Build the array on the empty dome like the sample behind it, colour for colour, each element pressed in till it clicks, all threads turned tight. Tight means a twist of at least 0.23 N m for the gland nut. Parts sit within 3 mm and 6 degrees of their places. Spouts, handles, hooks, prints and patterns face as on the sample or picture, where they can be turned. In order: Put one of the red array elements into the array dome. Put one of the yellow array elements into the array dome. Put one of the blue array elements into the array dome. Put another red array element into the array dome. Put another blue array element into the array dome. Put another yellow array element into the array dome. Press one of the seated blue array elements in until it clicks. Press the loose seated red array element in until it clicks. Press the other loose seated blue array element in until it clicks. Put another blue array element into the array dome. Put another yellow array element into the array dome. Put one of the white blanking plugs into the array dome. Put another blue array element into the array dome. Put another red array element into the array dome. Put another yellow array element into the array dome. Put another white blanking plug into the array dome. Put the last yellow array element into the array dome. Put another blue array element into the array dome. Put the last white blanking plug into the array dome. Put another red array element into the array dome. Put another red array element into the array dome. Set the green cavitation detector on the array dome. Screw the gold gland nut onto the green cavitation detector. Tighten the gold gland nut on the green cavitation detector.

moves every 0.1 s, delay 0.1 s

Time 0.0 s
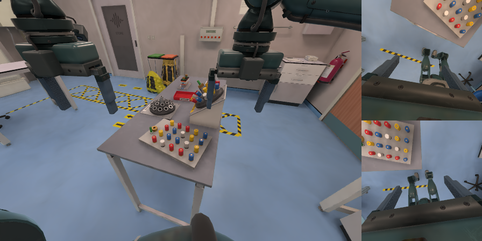C537 R533544321500600500599500485110e595503281 L447538312500600501599500486110e387498269 E508536

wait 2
B500502500
B500504499
B500506498
B500507498
B500508498
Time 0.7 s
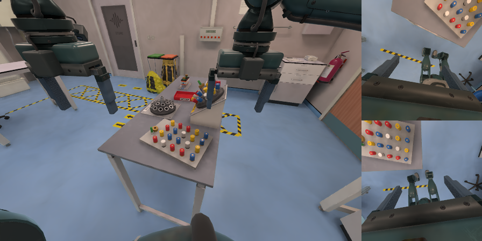C537 R533544321500600500599500486110e595503281 L447538312500600501599500486110e387498269 E508536

B501510497
B501513496
B501514496
B500516496
B500517495
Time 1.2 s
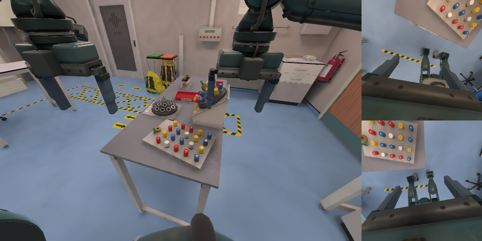C537 R533544321500600500599500486110e595503281 L447538312500600501599500486110e387498269 E508536

B501519495
B501520495
B501522494
B501523493
B501525493
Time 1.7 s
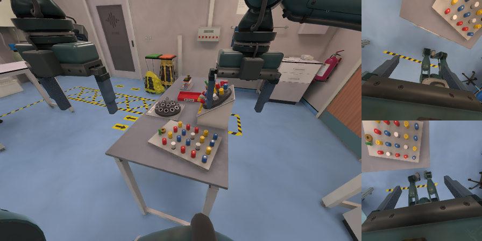C537 R533544321500600500599500486110e595503281 L447538312500600501599500486110e387498269 E508536

B501526493
B501528493
B501528492
B501529492
B501531491
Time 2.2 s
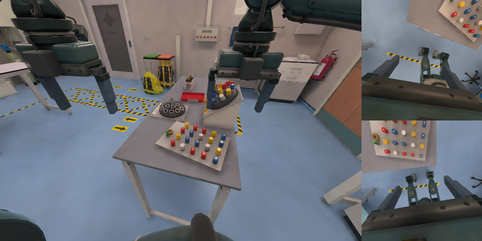C537 R533544321500600500599500486110e595503281 L447538312500600501599500486110e387498269 E508536

B501533491
B501533491
B501534491
B502535490
B502536490
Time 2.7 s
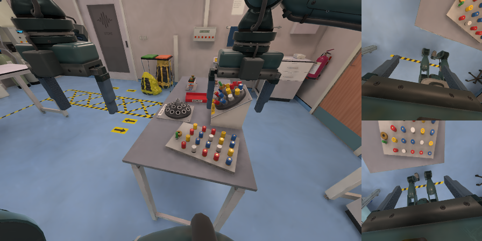C537 R533544321500600500599500486110e595503281 L447538312500600501599500486110e387498269 E508536

B501537490
B501538490
B502538489
B502538489
B501539489
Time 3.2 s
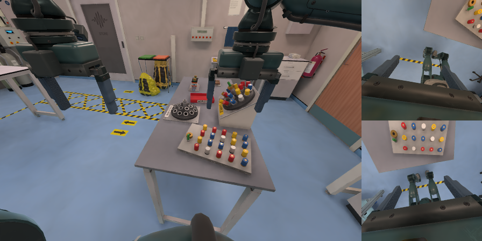C537 R533544321500600500599500486110e596503281 L447539312500600501599500486110e387498269 E508536

B501540490
B502540489
B502540489
B502541489
B502540489
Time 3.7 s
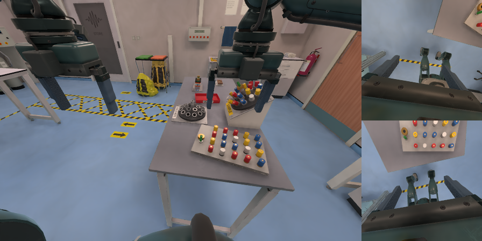C537 R533544321500600500599500486110e595503281 L447538312500600501599500486110e387497269 E508536

B501540489
B501541489
B502541489
B502540489
B502539489
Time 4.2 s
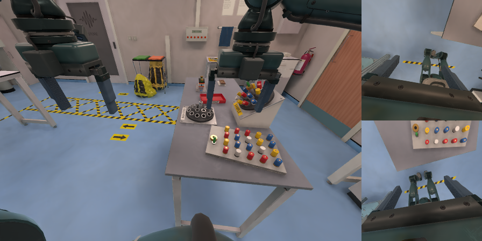C537 R533544321500600500599500486110e596503281 L447539312500600501599500486110e388498269 E508536

B502539489
B501539489
B501539489
B502539489
B502538490
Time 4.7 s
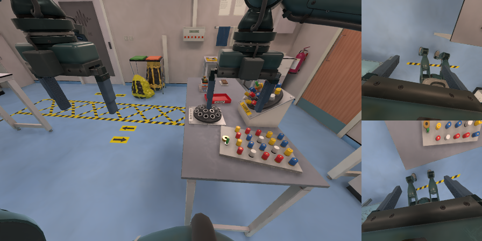C537 R533544321500600500599500486110e596503281 L447538312500600501599500486110e387498270 E508536

B501537490
B501536490
B501535490
B502534491
B502533491
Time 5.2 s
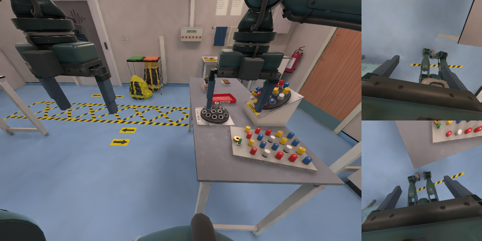C537 R533544321500600500599500486110e595503281 L447538312500600501599500486110e387498269 E508536

B501532491
B501531491
B501529492
B501528492
B501527493
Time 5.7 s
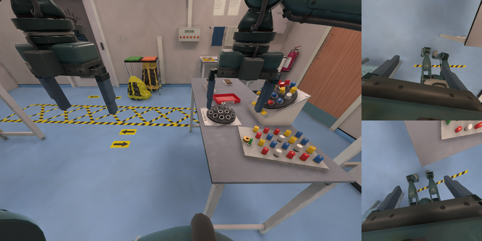C537 R533544321500600500599500486110e596503281 L447539312500600501599500486110e387498269 E508536

B501526493
B501525493
B501524493
B501522494
B501520495
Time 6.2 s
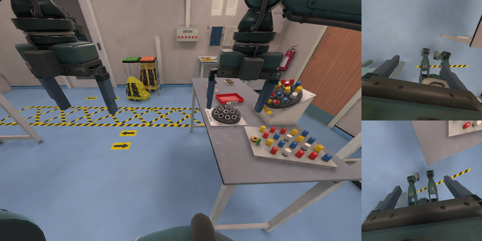C537 R533544321500600500599500486110e596503281 L447539312500600501599500486110e387498269 E508536

B500518495
B500517495
B500515496
B501514496
B501512497
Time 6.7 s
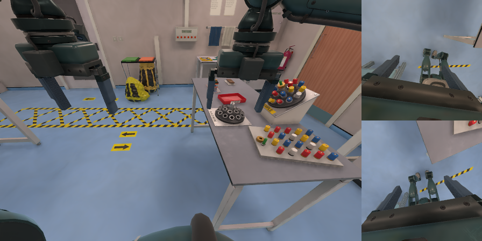C537 R533544321500600500599500486110e596503281 L447538312500600501599500486110e387498269 E508536

B500510497
B500508498
B500507498
B500505499
B500504499
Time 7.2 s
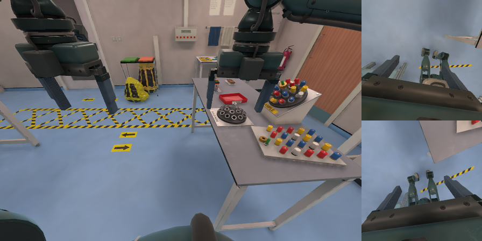C537 R533544321500600500599500486110e596503281 L447539312500600501599500486110e387498269 E508536

hold
B503503500
B508508500
B514515500
B520522500
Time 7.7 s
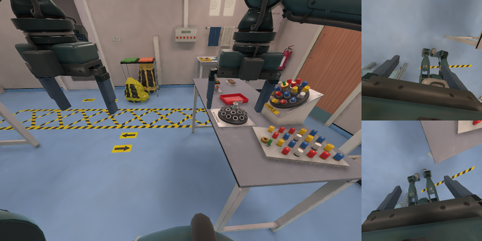C537 R532544321500600500599500486110e595503281 L447538312500600501599500486110e387498270 E508536

B525527500
B528531499
B530533499
B531533500
B529531500
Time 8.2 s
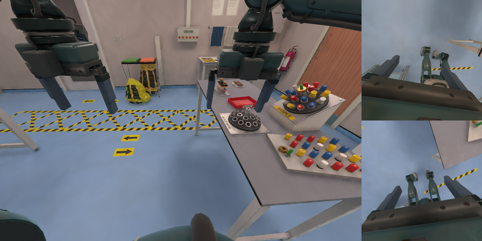C537 R533544321500600500599500486110e596503281 L447539312500600501599500486110e387498269 E508536

B525528500
B521523500
B516517500
B509510500
B505504498
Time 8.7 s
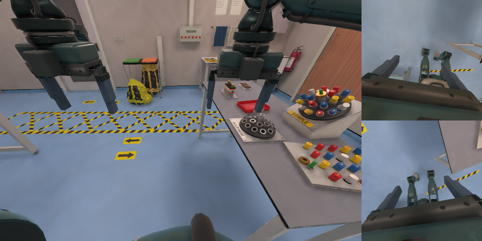C537 R533544321500600499599499486110e596503280 L447539312500600500599500486110e388497269 E508536

B510502491
B524505480
B539509469
B550511461
B555512457
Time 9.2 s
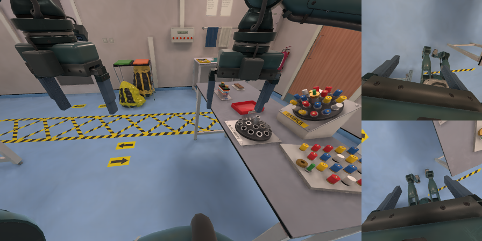C537 R533544321500600500599500486110e596503281 L447539312500600501599500486110e388498269 E508536

B554511457
B548510462
B537508471
B523505481
hold
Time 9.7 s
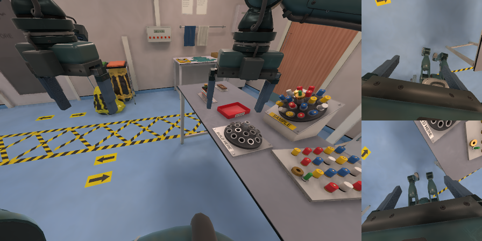C537 R533544321500600499599500486110e596503280 L447539312500600500599500486110e387497268 E508536

hold
hold
hold
hold
hold
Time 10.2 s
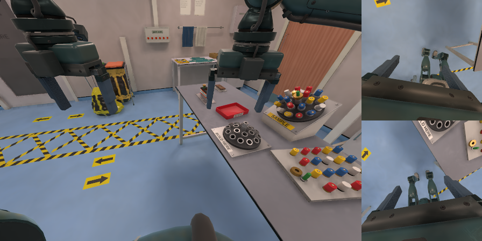C537 R533544321500600500599500486110e595503280 L447539312500600501599500486110e387497269 E508536

hold
E496500
E477498
E446495
E412491
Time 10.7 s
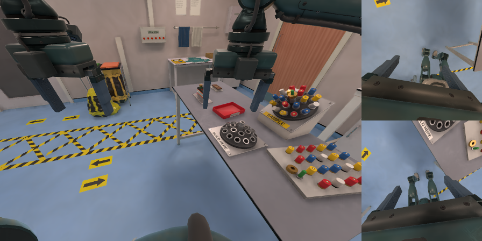C536 R524544323500600500600500494110e591503289 L440539307500600501600500494110e384498259 E503536

E387489
E376488
E382489
E406491
E440495
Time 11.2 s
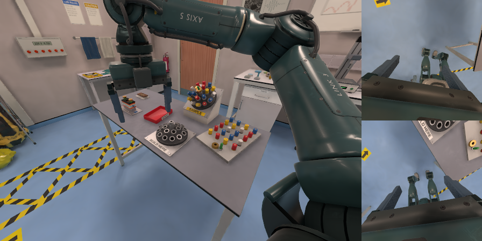C533 R466545320500600500585500552110e540504329 L406540259500600501585500552110e388499188 E468533

hold
hold
hold
hold
hold
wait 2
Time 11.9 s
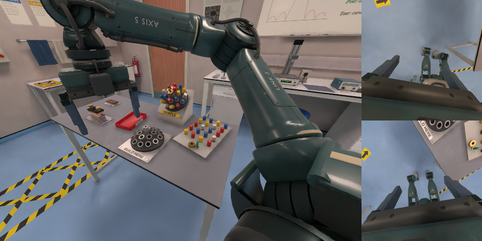C532 R457545316500600500579500561110e530504333 L403540249500600501579500561110e393499176 E462532

B505501496
B515504488
B528508479
B540511471
B549512464
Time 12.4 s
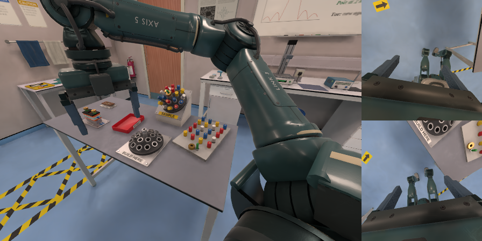C532 R457545316500600500579500561110e530504333 L403540249499600501579500561110e392499176 E462532

B555513459
B559515456
B562515455
B561515455
B558514457
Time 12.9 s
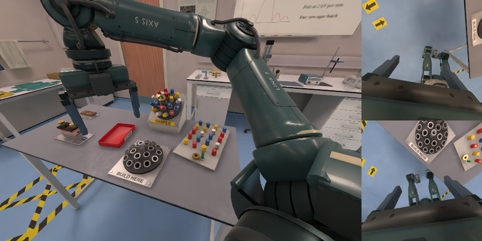C532 R457545316500600500579500561110e530504333 L403540249500600501579500561110e393499176 E462532

B551513462
B543511468
B533508475
B521505484
B509502492
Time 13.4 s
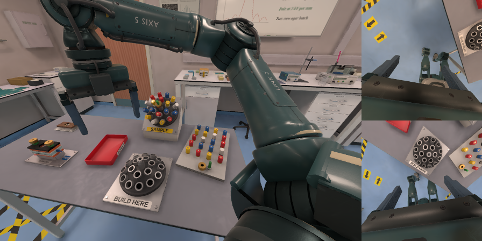C533 R457546316501600500579500561110e530504333 L403540249500600500579500561110e393499176 E462532

hold
hold
hold
hold
R509505506500500500460 L499511499
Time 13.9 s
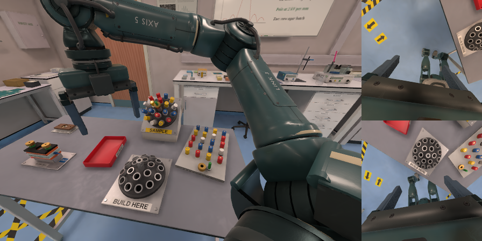C533 R457545316500600500579500561110e530504333 L403540249500600501579500561110e393499176 E462532

R520511511500501500460 L499521498
R528519518500502500460 L498524498
R533525522500502500460 L498520499
R536528522500502500460e540518509 L499511500
R537529521500503500460e540519506 L500503500
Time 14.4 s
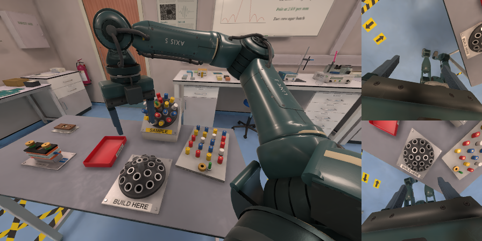C533 R472556326500600500581500559071e547512338 L403550248500600501579500561110e390503175 E462532

R536530521500503500464e539521503
R534531522500503500500e537522501
R534530522500503500500e536521498
R535531521500503499500
R534532520500503499500
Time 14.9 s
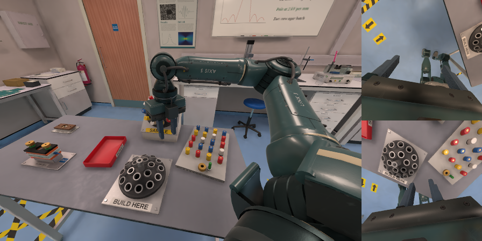C532 R492573338500600500584500554035e567524338 L403550248500600501579500561110e390503175 E462532

R533533521500503500500
R532532521500503500500
R532533520500503500500
R531534519500503500500
R530535519500503500500
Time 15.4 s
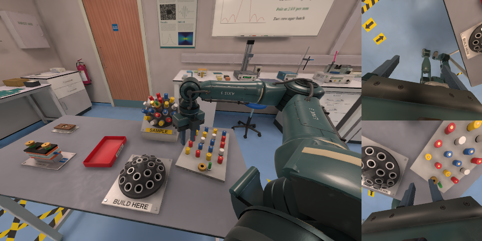C532 R510592349500600499587500549035e584537333 L403550248500600501579500561110e390503175 E462532

R527534517501503500500
R521530513
R513523508500501500500
R506515505
R502508502
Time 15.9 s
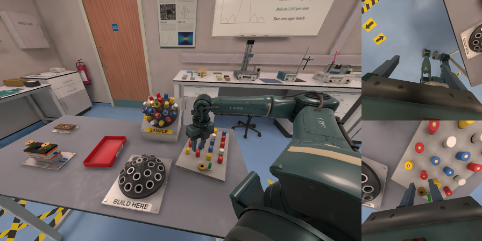C532 R520606355500600500589500546035e590542329 L403550248500600501579500561110e390503175 E462532

hold
hold
R500499500
hold
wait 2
R501508504500500499500
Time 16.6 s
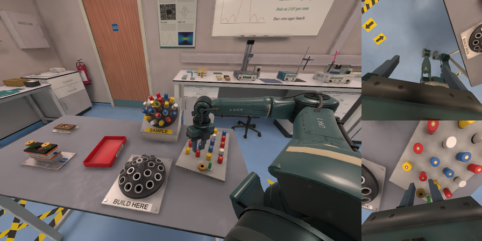C532 R520607355500600500589500546035e590542329 L403550248500600501579500561110e390503175 E462532

R502516508500500498500
R501518506
R500517502500500500493
R500514500e497498501
R500512500
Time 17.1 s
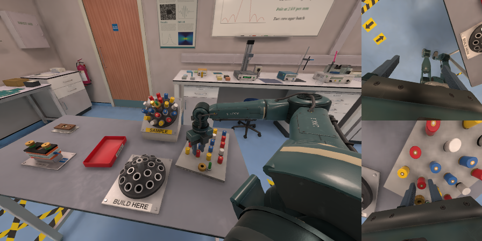C532 R520615357502600499589499546028e588542330 L403550248500600501579500561110e390503175 E462532

R500507501
hold
hold
R500499499500500500472
hold
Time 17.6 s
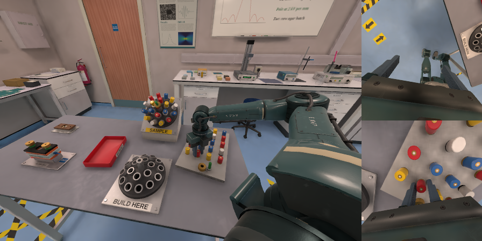C532 R520617357502600500589499546024e588542331 L403550248500600501579500561110e390503175 E462532

R500500500
hold
hold
hold
R500491500
R498480499
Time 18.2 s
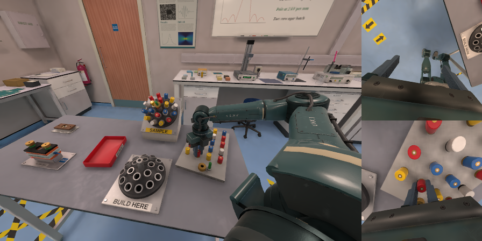C533 R521616357502600500589499546021e588542330 L403550248500600501579500561110e390503175 E462532

R489473493499499500500
R479470487498498500500
R468473483496495501500
R460477482494493502500
R456482484493493502500
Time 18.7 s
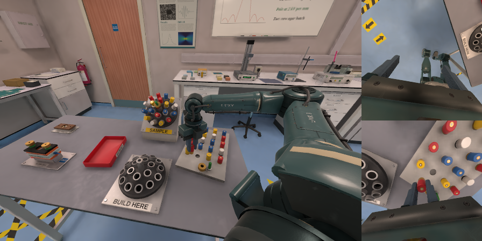C532 R507601351500600494585503552021e580538335 L403550248500600501579500561110e390503175 E462532

R452485486493493502500e459487518
R451488489493493502500e456488516
R450490492493493503500e456491513
R449494495493493503500
R451497498494494502500
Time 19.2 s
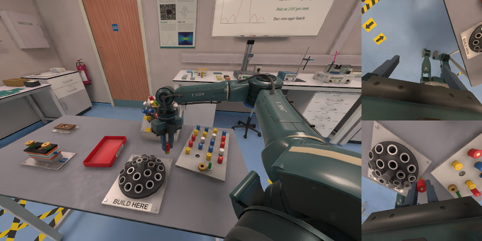C532 R480595345498598481577514562021e556533343 L403550248500600501579500561110e390503175 E462532

R454500500495495502500
R462504501496496502500
R474507500
R487509499
R495506500
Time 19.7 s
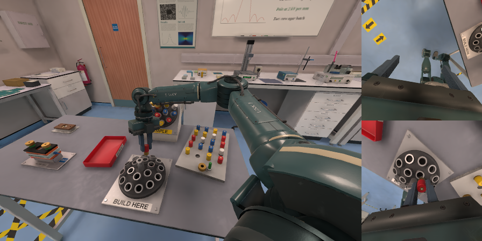C533 R462598344498597474573519565021e538535345 L403550248500600501579500561110e390503175 E462532

R499502500500500500500
R500500500
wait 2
R499504499
R498508498499499500500
R499510498
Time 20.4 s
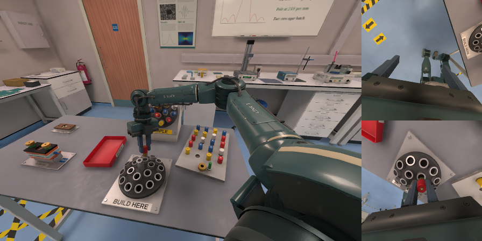C532 R462600344498597474573519565021e537536345 L403550248500600501579500561110e390503175 E462532

R500510498
R500510498
R500511497
R499511497
R500511497500500500500
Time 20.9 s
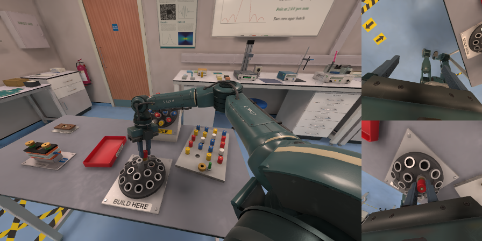C532 R461605343498596474573520566021e537539345 L403550248500600501579500561110e390503175 E462532

R500510497
R500511497
R500513497
R500512497
R501506498e499499500
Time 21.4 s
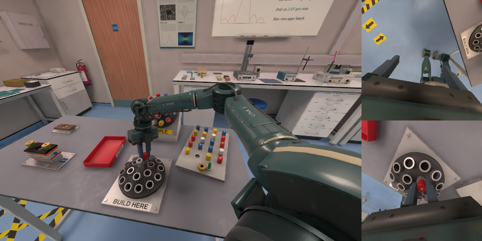C532 R461607343497597474573520566021e536540346 L402550248500600501579500561110e390503175 E462532

R501500500
R501498500
hold
hold
R500499500
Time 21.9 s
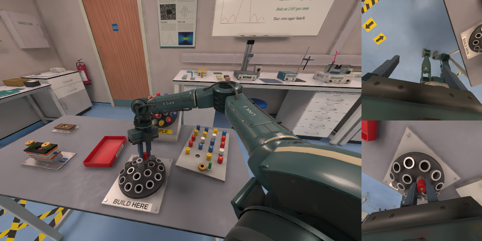C533 R461606343497597474573520566021e537539345 L403550248500600501579500561110e390503175 E462532

hold
R500496501
R500493502
R500492502
R500494501
R501501500
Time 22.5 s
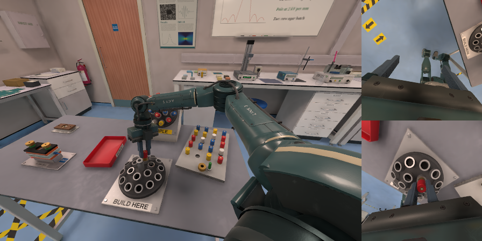C532 R461603343498596474573520566021e537537345 L403550248500600501579500561110e390503175 E462532

R500508498
R500511497
R500512497
R500513496
R500516496
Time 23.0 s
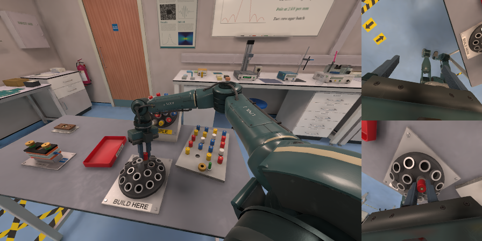C532 R461607343497597474573520566021e536539345 L403550248500600501579500561110e390503175 E462532

R500518495
R500517495
R500510497
R501504499
R501502499
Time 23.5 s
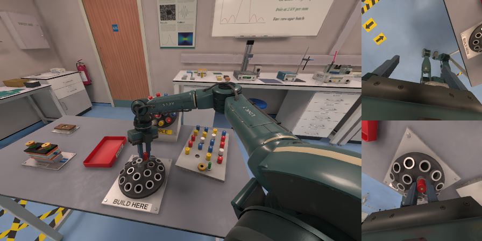C532 R461607343497597474573520566021e536539345 L403550248500600501579500561110e390503175 E462532

hold
hold
hold
R500500500
R500499500
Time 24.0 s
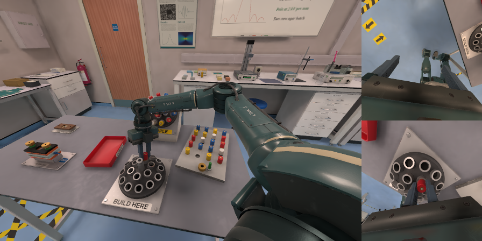C532 R461606342498597474573520566021e537539345 L403550248500600501579500561110e390503175 E462532

R500498500
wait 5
R501500500
hold
R501500499
hold
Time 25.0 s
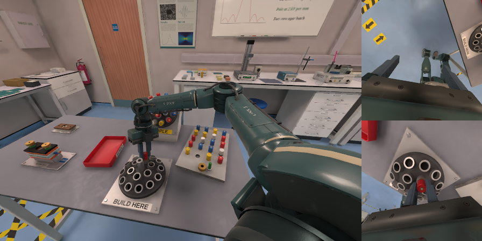C533 R461606342497597474573520566021e537539345 L403550248500600501579500561110e390503175 E462532

hold
R501496500
R501493501
R501492502
R501494501
R501500499
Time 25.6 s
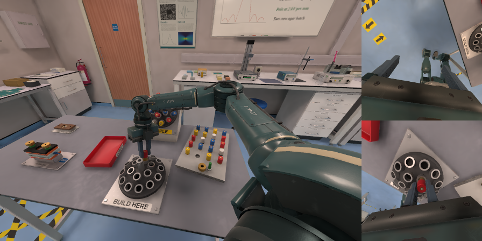C532 R462603343498596474573520566021e537538345 L403550248500600501579500561110e390503175 E462532

R500507498
R499511497e498501500
R500514496
R500514496
R500516495
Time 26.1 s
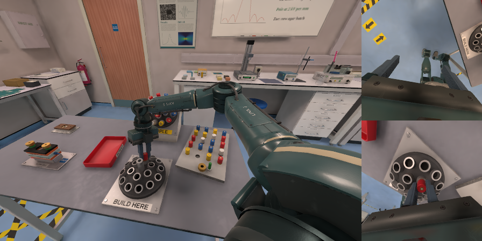C532 R461607343497597474573520566021e536539346 L402550248500600501579500561110e390503175 E462532

R501518495
R501517495
R501510497
R501503499
R501501499
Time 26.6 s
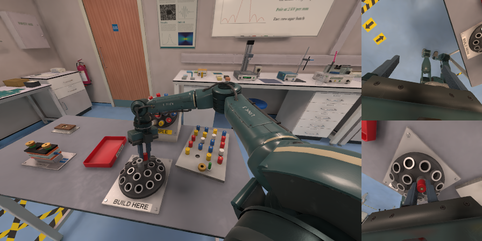C532 R461607342498597474573519566021e536539345 L403550248500600501579500561110e390503175 E462532

hold
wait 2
R501501499499500500510
R501501499499500500508
hold
hold
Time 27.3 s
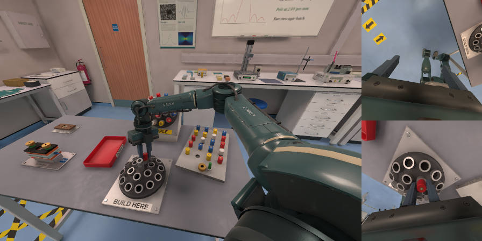C532 R461607342498596474573520566029e537539345 L403550248500600501579500561110e390503175 E462532

hold
hold
R500490503
R502479506
R511472511502501500500
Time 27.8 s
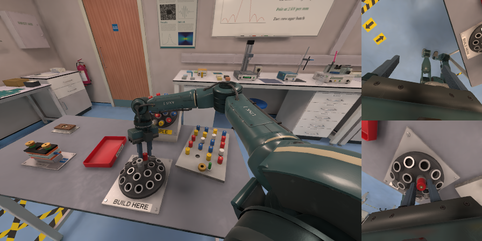C533 R462603343498596473573520566029e537538345 L403550248500600501579500561110e390503175 E462532

R523472516504503499506
R536481519506505499500e532487498
R545494520507506498500e541492496
R550503519508506497500e544498494
R550509518508506497500e543503492
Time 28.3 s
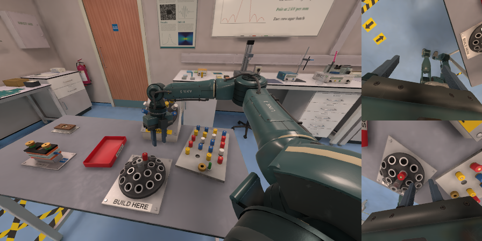C532 R482595354498599485579510561035e556533343 L403550248500600501579500561110e390503175 E462532

R548515517508507498500e541506490
R546519516508507498500
R541522513507505498500
R533523510505504498500
R521520507503503499500
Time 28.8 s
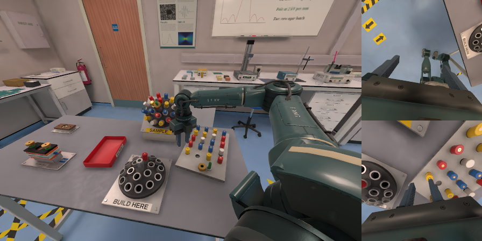C532 R505605362501600498585500553035e575537338 L403550248500600501579500561110e390503175 E462532

R511515503
R503508501
hold
hold
R500500500
hold
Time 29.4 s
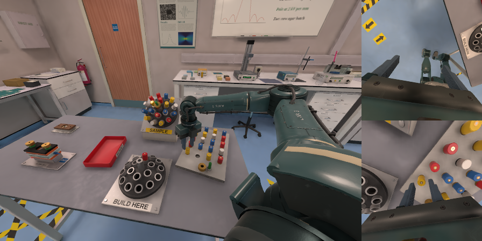C532 R508609362501600499586499552035e577539337 L403550248500600501579500561110e390503175 E462532

hold
R500507499
R500515499
R500517499
R500515500501500499492
R500510500
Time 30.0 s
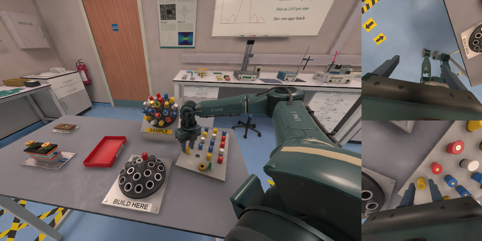C533 R508616362502600500586499552029e576541338 L403550248500600501579500561110e390503175 E462532

R500506500500500500500
hold
hold
R500500500500500500473
hold
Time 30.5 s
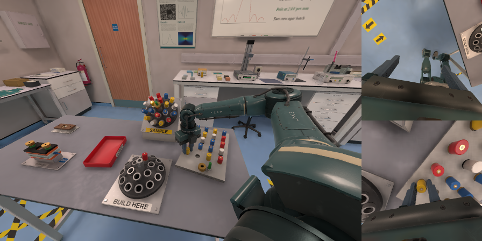C532 R508618362502600500586499552022e576541338 L403550248500600501579500561110e390503175 E462532

hold
hold
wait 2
R500490500
R498480498
R489473492500497502500
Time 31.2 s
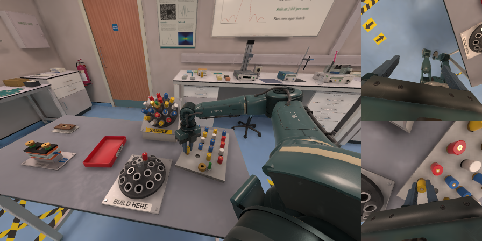C533 R508613362502600500586499552021e577540337 L403550248500600501579500561110e390503175 E462532

R480471486499493504500e496489501
R472474481499488506500e491489503
R468480478499485507500e490492504
R467486477499484508500
R466489476499484508500
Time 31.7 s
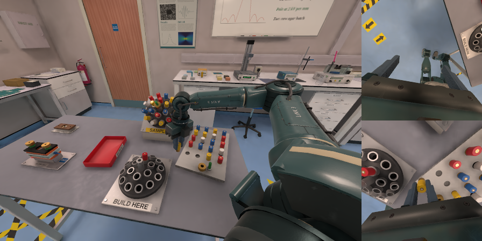C532 R493601352491600498572508569021e572536339 L403550248500600501579500561110e390503175 E462532

R466492475499483508500
R465494476498484509500
R466499477498486508500
R469503479499489506500e479497506
R477507485500494503500e481499505
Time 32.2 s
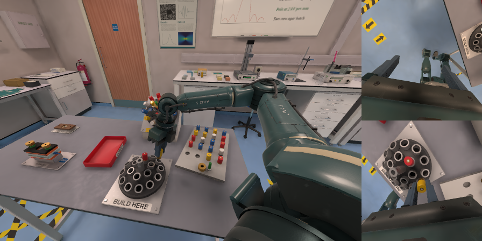C533 R474599339478597491548519586021e562535342 L403550248500600501579500561110e390503175 E462532

R487509492500498501500e488501503
R495506497e495501501
Re500500500
hold
R500500500
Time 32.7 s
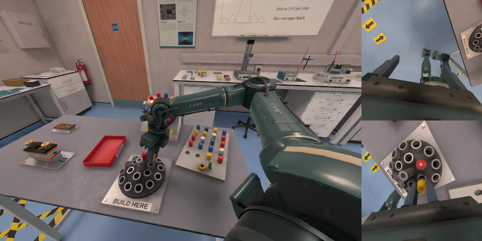C532 R471601336478597490546519587021e558535343 L403549248500600501579500561110e390503175 E462532

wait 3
R499503501
R498506501
R497509500
R497510499
R497511499
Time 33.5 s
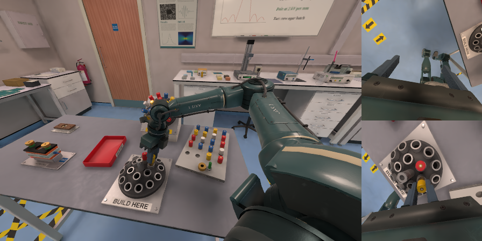C532 R470604336478597490546519587021e557536344 L403549248500600501579500561110e390503175 E462532

R498511499
R498510499500500501500
R498512499
R497514499 L499501501
hold
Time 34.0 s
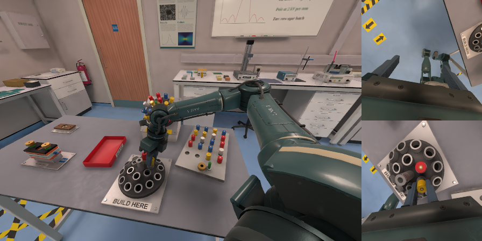C532 R469606337477597491546519587021e556538345 L402549248499600501579500561110e390503175 E462532

R499509500
R500504500
R500503500
hold
hold
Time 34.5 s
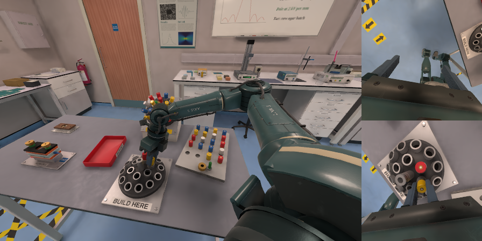C532 R469606336477597490546520587021e556537344 L403549248500600501579500561110e390503175 E462532

hold
R501498500
R502493501
R502490501
R502492500
R500500500
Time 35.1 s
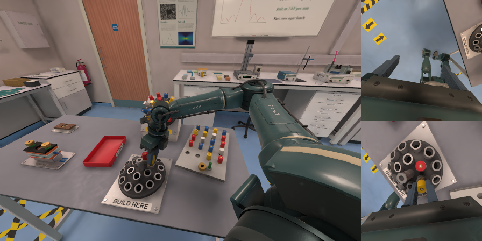C532 R470603336477597490546520587021e558536344 L403549248500600501579500561110e390503175 E462532

R498508500
R497512499
R497511499
R497512499
R496517499
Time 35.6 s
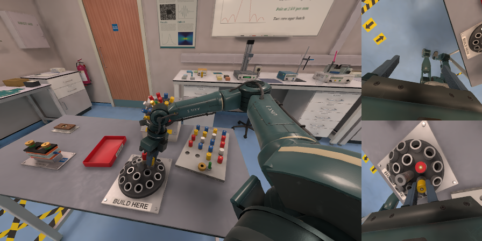C532 R469606337477597491546519587021e556538344 L403549248499600501579500561110e390503175 E462532

R496519499
R497518499
R498511500
R500504500
R500502500
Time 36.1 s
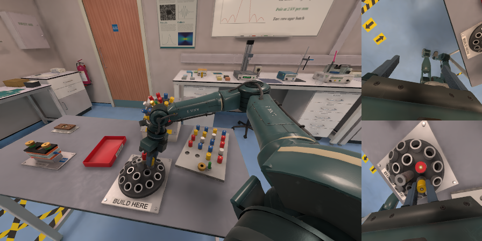C532 R469606336477597491546519587021e556538344 L403550248500600501579500561110e390503175 E462532

hold
hold
hold
R500500500
R500499500e499497500
Re499496500
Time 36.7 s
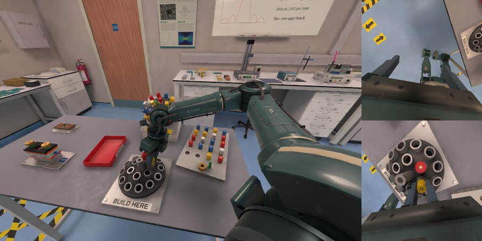C533 R469607336477597491546519587021e557538344 L403550248500600501579500561110e390503175 E462532

hold
hold
hold
R500499500500500500510
R500499500500500500508
hold
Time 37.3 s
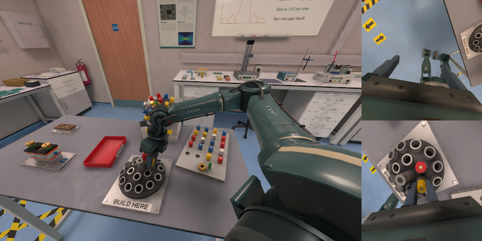C532 R469607336477597491546519587030e556538344 L403550248500600501579500561110e390503175 E462532

hold
hold
hold
R503490501
R507480502
R517474504500502499500
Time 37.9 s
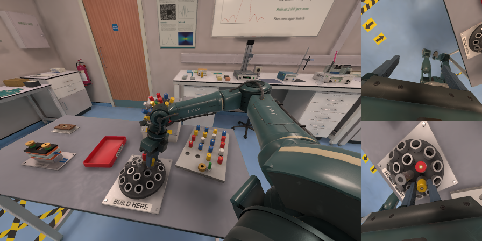C533 R470604336477597491546519587029e558536343 L403550248500600501579500561110e390503175 E462532

R530475507500506497506
R542481511500511495500
R549491515500515493500
R550499520500516493500
R550505524500516493500
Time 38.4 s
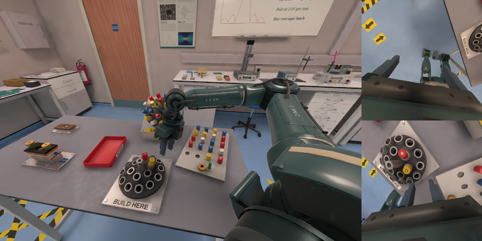C532 R490594343483598495563515577035e577536337 L403550248500600501579500561110e390503175 E462532

R548509527499517492500e527505485
R545512529500517492500
R542515533500517492500
R538518534500516493500
R531520533500513494500
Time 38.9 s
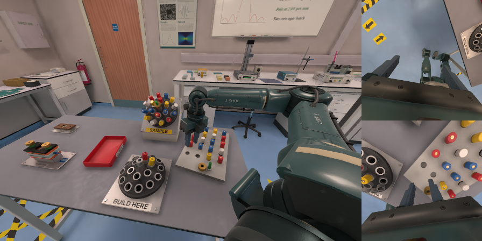C532 R515600359496600497585505553035e588540330 L403550248500600501579500561110e390503175 E462532

R525520528500510495500
R515517519501506497500
R507514510
R502508505
hold
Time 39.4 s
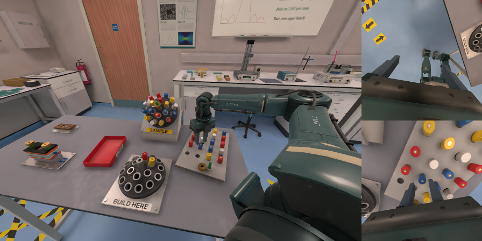C532 R525609370502600498591499541035e588542331 L403550248500600501579500561110e390503175 E462532

hold
hold
hold
R500507499
R500514498500501499500
R500517498
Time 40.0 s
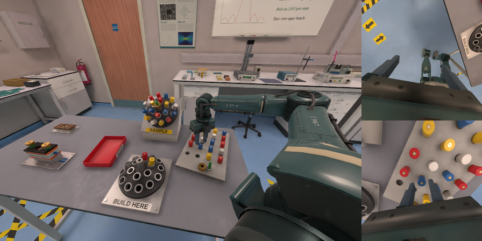C532 R525611370502600498591499541035e587542331 L403550248500600501579500561110e390503175 E462532

R500515500500500500492
R500510500
R500505500
hold
hold
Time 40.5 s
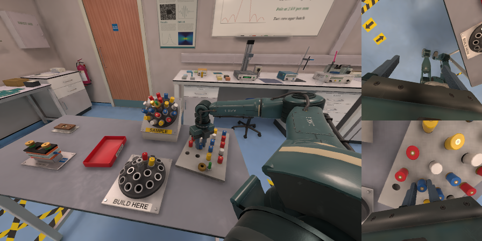C532 R525617369502600498591499541027e586543332 L403550248500600501579500561110e390503175 E462532

R500500500500500500473
hold
hold
hold
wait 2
R500491500e499496500
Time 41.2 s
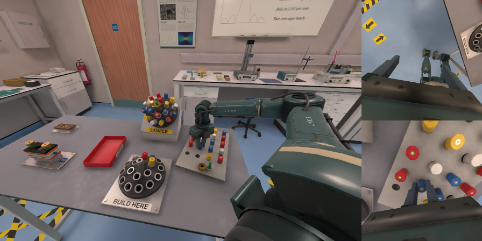C532 R525617370502600498591499541021e586543332 L403550248500600501579500561110e390503175 E462532

R499481498e502493498
R493475488501499500500
R486474476501498501500
R478477468502496503500
R472482463503494504500
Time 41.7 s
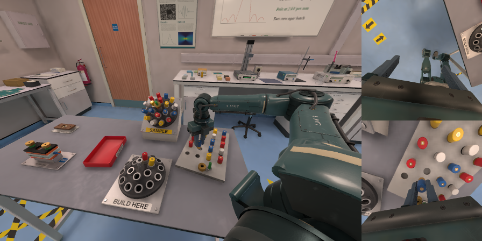C532 R519605361500600501590500544021e588540330 L403550248500600501579500561110e390503175 E462532

R468486462504493503500
R466489463504493504500
R464491465504494504500
R462492466504494504500e475486514
R459493468504493504500e467484516
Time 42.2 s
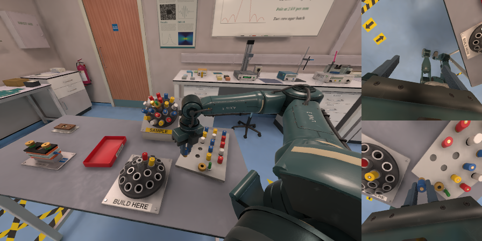C533 R500599341493599508584502555021e580536335 L403550248500600501579500561110e390503175 E462532

R458494470504493504500
R456497473503493504500
R456500476503494504500
R458503481503495504500
R464506487502496503500
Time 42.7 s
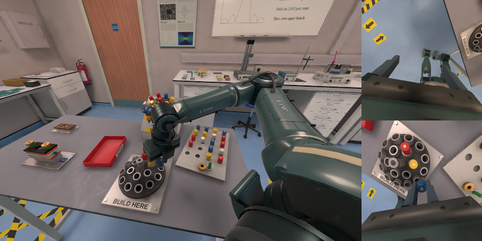C532 R476598326485598514576503565021e556531343 L403550248500600501579500561110e390503175 E462532

R476508494501498502500
R486509498501499501500
R494505500
hold
R500500500
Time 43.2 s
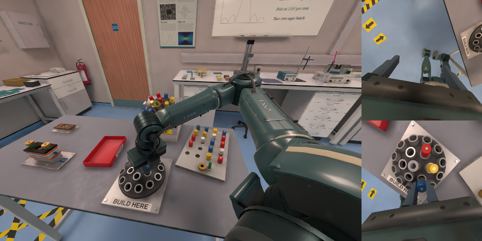C532 R469601324483597515575503566021e547532344 L403550248500600501579500561110e390503175 E462532

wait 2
R500503501
R499506502500500501500
R499508502
R498510501
R498511501
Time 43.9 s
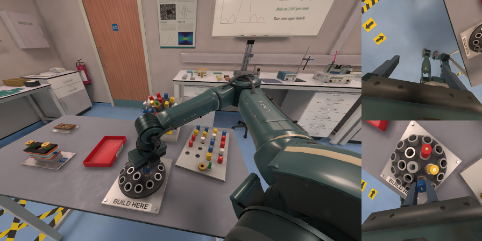C532 R468604325482597515575504566021e547534345 L403550248500600501579500561110e390503175 E462532

R498512502e496503501
R498510502e498500501
R498512502
R498513502
hold
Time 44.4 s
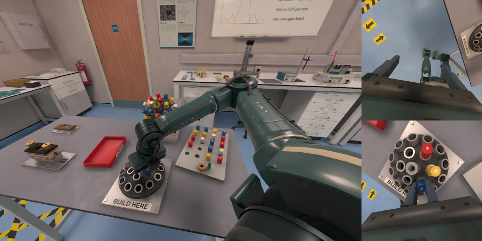C532 R467607326481597516575504567021e545534345 L402550248499600501579500561110e390503175 E462532

R499508502
R500504501
R500503501
hold
hold
hold
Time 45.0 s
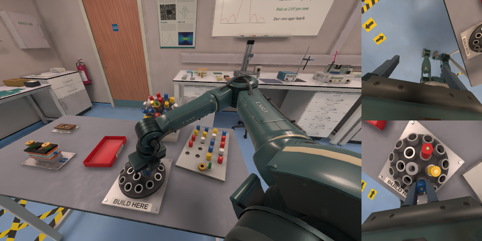C532 R468606325482597515575504567021e546534345 L403550248500600501579500561110e390503175 E462532

R500503501499500500510
R500503501499500500508
hold
hold
hold
hold
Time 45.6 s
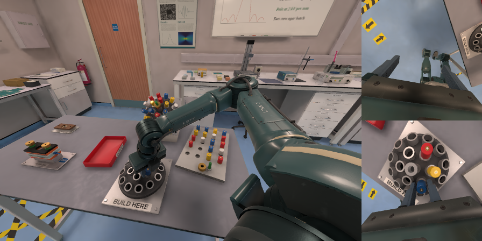C532 R468607326482597514575504567029e546535345 L403550248500600501579500561110e390503175 E462532

R502489498
R506478497
R513469498500501499500
R522466502499502498506
R532472511498503497500
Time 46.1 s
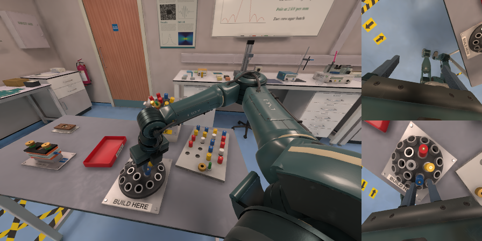C532 R474595325483598514576504565035e554530343 L403550248500600501579500561110e390503175 E462532

R539481521497504496500
R541491529496505496500
R540499535496505496500e540509487
R537505538496505496500e534508487
R533508540496505496500
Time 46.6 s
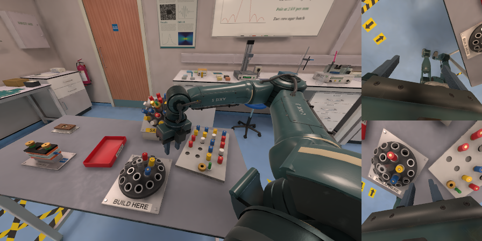C532 R495590342490599508581503558035e576533337 L403550248500600501579500561110e390503175 E462532

R530513542496505495500
R527516543497505495500
R524519544497506496500
R521522542497505496500
R516524538498504497500
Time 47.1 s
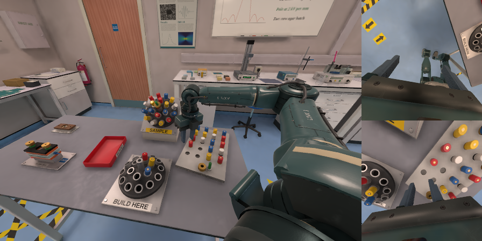C532 R509600365499600501587500550035e580538335 L403550248500600501579500561110e390503175 E462532

R511525531499503498500
R506522519499502499500
R503516509500501499500
R500509503
hold
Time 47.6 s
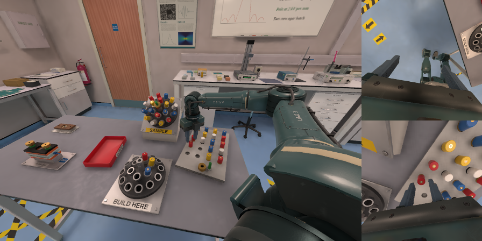C533 R513610374502600499588499547035e577540337 L403550248500600501579500561110e390503175 E462532

hold
hold
hold
R500507500e498499501
R500514500e498500501
R500516499
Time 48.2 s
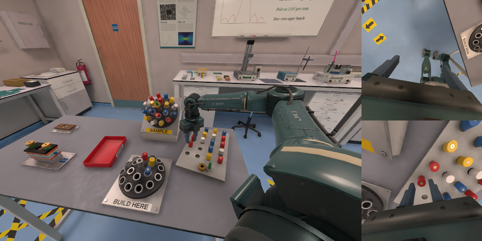C532 R513613374501600500588499547035e576540338 L403550248500600501579500561110e390503175 E462532

R500515499500500500492
R500510500
R500505500
hold
hold
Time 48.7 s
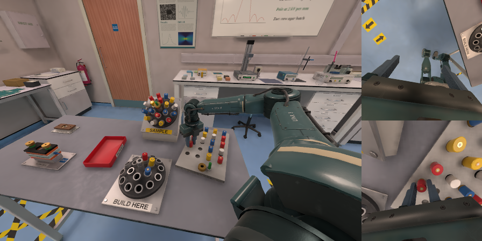C532 R513617374501600500588499547027e576542338 L403550248500600501579500561110e390503175 E462532

R500500500500500500473
hold
hold
hold
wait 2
R500491500
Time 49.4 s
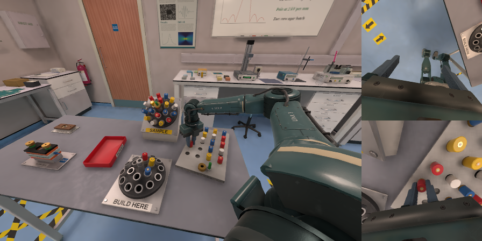C532 R513617374501600500588499547021e576542338 L403550248500600501579500561110e390503175 E462532

R499481498
R494474488501499500500
R487471477502498500500
R481474467503497499500
R477478461503496498500
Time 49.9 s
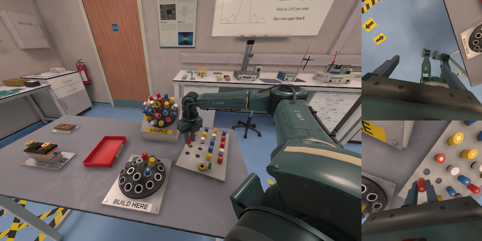C532 R508604365502600503587497549021e577538337 L403550248500600501579500561110e390503175 E462532

R474481460504495498500e487487505
R472483461504495499500e482484506
R471485462504495499500e475486508
R469486462504495499500
R467488463504495499500
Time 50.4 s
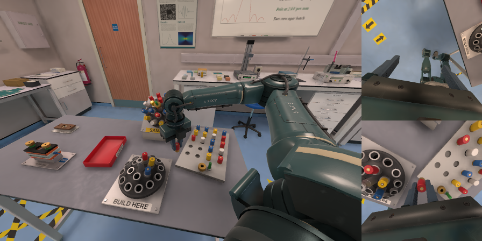C532 R492595344504599512582490557021e565531341 L403550248500600501579500561110e390503175 E462532

R465490464504495499500
R463492466504495499500
R461495468504495499500e446485501
R459499471504496499500
R458504474505496499500
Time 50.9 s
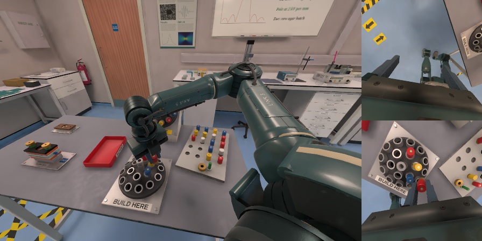C532 R471592325505598520576483563021e538524343 L403550248500600501579500561110e390503175 E462532

R463513481504496499500
R470520490502497500500
R483520497501498500500
R494516502
R499509502
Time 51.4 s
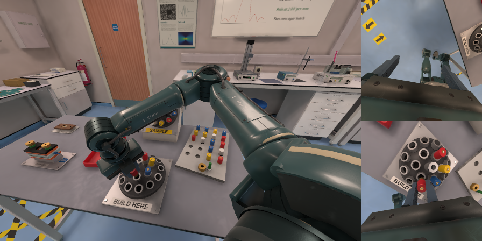C532 R458600320505597525573479565021e520527340 L403550248500600501579500561110e390503175 E462532

hold
R500500500
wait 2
R500503501
R500507502
R500510503
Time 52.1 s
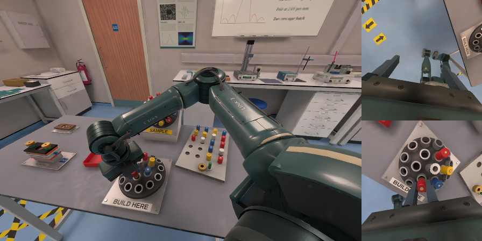C532 R458603320505597525573479566021e520529341 L403550248500600501579500561110e390503175 E462532

R500510503
R501510503
R501511503
R500510503
R500512503
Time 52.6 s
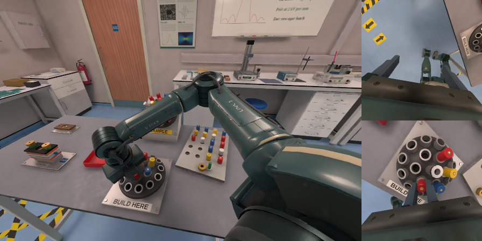C532 R458607322505597526573479565021e520531342 L403550248500600501579500561110e390503175 E462532

R501513504
hold
R501508502
R500503501
hold
R501502501
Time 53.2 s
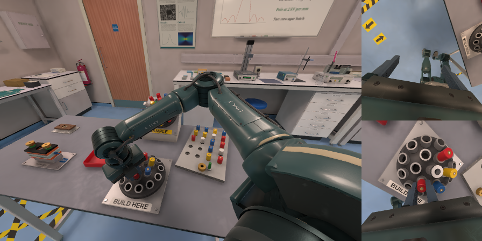C532 R458606321505597525573479566021e520531341 L403550248500600501579500561110e390503175 E462532

hold
hold
R500497499
R500492498
R499490498
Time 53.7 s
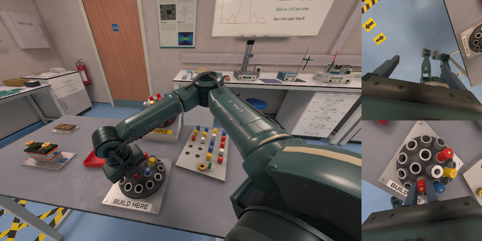C533 R458606321505597525573479565021e520530341 L403550248500600501579500561110e390503175 E462532

R500493498
R500501500
R500508502e499501500
R501511503e499502500
R500511503
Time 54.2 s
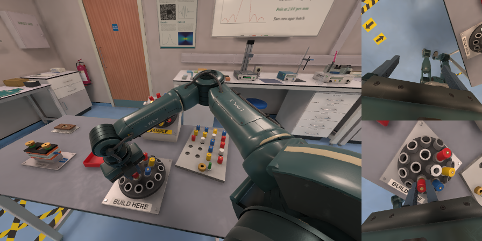C533 R458606321505597525573479565021e520530341 L403550248500600501579500561110e390503175 E462532

R501512503
R501517504
R501518505
hold
R501511503
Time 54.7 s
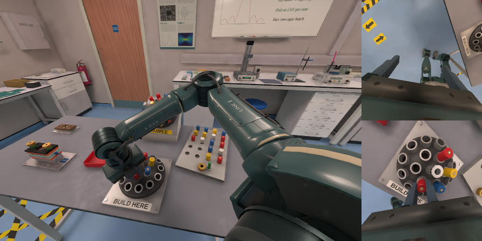C532 R457607322504596526573479565021e519531342 L402550248499600501579500561110e390503176 E462532

R501504501
R501503501
hold
hold
hold
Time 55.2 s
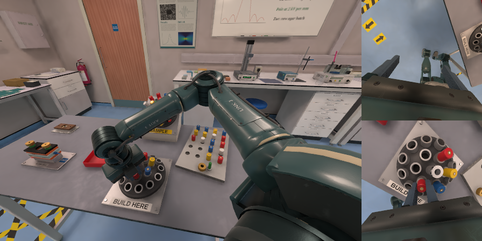C532 R458606321505597525573479566021e520530341 L403550248500600501579500561110e390503175 E462532

R500501500
R500499500
hold
R500499500
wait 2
R500496499
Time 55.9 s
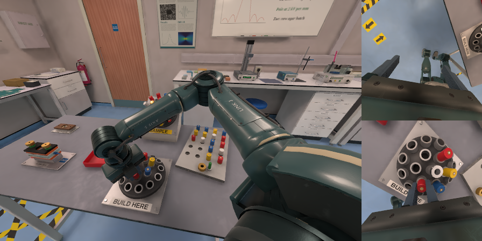C532 R458606321505597525573479565021e520530341 L403550248500600501579500561110e390503175 E462532

R500493498
R500493498
R500494498
R500501500
R500508502
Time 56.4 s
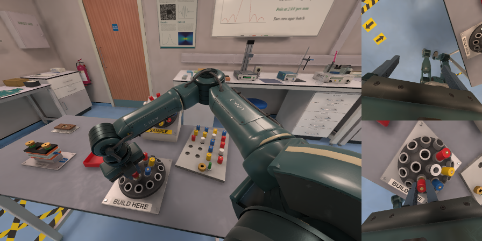C532 R458603320505597525573479565021e520529341 L403550248500600501579500561110e390503175 E462532

R500511503
R500511503
R501513503
R501517504
R501518505
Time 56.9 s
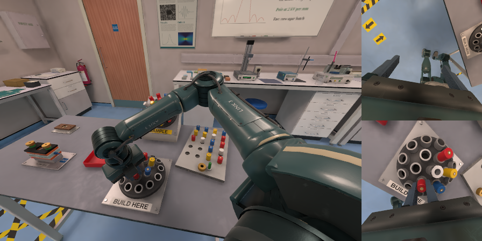C532 R457607322504596526573479565021e519531342 L403550248499600501579500561110e390503175 E462532

hold
R501511503
R501504501
R501503501
hold
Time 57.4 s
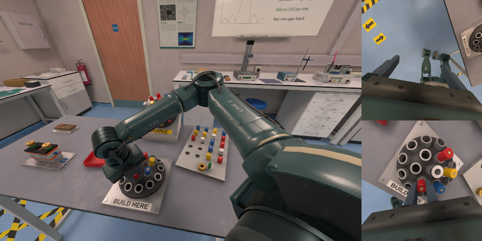C532 R458606321505597525573479566021e520531341 L403550248500600501579500561110e390503175 E462532

hold
hold
R501503501500500500510
R501503501500500500508
hold
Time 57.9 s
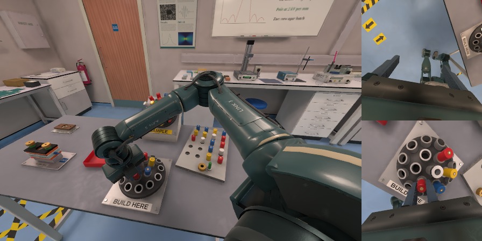C532 R458607322505597525573479566030e520531341 L403550248500600501579500561110e390503175 E462532

hold
hold
hold
R499490497
R500478495
R505467495499501500500
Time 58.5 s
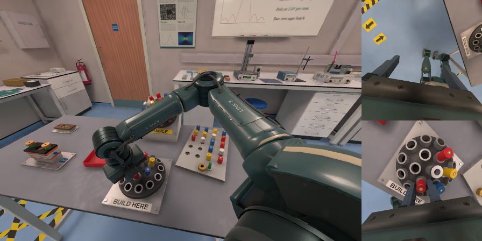C533 R458604321505597525573479566029e520529341 L403550248500600501579500561110e390503175 E462532

R513462498498503500507
R526467507497504501500e534482502
R538477516497505501500
R545487522496506501500
R546495524496507501500
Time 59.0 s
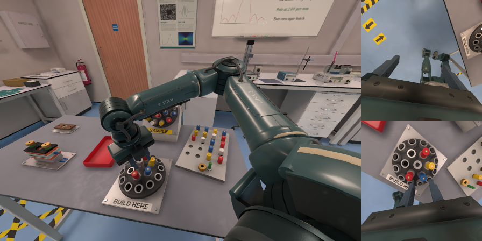C532 R471588325505598520577484561036e542523342 L403550248500600501579500561110e390503175 E462532

R546502525496507501500
R546505526496507501500
R546508527496507501500e555515489
R544510527497506501500
R543511527497506501500
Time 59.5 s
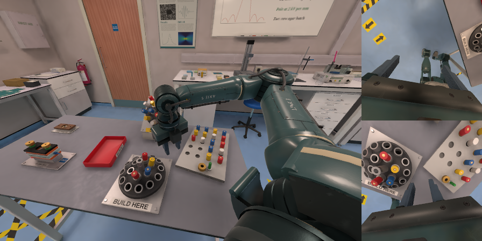C533 R497590339504599512585490551036e573531338 L403550248500600501579500561110e390503175 E462532

R543513527496507501500
R543515527496507501500
R543517527496506501500
R541518527496506501500
R540520526497507501500
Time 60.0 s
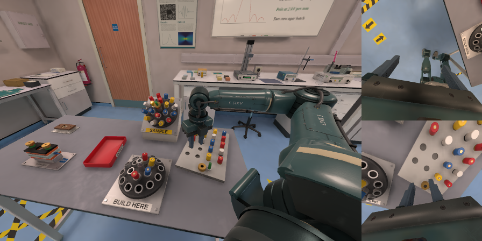C532 R521598354502600504591496541036e592541327 L403550248500600501579500561110e390503175 E462532

R536520523498506501500
R530520519498504500500
R520518514499502500500
R511514508
R504508503
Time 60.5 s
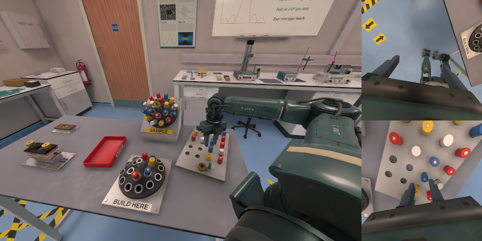C533 R536608365501600500594499534036e598545322 L403550248500600501579500561110e390503175 E462532

hold
R499500500500500500500
hold
hold
R500507500
R500514500
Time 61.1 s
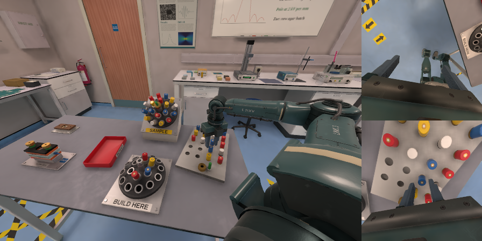C532 R537610365501600500594499534036e598545322 L403550248500600501579500561110e390503175 E462532

R501517499499501500500
R501515500499501500491
R500510500500500500500
R500505500
hold
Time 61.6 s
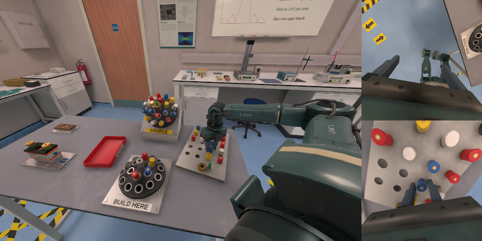C533 R537617365501600499594499534027e597545323 L403550248500600501579500561110e390503175 E462532

hold
R500500500500500500473
hold
hold
hold
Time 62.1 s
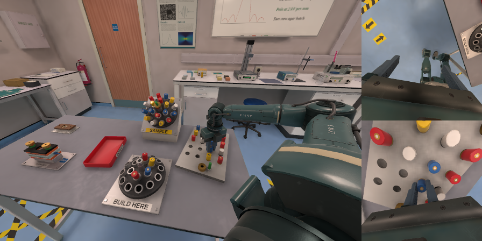C532 R537617365501600499594499534021e597545323 L403550248500600501579500561110e390503175 E462532

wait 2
R500491500
R498481499
R488474495500499499500
R476472490500498498500
R465473486500497497500e480488517
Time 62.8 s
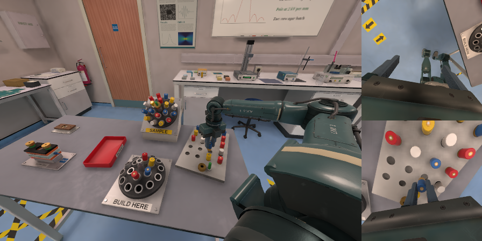C532 R532607363502600499594498535021e595544324 L403550248500600501579500561110e390503175 E462532

R460477483501496497500e475484520
R457480482501495497500
R457482482500494496500
R456484482500494496500
R456486481500495497500
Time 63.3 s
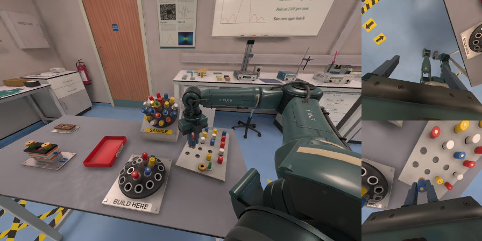C533 R508596353510600501589491544021e577535336 L403550248500600501579500561110e390503175 E462532

R455486481501495497500
R455487482501495497500e452482513
R455489481500495496500
R455490481500495496500
R454492481501495497500
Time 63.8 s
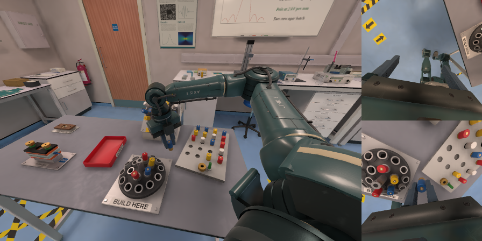C532 R484589342517599504584484552021e550527343 L403550248500600501579500561110e390503175 E462532

R453494481501495497500
R454496481501495497500e446493495
R454499481501495497500e447494491
R454505482501495497500e447500488
R458513483500495497500e451508487
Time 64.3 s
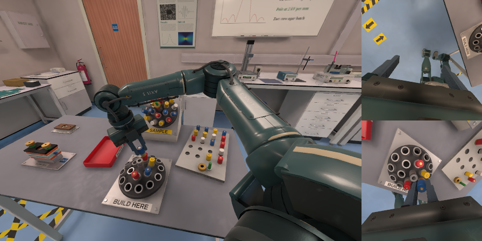C532 R458589332523597507577478559021e520524340 L403550248500600501579500561110e390503175 E462532

R468522487500496498500e462512489
R479528491501497499500
R492524497501498499500
R500517500
R501509501
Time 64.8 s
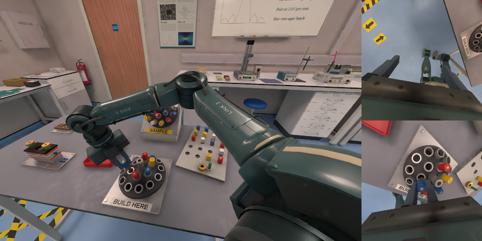C532 R448601327525596509574475563021e507531336 L403550248500600501579500561110e390503175 E462532

hold
hold
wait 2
R501503500
R502506500
R503509501
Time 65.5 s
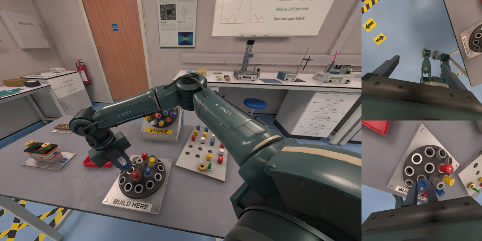C532 R449603327525596509574475563021e508532336 L403550248500600501579500561110e390503175 E462532

R503510501
R503511500
R503511501
R503510501
R503511501
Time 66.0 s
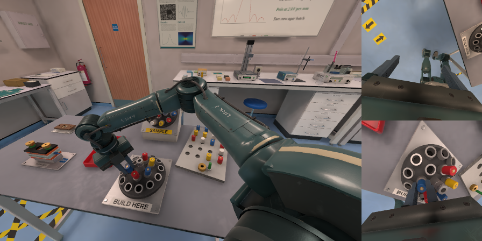C532 R450607328525596509574475563021e508534337 L403550248500600501579500561110e390503175 E462532

R503513502
hold
R502508501500500500500
R501503500
R501502500
hold
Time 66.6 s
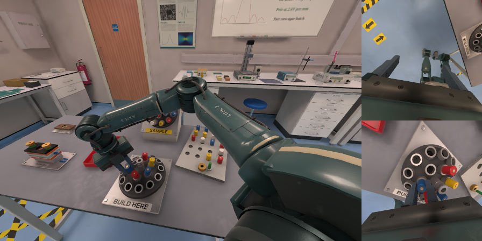C532 R450606328525596510574475563021e508534337 L403550248500600501579500561110e390503175 E462532

hold
hold
R501502501500500500510
R501502501500500500508
hold
hold
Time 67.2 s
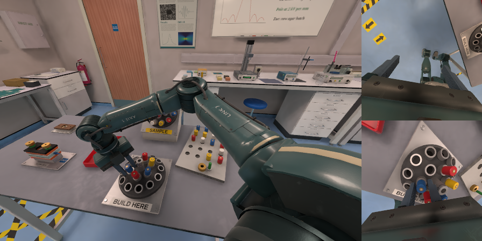C533 R450607328525596510574475563029e508534337 L403550248500600501579500561110e390503175 E462532

hold
hold
R497489499
R496478498
R503470500500501500500
R514468503499502501506
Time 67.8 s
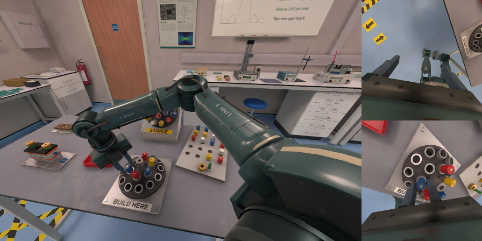C532 R449601328524596510574475563029e509530337 L403550248500600501579500561110e390503175 E462532

R528474508499503503500
R541484511499504504500e548488513
R547493513499505504500e555494512
R548498514499505504500e556499509
R548503514499505504500e556503505
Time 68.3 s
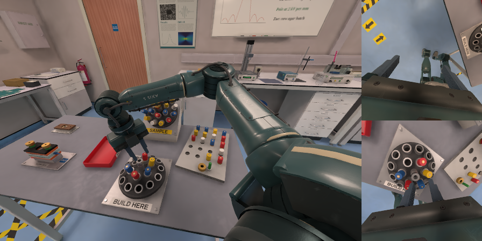C532 R468591333519598507580481557035e535525343 L403550248500600501579500561110e390503175 E462532

R547505514499505504500
R547507514499505504500
R547508514499505503500
R547509514499505503500
R547511514499505504500
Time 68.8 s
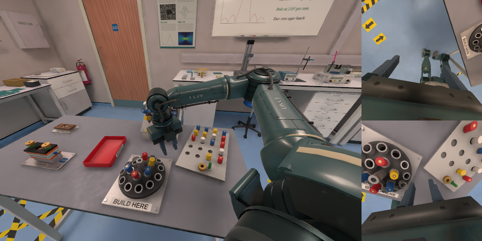C532 R494594341511599503586488550035e567531340 L403550248500600501579500561110e390503175 E462532

R547512514499505504500
R545513514500505504500
R545515514500506504500
R544517513499505504500
R539518512499504503500
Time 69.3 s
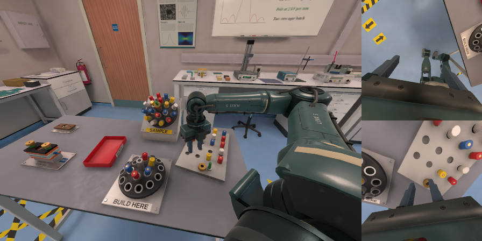C532 R520601349503600501591497541035e593542326 L403550248500600501579500561110e390503175 E462532

R532518510500503502500
R521515507
R511512503500501500500
R504507502
hold
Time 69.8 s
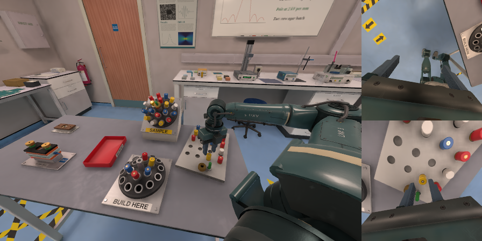C532 R532609353500600500593500538035e600546319 L403550248500600501579500561110e390503175 E462532

hold
hold
hold
R500507500
R500514499
R500516499500499499500
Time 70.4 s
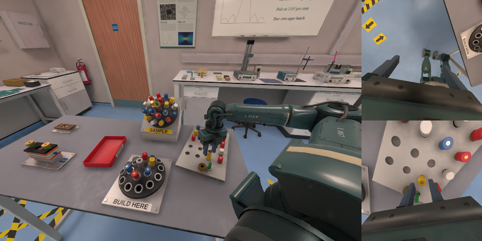C532 R532611353500600500593499538035e600546320 L403550248500600501579500561110e390503175 E462532

R500515500501499500492
R501510500500500500500
R501505500
hold
hold
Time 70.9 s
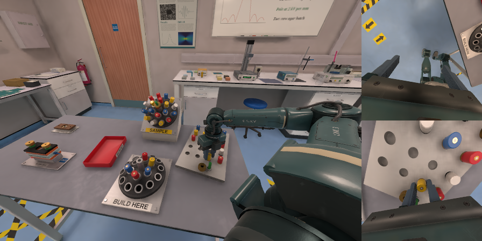C532 R533617353501600501592499538027e599546321 L403550248500600501579500561110e390503175 E462532

R499500500500500500473
hold
hold
hold
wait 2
R500491500
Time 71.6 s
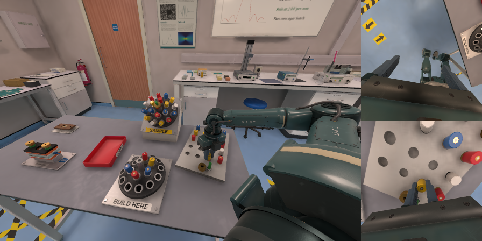C532 R532617353501600501592499538021e599546321 L403550248500600501579500561110e390503175 E462532

R498481500
R486474502500499499500
R471472504499498499500e477486522 Le500500499
R459475504497496498500e464480531
R452478503497495497500
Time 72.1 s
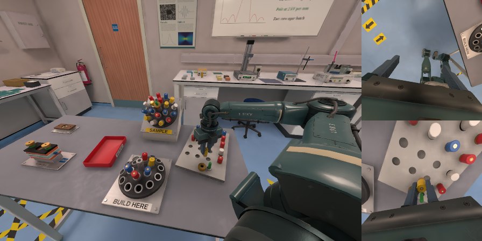C533 R524605354502600500592498540021e590540329 L403550248500600501579500561110e390503175 E462532

R450482501496494497500
R449483500496494497500
R448485498496494497500
R448486497497494497500
R447488495497494497500e443488512
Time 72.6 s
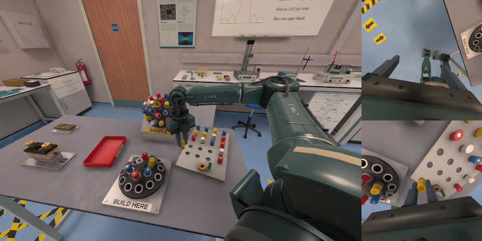C533 R496596353509599493586496550021e561532342 L403550248500600501579500561110e390503175 E462532

R447490493497494497500e442489507
R448491491497494497500e442494503
R448494488496494497500e443499499
R448499485496494497500e441502495
R450504483497495498500e445504491
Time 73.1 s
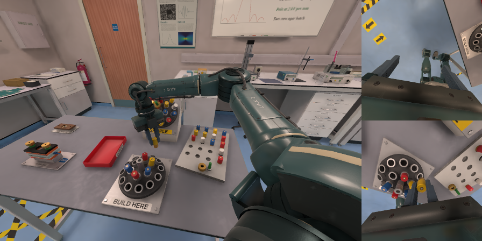C532 R466592348517598487580494560021e529529343 L403550248500600501579500561110e390503175 E462532

R459512481497495498500e455509490
R471520482498496498500e466512491
R485521487
R496517494
R500509498
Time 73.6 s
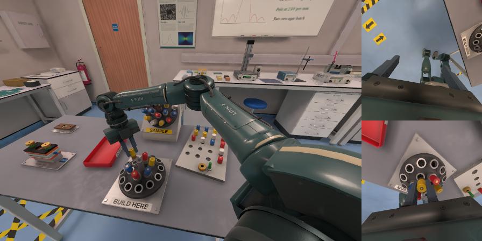C532 R450600339521597485575494565021e513534339 L403550248500600501579500561110e391503175 E462532

hold
hold
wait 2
R501503500
R502506499
R502509499499500500500
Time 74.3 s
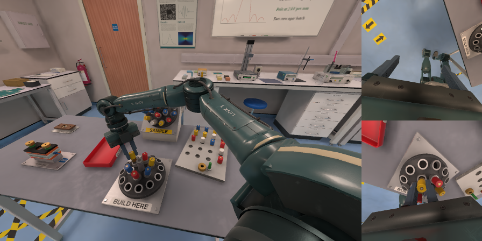C532 R450602339521597485575494565021e514535340 L403550248500600501579500561110e390503175 E462532

R502509499
R502510498
R503511498
R503510498
R503512498
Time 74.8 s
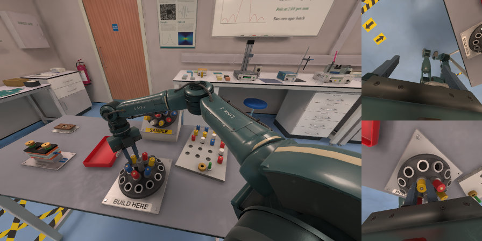C532 R451606339520597485575495565021e514537340 L403550248500600501579500561110e390503175 E462532

R503513498
hold
R502508499
R501503500
R501502500
hold
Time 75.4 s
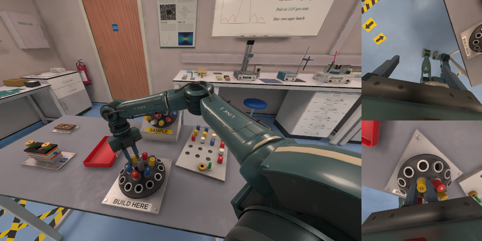C532 R451606338521597484575495565021e514537340 L403550248500600501579500561110e390503175 E462532

hold
hold
R501502499500500500510
R501502499500500500508
hold
hold
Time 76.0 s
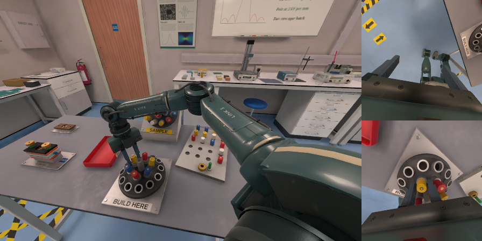C532 R452607338520597484575495566029e514538340 L403550248500600501579500561110e390503175 E462532

hold
hold
R500500501500500500471
hold
R500500500
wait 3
R500502500
R501504499
R502509499
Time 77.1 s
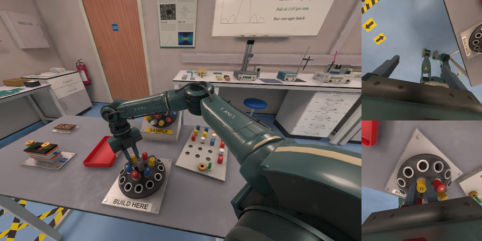C532 R451607338520597485575495565021e514538340 L403550248500600501579500561110e390503175 E462532

R503515498
R504518497
R504519497
R504520497
hold
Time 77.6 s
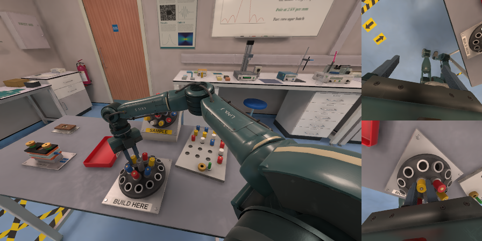C532 R451607339520597485575494565021e514538341 L403550248500600501579500561110e390503175 E462532

hold
R504521497
R504522497
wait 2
R502511499
R500501500
R499498501
hold
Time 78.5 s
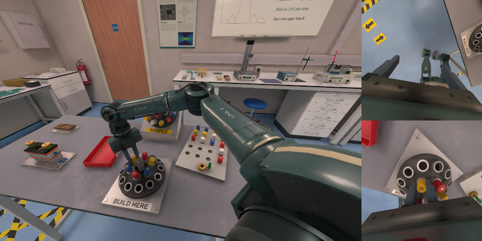C533 R452607338520597485575495565021e515538340 L403550248500600501579500561110e390503175 E462532

hold
hold
R499498501500499500510
R499498501500499500508
R500499500499500499500
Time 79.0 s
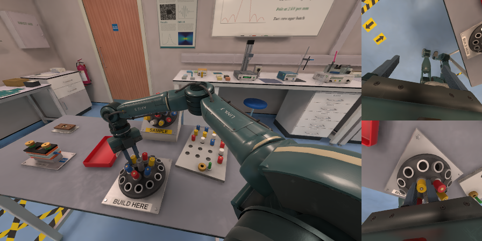C532 R451607338520597485575495566031e514538340 L403550248500600501579500561110e390503175 E462532

hold
hold
hold
R498491501
R495481501501500500471
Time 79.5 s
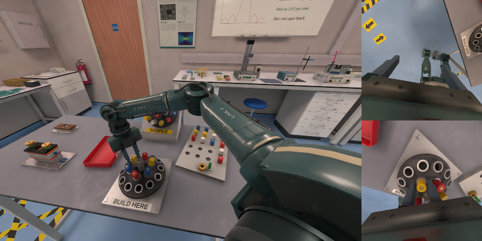C533 R451605338521596484575494566029e514537340 L403550248500600501579500561110e390503175 E462532

R494482494506499499500e494483495
R495489485510498498500
R494493477512497498500
R496499478513497498500
R497501483511497498500
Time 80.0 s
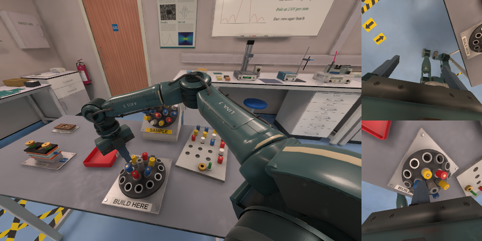C532 R448599331524597503572480566000e509529337 L403550248500600501579500561110e390503175 E462532

R498501488507498498500
R499501494
R500501498501500500500
hold
hold
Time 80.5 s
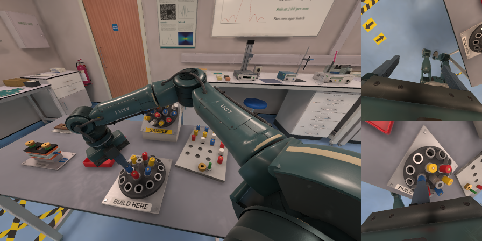C532 R448600327525596510571475566000e507528335 L403550248500600501579500561110e390503175 E462532

hold
R501503500
R502506500
R503510501
R503513502
R505516502
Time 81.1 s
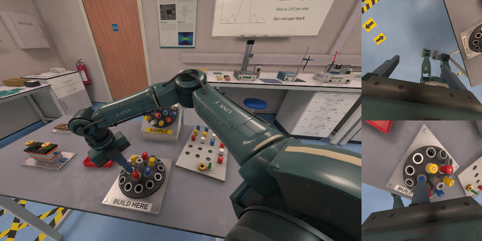C532 R448602328525596510571475566000e507529336 L403550248500600501579500561110e390503175 E462532

R506521502
R506523503
R506523502
hold
hold
R503511501
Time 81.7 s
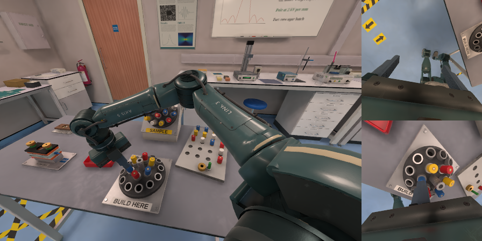C532 R448602328524596511571475566000e507529337 L403550248500600501579500561110e390503176 E462532

R501500500499500500500
R504495496501500503500
R508492491504499506500
R514493486508497509500
R519498484509496511500e524482505
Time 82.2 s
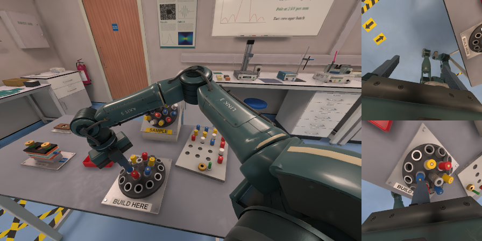C532 R452599324516597517571477566000e513525337 L403550248500600501579500561110e390503175 E462532

R517500486507497510500e520487504
R512500490505498507500e514493503
R506500495
hold
R500500500500500500500
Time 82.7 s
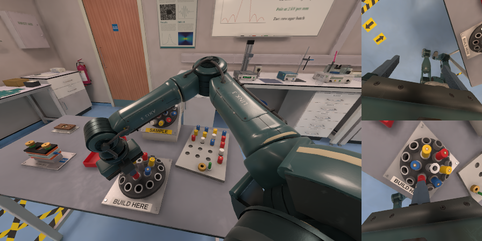C532 R458599319505597525572479567000e519521338 L403550248500600501579500561110e390503175 E462532

hold
hold
R500504501
R500508503
R500511503
R500513503
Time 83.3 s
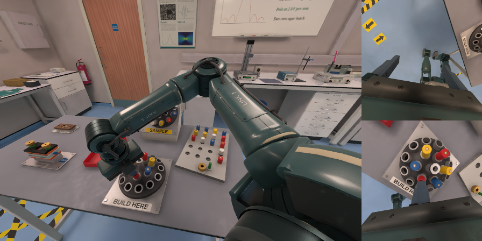C532 R458601320505597525571479567000e519523339 L403550248500600501579500561110e390503175 E462532

R501517504
R501522506500500500500
R501523506
R501523506
hold
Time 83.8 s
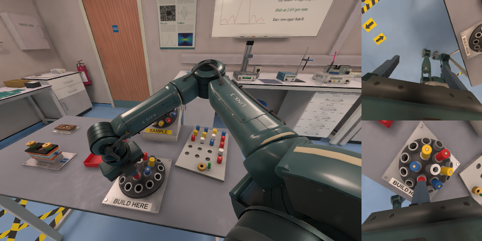C532 R457602321504596527572479566000e518523340 L402550248499600501579500561110e390503176 E462532

hold
R500511503
R501500500498500500500
R505495500498499504500
R512493502497498508500
R520495506495497511500
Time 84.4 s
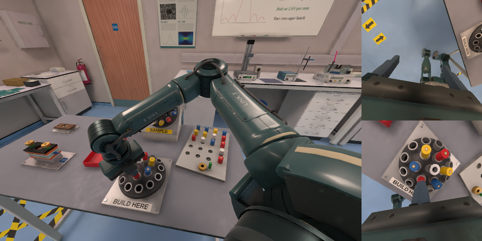C533 R459600320501597524572483568000e526522340 L403550248500600501579500561110e391503175 E462532

R523499509494497513500
R520500508495497512500e549506504
R514500505497498508500
R507500502499499504500
hold
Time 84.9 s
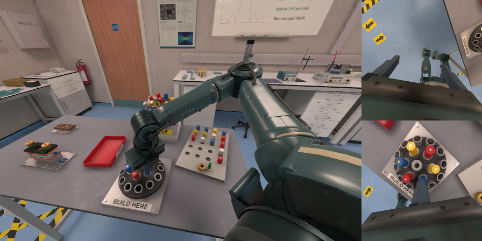C532 R469600324481597516570502572000e547526343 L403550248500600501579500561110e390503175 E462532

hold
hold
hold
R499503501
R499507502
R498510502
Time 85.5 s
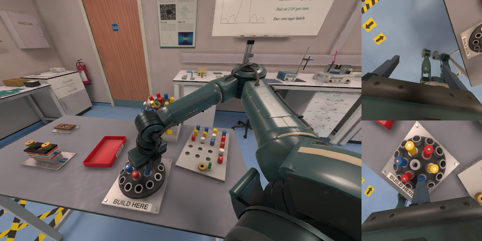C532 R469601325481597516570502572000e547526343 L403550248500600501579500561110e390503175 E462532

R497512502
R497517503
R496522504
R496523504
R496524504
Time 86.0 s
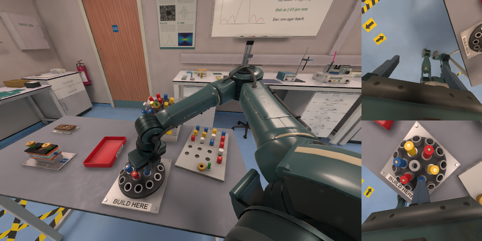C532 R468602326480597517570501572000e546527345 L402550248499600501579500561110e389503176 E462532

hold
R498502503499500500500
hold
hold
L501499499
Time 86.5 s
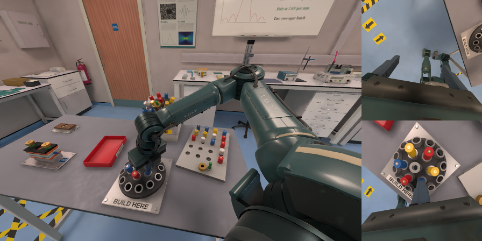C532 R468601326481597516570502572000e547527344 L403550248500600501579500561110e390503175 E462532

hold
R500502500
hold
R501500500
R502495499
R505488500
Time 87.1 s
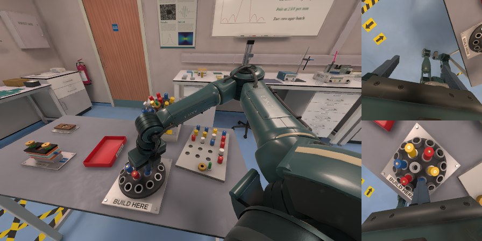C532 R469601325481597516570502572000e548527343 L403550248500600501579500561110e390503175 E462532

R517483508500501499500
R530484517500503499535
R539490526499506499500
R544495531499508499500e552509487
R545499533499508499500e550512484
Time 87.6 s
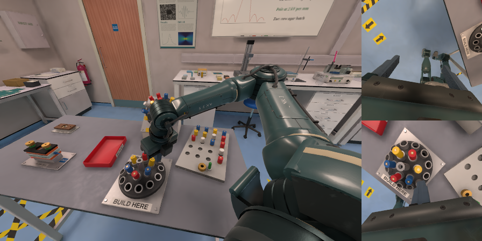C532 R483594334483597517574502567000e568528339 L403550248500600501579500561110e390503175 E462532

R545501533498508499500e545514481
R544503533498509498500
R543503533499509498500
R543503534499509498500
R544504534499509498500
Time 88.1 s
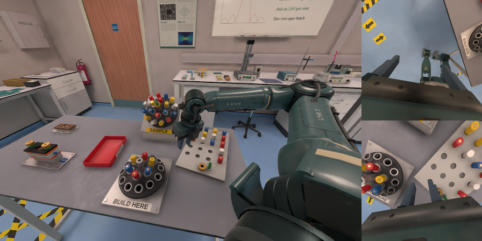C532 R507595353488598516584502554035e590538328 L403550248500600501579500561110e390503175 E462532

R544506534498508498500
R544507534498509498500
R543507534499509498500
R543507534499508499500
R543508534499509499500
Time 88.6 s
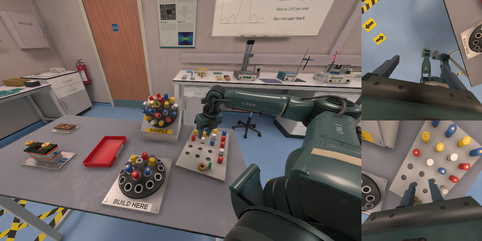C532 R531598371493599514592501540035e599544321 L403550248500600501579500561110e390503175 E462532

R542509534499509498500
R542510534499508498500
R541511534499508498500
R538514531499507499500
R532514526499506499500
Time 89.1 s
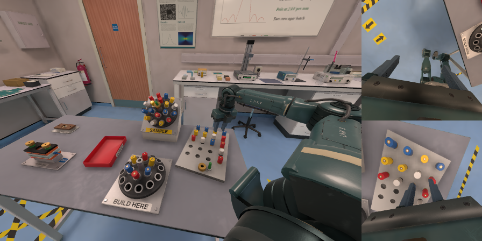C532 R555603390497599512597500525035e599545321 L403550248500600501579500561110e390503175 E462532

R522513518
R512511511
R505507505
hold
hold
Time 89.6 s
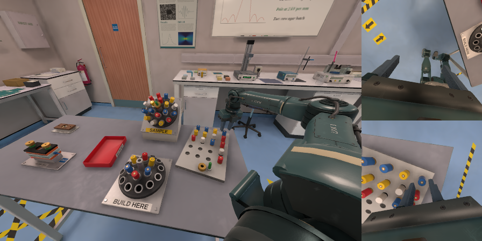C532 R564609397498599511598499521035e597544323 L403550248500600501579500561110e390503175 E462532

hold
R500500500
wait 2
R500507500500501500500
R500515501
R501517501
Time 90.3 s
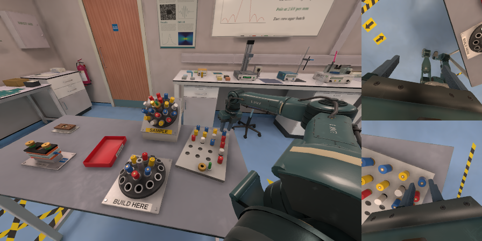C532 R564612397499599511598499520035e597544323 L403550248500600501579500561110e390503175 E462532

R500515500500500500492
R500510500
R500505500
R500502500
hold
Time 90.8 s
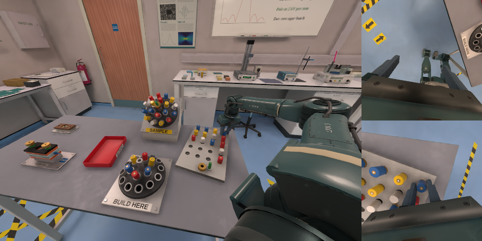C532 R564617397499599512598499520027e596545324 L403550248500600501579500561110e390503175 E462532

R500500500500500500473
hold
hold
hold
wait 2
R500491500
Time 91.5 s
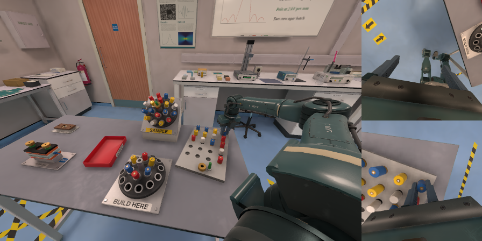C532 R564617397499599512598499520021e596545324 L403550248500600501579500561110e390503175 E462532

R498480499
R487473495499499501500
R474471490497499501500
R462476485495499502500
R454483481493498503500
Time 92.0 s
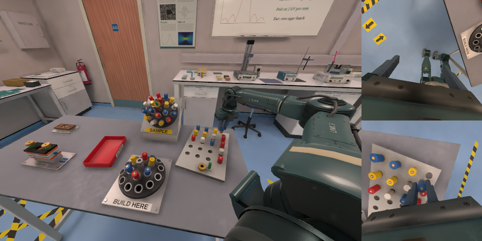C532 R553604393497600508598502521021e595543324 L403550248500600501579500561110e390503175 E462532

R450488479492497504500
R449492479492497505500
R449495478492497505500e482491513
R450496478493498504500e480491514
R448496478493498504500e478492514
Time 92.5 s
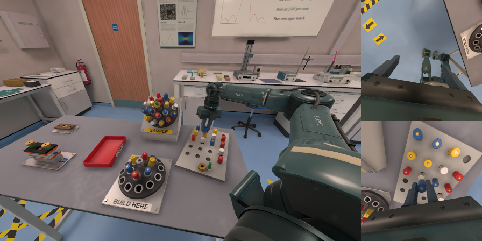C532 R525600381489599493596512525021e586539332 L403550248500600501579500561110e390503175 E462532

R449498478492498504500e476494514
R449500478492497504500e472494515
R449501478492497505500
R450502478493498505500
R450503478493498504500
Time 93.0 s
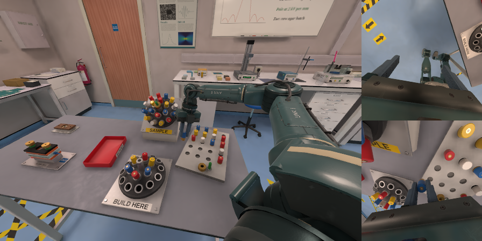C532 R497600369482596478594523526021e571537340 L403550248500600501579500561110e390503175 E462532

R450504477493498504500
R451506477493498504500
R456508479494498504500
R463509481495498503500e473503505
R475509486
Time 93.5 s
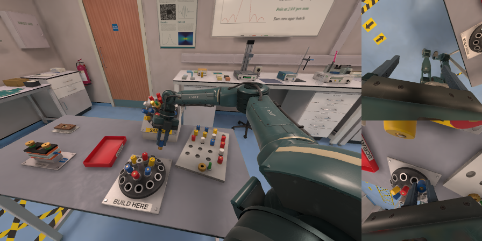C533 R472604357477591466591532527021e553539345 L403550248500600501579500561110e390503175 E462532

R486508491499500501500
R494506495
hold
hold
hold
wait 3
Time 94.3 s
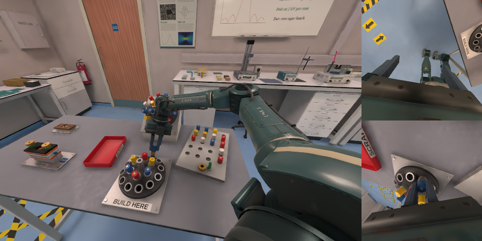C532 R468607354477591465590533526021e550540345 L403550248500600501579500561110e390503175 E462532

hold
R500500501
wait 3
R500502498
R500504496499499500500
R499506495
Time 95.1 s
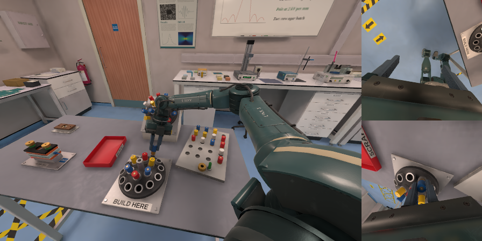C532 R468607354477591465590533527021e550541345 L403550248500600501579500561110e390503175 E462532

R498509494
R498511494
R497512494
R497514494
R496518492500500500500
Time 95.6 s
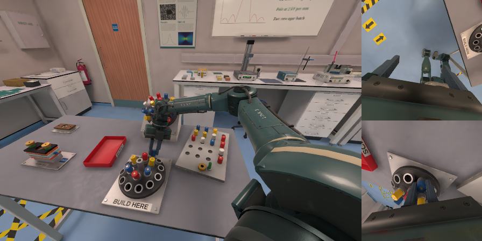C532 R467611351477591465590534527021e549542345 L403550248500600501579500561110e390503175 E462532

R496519491
R497518492
R499508497
R501499501
R501497502
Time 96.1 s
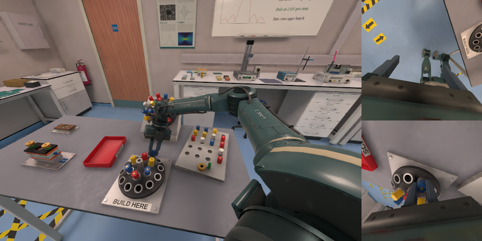C532 R467611351476590465590534527021e550543345 L403550248500600501579500561110e390503175 E462532

hold
hold
hold
R501497502500500499510
R501497502500500499508
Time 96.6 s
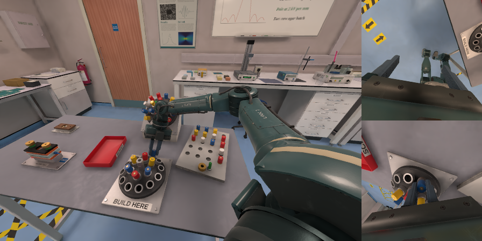C532 R468611351476591465590534527024e550542345 L403550248500600501579500561110e390503175 E462532

hold
hold
hold
hold
R501492504
R504484509
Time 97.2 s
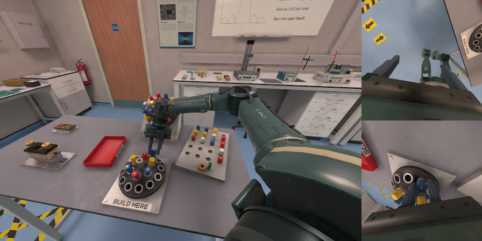C532 R468610352477591465590533527029e550542345 L403550248500600501579500561110e390503175 E462532

R511477516501500500500e506489499
R520475523503499499506e510486498
R528476529505499497500
R534481532507498495500
R538486534508498494500
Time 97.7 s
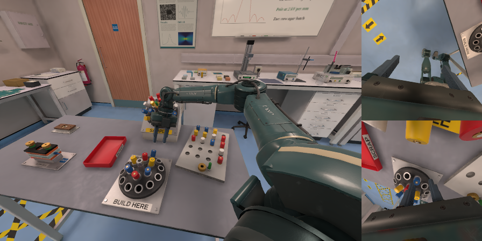C532 R478598364480593470591529530035e556536344 L403550248500600501579500561110e390503175 E462532

R540490533508498494500
R541494533508499495500
R543498533509499495500e515495496
R542502533509498494500
R542505533508498494500
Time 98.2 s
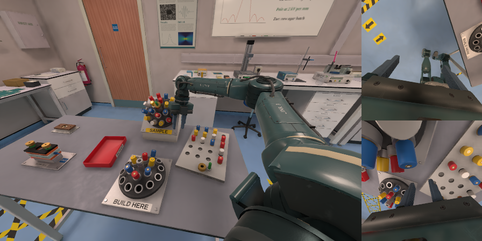C533 R501594382491598485592515536035e564534342 L403550248500600501579500561110e390503175 E462532

R540513531508498494500
R538520528508499495500
R531525523507499496500
R521528516505499497500
R511524509503499498500
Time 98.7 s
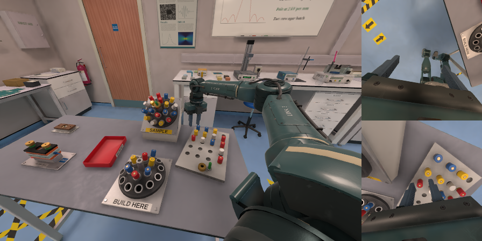C532 R520603397500600498592501540035e568538341 L403550248500600501579500561110e390503175 E462532

R504517504
R500508501
hold
R499500499
hold
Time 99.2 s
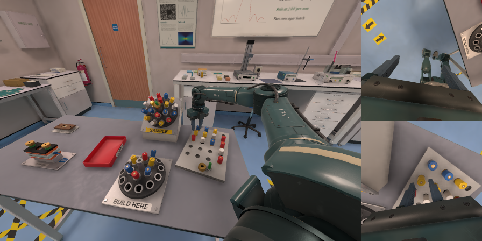C532 R522609399501600499591499540035e568540341 L403550248500600501579500561110e390503175 E462532

R500500500
hold
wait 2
R500507500
R500514500
R500517500500501500500
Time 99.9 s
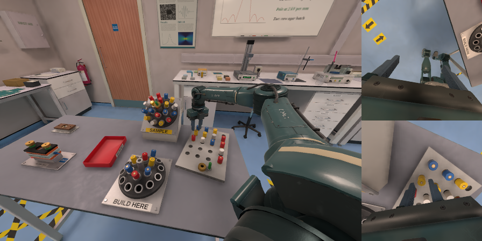C532 R522611399501600499591499540035e568541341 L403550248500600501579500561110e390503175 E462532

R500515500500501500492e497502501
R501510500
R500505500
R500502500
hold
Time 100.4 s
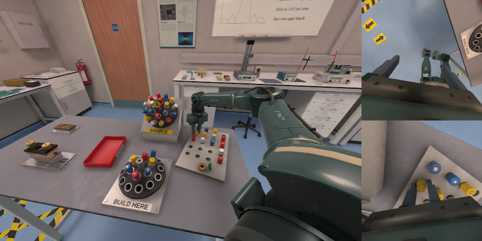C532 R522618399501600499592499540027e567542342 L403550248500600501579500561110e390503175 E462532

R500500500501500500473
hold
hold
hold
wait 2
R500491500
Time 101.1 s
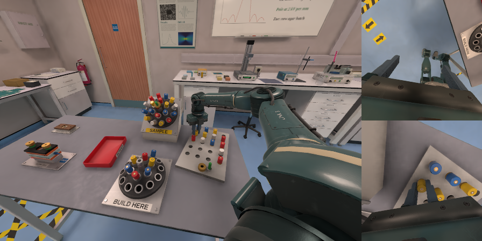C532 R522618399501600500592499540021e567542341 L403550248500600501579500561110e390503175 E462532

R499480499
R492471491499498502500
R484467481497497504500
R475472469495495507500
R468480461494493511500
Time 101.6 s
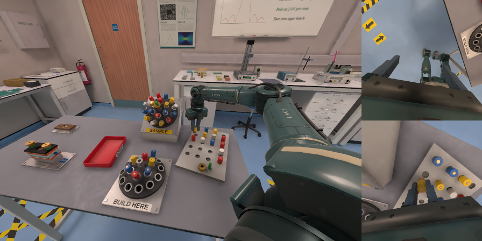C532 R517605393497600497590504543021e572538339 L403550248500600501579500561110e390503175 E462532

R465488457494492512500e512498494
R464493455493492513500e508499496
R463497455493492513500e503502499
R462500456493493512500
R462503456493493512500
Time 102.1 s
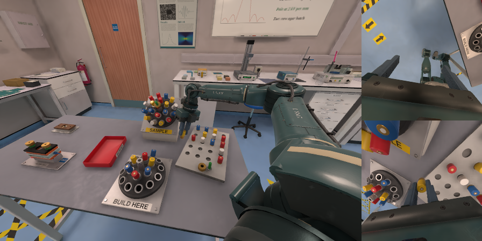C532 R498599369476596484580529553021e575538338 L403550248500600501579500561110e390503175 E462532

R463506456494492512500
R467509461495493511500
R472511468496495508500
R480511478497498505500e491503504
R488510487e492499503
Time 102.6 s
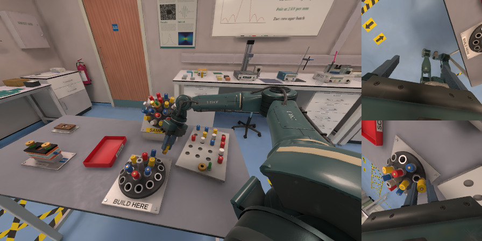C532 R480604348462588471566548558021e571541340 L403550248500600501579500561110e390503175 E462532

R495507495e495501502
Re498503501
hold
hold
hold
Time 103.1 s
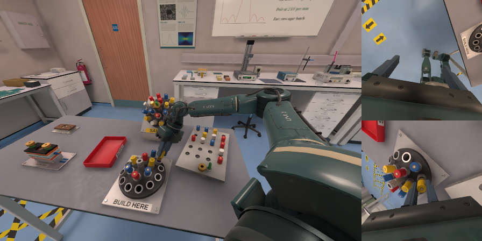C532 R478607346461587471566549557021e570542340 L403551248500600501579500561110e390503175 E462532

hold
R499502499500499501500
R498505497
R497508496499499501500
R496509496
R495510497
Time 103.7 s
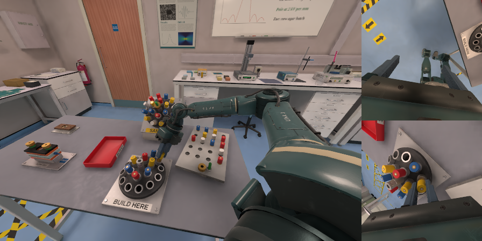C532 R477609345460587470564550558021e570544341 L403551248500600501579500561110e390503175 E462532

R495512496
R494514495
R492518494
R492519494
R493518495
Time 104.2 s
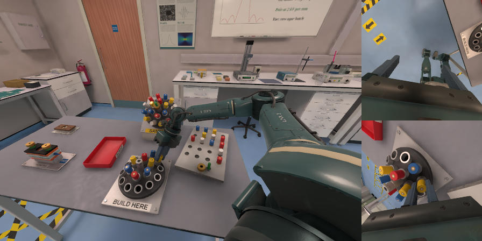C532 R475612345460587470564550558021e567545342 L402551248499600501579500561110e389503175 E462532

R497509498
R501500500
R501498501
R501498501
Re500495500 Le501499500
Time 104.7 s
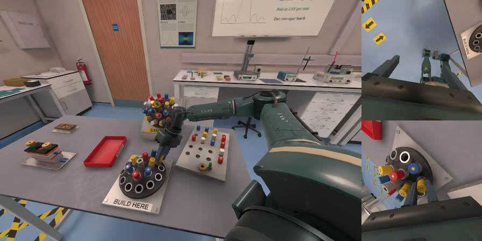C533 R476611344460587470565550558021e569544341 L403550248500600501579500561110e390503175 E462532

hold
hold
R501498501500500500510
R501498501500500500508
hold
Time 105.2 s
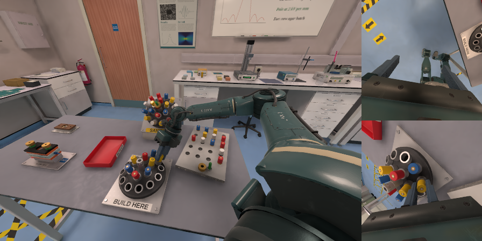C533 R476611344460587470565550558025e569543341 L403550248500600501579500561110e391503175 E462532

hold
hold
hold
R504492503
R509483507
R518480513501501498500
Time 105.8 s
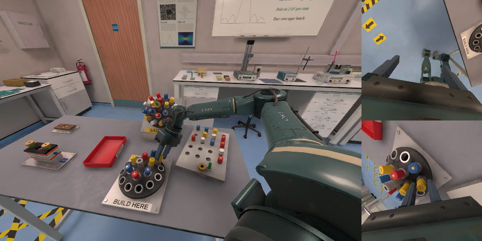C533 R477608346460587470564550558029e571542340 L403550248500600501579500561110e391503175 E462532

R527482518502503496506
R535486525503506492500
R540492528504507488500
R542497529505508486500
R542500530506508486500e510495494
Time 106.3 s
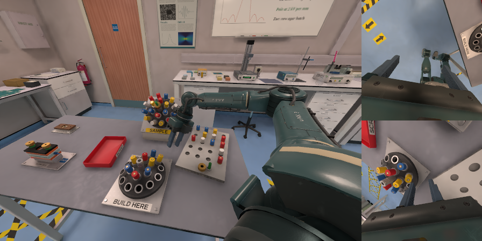C532 R495601358471593478576537554035e579540336 L403550248500600501579500561110e390503175 E462532

R543502530506508486500e508496495
R543504530505509486500e506497496
R542507529505509486500
R540510528505508487500
R536513525504506489500
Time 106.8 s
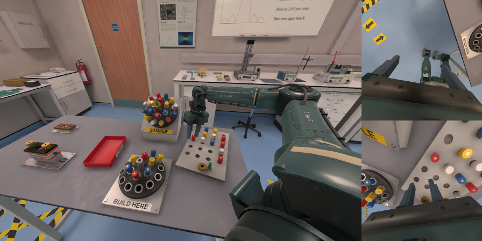C532 R518602374493599491590510543035e583539334 L403550248500600501579500561110e391503175 E462532

R529514520503504492500
R518514512502502496500
R509512506
R503507502
hold
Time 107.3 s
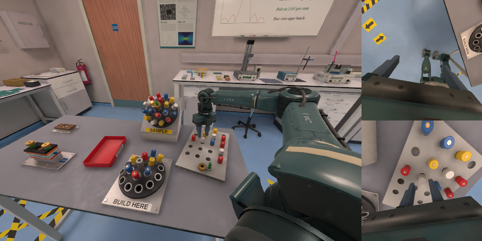C532 R530609382502600495592500538035e583540334 L403550248500600501579500561110e391503175 E462532

hold
hold
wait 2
R500508500501501499500
R500515500
R500517500
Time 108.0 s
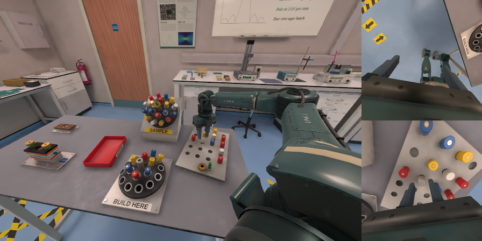C532 R530613382503600496593498538035e583541334 L403550248500600501579500561110e391503175 E462532

R500515500500500500492
R500510500
R500505500
hold
hold
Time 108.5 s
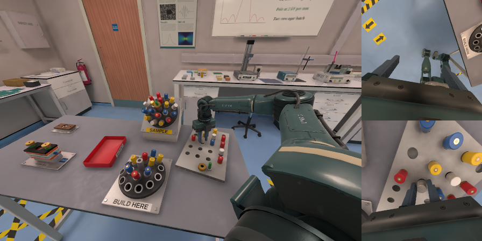C532 R530617382503600496593498538027e582542335 L403550248500600501579500561110e391503175 E462532

R500500500500500500473
hold
hold
hold
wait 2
R500491499
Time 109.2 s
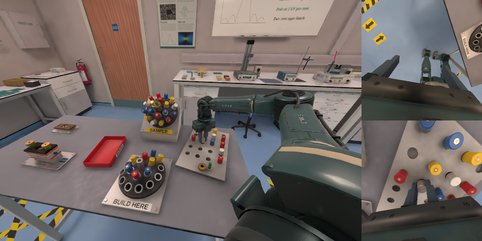C532 R530617382503600496593498538021e582542335 L403550248500600501579500561110e391503175 E462532

R498481498
R490474490500499502500e505492496
R481474479500497505500e507492495
R472479470500495509500
R466485464500493512500
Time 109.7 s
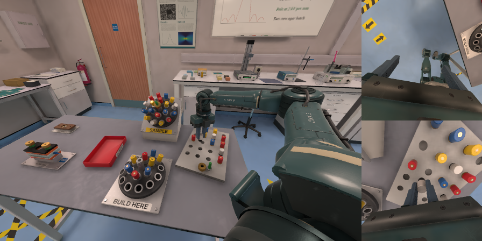C532 R522605374496600496591505542021e585539332 L403550248500600501579500561110e391503175 E462532

R463489461500492514500
R463492461501492514500
R462495461501492514500
R461498461500491515500
R461500462500491515500
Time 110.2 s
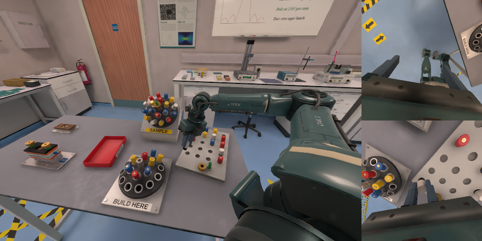C532 R501602352471596495579527555021e589541330 L403550248500600501579500561110e391503175 E462532

R461502462500492514500e494499504
R464505467500493511500e490499508
R469508473500495509500e486499509
R478510483500497505500
R487509492
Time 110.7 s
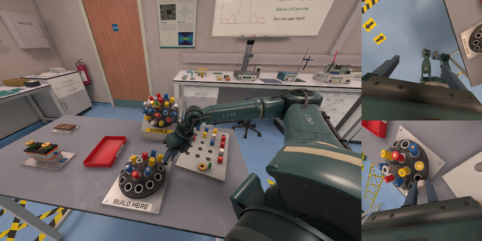C532 R484605336455589491566540563021e583541334 L403550248500600501579500561110e391503175 E462532

R494506497500500501500
R498502499
hold
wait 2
R500502500
R499504499
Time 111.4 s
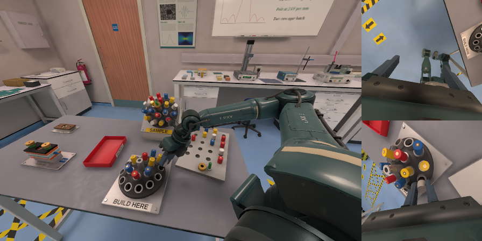C532 R482606335454588491566541563021e581541335 L403550248500600501579500561110e391503175 E462532

R497507499
R495509499
R494511499
R493512499
R493514499
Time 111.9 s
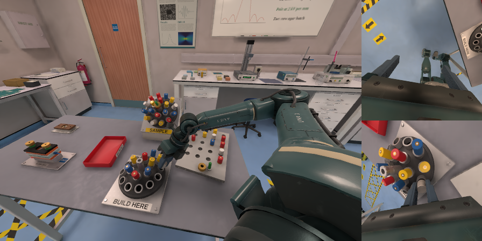C532 R480610335454588491566541564021e578542337 L403550248500600501579500561110e390503175 E462532

R493514499
R493515499
hold
R493516499
hold
hold
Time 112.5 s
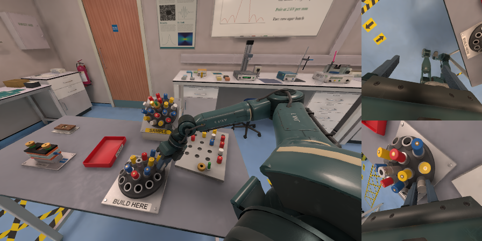C532 R479611335454588491566540564021e577542338 L402550248499600501579500561110e390503175 E462532

R492517499
R491518499
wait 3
R496509500
R501500500500500500510
R501498500500500500508
R501498500
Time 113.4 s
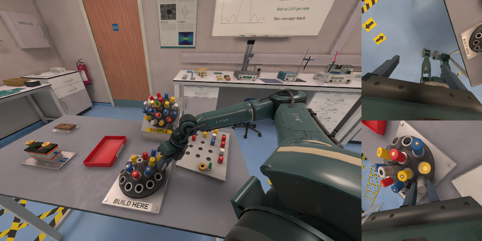C533 R480610335454588491566540564029e579542336 L403550248500600501579500561110e391503175 E462532

hold
hold
hold
hold
R505492501
R510484502
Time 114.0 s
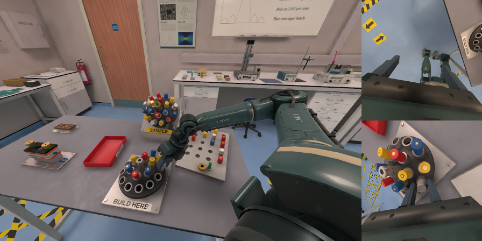C532 R481610335454588491566541564029e580542336 L403550248500600501579500561110e391503175 E462532

R519478506499501498500
R528477512498502495506
R535482520497504491500
R540489525496506488500
R543493528496508486500
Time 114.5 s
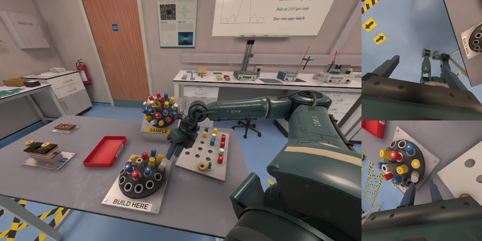C532 R495599342462592490572536559035e590542329 L403550248500600501579500561110e391503175 E462532

R543497530496508486500
R542501531495508486500e502497497
R542504531495508486500e499496500
R542505532496508485500
R541508531496507485500
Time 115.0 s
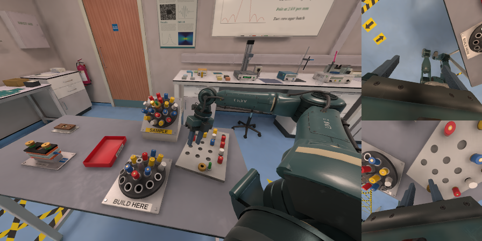C532 R518598358485598486587520544035e592541327 L403550248500600501579500561110e391503175 E462532

R541511532496507485500
R539513531496508486500
R534515527497506489500
R528516521498504492500
R518515514499502495500
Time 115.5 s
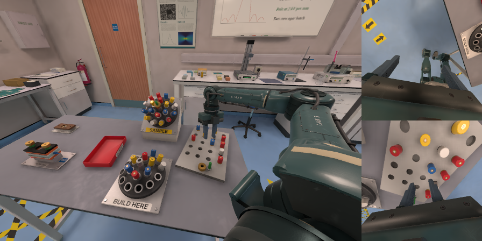C533 R538604374506598479595501532035e587541331 L403550248500600501579500561110e391503175 E462532

R509513507
R503508503
hold
hold
hold
hold
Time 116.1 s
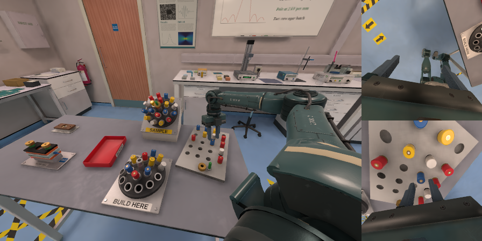C532 R542609377508597479595499531035e586541332 L403550248500600501579500561110e391503175 E462532

R500507500
R499515500
R499517500500501500500
R500515499500501500492
R500510499
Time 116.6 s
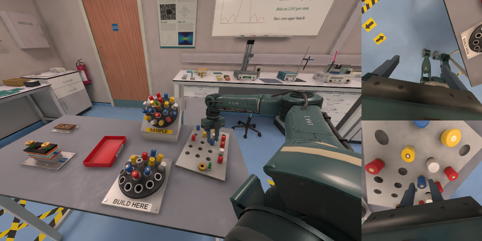C533 R542615377508597478595499530030e585543332 L403550248500600501579500561110e391503175 E462532

R500506500
Re499497500
hold
hold
R500500500500500500473
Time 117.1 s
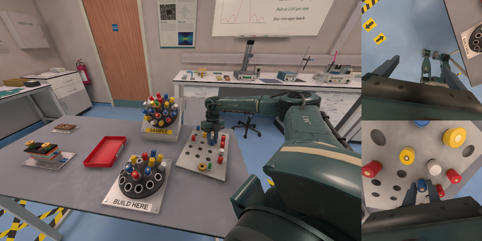C532 R542617377508597479595499530027e585543333 L403550248500600501579500561110e390503175 E462532

hold
hold
hold
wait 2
R500491500
R499481498
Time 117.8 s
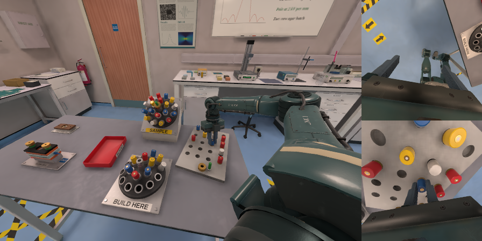C532 R542617377508597479595499530021e585542332 L403550248500600501579500561110e390503175 E462532

R491475486501498502500
R482476472503497504500
R476481462504495506500
R471486458505493508500
R466490457506492509500
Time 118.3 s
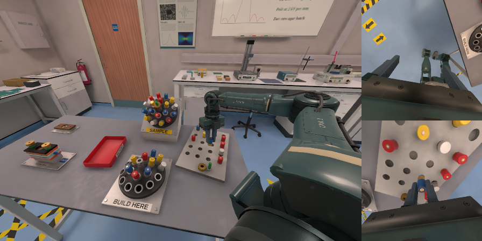C532 R533605364502599484593504536021e593543326 L403550248500600501579500561110e390503175 E462532

R464492457506493509500
R462494459505493510500
R460496460505492510500
R458497462506492510500
R455498463506492510500e484492513
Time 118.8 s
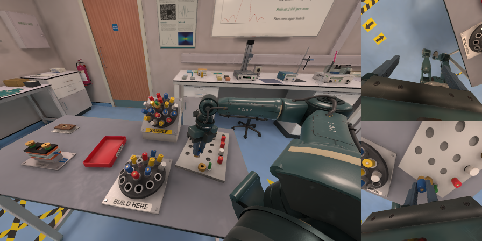C532 R513602341487599495585514550021e593543326 L403550248500600501579500561110e390503175 E462532

R453500466506492510500e477487518
R453502470506492510500e469490521
R454505475505493508500e464492523
R458508481503495507500e461494521
R469510490502497504500
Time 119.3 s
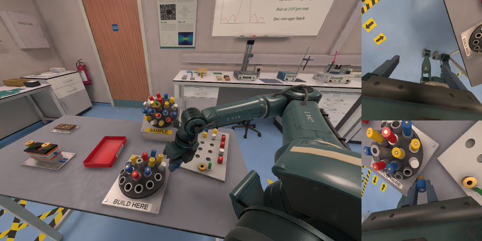C532 R488603324471596503574521564021e576537337 L403550248500600501579500561110e391503175 E462532

R481509497501499502500
R492506500
hold
hold
hold
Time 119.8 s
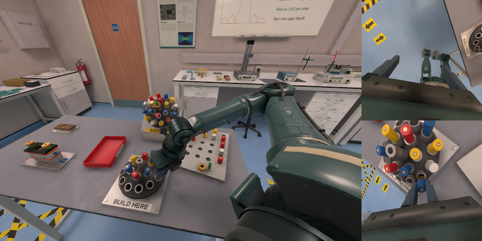C532 R481606323468595503573522565021e570538340 L403550248500600501579500561110e390503175 E462532

hold
R499503501
R498506501
R497508502
R495510503
R494511502
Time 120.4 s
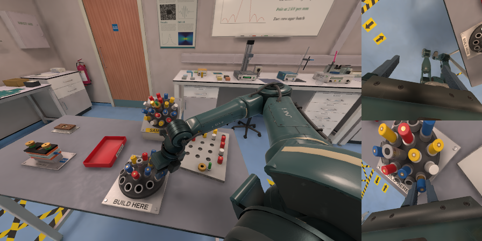C532 R480609323468595503573523565021e569539341 L403550248500600501579500561110e390503175 E462532

R494514503501500500500
R494514503
R493518503
R493519503
R494518503
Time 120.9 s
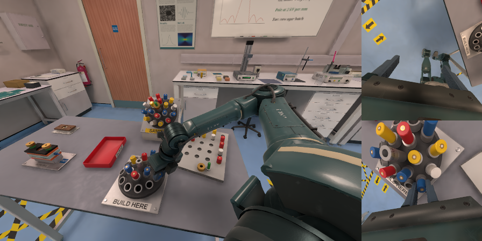C532 R477612325468595503572523565021e566540342 L402550248499600501579500561110e389503176 E462532

R498509502
R502500500
R502498500
hold
hold
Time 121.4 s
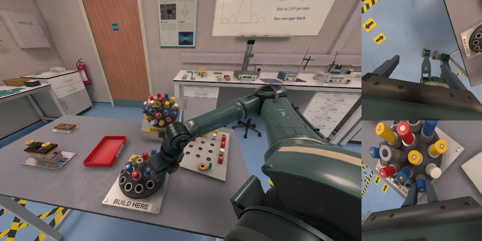C533 R479611324468595503572523565021e568540341 L403550248500600501579500561110e391503175 E462532

hold
R501498500501500500510
R502498500501500500508
hold
R500499500
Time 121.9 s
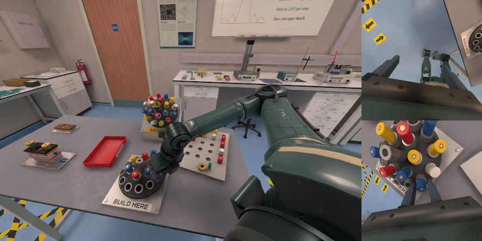C532 R479611324467594504572522566029e568540341 L403550248500600501579500561110e390503175 E462532

hold
hold
hold
R504492498
R510484497
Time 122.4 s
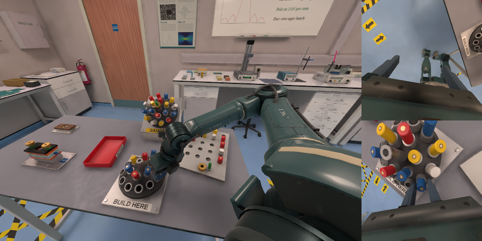C533 R480609323468595504572522565029e569539341 L403550248500600501579500561110e391503175 E462532

R518476497499501498500e520490491
R527473498497503496507e527491487
R536476503494505493500e533497483
R544482510492507491500e536503479
R547490515492508490500
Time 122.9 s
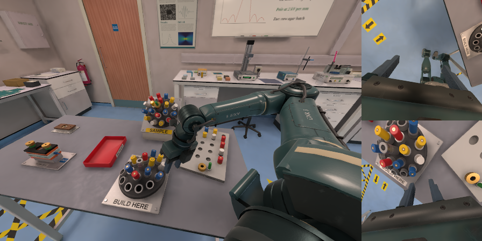C532 R496596325476597499579520558036e584537333 L403550248500600501579500561110e391503175 E462532

R547496517492509489500
R547501520492509488500
R547505521492508489500
R547508522491508489500
R546511522491509489500
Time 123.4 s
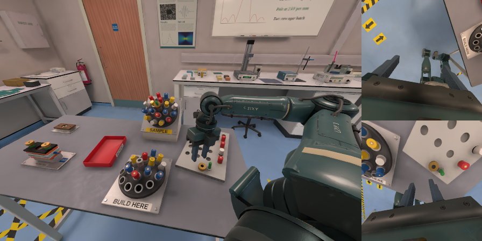C532 R522596335494599486590511542036e598543322 L403550248500600501579500561110e391503175 E462532

R544514523492509488500
R542517522493508489500
R536519519494506491500
R529519516496504494500
R518517511498502496500
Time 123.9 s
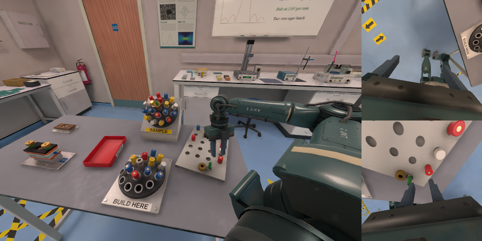C533 R542605346508596473596500530036e601546319 L403550248500600501579500561110e391503175 E462532

R509513505
R503507502
hold
hold
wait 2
R500508500500501500500
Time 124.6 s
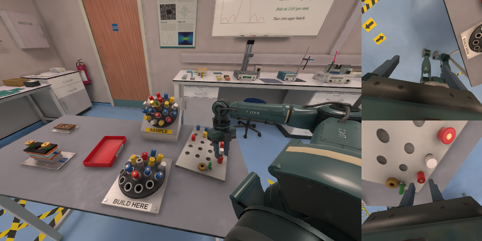C532 R545609348510596473596499529036e601546319 L403550248500600501579500561110e391503175 E462532

R500515500
R500516500
R500514499500500500492
R500510499
R500506500
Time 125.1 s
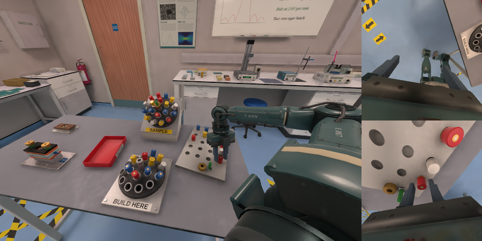C532 R545616347510596472596499528028e600546320 L403550248500600501579500561110e391503175 E462532

hold
hold
R500500500500500500472
hold
hold
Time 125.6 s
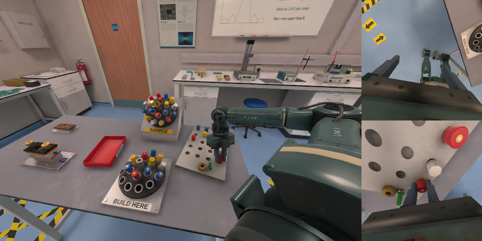C532 R545617347510596472596499528021e600546320 L403550248500600501579500561110e391503175 E462532

hold
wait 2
R500490500
R499480499
R494471494502499501500
R488466487503497502500
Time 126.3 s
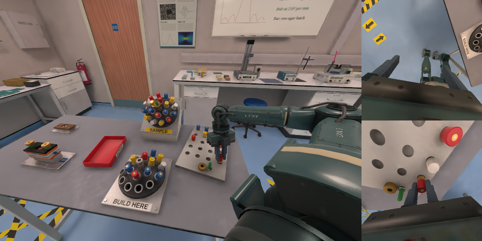C533 R544611347509596473596499528021e601546318 L403550248500600501579500561110e391503175 E462532

R479469479505496503500
R470476473507494503500
R464483470509493504500
R460489470509493504500
R459494471508493504500e479487520
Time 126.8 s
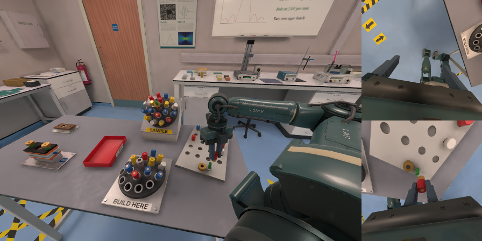C532 R529598334506599487592500538021e598544321 L403550248500600501579500561110e391503175 E462532

R457497473508493505500e472481524
R455500475508493505500
R453502477509493505500
R452504479509493505500
R451506482508493505500e441482526
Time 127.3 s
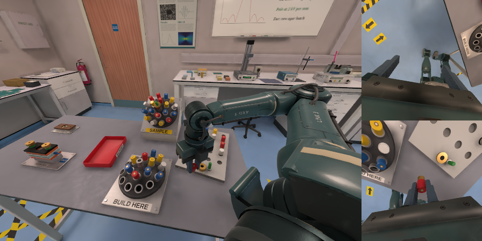C532 R505597320498600504586499550021e576534337 L403550248500600501579500561110e391503175 E462532

R450508485508493505500e437485521
R451510489508494505500e436490514
R455512493507495504500e443498509
R461513497505496503500e453503505
R473513500503497502500
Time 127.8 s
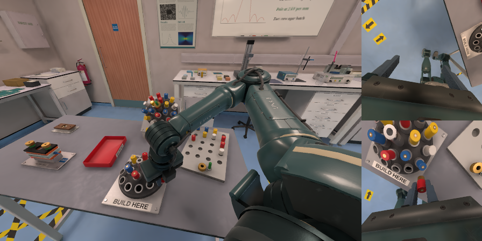C532 R480602313490598518580497560021e544530344 L403550248500600501579500561110e391503175 E462532

R484511503
R493506503
hold
hold
hold
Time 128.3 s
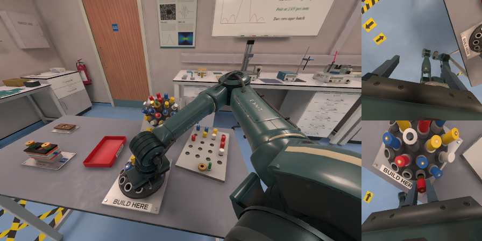C532 R474606313488597519579498561021e540532344 L403550248500600501579500561110e391503175 E462532

hold
R499502502
R498505503
R498508503
R498510504
R497511504
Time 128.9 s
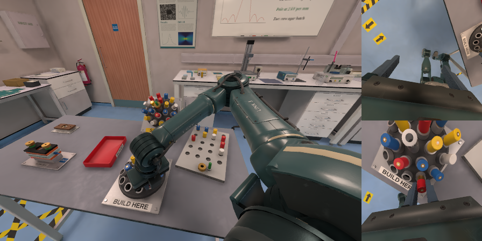C532 R473610314488597519579498561021e539533345 L403550248500600501579500561110e391503175 E462532

R496513506
R497514506
R496518507
R496519507
R497517506
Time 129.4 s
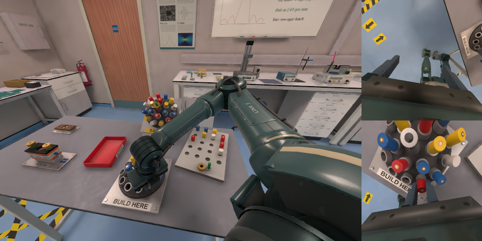C532 R471612316488597519579498562021e538535346 L402550248499600501579500561110e390503176 E462532

R499508503
R501499500
R501497500
hold
R501497500
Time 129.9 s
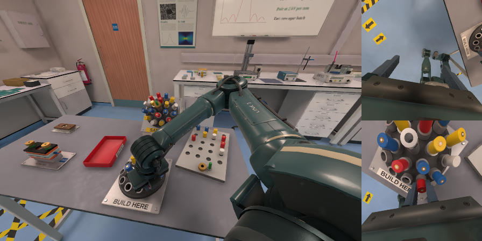C533 R472611315488597519579498562021e539535345 L403550248500600501579500561110e391503175 E462532

hold
R501497500500500499510
R501497500500500499508
hold
hold
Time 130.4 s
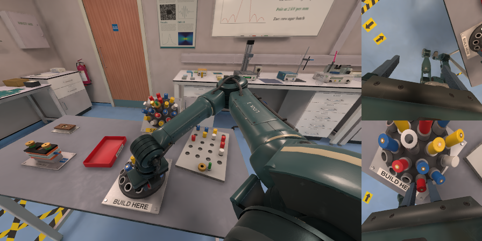C532 R472611315488597519579497562029e539534345 L403550248500600501579500561110e390503175 E462532

hold
hold
R503492496
R506483493
R513473494499501500500e515483497
R520467498498502499506
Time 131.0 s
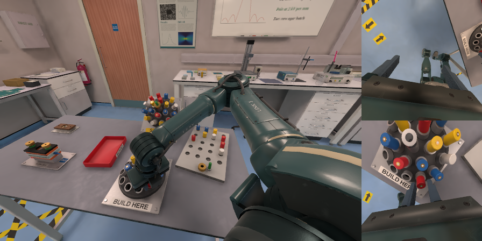C532 R474606313489598519579497561029e542530344 L403550248500600501579500561110e391503175 E462532

R528470511496503498500
R534477524495504498500
R535485533495504497500
R533491538494504497500
R531497540494505497500
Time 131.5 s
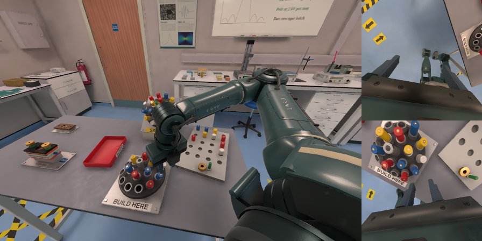C532 R491592324493599511583499556035e569531339 L403550248500600501579500561110e390503175 E462532

R530500541495505497500e532510487
R530503542495504496500e526506488
R529504544495504496500
R527505543495505497500
R527507543495505497500
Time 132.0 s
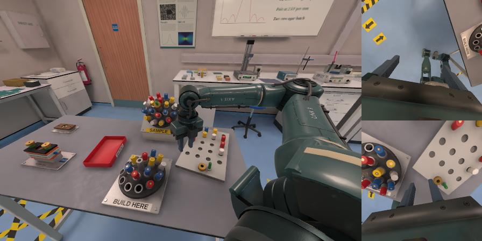C532 R507593348499600501587500549035e583536333 L403550248500600501579500561110e391503175 E462532

R527509543495504497500
R527509543495504497500
R526511544495505497500
R525512544495505497500
R524514543496504497500
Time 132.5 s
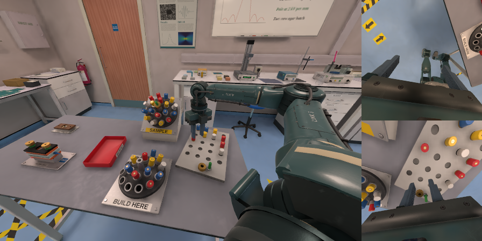C532 R522598372504599489591501541035e582538334 L403550248500600501579500561110e391503175 E462532

R523515542496504497500e479500512
R521517539496504497500e476500512
R517517533498502498500
R511515522499501499500
R505512512
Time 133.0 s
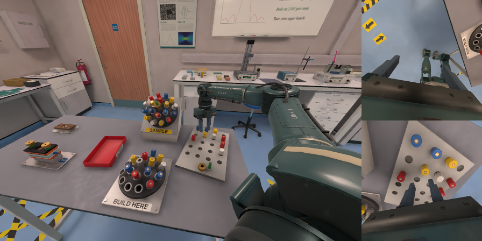C533 R534607392507598482594500535035e571540340 L403550248500600501579500561110e391503175 E462532

R501507505
hold
hold
hold
hold
R500508500501500499500
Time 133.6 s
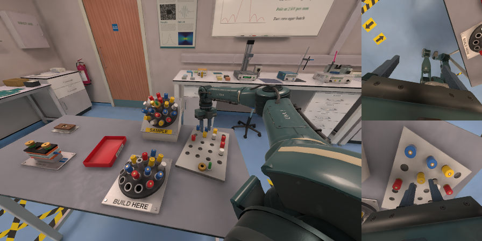C532 R535609394507598482594499535035e570540340 L403550248500600501579500561110e391503175 E462532

R500515499
R500518499
R500515500500500500493
R500510500
R499505500
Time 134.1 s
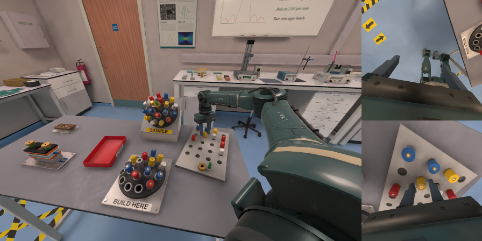C533 R535616393508598482594498535030e569543341 L403550248500600501579500561110e391503175 E462532

hold
hold
R500500500500500500472
hold
hold
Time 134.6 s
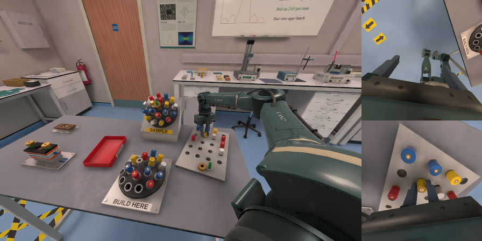C532 R534617393508598482594498535021e569543341 L403550248500600501579500561110e391503175 E462532

hold
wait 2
R500491500
R498481498
R491475488501499500500
R483475476503498499500
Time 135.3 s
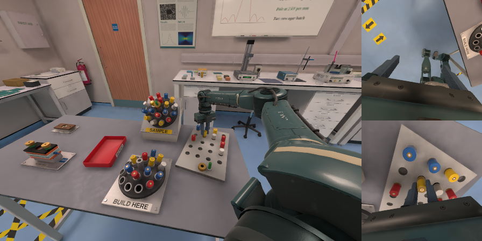C533 R534612392508598483594498535021e571541340 L403550248500600501579500561110e391503175 E462532

R477478467504497499500
R473481462506497500500e515489492
R472484460506496500500e512491493
R471487459506496500500
R471489460506496500500
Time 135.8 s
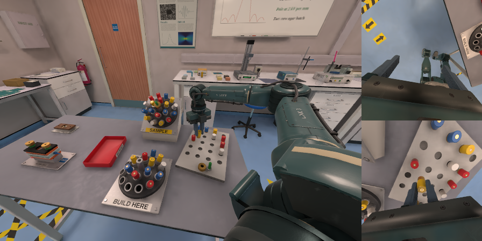C532 R520601373510599494591493540021e578536336 L403550248500600501579500561110e391503175 E462532

R470489460506495500500
R470490459506495500500
R469491459506496499500
R469492459506496499500e478486508
R470493460506495500500
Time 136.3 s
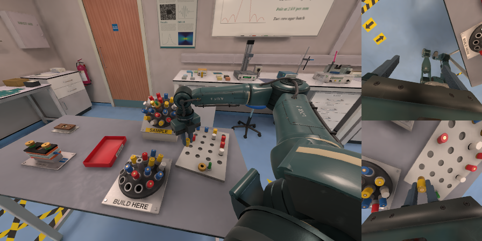C532 R503596351511599507588487547021e571532339 L403550248500600501579500561110e391503175 E462532

R470494460506495500500
R469496461506496500500
R467497461506496500500
R467498461506496500500e447485504
R467500460506496500500e443485500
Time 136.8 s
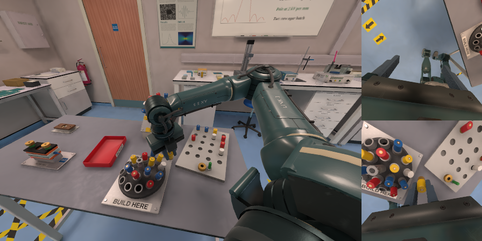C533 R486593329510597520583480552021e548524343 L403550248500600501579500561110e391502175 E462532

R467503462506496500500
R466508464506495500500
R466513468506495500500
R470520478505497500500
R476526489504498500500
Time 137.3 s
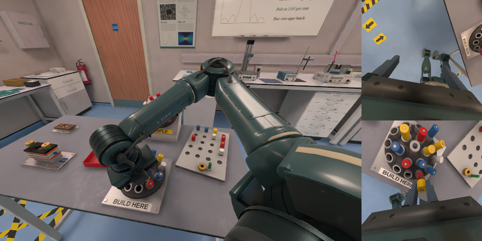C532 R468598309508594533578473556021e516524338 L403550248500600501579500561110e391503175 E462532

R486523499502498500500
R495516504
R499508504
hold
hold
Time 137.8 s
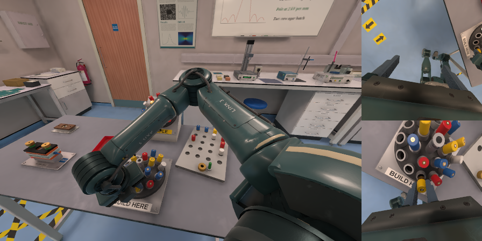C533 R462607309508593536577472557021e511528337 L403550248500600501579500561110e391503175 E462532

hold
hold
R500501501501500501500
R499503502
R499506504501500501500
R499509505
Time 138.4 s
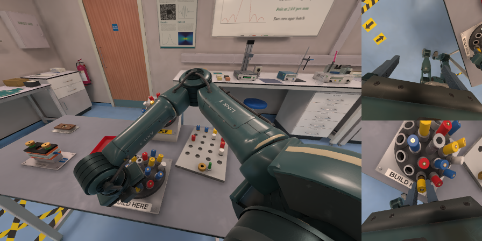C532 R462608310507593537578472556021e511529337 L403550248500600501579500561110e391503175 E462532

R500511506
R500512507
R500513507
R500517509e500506501
R500519509
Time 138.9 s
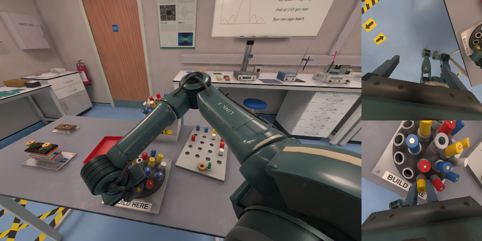C532 R462611312506592538578472556021e510530339 L403550248499600501579500561110e390503176 E462532

R500517509
R500508504
R500499499
R500497498
hold
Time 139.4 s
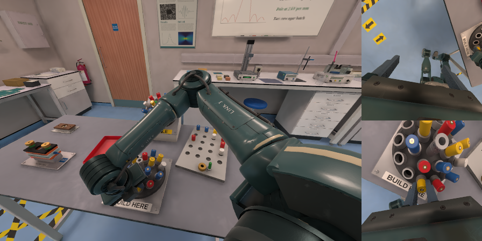C533 R462611311507593537578472556021e511529337 L403550248500600501579500561110e391503174 E462532

hold
hold
R500497498500500500510
R500497498500500500508
hold
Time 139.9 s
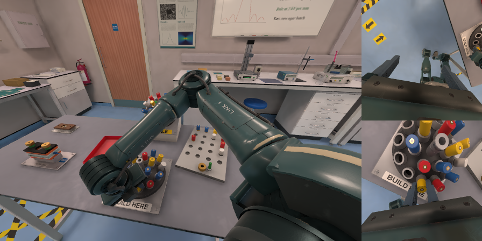C532 R462610311507593537578472556029e511529337 L403550248500600501579500561110e391503175 E462532

R500499500
hold
hold
hold
R500492496
R502484492
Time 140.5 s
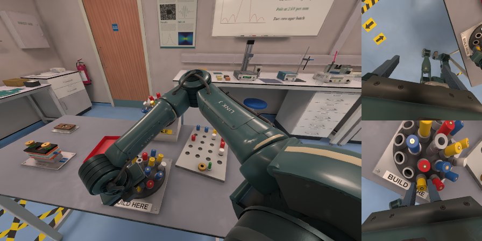C533 R462609310507593537578472556029e511528337 L403550248500600501579500561110e391503175 E462532

R511476491499501500500
R522472495498502501506
R533476506497504502500
R541484515496505501500
R544490521495506501500
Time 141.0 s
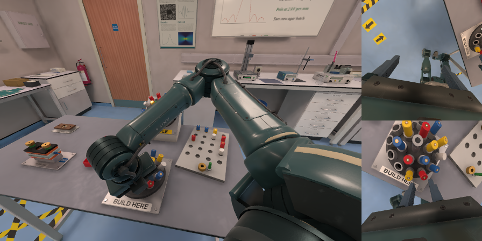C532 R476596311507594532581476553035e527522341 L403550248500600501579500561110e391503175 E462532

R544495524494506502500
R544498525494506502500e573508501
R543500526495506501500e569510494
R542502526495506501500e568516488
R542503526495506502500e565521481
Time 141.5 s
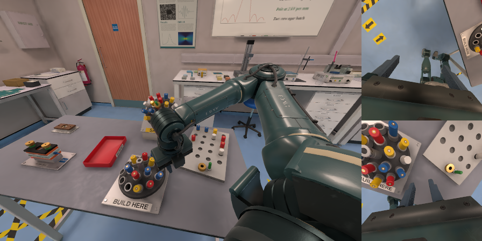C532 R500595325506598521587484546035e566528340 L403550248500600501579500561110e391503175 E462532

R542504528495506502500
R541505528495506501500
R541506529495506501500
R541507529495506502500
R541508528495506502500
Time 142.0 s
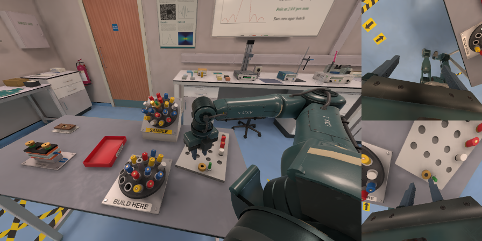C532 R522598341504599510593492537035e595542324 L403550248500600501579500561110e391503175 E462532

R540509528495506501500
R539511529495506501500
R538513528496506501500
R534514525497505501500
R528514521497503501500e505507491
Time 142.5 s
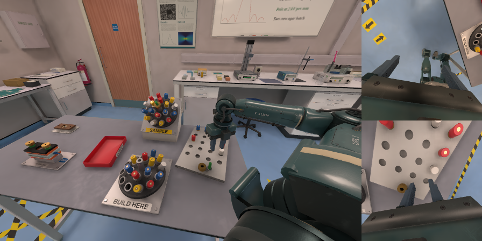C532 R543605356502600501596498527035e605548313 L403550248500600501579500561110e390503175 E462532

R519513515
R510511509500501500500
R504506503
hold
R500500500
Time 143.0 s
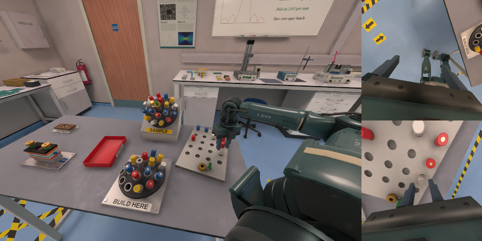C532 R549609360501600499597499526035e606550311 L403550248500600501579500561110e391503175 E462532

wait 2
R501508500
R501515500
R501517500
R500515500500500500493
R500510500
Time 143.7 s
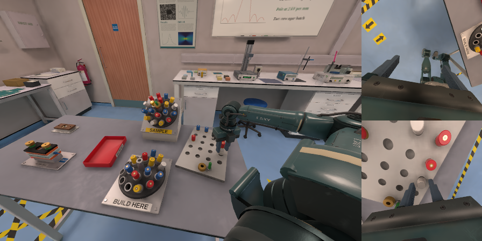C533 R550615360502600499597499526034e606549312 L403550248500600501579500561110e391503175 E462532

R500505501
R500502500
hold
R500500500500500500472
hold
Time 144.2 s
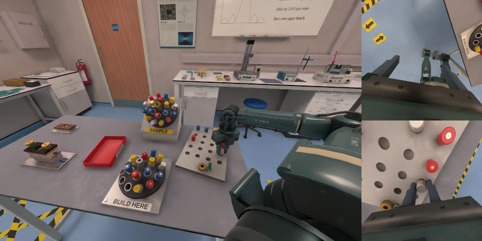C532 R550617360501600499597499526023e606549312 L403550248500600501579500561110e391503175 E462532

hold
hold
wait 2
R500491500
R497481499
R487475492501499499500
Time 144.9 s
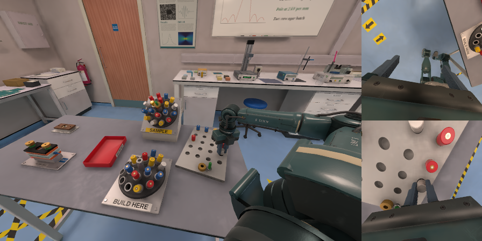C533 R550614360501600500597499526021e606549312 L403550248500600501579500561110e391503175 E462532

R475475485502498498500
R466478479503497497500
R460482476504496497500
R458485475505495497500
R458487475506495496500
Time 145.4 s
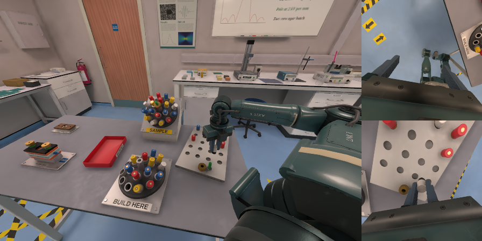C532 R533603350506600506595493531021e599544321 L403550248500600501579500561110e391503175 E462532

R457488475506495496500e466476531
R458489475505495497500
R457489475505495497500
R456491474505494496500
R456492475505495496500e437474523
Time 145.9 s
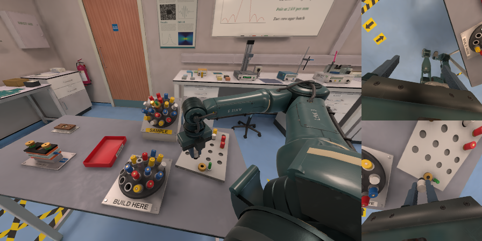C532 R509596336512598518590482539021e574531338 L403550248500600501579500561110e390503175 E462532

R455493476505495497500e434476516
R455494476505495497500e430480509
R455495476505495496500
R455496476506494496500
R455498477506494497500
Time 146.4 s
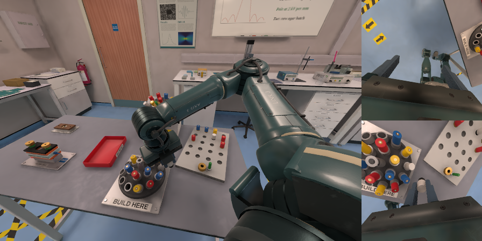C532 R484593323517594529585470544021e535521342 L403550248500600501579500561110e391503175 E462532

R454499478505495497500
R453502478505495496500
R454507479506494496500
R456512482506494497500e447505474
R464520490504496498500
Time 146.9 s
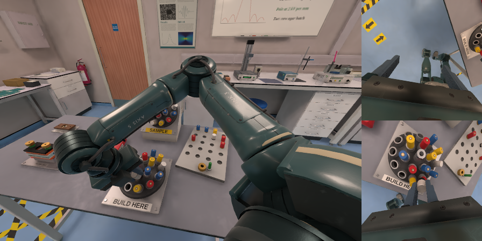C532 R459595310521589541577459549021e502522331 L403550248500600501579500561110e391503175 E462532

R474526498503497498500
R487524504
R497517506501499500500
R501508504
hold
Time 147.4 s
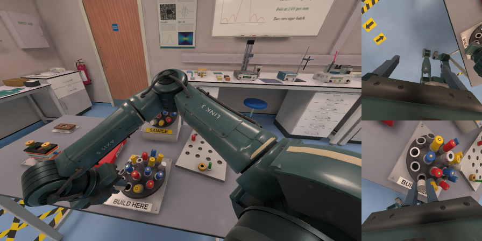C533 R450605310521586546574455550021e494528327 L403550248500600501579500561110e391503175 E462532

hold
hold
hold
R501502502
R502505504499500500500
R502508505
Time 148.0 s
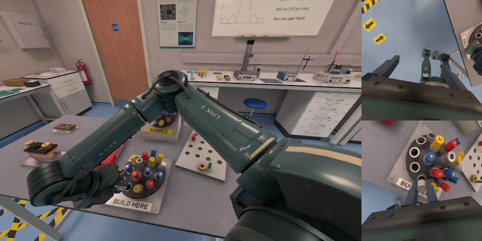C532 R451607311521587546574456550021e495528328 L403550248500600501579500561110e391503175 E462532

R502510505
R503511506
R503512506
R503513507
R503514507
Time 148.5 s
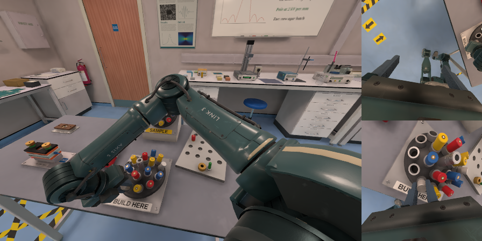C532 R451611314521586546574456550021e496531329 L403550248500600501579500561110e390503175 E462532

R504515508
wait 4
R504517509
R504518509
hold
hold
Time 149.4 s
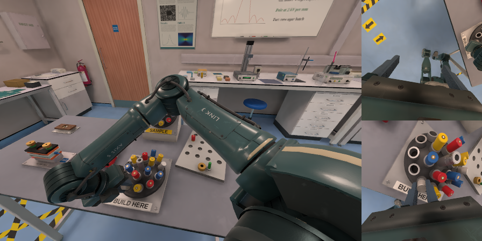C532 R451611314521586546574456550021e495531330 L403550248500600501579500561110e390503176 E462532

hold
R502508504
R500500500499500500510
R500498499500500500508
hold
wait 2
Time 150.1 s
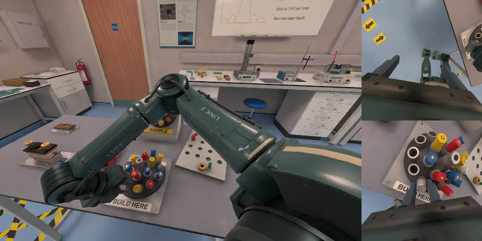C532 R451610313521586546574456550029e496530329 L403550248500600501579500561110e391503175 E462532

hold
hold
hold
R499501499
hold
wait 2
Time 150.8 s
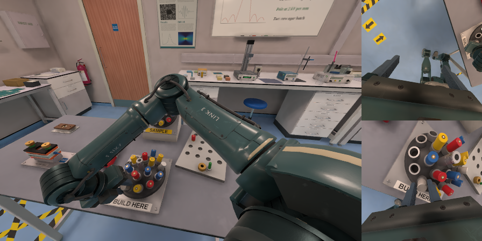C532 R451610313521586546574456550029e495530328 L403550248500600501579500561110e391503175 E462532

R498492496
R498483493
R507474494499500501500
R518471500498501501507
R530476511497503502500
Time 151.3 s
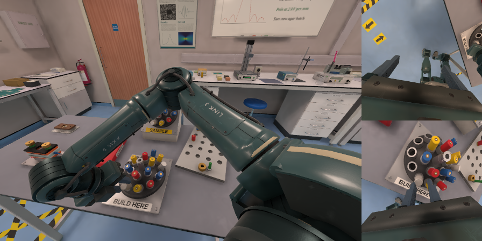C532 R454600311520587544575457551032e500524330 L403550248500600501579500561110e391503175 E462532

R539485521496504503500
R543492527495504503500
R543495529495504503500e559495519
R541497530495505503500
R540499530495505503500
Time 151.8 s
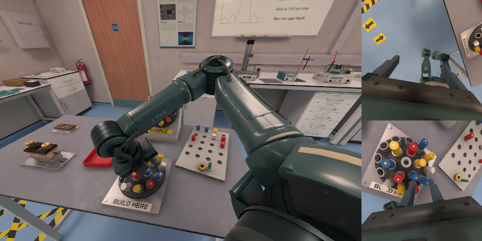C532 R476595325517592535581467548036e530521341 L403550248500600501579500561110e391503175 E462532

R540501531495504502500
R539501532496504503500
R538502533496504503500
R538503533495504503500e555513491
R538503535495505503500e551512487
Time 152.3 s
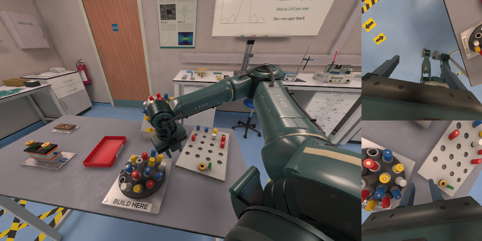C532 R498596343514596525586476544036e564528340 L403550248500600501579500561110e391503175 E462532

R537503535496505503500
R536504535496504502500
R535505536496504502500
R535506536495504503500
R535506536495504503500
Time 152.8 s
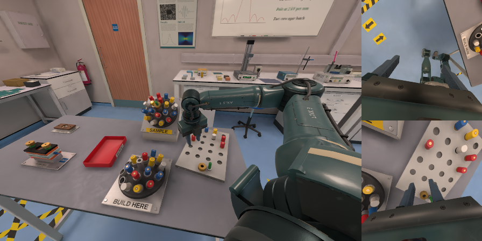C532 R518598363510598515591485539036e584536332 L403550248500600501579500561110e391503175 E462532

R534506537496504503500
R533506537496504503500
R533507538496504503500
R532509538496504503500
R531509538496505503500e494497504
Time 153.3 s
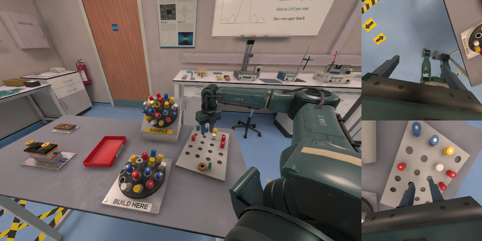C532 R536602383505600505594494532036e589540329 L403550248500600501579500561110e390503175 E462532

R530510538496504503500
R527510535497503502500
R524513530498503501500
R515512521499501501500
R508509512
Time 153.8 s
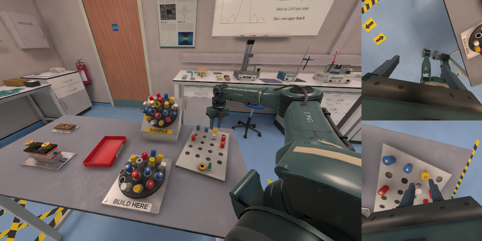C533 R550608400501600499596499527036e583539334 L403550248500600501579500561110e391503175 E462532

R503505506
hold
hold
R500500500500501500500
hold
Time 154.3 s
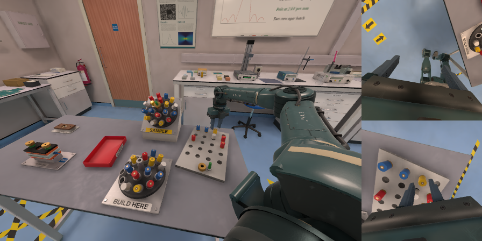C532 R551609402501600499596499527036e581540335 L403550248500600501579500561110e391503175 E462532

hold
R501507499
R502514499
R502516499500501499500
R501514499500501499492
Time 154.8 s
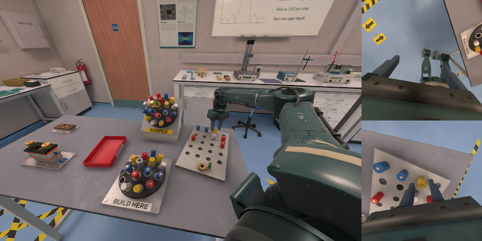C533 R551614402502600499597499526036e581541335 L403550248500600501579500561110e391503175 E462532

R500510500
R500505500
hold
hold
R500500500500500500472
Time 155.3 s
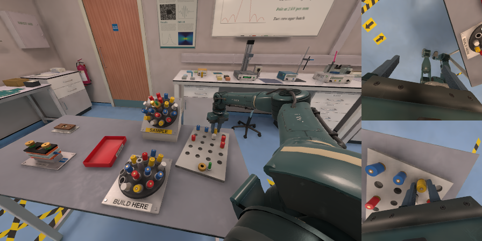C532 R551617402502600499597498526028e581542335 L403550248500600501579500561110e391503175 E462532

hold
R500501500
hold
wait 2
R500491500
R498481498
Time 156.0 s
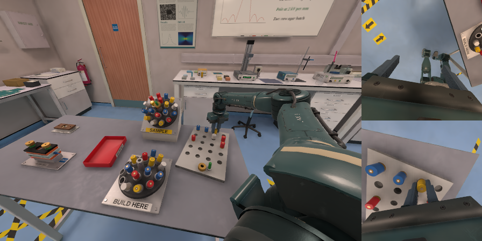C532 R552617401502600499597498526021e581541335 L403550248500600501579500561110e391503175 E462532

R487475490501499500500
R474474481501498498500
R464477474501497496500e503491497
R460481470502496495500e499488499
R459484468502496495500
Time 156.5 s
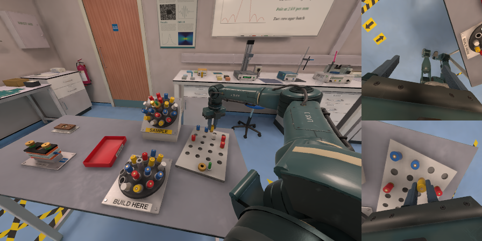C532 R539604392506600502595494529021e583537333 L403550248500600501579500561110e391503175 E462532

R459485468502496495500
R457486468502496495500
R457487468502496495500
R458488468502495495500
R458489468502495495500e471485510
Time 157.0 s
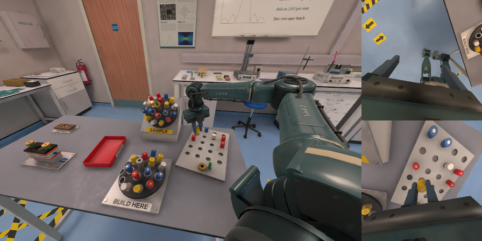C532 R516596375515599507592483536021e574531338 L403550248500600501579500561110e391503175 E462532

R458490468502496495500e465483510
R457490468502496495500e461484509
R457492467501496495500e458485507
R457493467502496495500
R457492468502496495500
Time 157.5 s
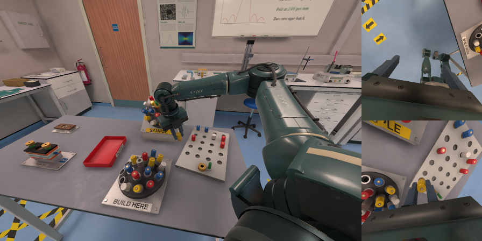C532 R493591357524596513586473542021e551523342 L403550248500600501579500561110e391503175 E462532

R458493468502496496500
R457495468502495496500
R457497468502495495500e445493491
R456498468502496495500e443494486
R456499467502496495500
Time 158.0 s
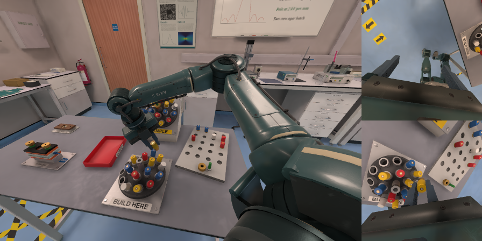C533 R469589339532593519579463548021e521519338 L403550248500600501579500561110e391503175 E462532

R457501468502496495500
R457505468503496495500
R458511468503496495500
R461518470502495496500
R473528480502496496500
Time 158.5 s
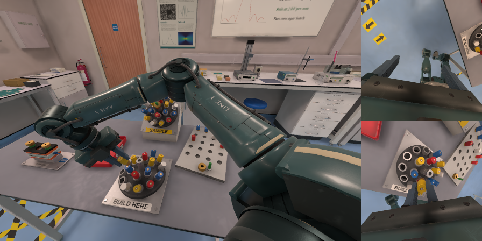C532 R445592321539588526572453552021e493525324 L403550248500600501579500561110e391503175 E462532

R487535490502497497500
R498530499
R503519503
R503509503
hold
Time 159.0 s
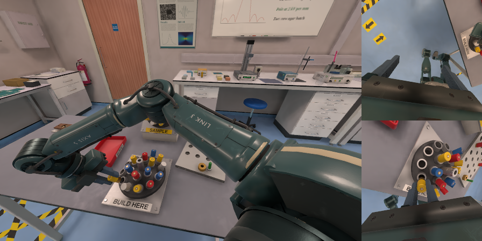C533 R441606317541586530568449553021e487533322 L403550248500600501579500561110e391503175 E462532

hold
R500500500
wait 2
R502502502
R503505504
R504507504
R504509503
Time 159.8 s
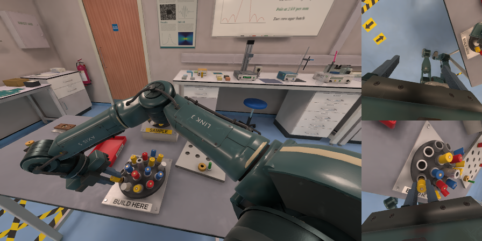C532 R442607318541586529568450553021e488533323 L403550248500600501579500561110e391503175 E462532

R505511504e500501501
R506512505e502504503
R506513504e503506504
R509518506
R509519506499500499500
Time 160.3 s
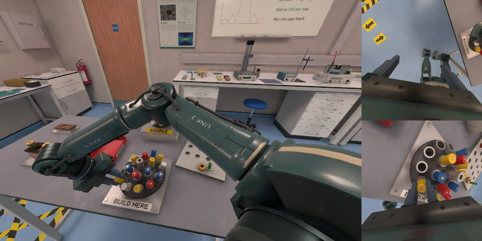C532 R443611320540586531568449553021e488534324 L403550248500600501579500561110e390503175 E462532

R508518506
R504508503
R500500499
R499498499
R500497499
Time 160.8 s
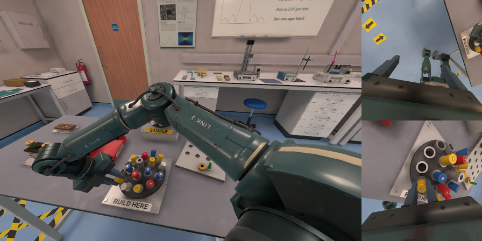C533 R443610319541586530568449553021e488534323 L403550248500600501579500561110e391503174 E462532

hold
hold
R500497499500500500510
R500497499500500500508
hold
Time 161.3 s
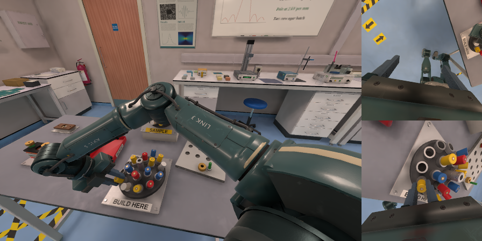C533 R443610319541586530568449553026e488534323 L403550248500600501579500561110e391503175 E462532

hold
hold
hold
hold
R496493497
R493483496
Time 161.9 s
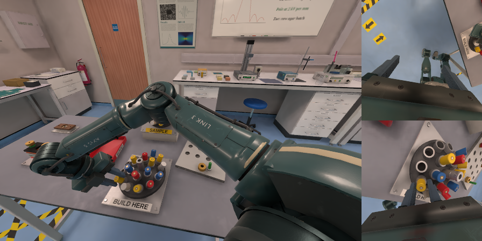C533 R443609319541586530568449553029e488533322 L403550248500600501579500561110e391503175 E462532

R498473502500500501500
R507468512499501502506
R519472525499502504500
R529480533499502506500
R534486537499502506500
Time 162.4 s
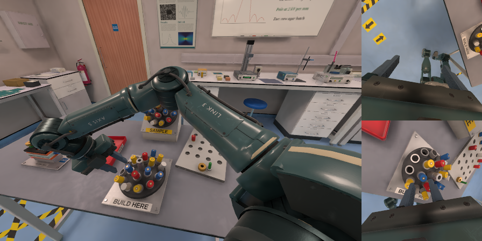C532 R449595328536589528572454552035e500524330 L403550248500600501579500561110e391503175 E462532

R535490538498503506500e549488523
R535493538498503506500e549491519
R536495539499503506500
R536497538499503506500
R536498538499503506500
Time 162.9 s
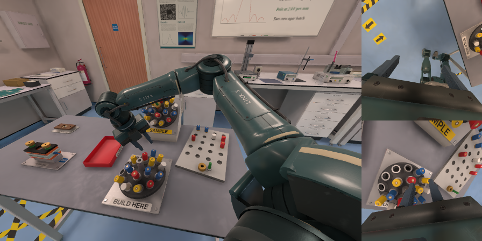C532 R468591349527593523580465549035e528521340 L403550248500600501579500561110e391503175 E462532

R535499538499503506500
R535500539499503506500
R536501538499502506500e542505501
R536502538499502506500
R536503538499503506500
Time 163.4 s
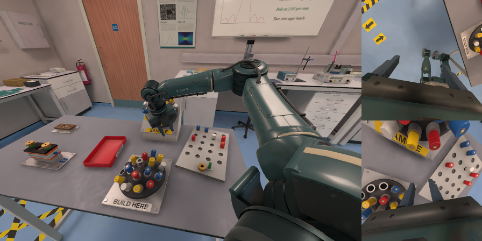C532 R488591371516597520585476546035e552524342 L403550248500600501579500561110e390503175 E462532

R535505538499503506500
R535506538499503506500
R536507538499503506500
R536509539499503507500
R535511538499502507500
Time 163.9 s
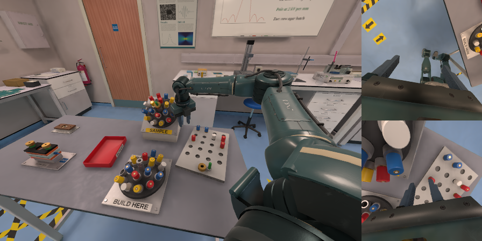C532 R508595392505598517590488542035e567531340 L403550248500600501579500561110e390503175 E462532

R534514537499502506500e509508498
R533517536499503506500
R529520531499503505500
R524523525499502503500
R514521516500501502500
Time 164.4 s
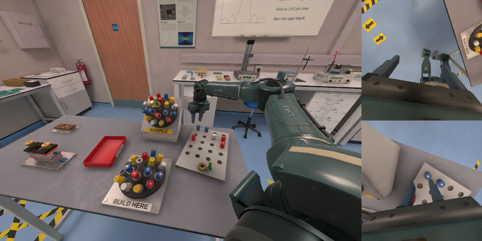C533 R525604410496599514593498538035e569537340 L403550248500600501579500561110e390503175 E462532

R506516507
R502509502
hold
hold
hold
hold
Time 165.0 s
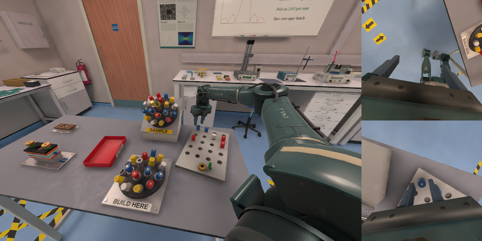C532 R527609412496599514593499538035e568539341 L403550248500600501579500561110e391503175 E462532

R500507499
R500515498
R500518499
R500515499500500500492
R499510500
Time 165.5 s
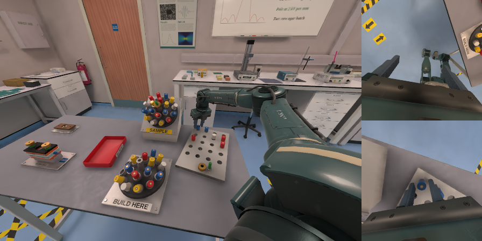C533 R527616411496599514593499538035e568542341 L403550248500600501579500561110e391503175 E462532

R500505500
hold
hold
R500500500500500500473
hold
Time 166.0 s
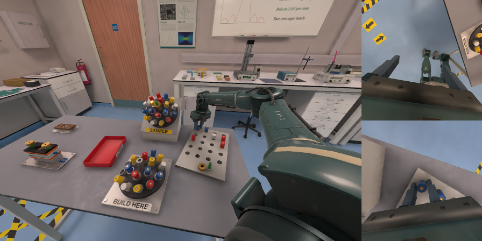C532 R527617411496599514593499538022e568542341 L403550248500600501579500561110e391503175 E462532

hold
hold
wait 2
R500491500
R499480498
R494470490500499499500
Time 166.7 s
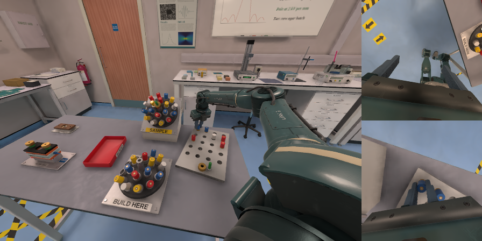C533 R526613411496599514593499537021e569541341 L403550248500600501579500561110e391503175 E462532

R487466480500497498500
R481469470499495496500e508483495
R475475463498494495500
R471480460498493494500
R469484459498493494500
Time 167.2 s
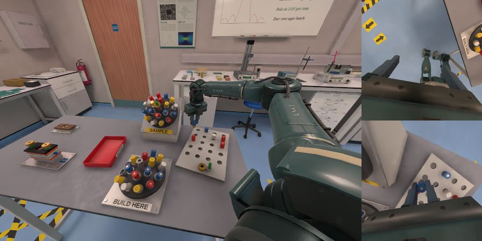C532 R515598394502599513588492546021e572533339 L403550248500600501579500561110e391503175 E462532

R468486460498493494500
R467488460498492494500e482487504
R465490461498492493500e475485505
R464491462499493493500e470487506
R463493463499493494500e467488505
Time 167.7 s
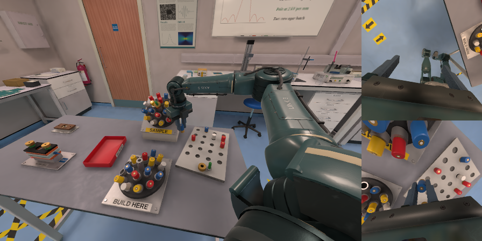C532 R497591373513599512580483558021e561527341 L403550248500600501579500561110e391503175 E462532

R461494463498493494500
R460495465498493494500
R459496466498493494500
R459498467499493494500
R458499468499493494500
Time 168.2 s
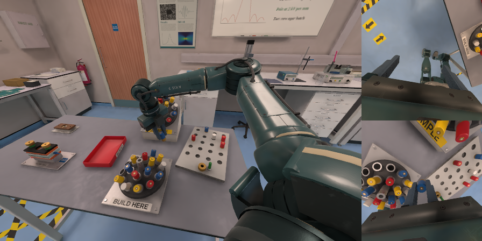C533 R474589353523597512569476568021e537522342 L403550248500600501579500561110e391503175 E462532

R457500470498493494500e449497491
R456503471498493495500e447499487
R455505472499492495500
R455507473499492494500
R455512476499493494500
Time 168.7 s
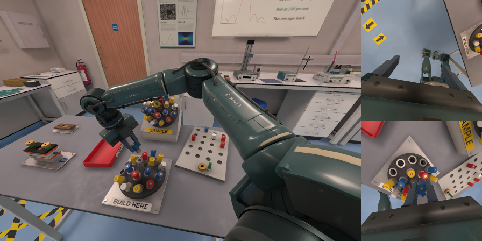C532 R450591337532594513555471578021e507523334 L403550248500600501579500561110e391503175 E462532

R457518479499493494500
R467525484499494495500
R479530490500496497500
R492526496500497499500
R501518499
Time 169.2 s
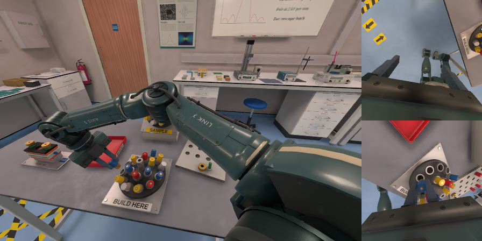C532 R435604329538591515545468583021e488535323 L403550248500600501579500561110e391503175 E462532

R503509501
hold
hold
R500500500
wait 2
R502502500
R504505500
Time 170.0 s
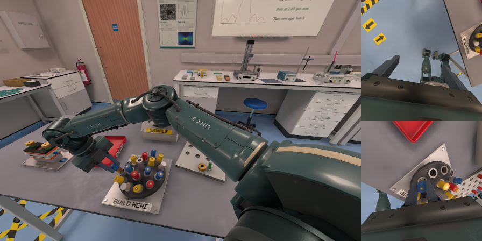C532 R436606329538591515545468583021e489536324 L403550248500600501579500561110e391503175 E462532

R506507501
R506509501
R506511500
R507513501
R507513501
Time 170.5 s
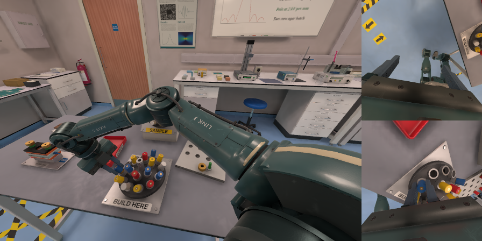C532 R439610330537591515545468583021e491538326 L403550248500600501579500561110e391503175 E462532

R509518502499500499500
R510519502
R509518502
R504508500
R500499499
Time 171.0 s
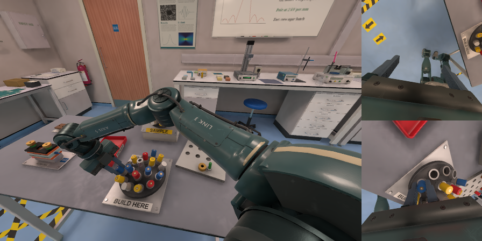C532 R439611330538592514545468583021e491538327 L403550248500600501579500561110e391503175 E462532

R499497499
hold
hold
hold
R500497499500500499510
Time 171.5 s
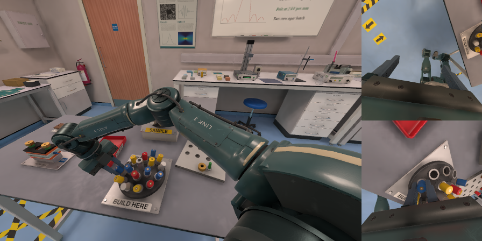C533 R439611329538592514545468583021e491538326 L403550248500600501579500561110e391503174 E462532

R500497499500500499508
hold
hold
hold
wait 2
R495492500
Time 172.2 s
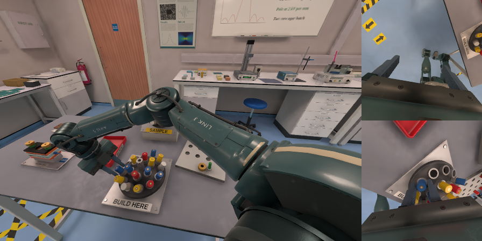C532 R439610329538591514545468583029e490538326 L403550248500600501579500561110e391503175 E462532

R492483500
R499475505501501502500e504482501
R510471512501503503507
R525476520502505505500
R537485524503507507500
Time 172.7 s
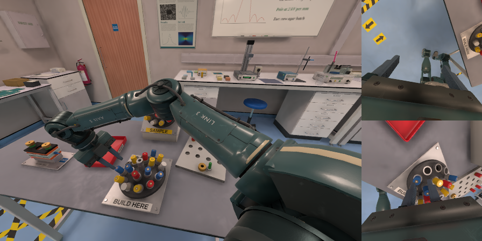C532 R440599333536592514549468581029e497529329 L403550248500600501579500561110e391503175 E462532

R543491524504508507500
R544494524503508507500
R544497524503508507500
R545500524504508507500e555492513
R545501524504507508500e555494509
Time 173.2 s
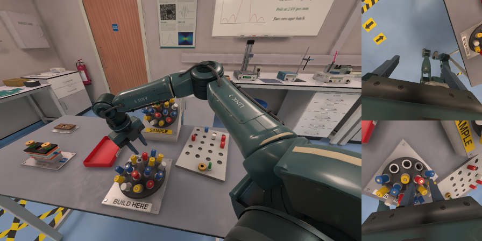C532 R464595347525595516564471571036e527523341 L403550248500600501579500561110e391503175 E462532

R544501524503507508500
R545502524503508507500
R544503523504508507500
R544503523504508507500
R544504523503508507500
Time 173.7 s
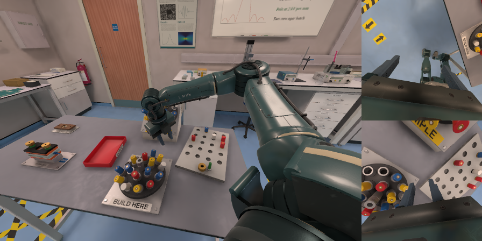C533 R488596360513597520577477559036e558526341 L403550248500600501579500561110e391503175 E462532

R545505524503508507500e551512487
R544505523504508507500
R545506523504508508500
R545507523504507508500
R544508523504507507500
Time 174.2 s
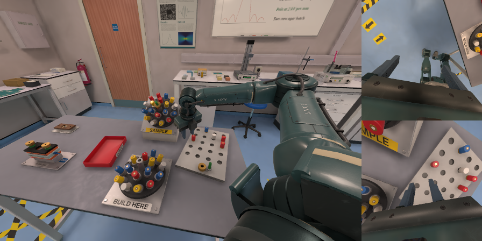C532 R513599373502597525588486545036e585535332 L403550248500600501579500561110e391503175 E462532

R544508524504508507500
R545509524503508507500
R544511523503508507500
R539512520503507506500
R534512517503505504500
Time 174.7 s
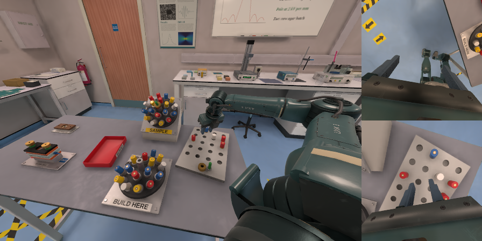C532 R538604386493595532595496532036e601546319 L403550248500600501579500561110e390503175 E462532

R522511512502502502500
R512510507500501501500
R505506503
hold
R500500499
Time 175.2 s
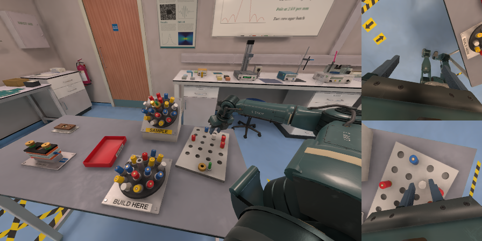C533 R547609391491594534596499528036e603547316 L403550248500600501579500561110e391503175 E462532

hold
hold
hold
R499508500501500500500
R499515500
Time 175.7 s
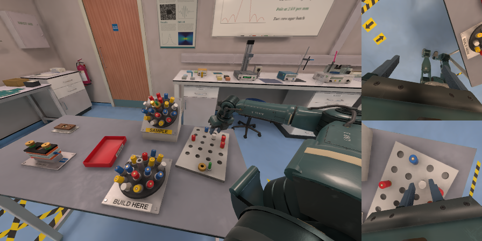C532 R546610390491594534596499528036e603547316 L403550248500600501579500561110e391503175 E462532

R500518500
R501515500500500500492
R501510500
R500505500
hold
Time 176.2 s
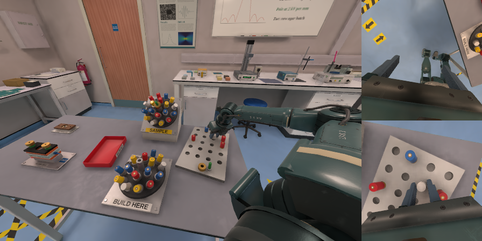C532 R547617390491593534596499528028e602547317 L403550248500600501579500561110e391503175 E462532

hold
R500500500500500500472
hold
hold
hold
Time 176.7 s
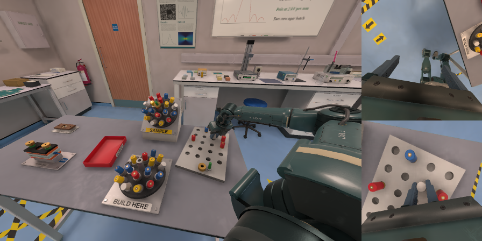C532 R547617390491593534596499528021e602547317 L403550248500600501579500561110e391503175 E462532

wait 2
R500491500
R498481500
R484477497499498499500
R469478495498497498500
R457482492497495496500
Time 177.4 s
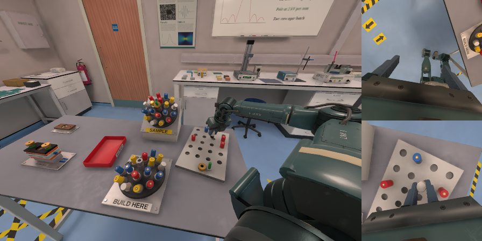C532 R540608389492594533595498531021e599545320 L403550248500600501579500561110e390503175 E462532

R452487489496492495500
R450490487495491495500
R451491487495491496500
R451493486495491496500
R450494485495491495500
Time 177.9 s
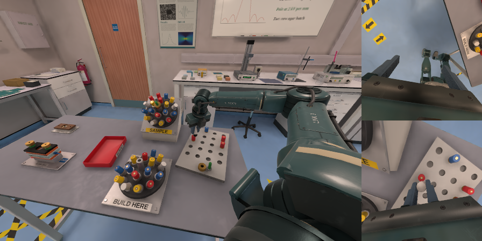C532 R513603382496597524589493546021e582538334 L403550248500600501579500561110e390503175 E462532

R451494484496492495500e456485520
R451495483496491495500
R452495482495491495500
R452496481495491495500
R452497480495491495500
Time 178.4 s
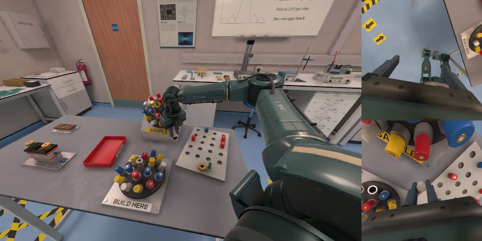C533 R486600372502599515579489560021e556532343 L403550248500600501579500561110e391503175 E462532

R452498479495491496500
R453499478496492496500e449496501
R453499477496492495500e447497497
R454500476496491495500e448501494
R455502475495491495500e449505491
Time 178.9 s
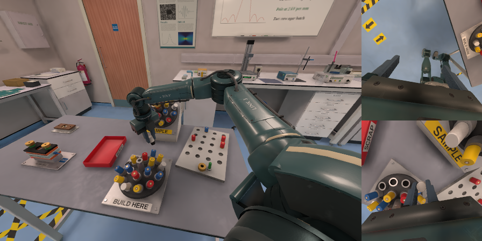C532 R460599359510599507567488574021e528530343 L403550248500600501579500561110e391503175 E462532

R457503474495492496500e450507488
R458506472496492496500e451508484
R464509472497493496500
R471512474497494497500
R485513482
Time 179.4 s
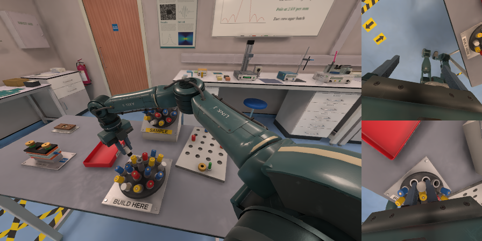C532 R439604345518598501555489583021e504536335 L403550248500600501579500561110e391503175 E462532

R495512490
R500507496500500500500
hold
R500500500
hold
hold
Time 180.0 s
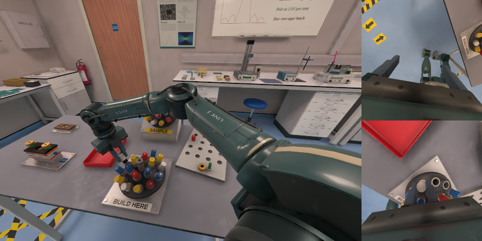C532 R437607342518598501554489583021e502537334 L403550248500600501579500561110e391503175 E462532

hold
R502502499
R504504499499500500500
R505506498
R504508497
R505511498
R506514498
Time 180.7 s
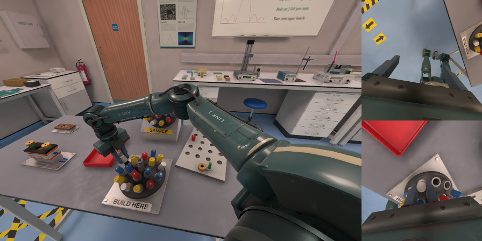C532 R439610341518598500554490583021e504538335 L403550248500600501579500561110e391503175 E462532

R506515498
R506517498
R506516498
hold
hold
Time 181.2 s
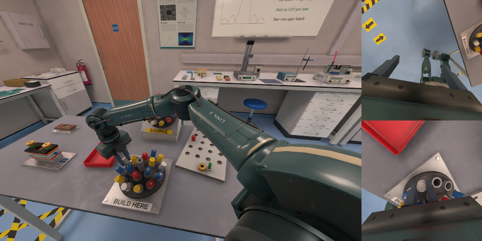C532 R440611341517599501554490583021e505539336 L403550248500600501579500561110e390503175 E462532

hold
hold
R506518498
R507519498
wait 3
R503509499
R500500500499500499510
R500498500499500499508
R500498500500500500500
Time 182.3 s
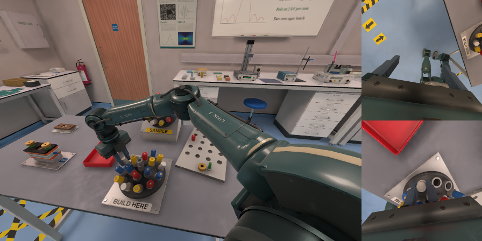C533 R440611340518598500554490583029e504539335 L403550248500600501579500561110e391503175 E462532

hold
hold
hold
hold
R495492502
R492483505
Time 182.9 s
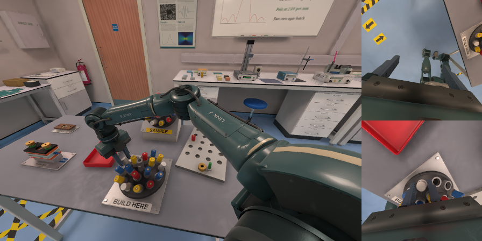C533 R439609341518598500554490583029e503538335 L403550248500600501579500561110e390503175 E462532

R496474512501501501500
R505470519502503502506
R521474524503505505500
R535483527505507506500e546481517
R542491527506508507500
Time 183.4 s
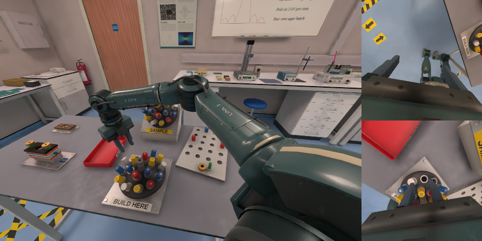C532 R447596352512599504561489579035e515530339 L403550248500600501579500561110e391503175 E462532

R543496525505509507500
R545500525505509507500
R545502524505508506500
R545503523505508506500
R546505523505509507500
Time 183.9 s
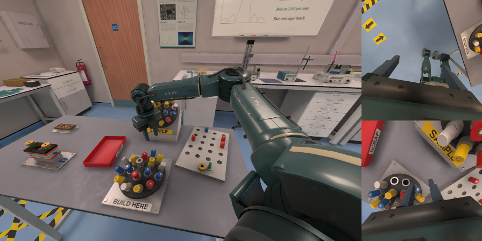C532 R471596365500599513574491567035e545529344 L403550248500600501579500561110e391503175 E462532

R545506523505509507500
R546507523506508506500e550506491
R545508522506508506500
R545510522505508507500
R545512522505508507500
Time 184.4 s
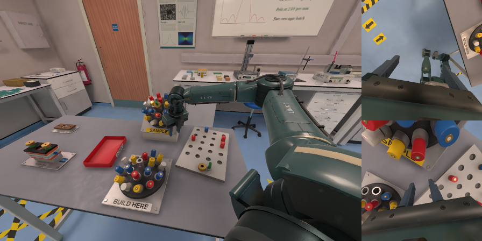C532 R496600378490597524584495554035e572534339 L403550248500600501579500561110e391503175 E462532

R545513521505508506500
R540514518505507505500
R533515515504505504500
R522514510502503502500
R512512505
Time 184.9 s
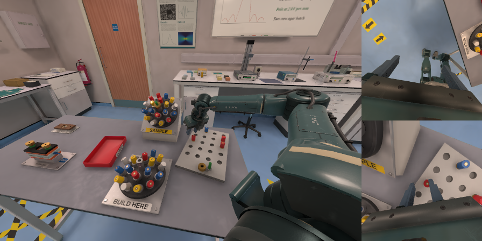C532 R516608387485593533590500544035e588541330 L403550248500600501579500561110e390503175 E462532

R504507502
R501503501
hold
hold
hold
R500507500500501500500
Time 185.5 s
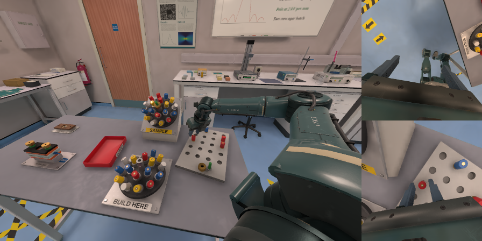C532 R517610388485593533590499544035e588542330 L403550248500600501579500561110e391503175 E462532

R500514500
R500516500
R500515500500500500492
R500510500
R500505500
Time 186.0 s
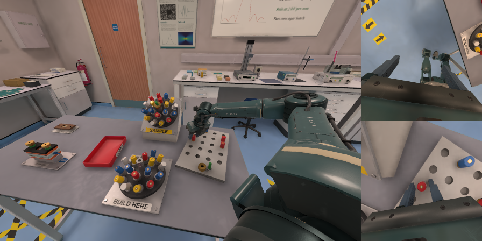C532 R517617388485593533590499543029e587543331 L403550248500600501579500561110e391503175 E462532

hold
hold
R500500500500500500473
hold
hold
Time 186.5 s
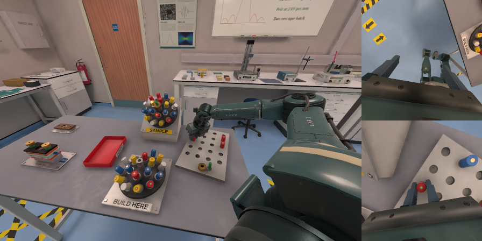C532 R517617388485593533590499543021e587543331 L403550248500600501579500561110e391503175 E462532

hold
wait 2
R500491500
R498481499e501492498
R485475493498499499500e494491504
R470475488496498498500e481490512
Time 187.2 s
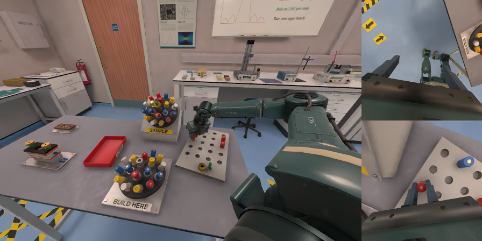C532 R516612387485593533590499543021e586541332 L403550248500600501579500561110e390503175 E462532

R460481483493496496500e468485518
R453486480491494495500e460484520
R451490478490494495500
R450493478490494495500
R450494478490494495500
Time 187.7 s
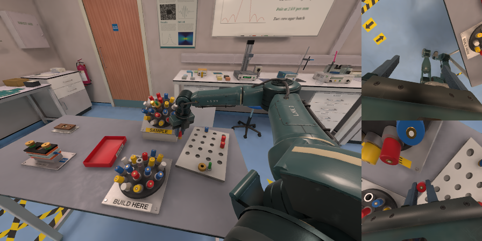C532 R492603377491598517586499551021e564534342 L403550248500600501579500561110e391503175 E462532

R450496478490494495500
R450497477490494495500
R450499476490494495500
R451500476491494495500e442502498
R453502477491494495500e443503493
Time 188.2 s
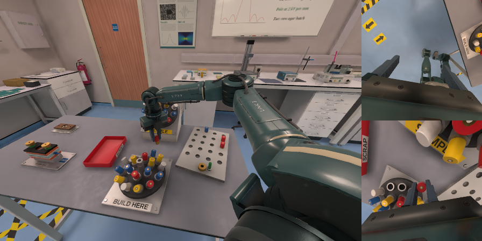C532 R465602364500600497580501560021e533534344 L403550248500600501579500561110e391503175 E462532

R456505477492495496500
R463508478494496497500
R476509483496498499500
R488510489
R496507496500500500500
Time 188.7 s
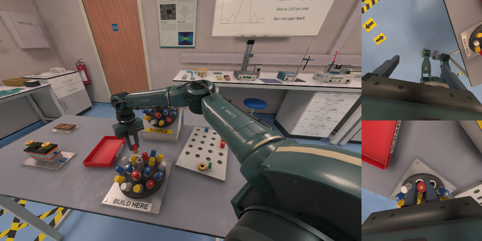C532 R446605352507599486575504566021e514538340 L403550248500600501579500561110e391503175 E462532

R499502499
hold
hold
hold
hold
hold
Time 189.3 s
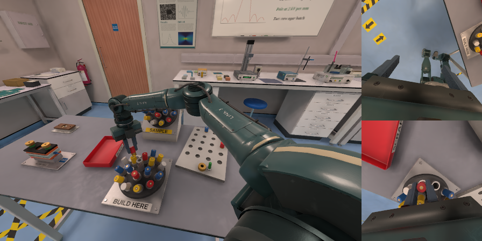C532 R445606352507599486575504566021e513538340 L403550248500600501579500561110e391503175 E462532

R501502498
R503505496
R504508496
R504509495
R503511495
R504513495
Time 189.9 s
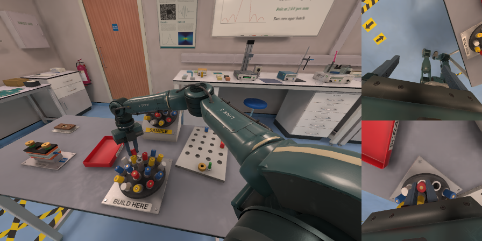C533 R446610349507599486575504566021e515539341 L403550248500600501579500561110e391503175 E462532

R504513496
R504518494
R505519494
R504518494
R503509497
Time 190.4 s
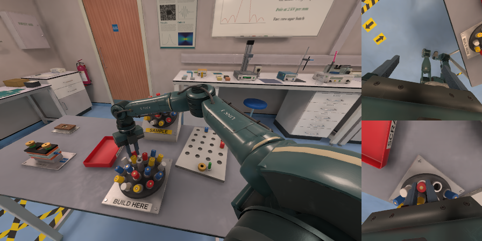C532 R446611349505599487576504565021e516540342 L403550248500600501579500561110e390503175 E462532

R501500500
R501498500
R500497500
R500498500
hold
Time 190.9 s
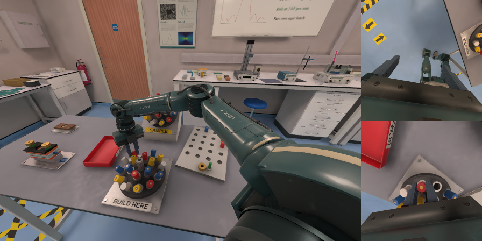C533 R447610349507599486575504566021e516540341 L403550248500600501579500561110e391503175 E462532

R500498500
R499496501
R499496502
R501503499
R503511496
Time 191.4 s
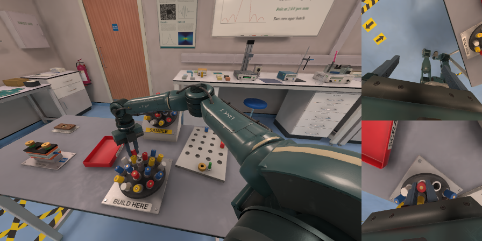C532 R446610349507599486575504566021e515540341 L403550248500600501579500561110e391503175 E462532

R504516495
R505519494
R505521493
hold
hold
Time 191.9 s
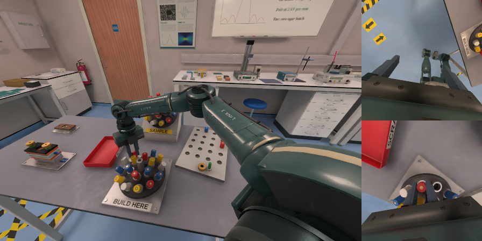C532 R447611349506599487575504566021e516540341 L403550248500600501579500561110e390503175 E462532

hold
hold
R503509497
R501500500e499495499
R500497500e498495499
hold
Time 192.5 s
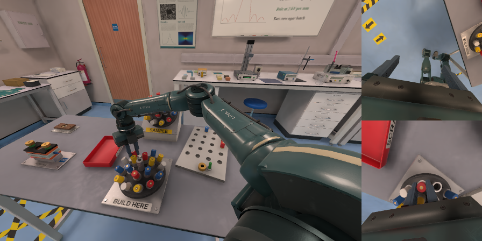C533 R447611349507599486575504566021e516539341 L403550248500600501579500561110e391503175 E462532

hold
hold
R500497500499500500510
R500497500499500500508
hold
hold
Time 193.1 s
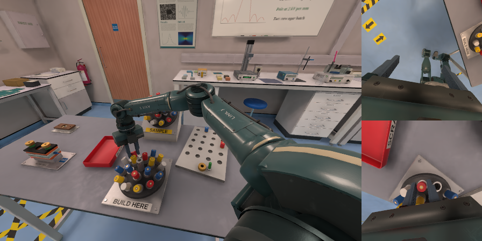C532 R447610349506599486575504566029e516539341 L403550248500600501579500561110e391503175 E462532

hold
hold
hold
R498492504
R497483508
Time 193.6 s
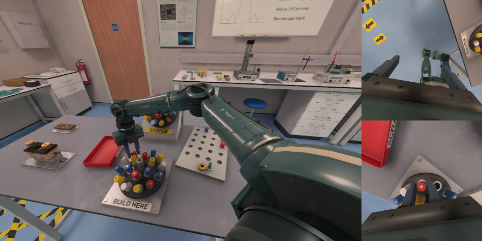C533 R446609350507599485575505566029e515539341 L403550248500600501579500561110e391503175 E462532

R506474508501501500500
R520471507503503500506
R537476504505505501500
R549484500505506502500
R553491498505506502500
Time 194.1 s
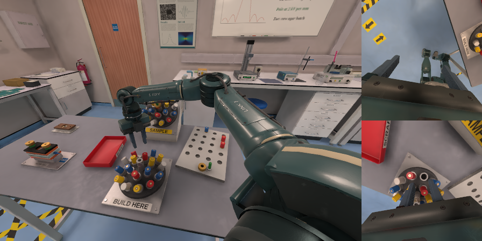C532 R460597353504600491579502561035e532531344 L403550248500600501579500561110e391503175 E462532

R555495499506507502500e561491500
R554498500506507502500e561494495
R554500501505507502500
R554501503505507502500
R555502505506507502500
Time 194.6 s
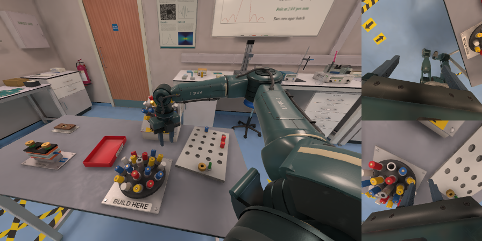C532 R490595353499600502587500550035e566530340 L403550248500600501579500561110e391503175 E462532

R554504506506507502500
R553505508506507501500
R553506510506507501500
R553507512506507502500
R553508515506507502500
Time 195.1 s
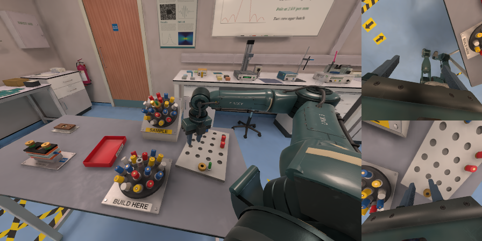C532 R520598358496599514593498538035e594541325 L403550248500600501579500561110e391503175 E462532

R551509517506507502500
R550511519506507502500
R549512521506507502500e522522466
R544514521505506501500
R536515520504504501500
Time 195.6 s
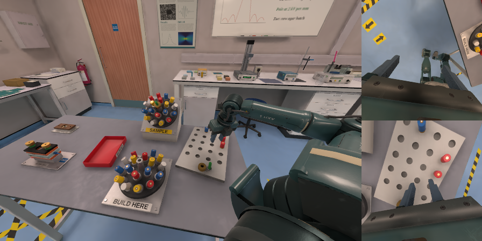C532 R547604369494597525597499526035e609553307 L403550248500600501579500561110e390503175 E462532

R525515514502503500500
R514512508
R505506504
hold
R500500500
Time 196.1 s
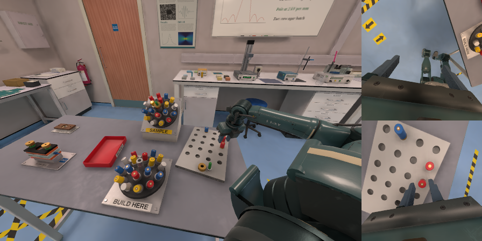C532 R554609373495596527597499524035e610554304 L403550248500600501579500561110e391503175 E462532

hold
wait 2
R500508500
R500515500501500501500
R500517500
R500515500500500500492
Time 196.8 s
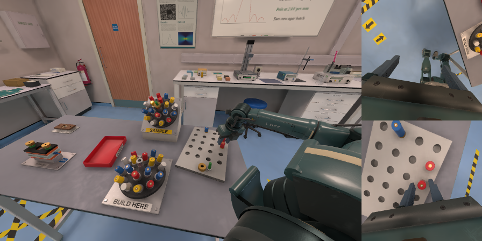C532 R554614373494596528597499523035e610554304 L403550248500600501579500561110e390503175 E462532

R500511500
R499506500
hold
R500500500
R500500500500500500473
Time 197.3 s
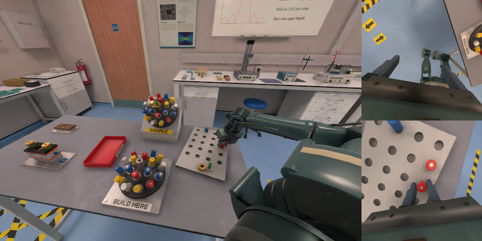C532 R554617373494596528597499524027e610553304 L403550248500600501579500561110e391503175 E462532

hold
hold
hold
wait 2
R500491500e501506497
R498481500e500504499
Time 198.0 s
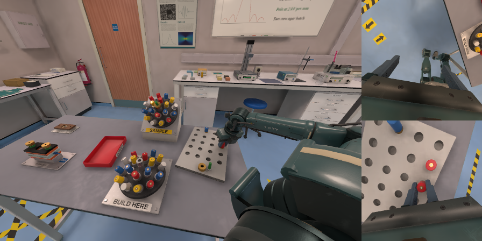C533 R554616373494596528597499524021e610554304 L403550248500600501579500561110e391503175 E462532

R485475499498499501500
R470474498497497500500
R457477498495495500500
R451482496492494501500
R448485496491494501500
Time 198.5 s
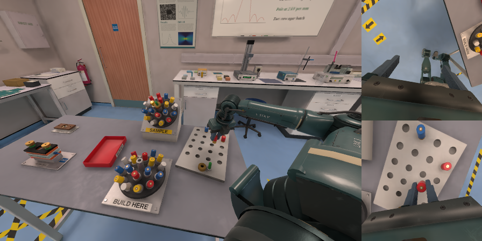C532 R537603372492598520596502530021e603547316 L403550248500600501579500561110e391503175 E462532

R447487496491493501500
R447490495491493501500
R446491494492493501500e459476530
R446492494492493501500
R447492495492494502500
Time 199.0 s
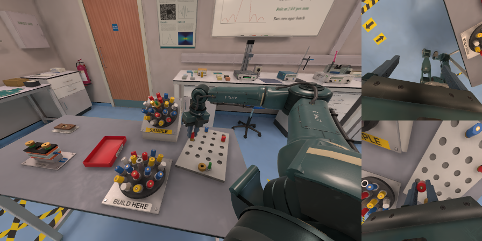C532 R507597369490599502591509541021e581534334 L403550248500600501579500561110e391503175 E462532

R447495494491494502500
R446497493492493501500
R446499492492493501500
R447501491492493501500e448498511
R448504489491493502500e448502508
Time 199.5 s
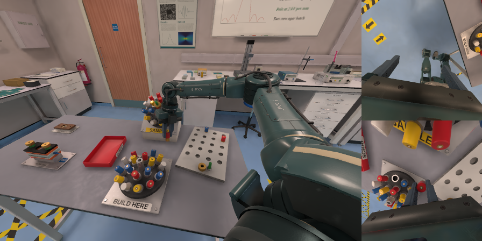C532 R477596365489598485585518550021e553531344 L403550248500600501579500561110e391503175 E462532

R449508488492494502500
R457514486494495501500
R467518485495496501500
R481518487497498501500
R493514491
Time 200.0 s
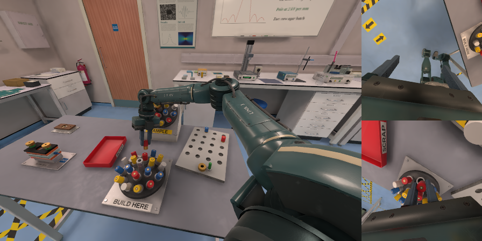C532 R457605357489595472580525554021e533537345 L403550248500600501579500561110e391503175 E462532

R499507495
hold
hold
R500500500
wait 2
R500503498
R501507496
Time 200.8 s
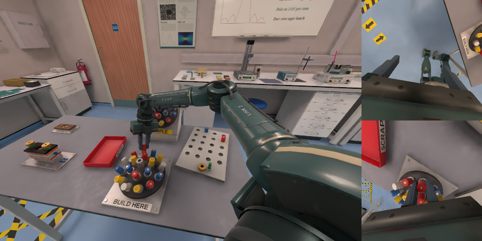C532 R456607355488595472580525554021e533538345 L403550248500600501579500561110e390503175 E462532

R501509495499500500500
R501510495
R500511494
R501512494
R500514494
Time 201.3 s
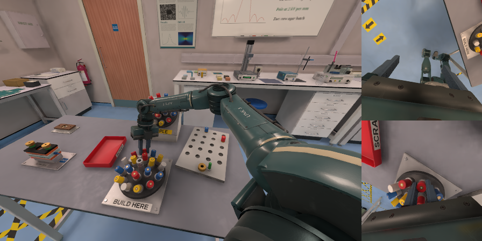C532 R457611353488595472580526554021e533540345 L403550248500600501579500561110e390503175 E462532

R500520491
R500522491
R500521491
R500510496499499499500e497501500
R501500500e498496500
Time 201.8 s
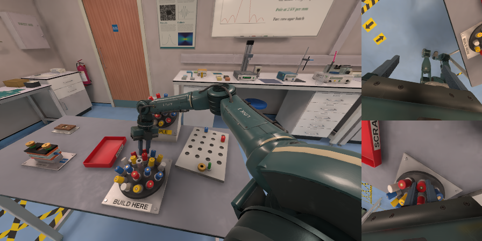C532 R456612353488595472580526554021e533540345 L403551248500600501579500561110e390503175 E462532

R500498501
hold
hold
hold
R500498501499499499510
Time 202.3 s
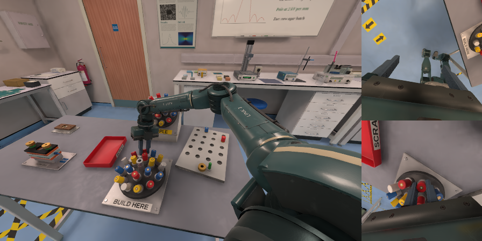C532 R457612353488595472580526554021e533539345 L403550248500600501579500561110e390503175 E462532

R500498501499499499508
hold
hold
R500500499500500500500
hold
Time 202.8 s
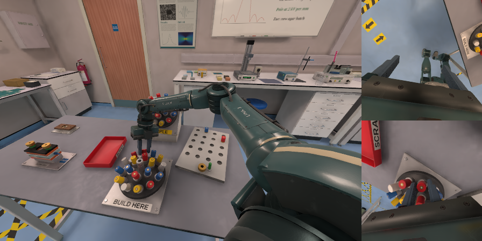C532 R457611353489595472580526554029e533539345 L403551248500600501579500561110e390503175 E462532

hold
R500492505
R502483509
R514478507501501499500
R530478502502501498497
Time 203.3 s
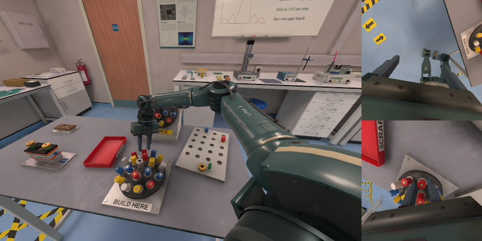C533 R459605355489596472580525554029e535537345 L403551248500600501579500561110e391503175 E462532

R543481497504503498500
R550487491505504497500
R552491488505504496500
R552493487505504496500e550493488
R552496486506504496500e549496485
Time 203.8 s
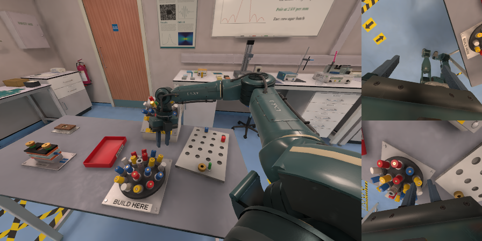C532 R485597351492598482585516550026e562531342 L403550248500600501579500561110e390503175 E462532

R552498485506504496500
R552500485505504496500
R553503485505504496500
R551505486505504496500
R550508486505504496500
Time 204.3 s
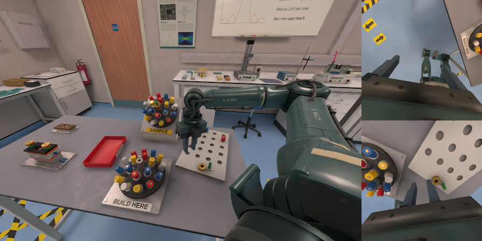C532 R514597344497600494589505545026e589537329 L403550248500600501579500561110e391503175 E462532

R545513487505504496500
R537517489504503497500
R523518493
R511516497
R503509499500500499500
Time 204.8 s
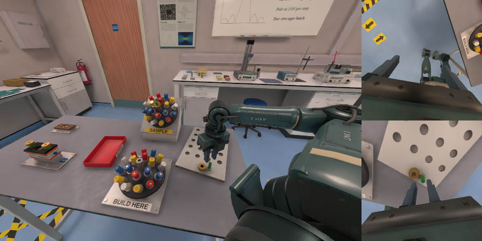C532 R530606339501600499591499541026e602547317 L403550248500600501579500561110e390503175 E462532

hold
hold
hold
hold
R501508500
R501515499
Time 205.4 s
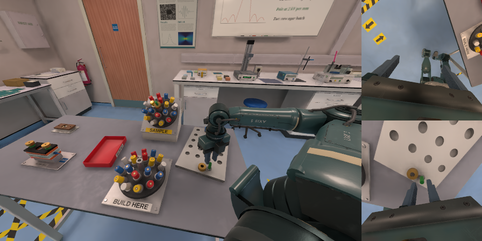C532 R531607339502600499591499541026e602547317 L403550248500600501579500561110e391503175 E462532

R501517500
R501515500501501500491
R500510500
R500505500500500501500
R500502500
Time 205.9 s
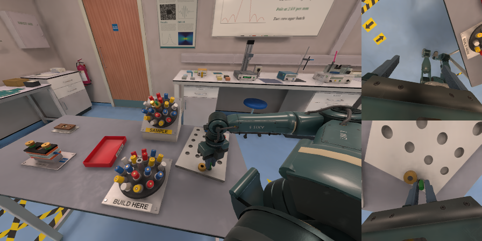C532 R531614339501600500591499541017e602547317 L403550248500600501579500561110e391503175 E462532

R500501500500500500500
R500500500
R500500500500500500483
hold
hold
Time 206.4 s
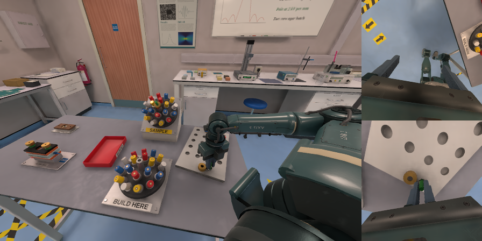C532 R531614338501600500591499541011e602547317 L403550248500600501579500561110e391503175 E462532

hold
hold
hold
R500490500
R500479499
R499467494500499500500
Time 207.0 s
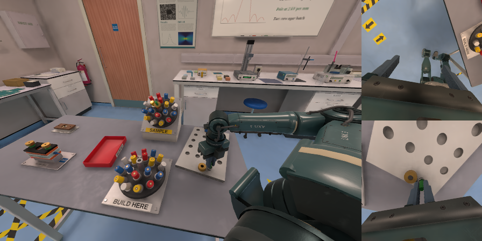C533 R531610338501600500591499540011e603547316 L403550248500600501579500561110e391503175 E462532

R496460488500498499500
R490458479500496499500
R483461471500494500500
R474467469500494500500
R465473470499495500500
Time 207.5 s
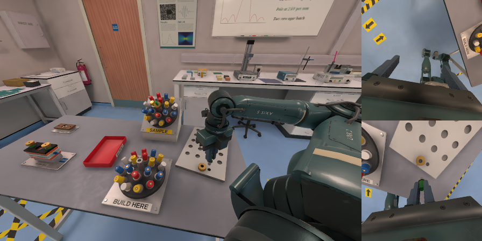C532 R523588326501600501588499547011e598542322 L403550248500600501579500561110e390503175 E462532

R456480477499495500500e455463534
R449486485499494500500e446458532
R446491493499494500500
R445495500499494501500
R444498507500495501500
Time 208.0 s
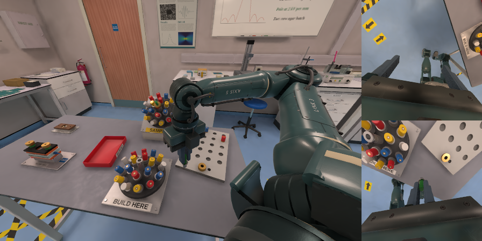C532 R497581319502600500582498557011e569523338 L403550248500600501579500561110e391503175 E462532

R444501512500495501500
R444504516500494501500
R447507520500494501500e451496505
R452509521500496501500
R459510520500497501500
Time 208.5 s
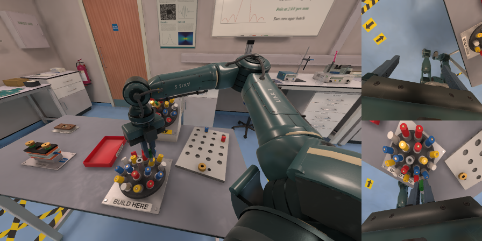C532 R468584327502600500577499564011e542520342 L403550248500600501579500561110e391503175 E462532

R471512516
R483511510501499501500
R493507505
hold
hold
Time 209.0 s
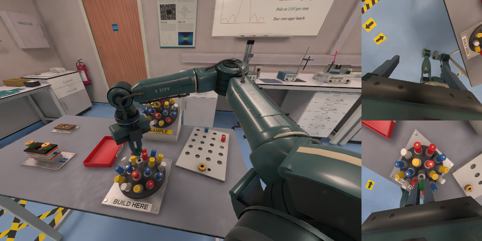C532 R460588332501600500575499566011e534523342 L403550248500600501579500561110e391503175 E462532

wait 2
R500503501
R500507501
R500508500
R500508500
R499508500
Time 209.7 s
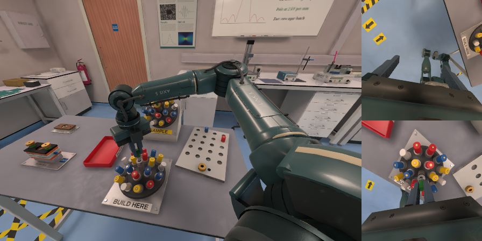C533 R460590332501600500575499566011e534524342 L403550248500600501579500561110e391503175 E462532

R500509500
R500509500
R500508500
R500505500
R500503500
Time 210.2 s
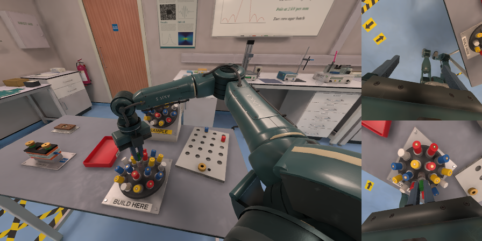C532 R460595332501600500575499566011e533526343 L403550248500600501579500561110e391503175 E462532

hold
hold
R500502500500499500516
hold
hold
hold
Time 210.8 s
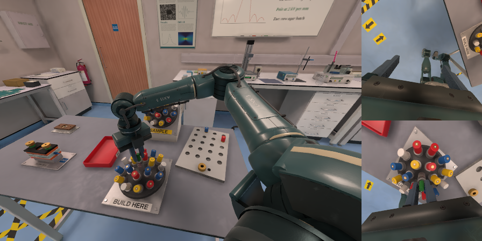C533 R460596332501600500575499566026e533527343 L403550248500600501579500561110e391503175 E462532

hold
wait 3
R500489500
R502478500
R512474502500499500500e514486497
R525478503500498499520
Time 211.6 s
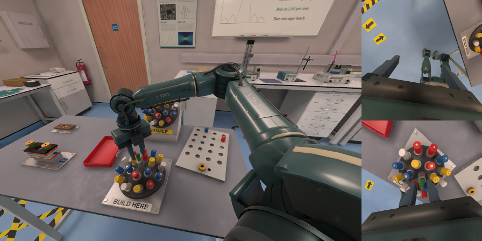C532 R461589332501600500575499567027e536523342 L403550248500600501579500561110e391503175 E462532

R537488504500495500500
R545500505499493500500
R547509506499492499500
R547513506500492499500
R547516505500492500500
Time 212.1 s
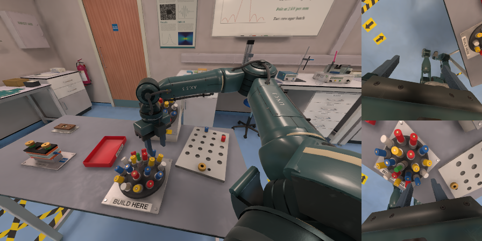C533 R482587335501600500567499575047e560526341 L403550248500600501579500561110e391503175 E462532

R546519505500492500500e546515488
R545521506500492499500
R543521506500492499500
R543523505500492499500
R540525505500493500500
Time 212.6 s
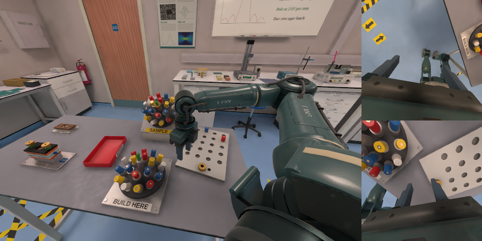C532 R507598338501600500554499584047e585537332 L403550248500600501579500561110e391503175 E462532

R535525504500495500500
R527523503500496499500
R517518502
R509513501
R503507501500500500500
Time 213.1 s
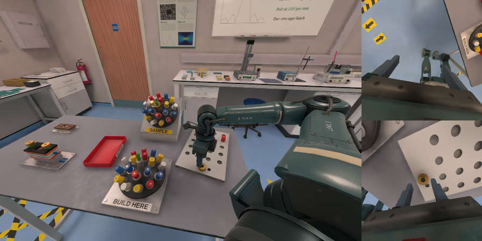C532 R523610340502600500548499588047e595544324 L403550248500600501579500561110e391503175 E462532

hold
hold
R500500500
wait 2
R500507500
R500515500
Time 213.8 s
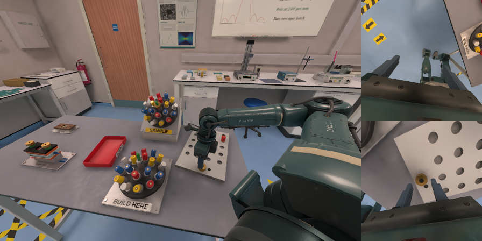C532 R523611340502600500547499588047e595544324 L403550248500600501579500561110e391503175 E462532

R500517499
R500515500500500500492
R500510500
R500505500
R500502500
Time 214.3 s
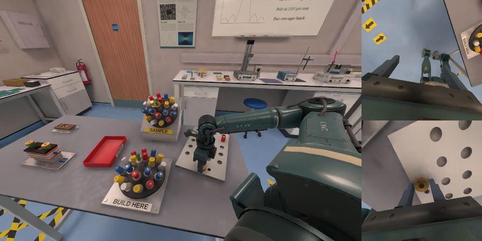C532 R523619340502600500547499588039e594544326 L403550248500600501579500561110e391503175 E462532

hold
hold
R500500500500500500461
hold
hold
hold
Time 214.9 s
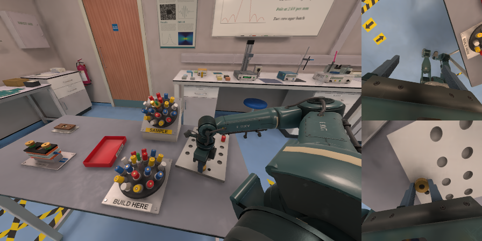C532 R523619340502600500547499588033e594544326 L403550248500600501579500561110e391503175 E462532

hold
hold
R500491500
R498480499
R487471498500499500500
R475466497500497500500e480485515
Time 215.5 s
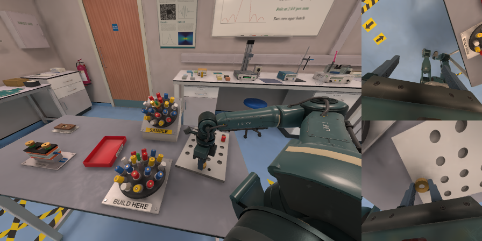C532 R520611340501600500547500588033e593543326 L403550248500600501579500561110e390503175 E462532

R463466496500494500500
R456468495500491500500
R452472494499490500500
R451475494499491500500
R450477493500491500500
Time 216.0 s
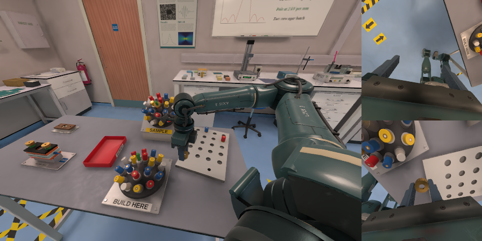C533 R497595337502600499533500594033e571532339 L403550248500600501579500561110e391503175 E462532

R449478493500491501500e450480512
R448480494500491501500e448480507
R448482494500491501500
R452487494500493500500
R456492495500494500500
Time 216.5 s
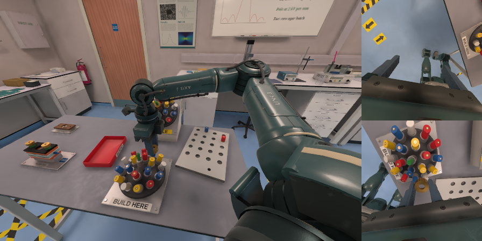C532 R469585333502600499518500598033e543523342 L403550248500600501579500561110e391503175 E462532

R469501497
R483506498500499501500
R493505500
R498502500
hold
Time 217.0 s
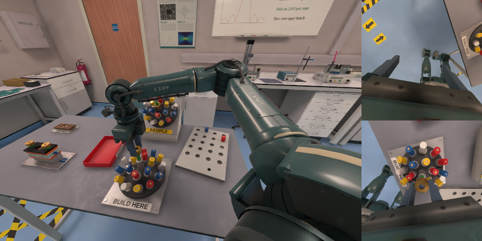C532 R459586332501600499515501599033e534523342 L403550248500600501579500561110e391503175 E462532

R501500500
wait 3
R500504501501499500500
R501508501
R501510501501500500500
R500509501
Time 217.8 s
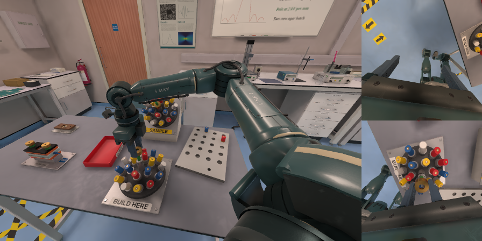C532 R460588332502600500514500599033e534525343 L403550248500600501579500561110e391503175 E462532

R500509500
R500510499
R500511500e498501500
R500511500
R500510500
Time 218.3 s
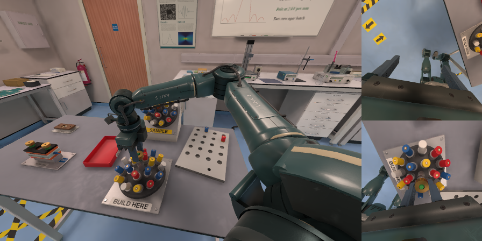C533 R460594332502600501514499599033e533526343 L403550248500600501579500561110e391503175 E462532

R500510500
R500508500
R500506500
R501504501
hold
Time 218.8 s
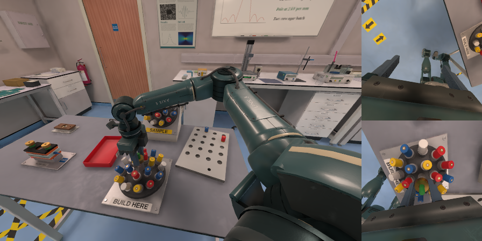C532 R459598332501600501514499599033e533528343 L403550248500600501579500561110e391503175 E462532

R501503501
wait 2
R501503501500523500500
R501503501500545500500
R501502501500554500500e499495499
R501502501500555500500
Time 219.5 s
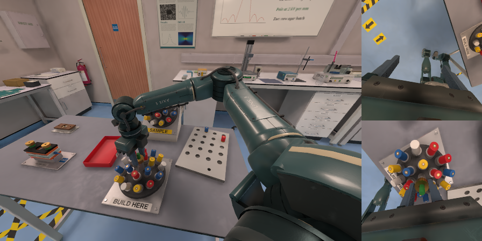C532 R459598332501600500554499584033e532527343 L403550248500600501579500561110e391503175 E462532

R501502501501554500500
R501502501501554500500e499494498
R501501501501555500500
R501501501501554500500
R501501501501554500500e499492498
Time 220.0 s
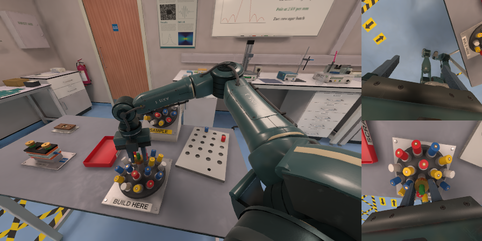C532 R460598332501600500600499499033e532524342 L403550248500600501579500561110e391503175 E462532

R501501501501554500500
R501501501501554500500
R501501501501554500500e497490496
R501501500501554500500
R501501500501554499500
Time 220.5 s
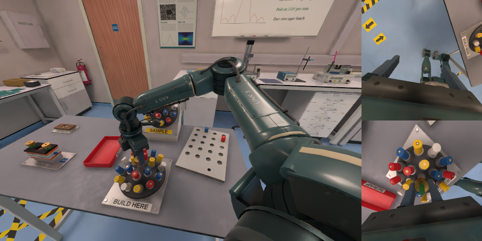C532 R460598332500600500552500415033e531520341 L403550248500600501579500561110e391503175 E462532

R501501500501554499500
R501501500501554499500
R501501500501554499500e495489495
R501501500501554499500
R501501500501554499500
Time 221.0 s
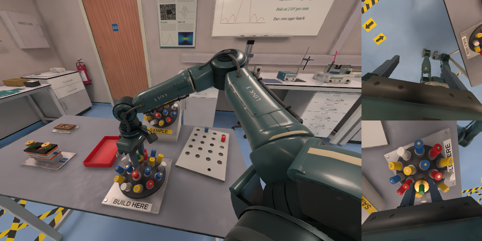C532 R460598332500600500455500411033e530515339 L403550248500600501579500561110e391503175 E462532

R501501500501553499500
R501501500501554499500
R501501500500554499500e496498498
R501501500500553499500
R501501500500554499500e498501500
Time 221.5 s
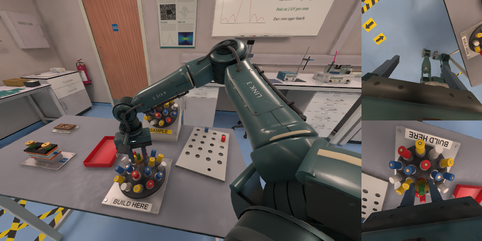C532 R460598332500600501400500490033e529512337 L403550248500600501579500561110e391503175 E462532

R501501500500554499500
R501501500500554499500
R501501500500554499500
R501501500500551499500
R501501500499531499500
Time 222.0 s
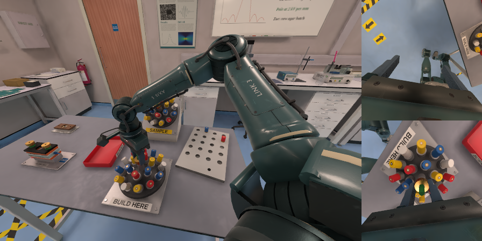C532 R460598332500600501439499579033e527509335 L403550248500600501579500561110e391503175 E462532

R501501500499510499500
R501501500499502499500
hold
hold
R501501500499500499510
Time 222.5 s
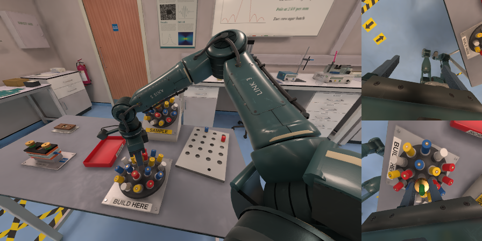C532 R460598333500600501455499589033e527508335 L403550248500600501579500561110e391503175 E462532

R501501500499500499509
hold
R499500499500499500500
R499500499500496500500
R499500500500477500500
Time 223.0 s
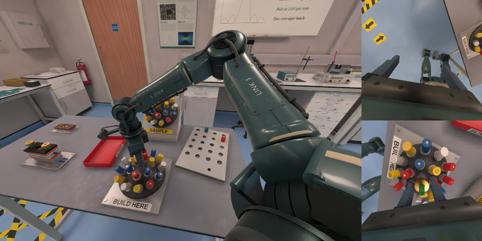C532 R460599332501600501454500589042e527509335 L403550248500600501579500561110e391503175 E462532

R500500501500457500500
R500500500500448500500
R500500500499447500500
R501500500499447500500
R500500501500447500500
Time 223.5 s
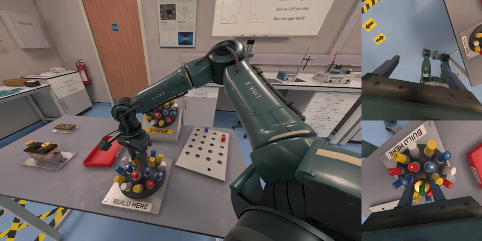C532 R460599332501600500403501526042e529515339 L403550248500600501579500561110e391503175 E462532

R500500500500446500500
R500500500500446500500e503507503
R500500500500447500500
R500500501500447500500
R500500501499446500500
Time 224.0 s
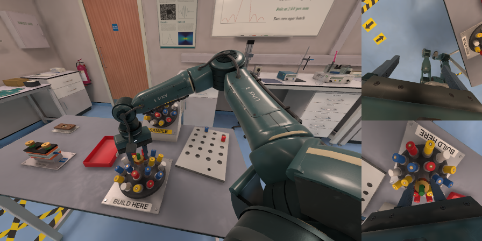C532 R460599332501600501427502432042e531520341 L403550248500600501579500561110e391503175 E462532

R500500501499446500500e501505502
R500500500500447500500
R500500500500447500500
R500500500499447500500
R500500501500447500500
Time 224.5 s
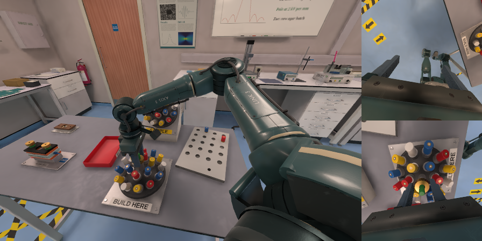C532 R460599333501600501519500402042e532524342 L403550248500600501579500561110e391503175 E462532

R500500500500446500500e501504501
R500500500500446500500
R500500500500447500500
R500500500499446499500
R500500500499446499500e499504501
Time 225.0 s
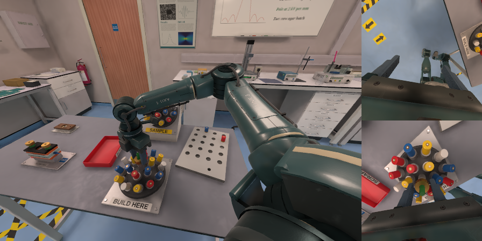C532 R460599332501600501593499464042e533527343 L403550248500600501579500561110e391503175 E462532

R500500500500447500500
R500500500500446500500
R500500500500446500500
R500500500500446500500e501504501
R500500500500446499500
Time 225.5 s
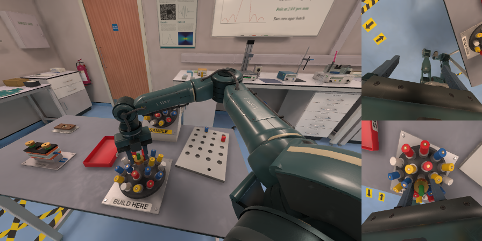C533 R460599332501600501580499560042e533530344 L403550248500600501579500561110e391503175 E462532

R500500500500447499500
R500500500499450500500e499501500
R500500500499469500500
hold
R500500499500498500500
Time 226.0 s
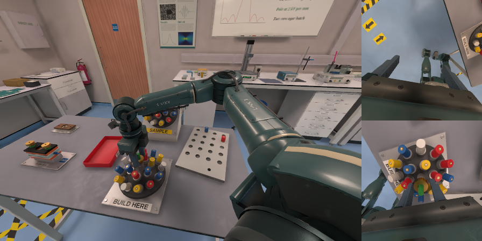C532 R460599332501600500514500599042e533531344 L403550248500600501579500561110e391503175 E462532

R500500500500500500460
R500500500500500500460
R500500500500500500463
hold
hold
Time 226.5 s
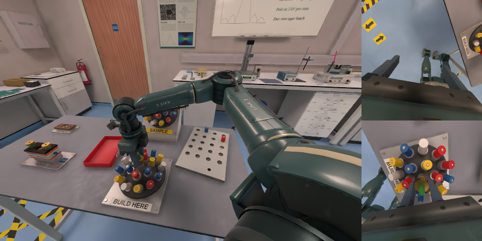C532 R460599332501600500514500599033e533531344 L403550248500600501579500561110e391503175 E462532

hold
R500500502501523500500
R500500502501546500500
R500500502501554500500
R500500502501554500500
R500500502501555500500e498493498
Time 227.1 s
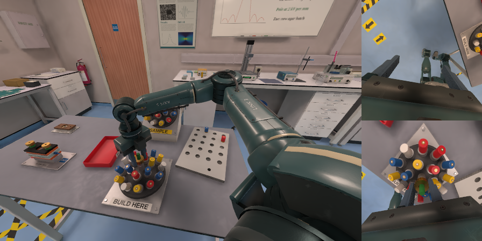C532 R460599332501600500576500564033e533530344 L403550248500600501579500561110e391503175 E462532

R500500502501554500500
R500500502501555499500
R501500502501555499500
R501500502501554499500e498492498
R501500502501554499500
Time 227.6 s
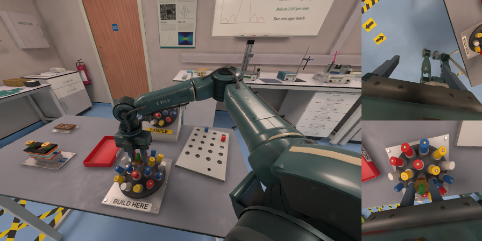C532 R460599332500600500595500470033e533527343 L403550248500600501579500561110e391503175 E462532

R501500502501555499500
R501500502501555499500
R501500502501555499500e497490497
R501500501501555499500
R502500501501555499500
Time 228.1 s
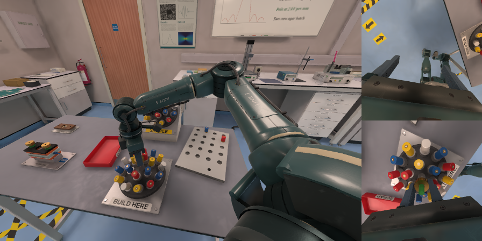C532 R459599332500600500525500403033e532523342 L403550248500600501579500561110e391503175 E462532

R502500501500555499500
R502500501500554499500
R502500500500554499500e496490496
R501500500500554499500
R501501500500554499500
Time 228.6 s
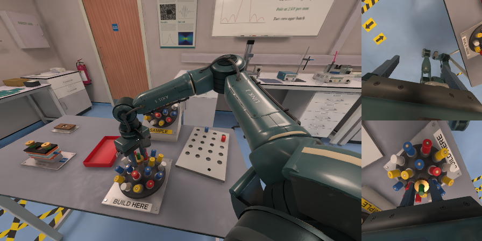C532 R459599332500600501431501428033e531519341 L403550248500600501579500561110e391503175 E462532

R501501500500554499500
R501501499500554499500
R501501499500554499500e495489495
R501501499500553499500
R501501499500553499500
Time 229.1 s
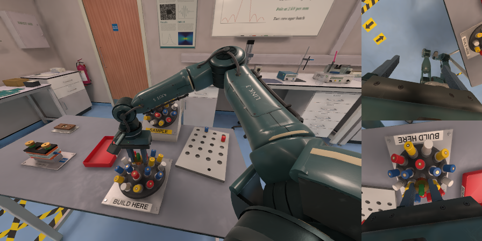C532 R460599333501600501402500521033e529515339 L403550248500600501579500561110e391503175 E462532

R500501499500554499500
R500501499500554499500
R500501499500549499500e494488493
R500501499500531499500
R500501499500511500500
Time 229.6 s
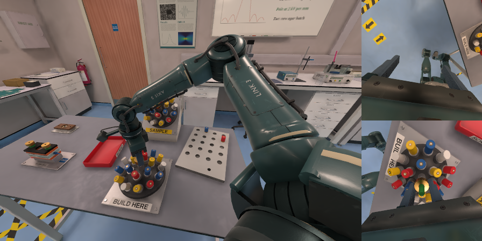C532 R460599333501600501453500588033e527510336 L403550248500600501579500561110e391503175 E462532

hold
hold
R500501499500500500510
R500501499500500500508
R499500500500499500500
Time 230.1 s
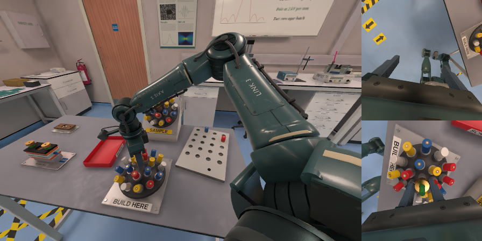C532 R460599332501600501455500589041e527510336 L403550248500600501579500561110e391503175 E462532

hold
R500500500500496500500
R500500500500477500500
R500499501500457500500
R500500501500448500500
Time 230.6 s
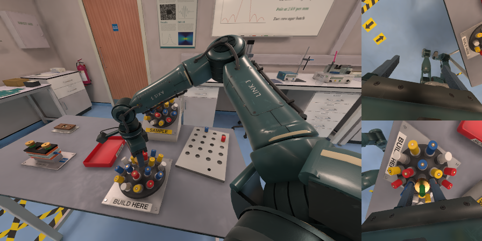C532 R460599332501600501428500569041e528512337 L403550248500600501579500561110e391503175 E462532

R500500500500447500500
R500500500499447500500
R500500500499446500500e503508504
R500500501500447500500
R501500500500447500500
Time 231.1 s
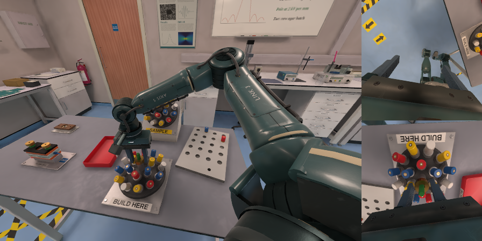C533 R460599332501600501403501476041e530517340 L403550248500600501579500561110e391503175 E462532

R501500500500447500500
R500500501500447500500
R499500500500446500500e501506502
R500500500500447500500
R500500500499447500500
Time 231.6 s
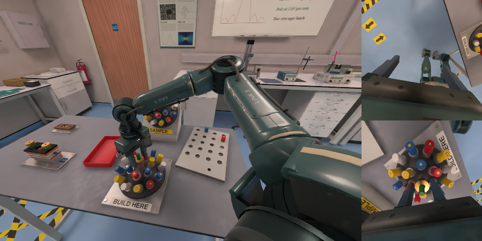C532 R460599332501600501469501405041e532522341 L403550248500600501579500561110e391503175 E462532

R500500501499447500500
R500500501500446500500e501503501
R500500500500446500500
R500500499500446500500
R500501500500447499500
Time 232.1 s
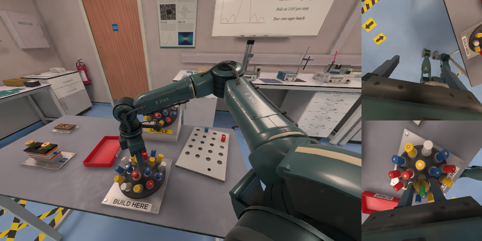C532 R460599332501600501565500424041e533525343 L403550248500600501579500561110e391503175 E462532

R500500501500447499500
R500500500499447500500e501504501
R500500500499446500500
R500500500500446500500
R500500500500447500500
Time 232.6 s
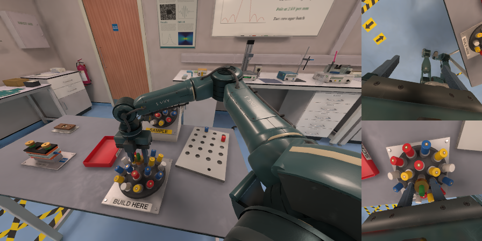C532 R460599332501600501599499514041e533528343 L403550248500600501579500561110e391503175 E462532

R500500500500447500500e500504501
R500500500500446499500
R500500500500446499500
R500500500499446500500e500501500
R500500500499450500500
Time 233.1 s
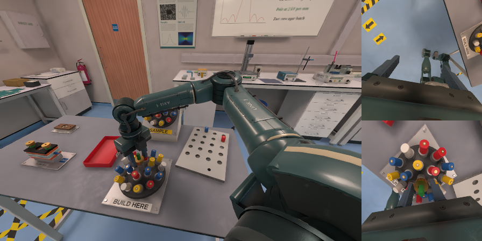C533 R460599332501600500540499591041e533531344 L403550248500600501579500561110e391503175 E462532

R500500500500469500500
R500500500500489500500
hold
R500500500500500500460
hold
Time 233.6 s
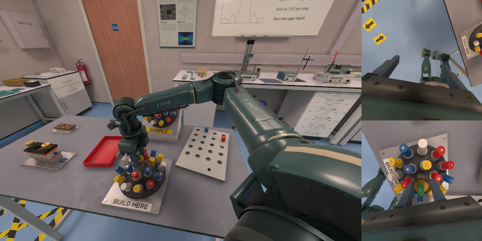C532 R460599332501600500513500599037e533531344 L403550248500600501579500561110e391503175 E462532

hold
hold
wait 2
R500500502501524500500
R500500502501547500500
R500500502501555500500
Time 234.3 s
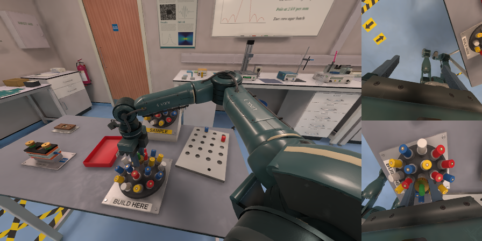C532 R460599332501600500536500593034e533531344 L403550248500600501579500561110e391503175 E462532

R500500502501555500500e499495499
R500500502501556500500
R500500502501557500500e498492498
R500500502501556500500
R501500502501556499500
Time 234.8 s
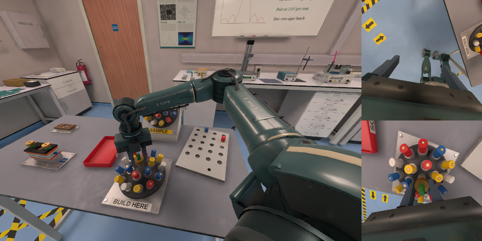C532 R460599332501600500599499517034e533528343 L403550248500600501579500561110e391503175 E462532

R501500502501556499500
R501500502501556499500e498493498
R501500502501556499500
R501500502501556499500
R501500501501556499500e497493498
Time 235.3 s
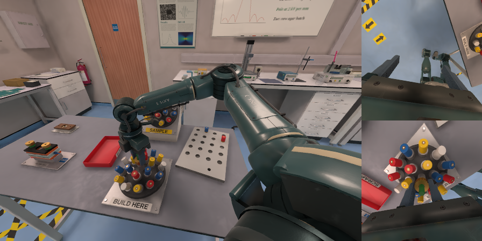C532 R459599332500600500565500424034e533526343 L403550248500600501579500561110e391503175 E462532

R501500501501557499500
R501500501501556499500e497491497
R501500501501556499500
R501501501501556499500
R501501500501555499500e496489496
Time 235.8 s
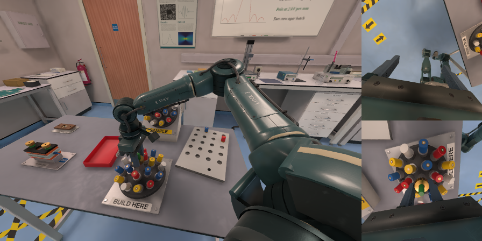C532 R459599332500600500465500406034e532522342 L403550248500600501579500561110e391503175 E462532

R501501500500555499500
R501501500500555499500
R501501500500556499500
R501501500500555499500
R501501499500555499500e495489495
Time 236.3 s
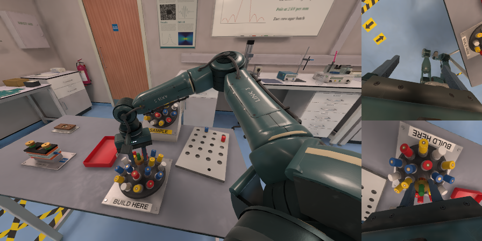C532 R460599332500600501402500482034e530517340 L403550248500600501579500561110e391503175 E462532

R501501499500555499500
R500501499500556499500
R500501499500551499500
R500501499500532499500
R500501499500511499500
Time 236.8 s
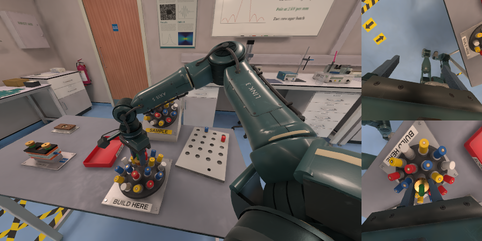C532 R460599332501600501430500571034e528513337 L403550248500600501579500561110e390503175 E462532

hold
hold
R500501499500514499500
R500501499500526499500
R500501499500519499500
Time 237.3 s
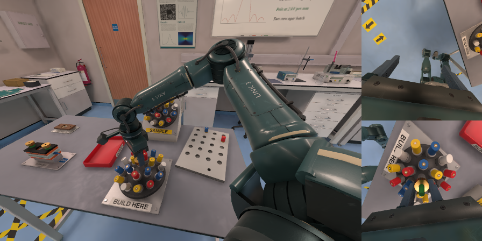C532 R460599332501600501445500583034e528512337 L403550248500600501579500561110e390503175 E462532

hold
hold
R500501499500500500510
R500501499500500500508
hold
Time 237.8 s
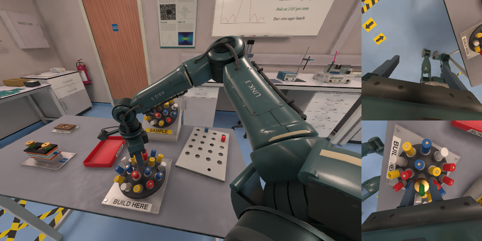C533 R460600332501600501455500589040e528511336 L403550248500600501579500561110e391503175 E462532

hold
R499499501500496500500
R499499501500477500500
R500500500499457500500e503507504
R501500500499448500500
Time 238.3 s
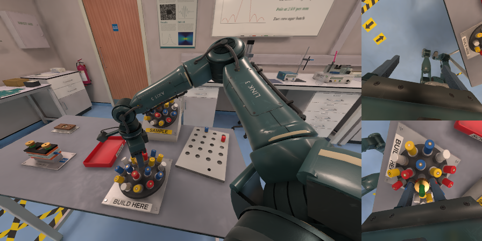C532 R460599332501600501435500576042e528513337 L403550248500600501579500561110e391503175 E462532

R500500500500446500500
R500500500500446500500
R500500500500446500500
R500500501500446500500
R500500501500446500500e502506502
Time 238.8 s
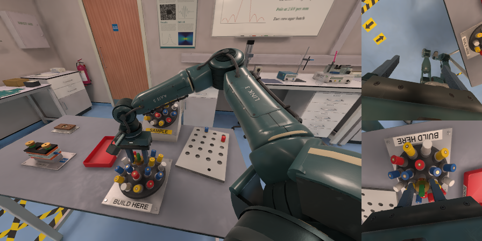C532 R460600332501600501401501484042e530519340 L403550248500600501579500561110e391503175 E462532

R500500500500446500500
R500500500500446500500
R500500500499447500500
R500500501499447500500e501505502
R500500501500446500500
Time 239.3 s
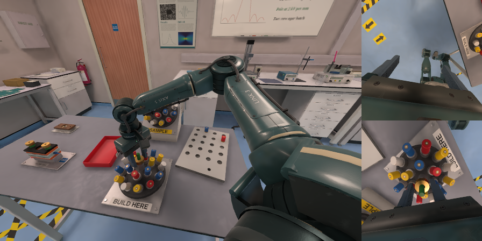C533 R460599332501600500461501408042e532522342 L403550248500600501579500561110e391503175 E462532

R500500500500450500500
R500500500500469500500
R500500500500488500500
hold
R500500500500500500460
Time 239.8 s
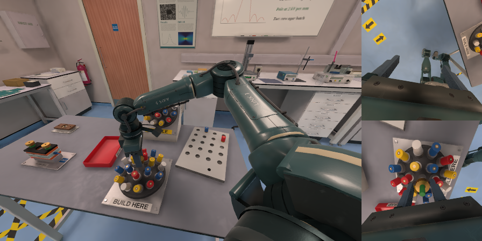C532 R460599332501600501519501402042e532524342 L403550248500600501579500561110e391503175 E462532

R500500500500501500460
R500500500500501500464
hold
hold
hold
R500500501500520500500
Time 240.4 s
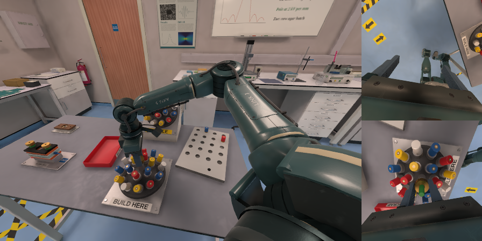C532 R460599332501600500519500402033e532524342 L403550248500600501579500561110e391503175 E462532

R500500501500539500500
R500500501501546500500e498494498
R500500501501548500500
R500500501501548500500e497492497
R500500501501547500500
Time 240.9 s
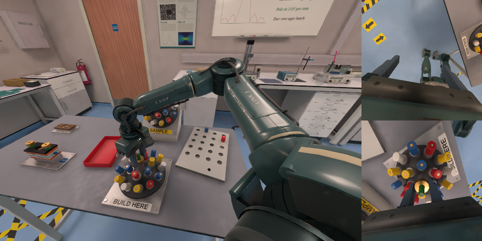C532 R460599332501600500441501419033e531521341 L403550248500600501579500561110e391503175 E462532

R500500501501546500500
R500500501501547500500e496491496
R500500501501548499500
R500500501501549499500
R500500501501550499500
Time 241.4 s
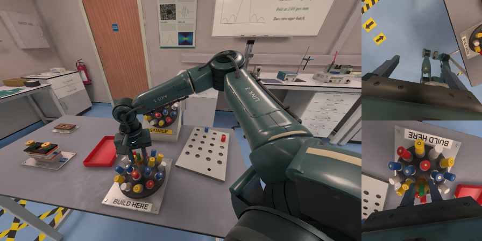C533 R460599332501600500401501489034e530517340 L403550248500600501579500561110e391503175 E462532

R500500501501548500500
R500500500500530500500
R500500500500512500500
hold
hold
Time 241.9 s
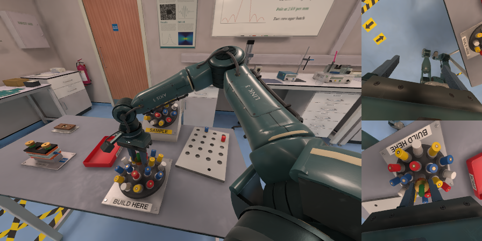C533 R460599332501600501405501532033e529516339 L403550248500600501579500561110e391503175 E462532

R500500500500503500511
hold
hold
hold
hold
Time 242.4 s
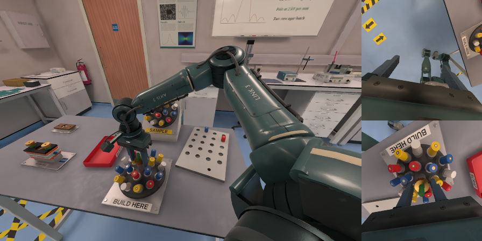C532 R460599332501600500406501534044e529516339 L403550248500600501579500561110e391503175 E462532

hold
R500489500
R501476500500500500536e504486495
R502464499e507482493
R503459497
R509458493
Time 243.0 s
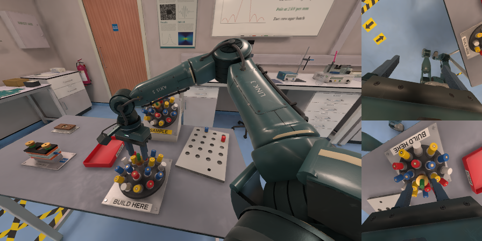C532 R460588332501600501406501535059e533509336 L403550248500600501579500561110e391503175 E462532

R516463488
R516473488
R511483491
R506492496500499499500
hold
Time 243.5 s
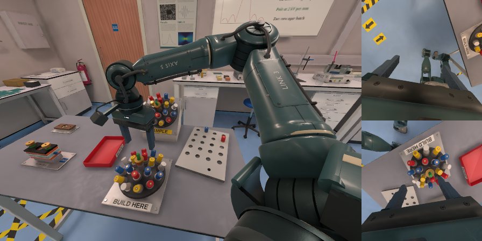C532 R466572327501600501406500535080e541504334 L403550248500600501579500561110e391503175 E462532

R500500499
hold
hold
hold
hold
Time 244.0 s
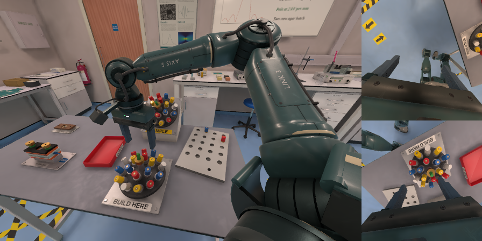C532 R467572327501600501406501534080e541504334 L403550248500600501579500561110e391503175 E462532

hold
hold
hold
hold
hold
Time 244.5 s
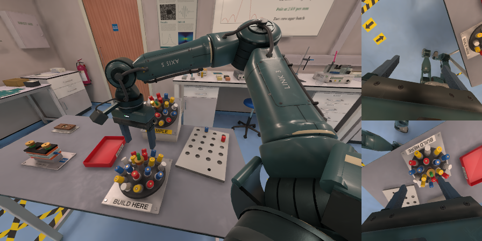C532 R467572327501600501406501534080e541504334 L403550248500600501579500561110e391503175 E462532

done
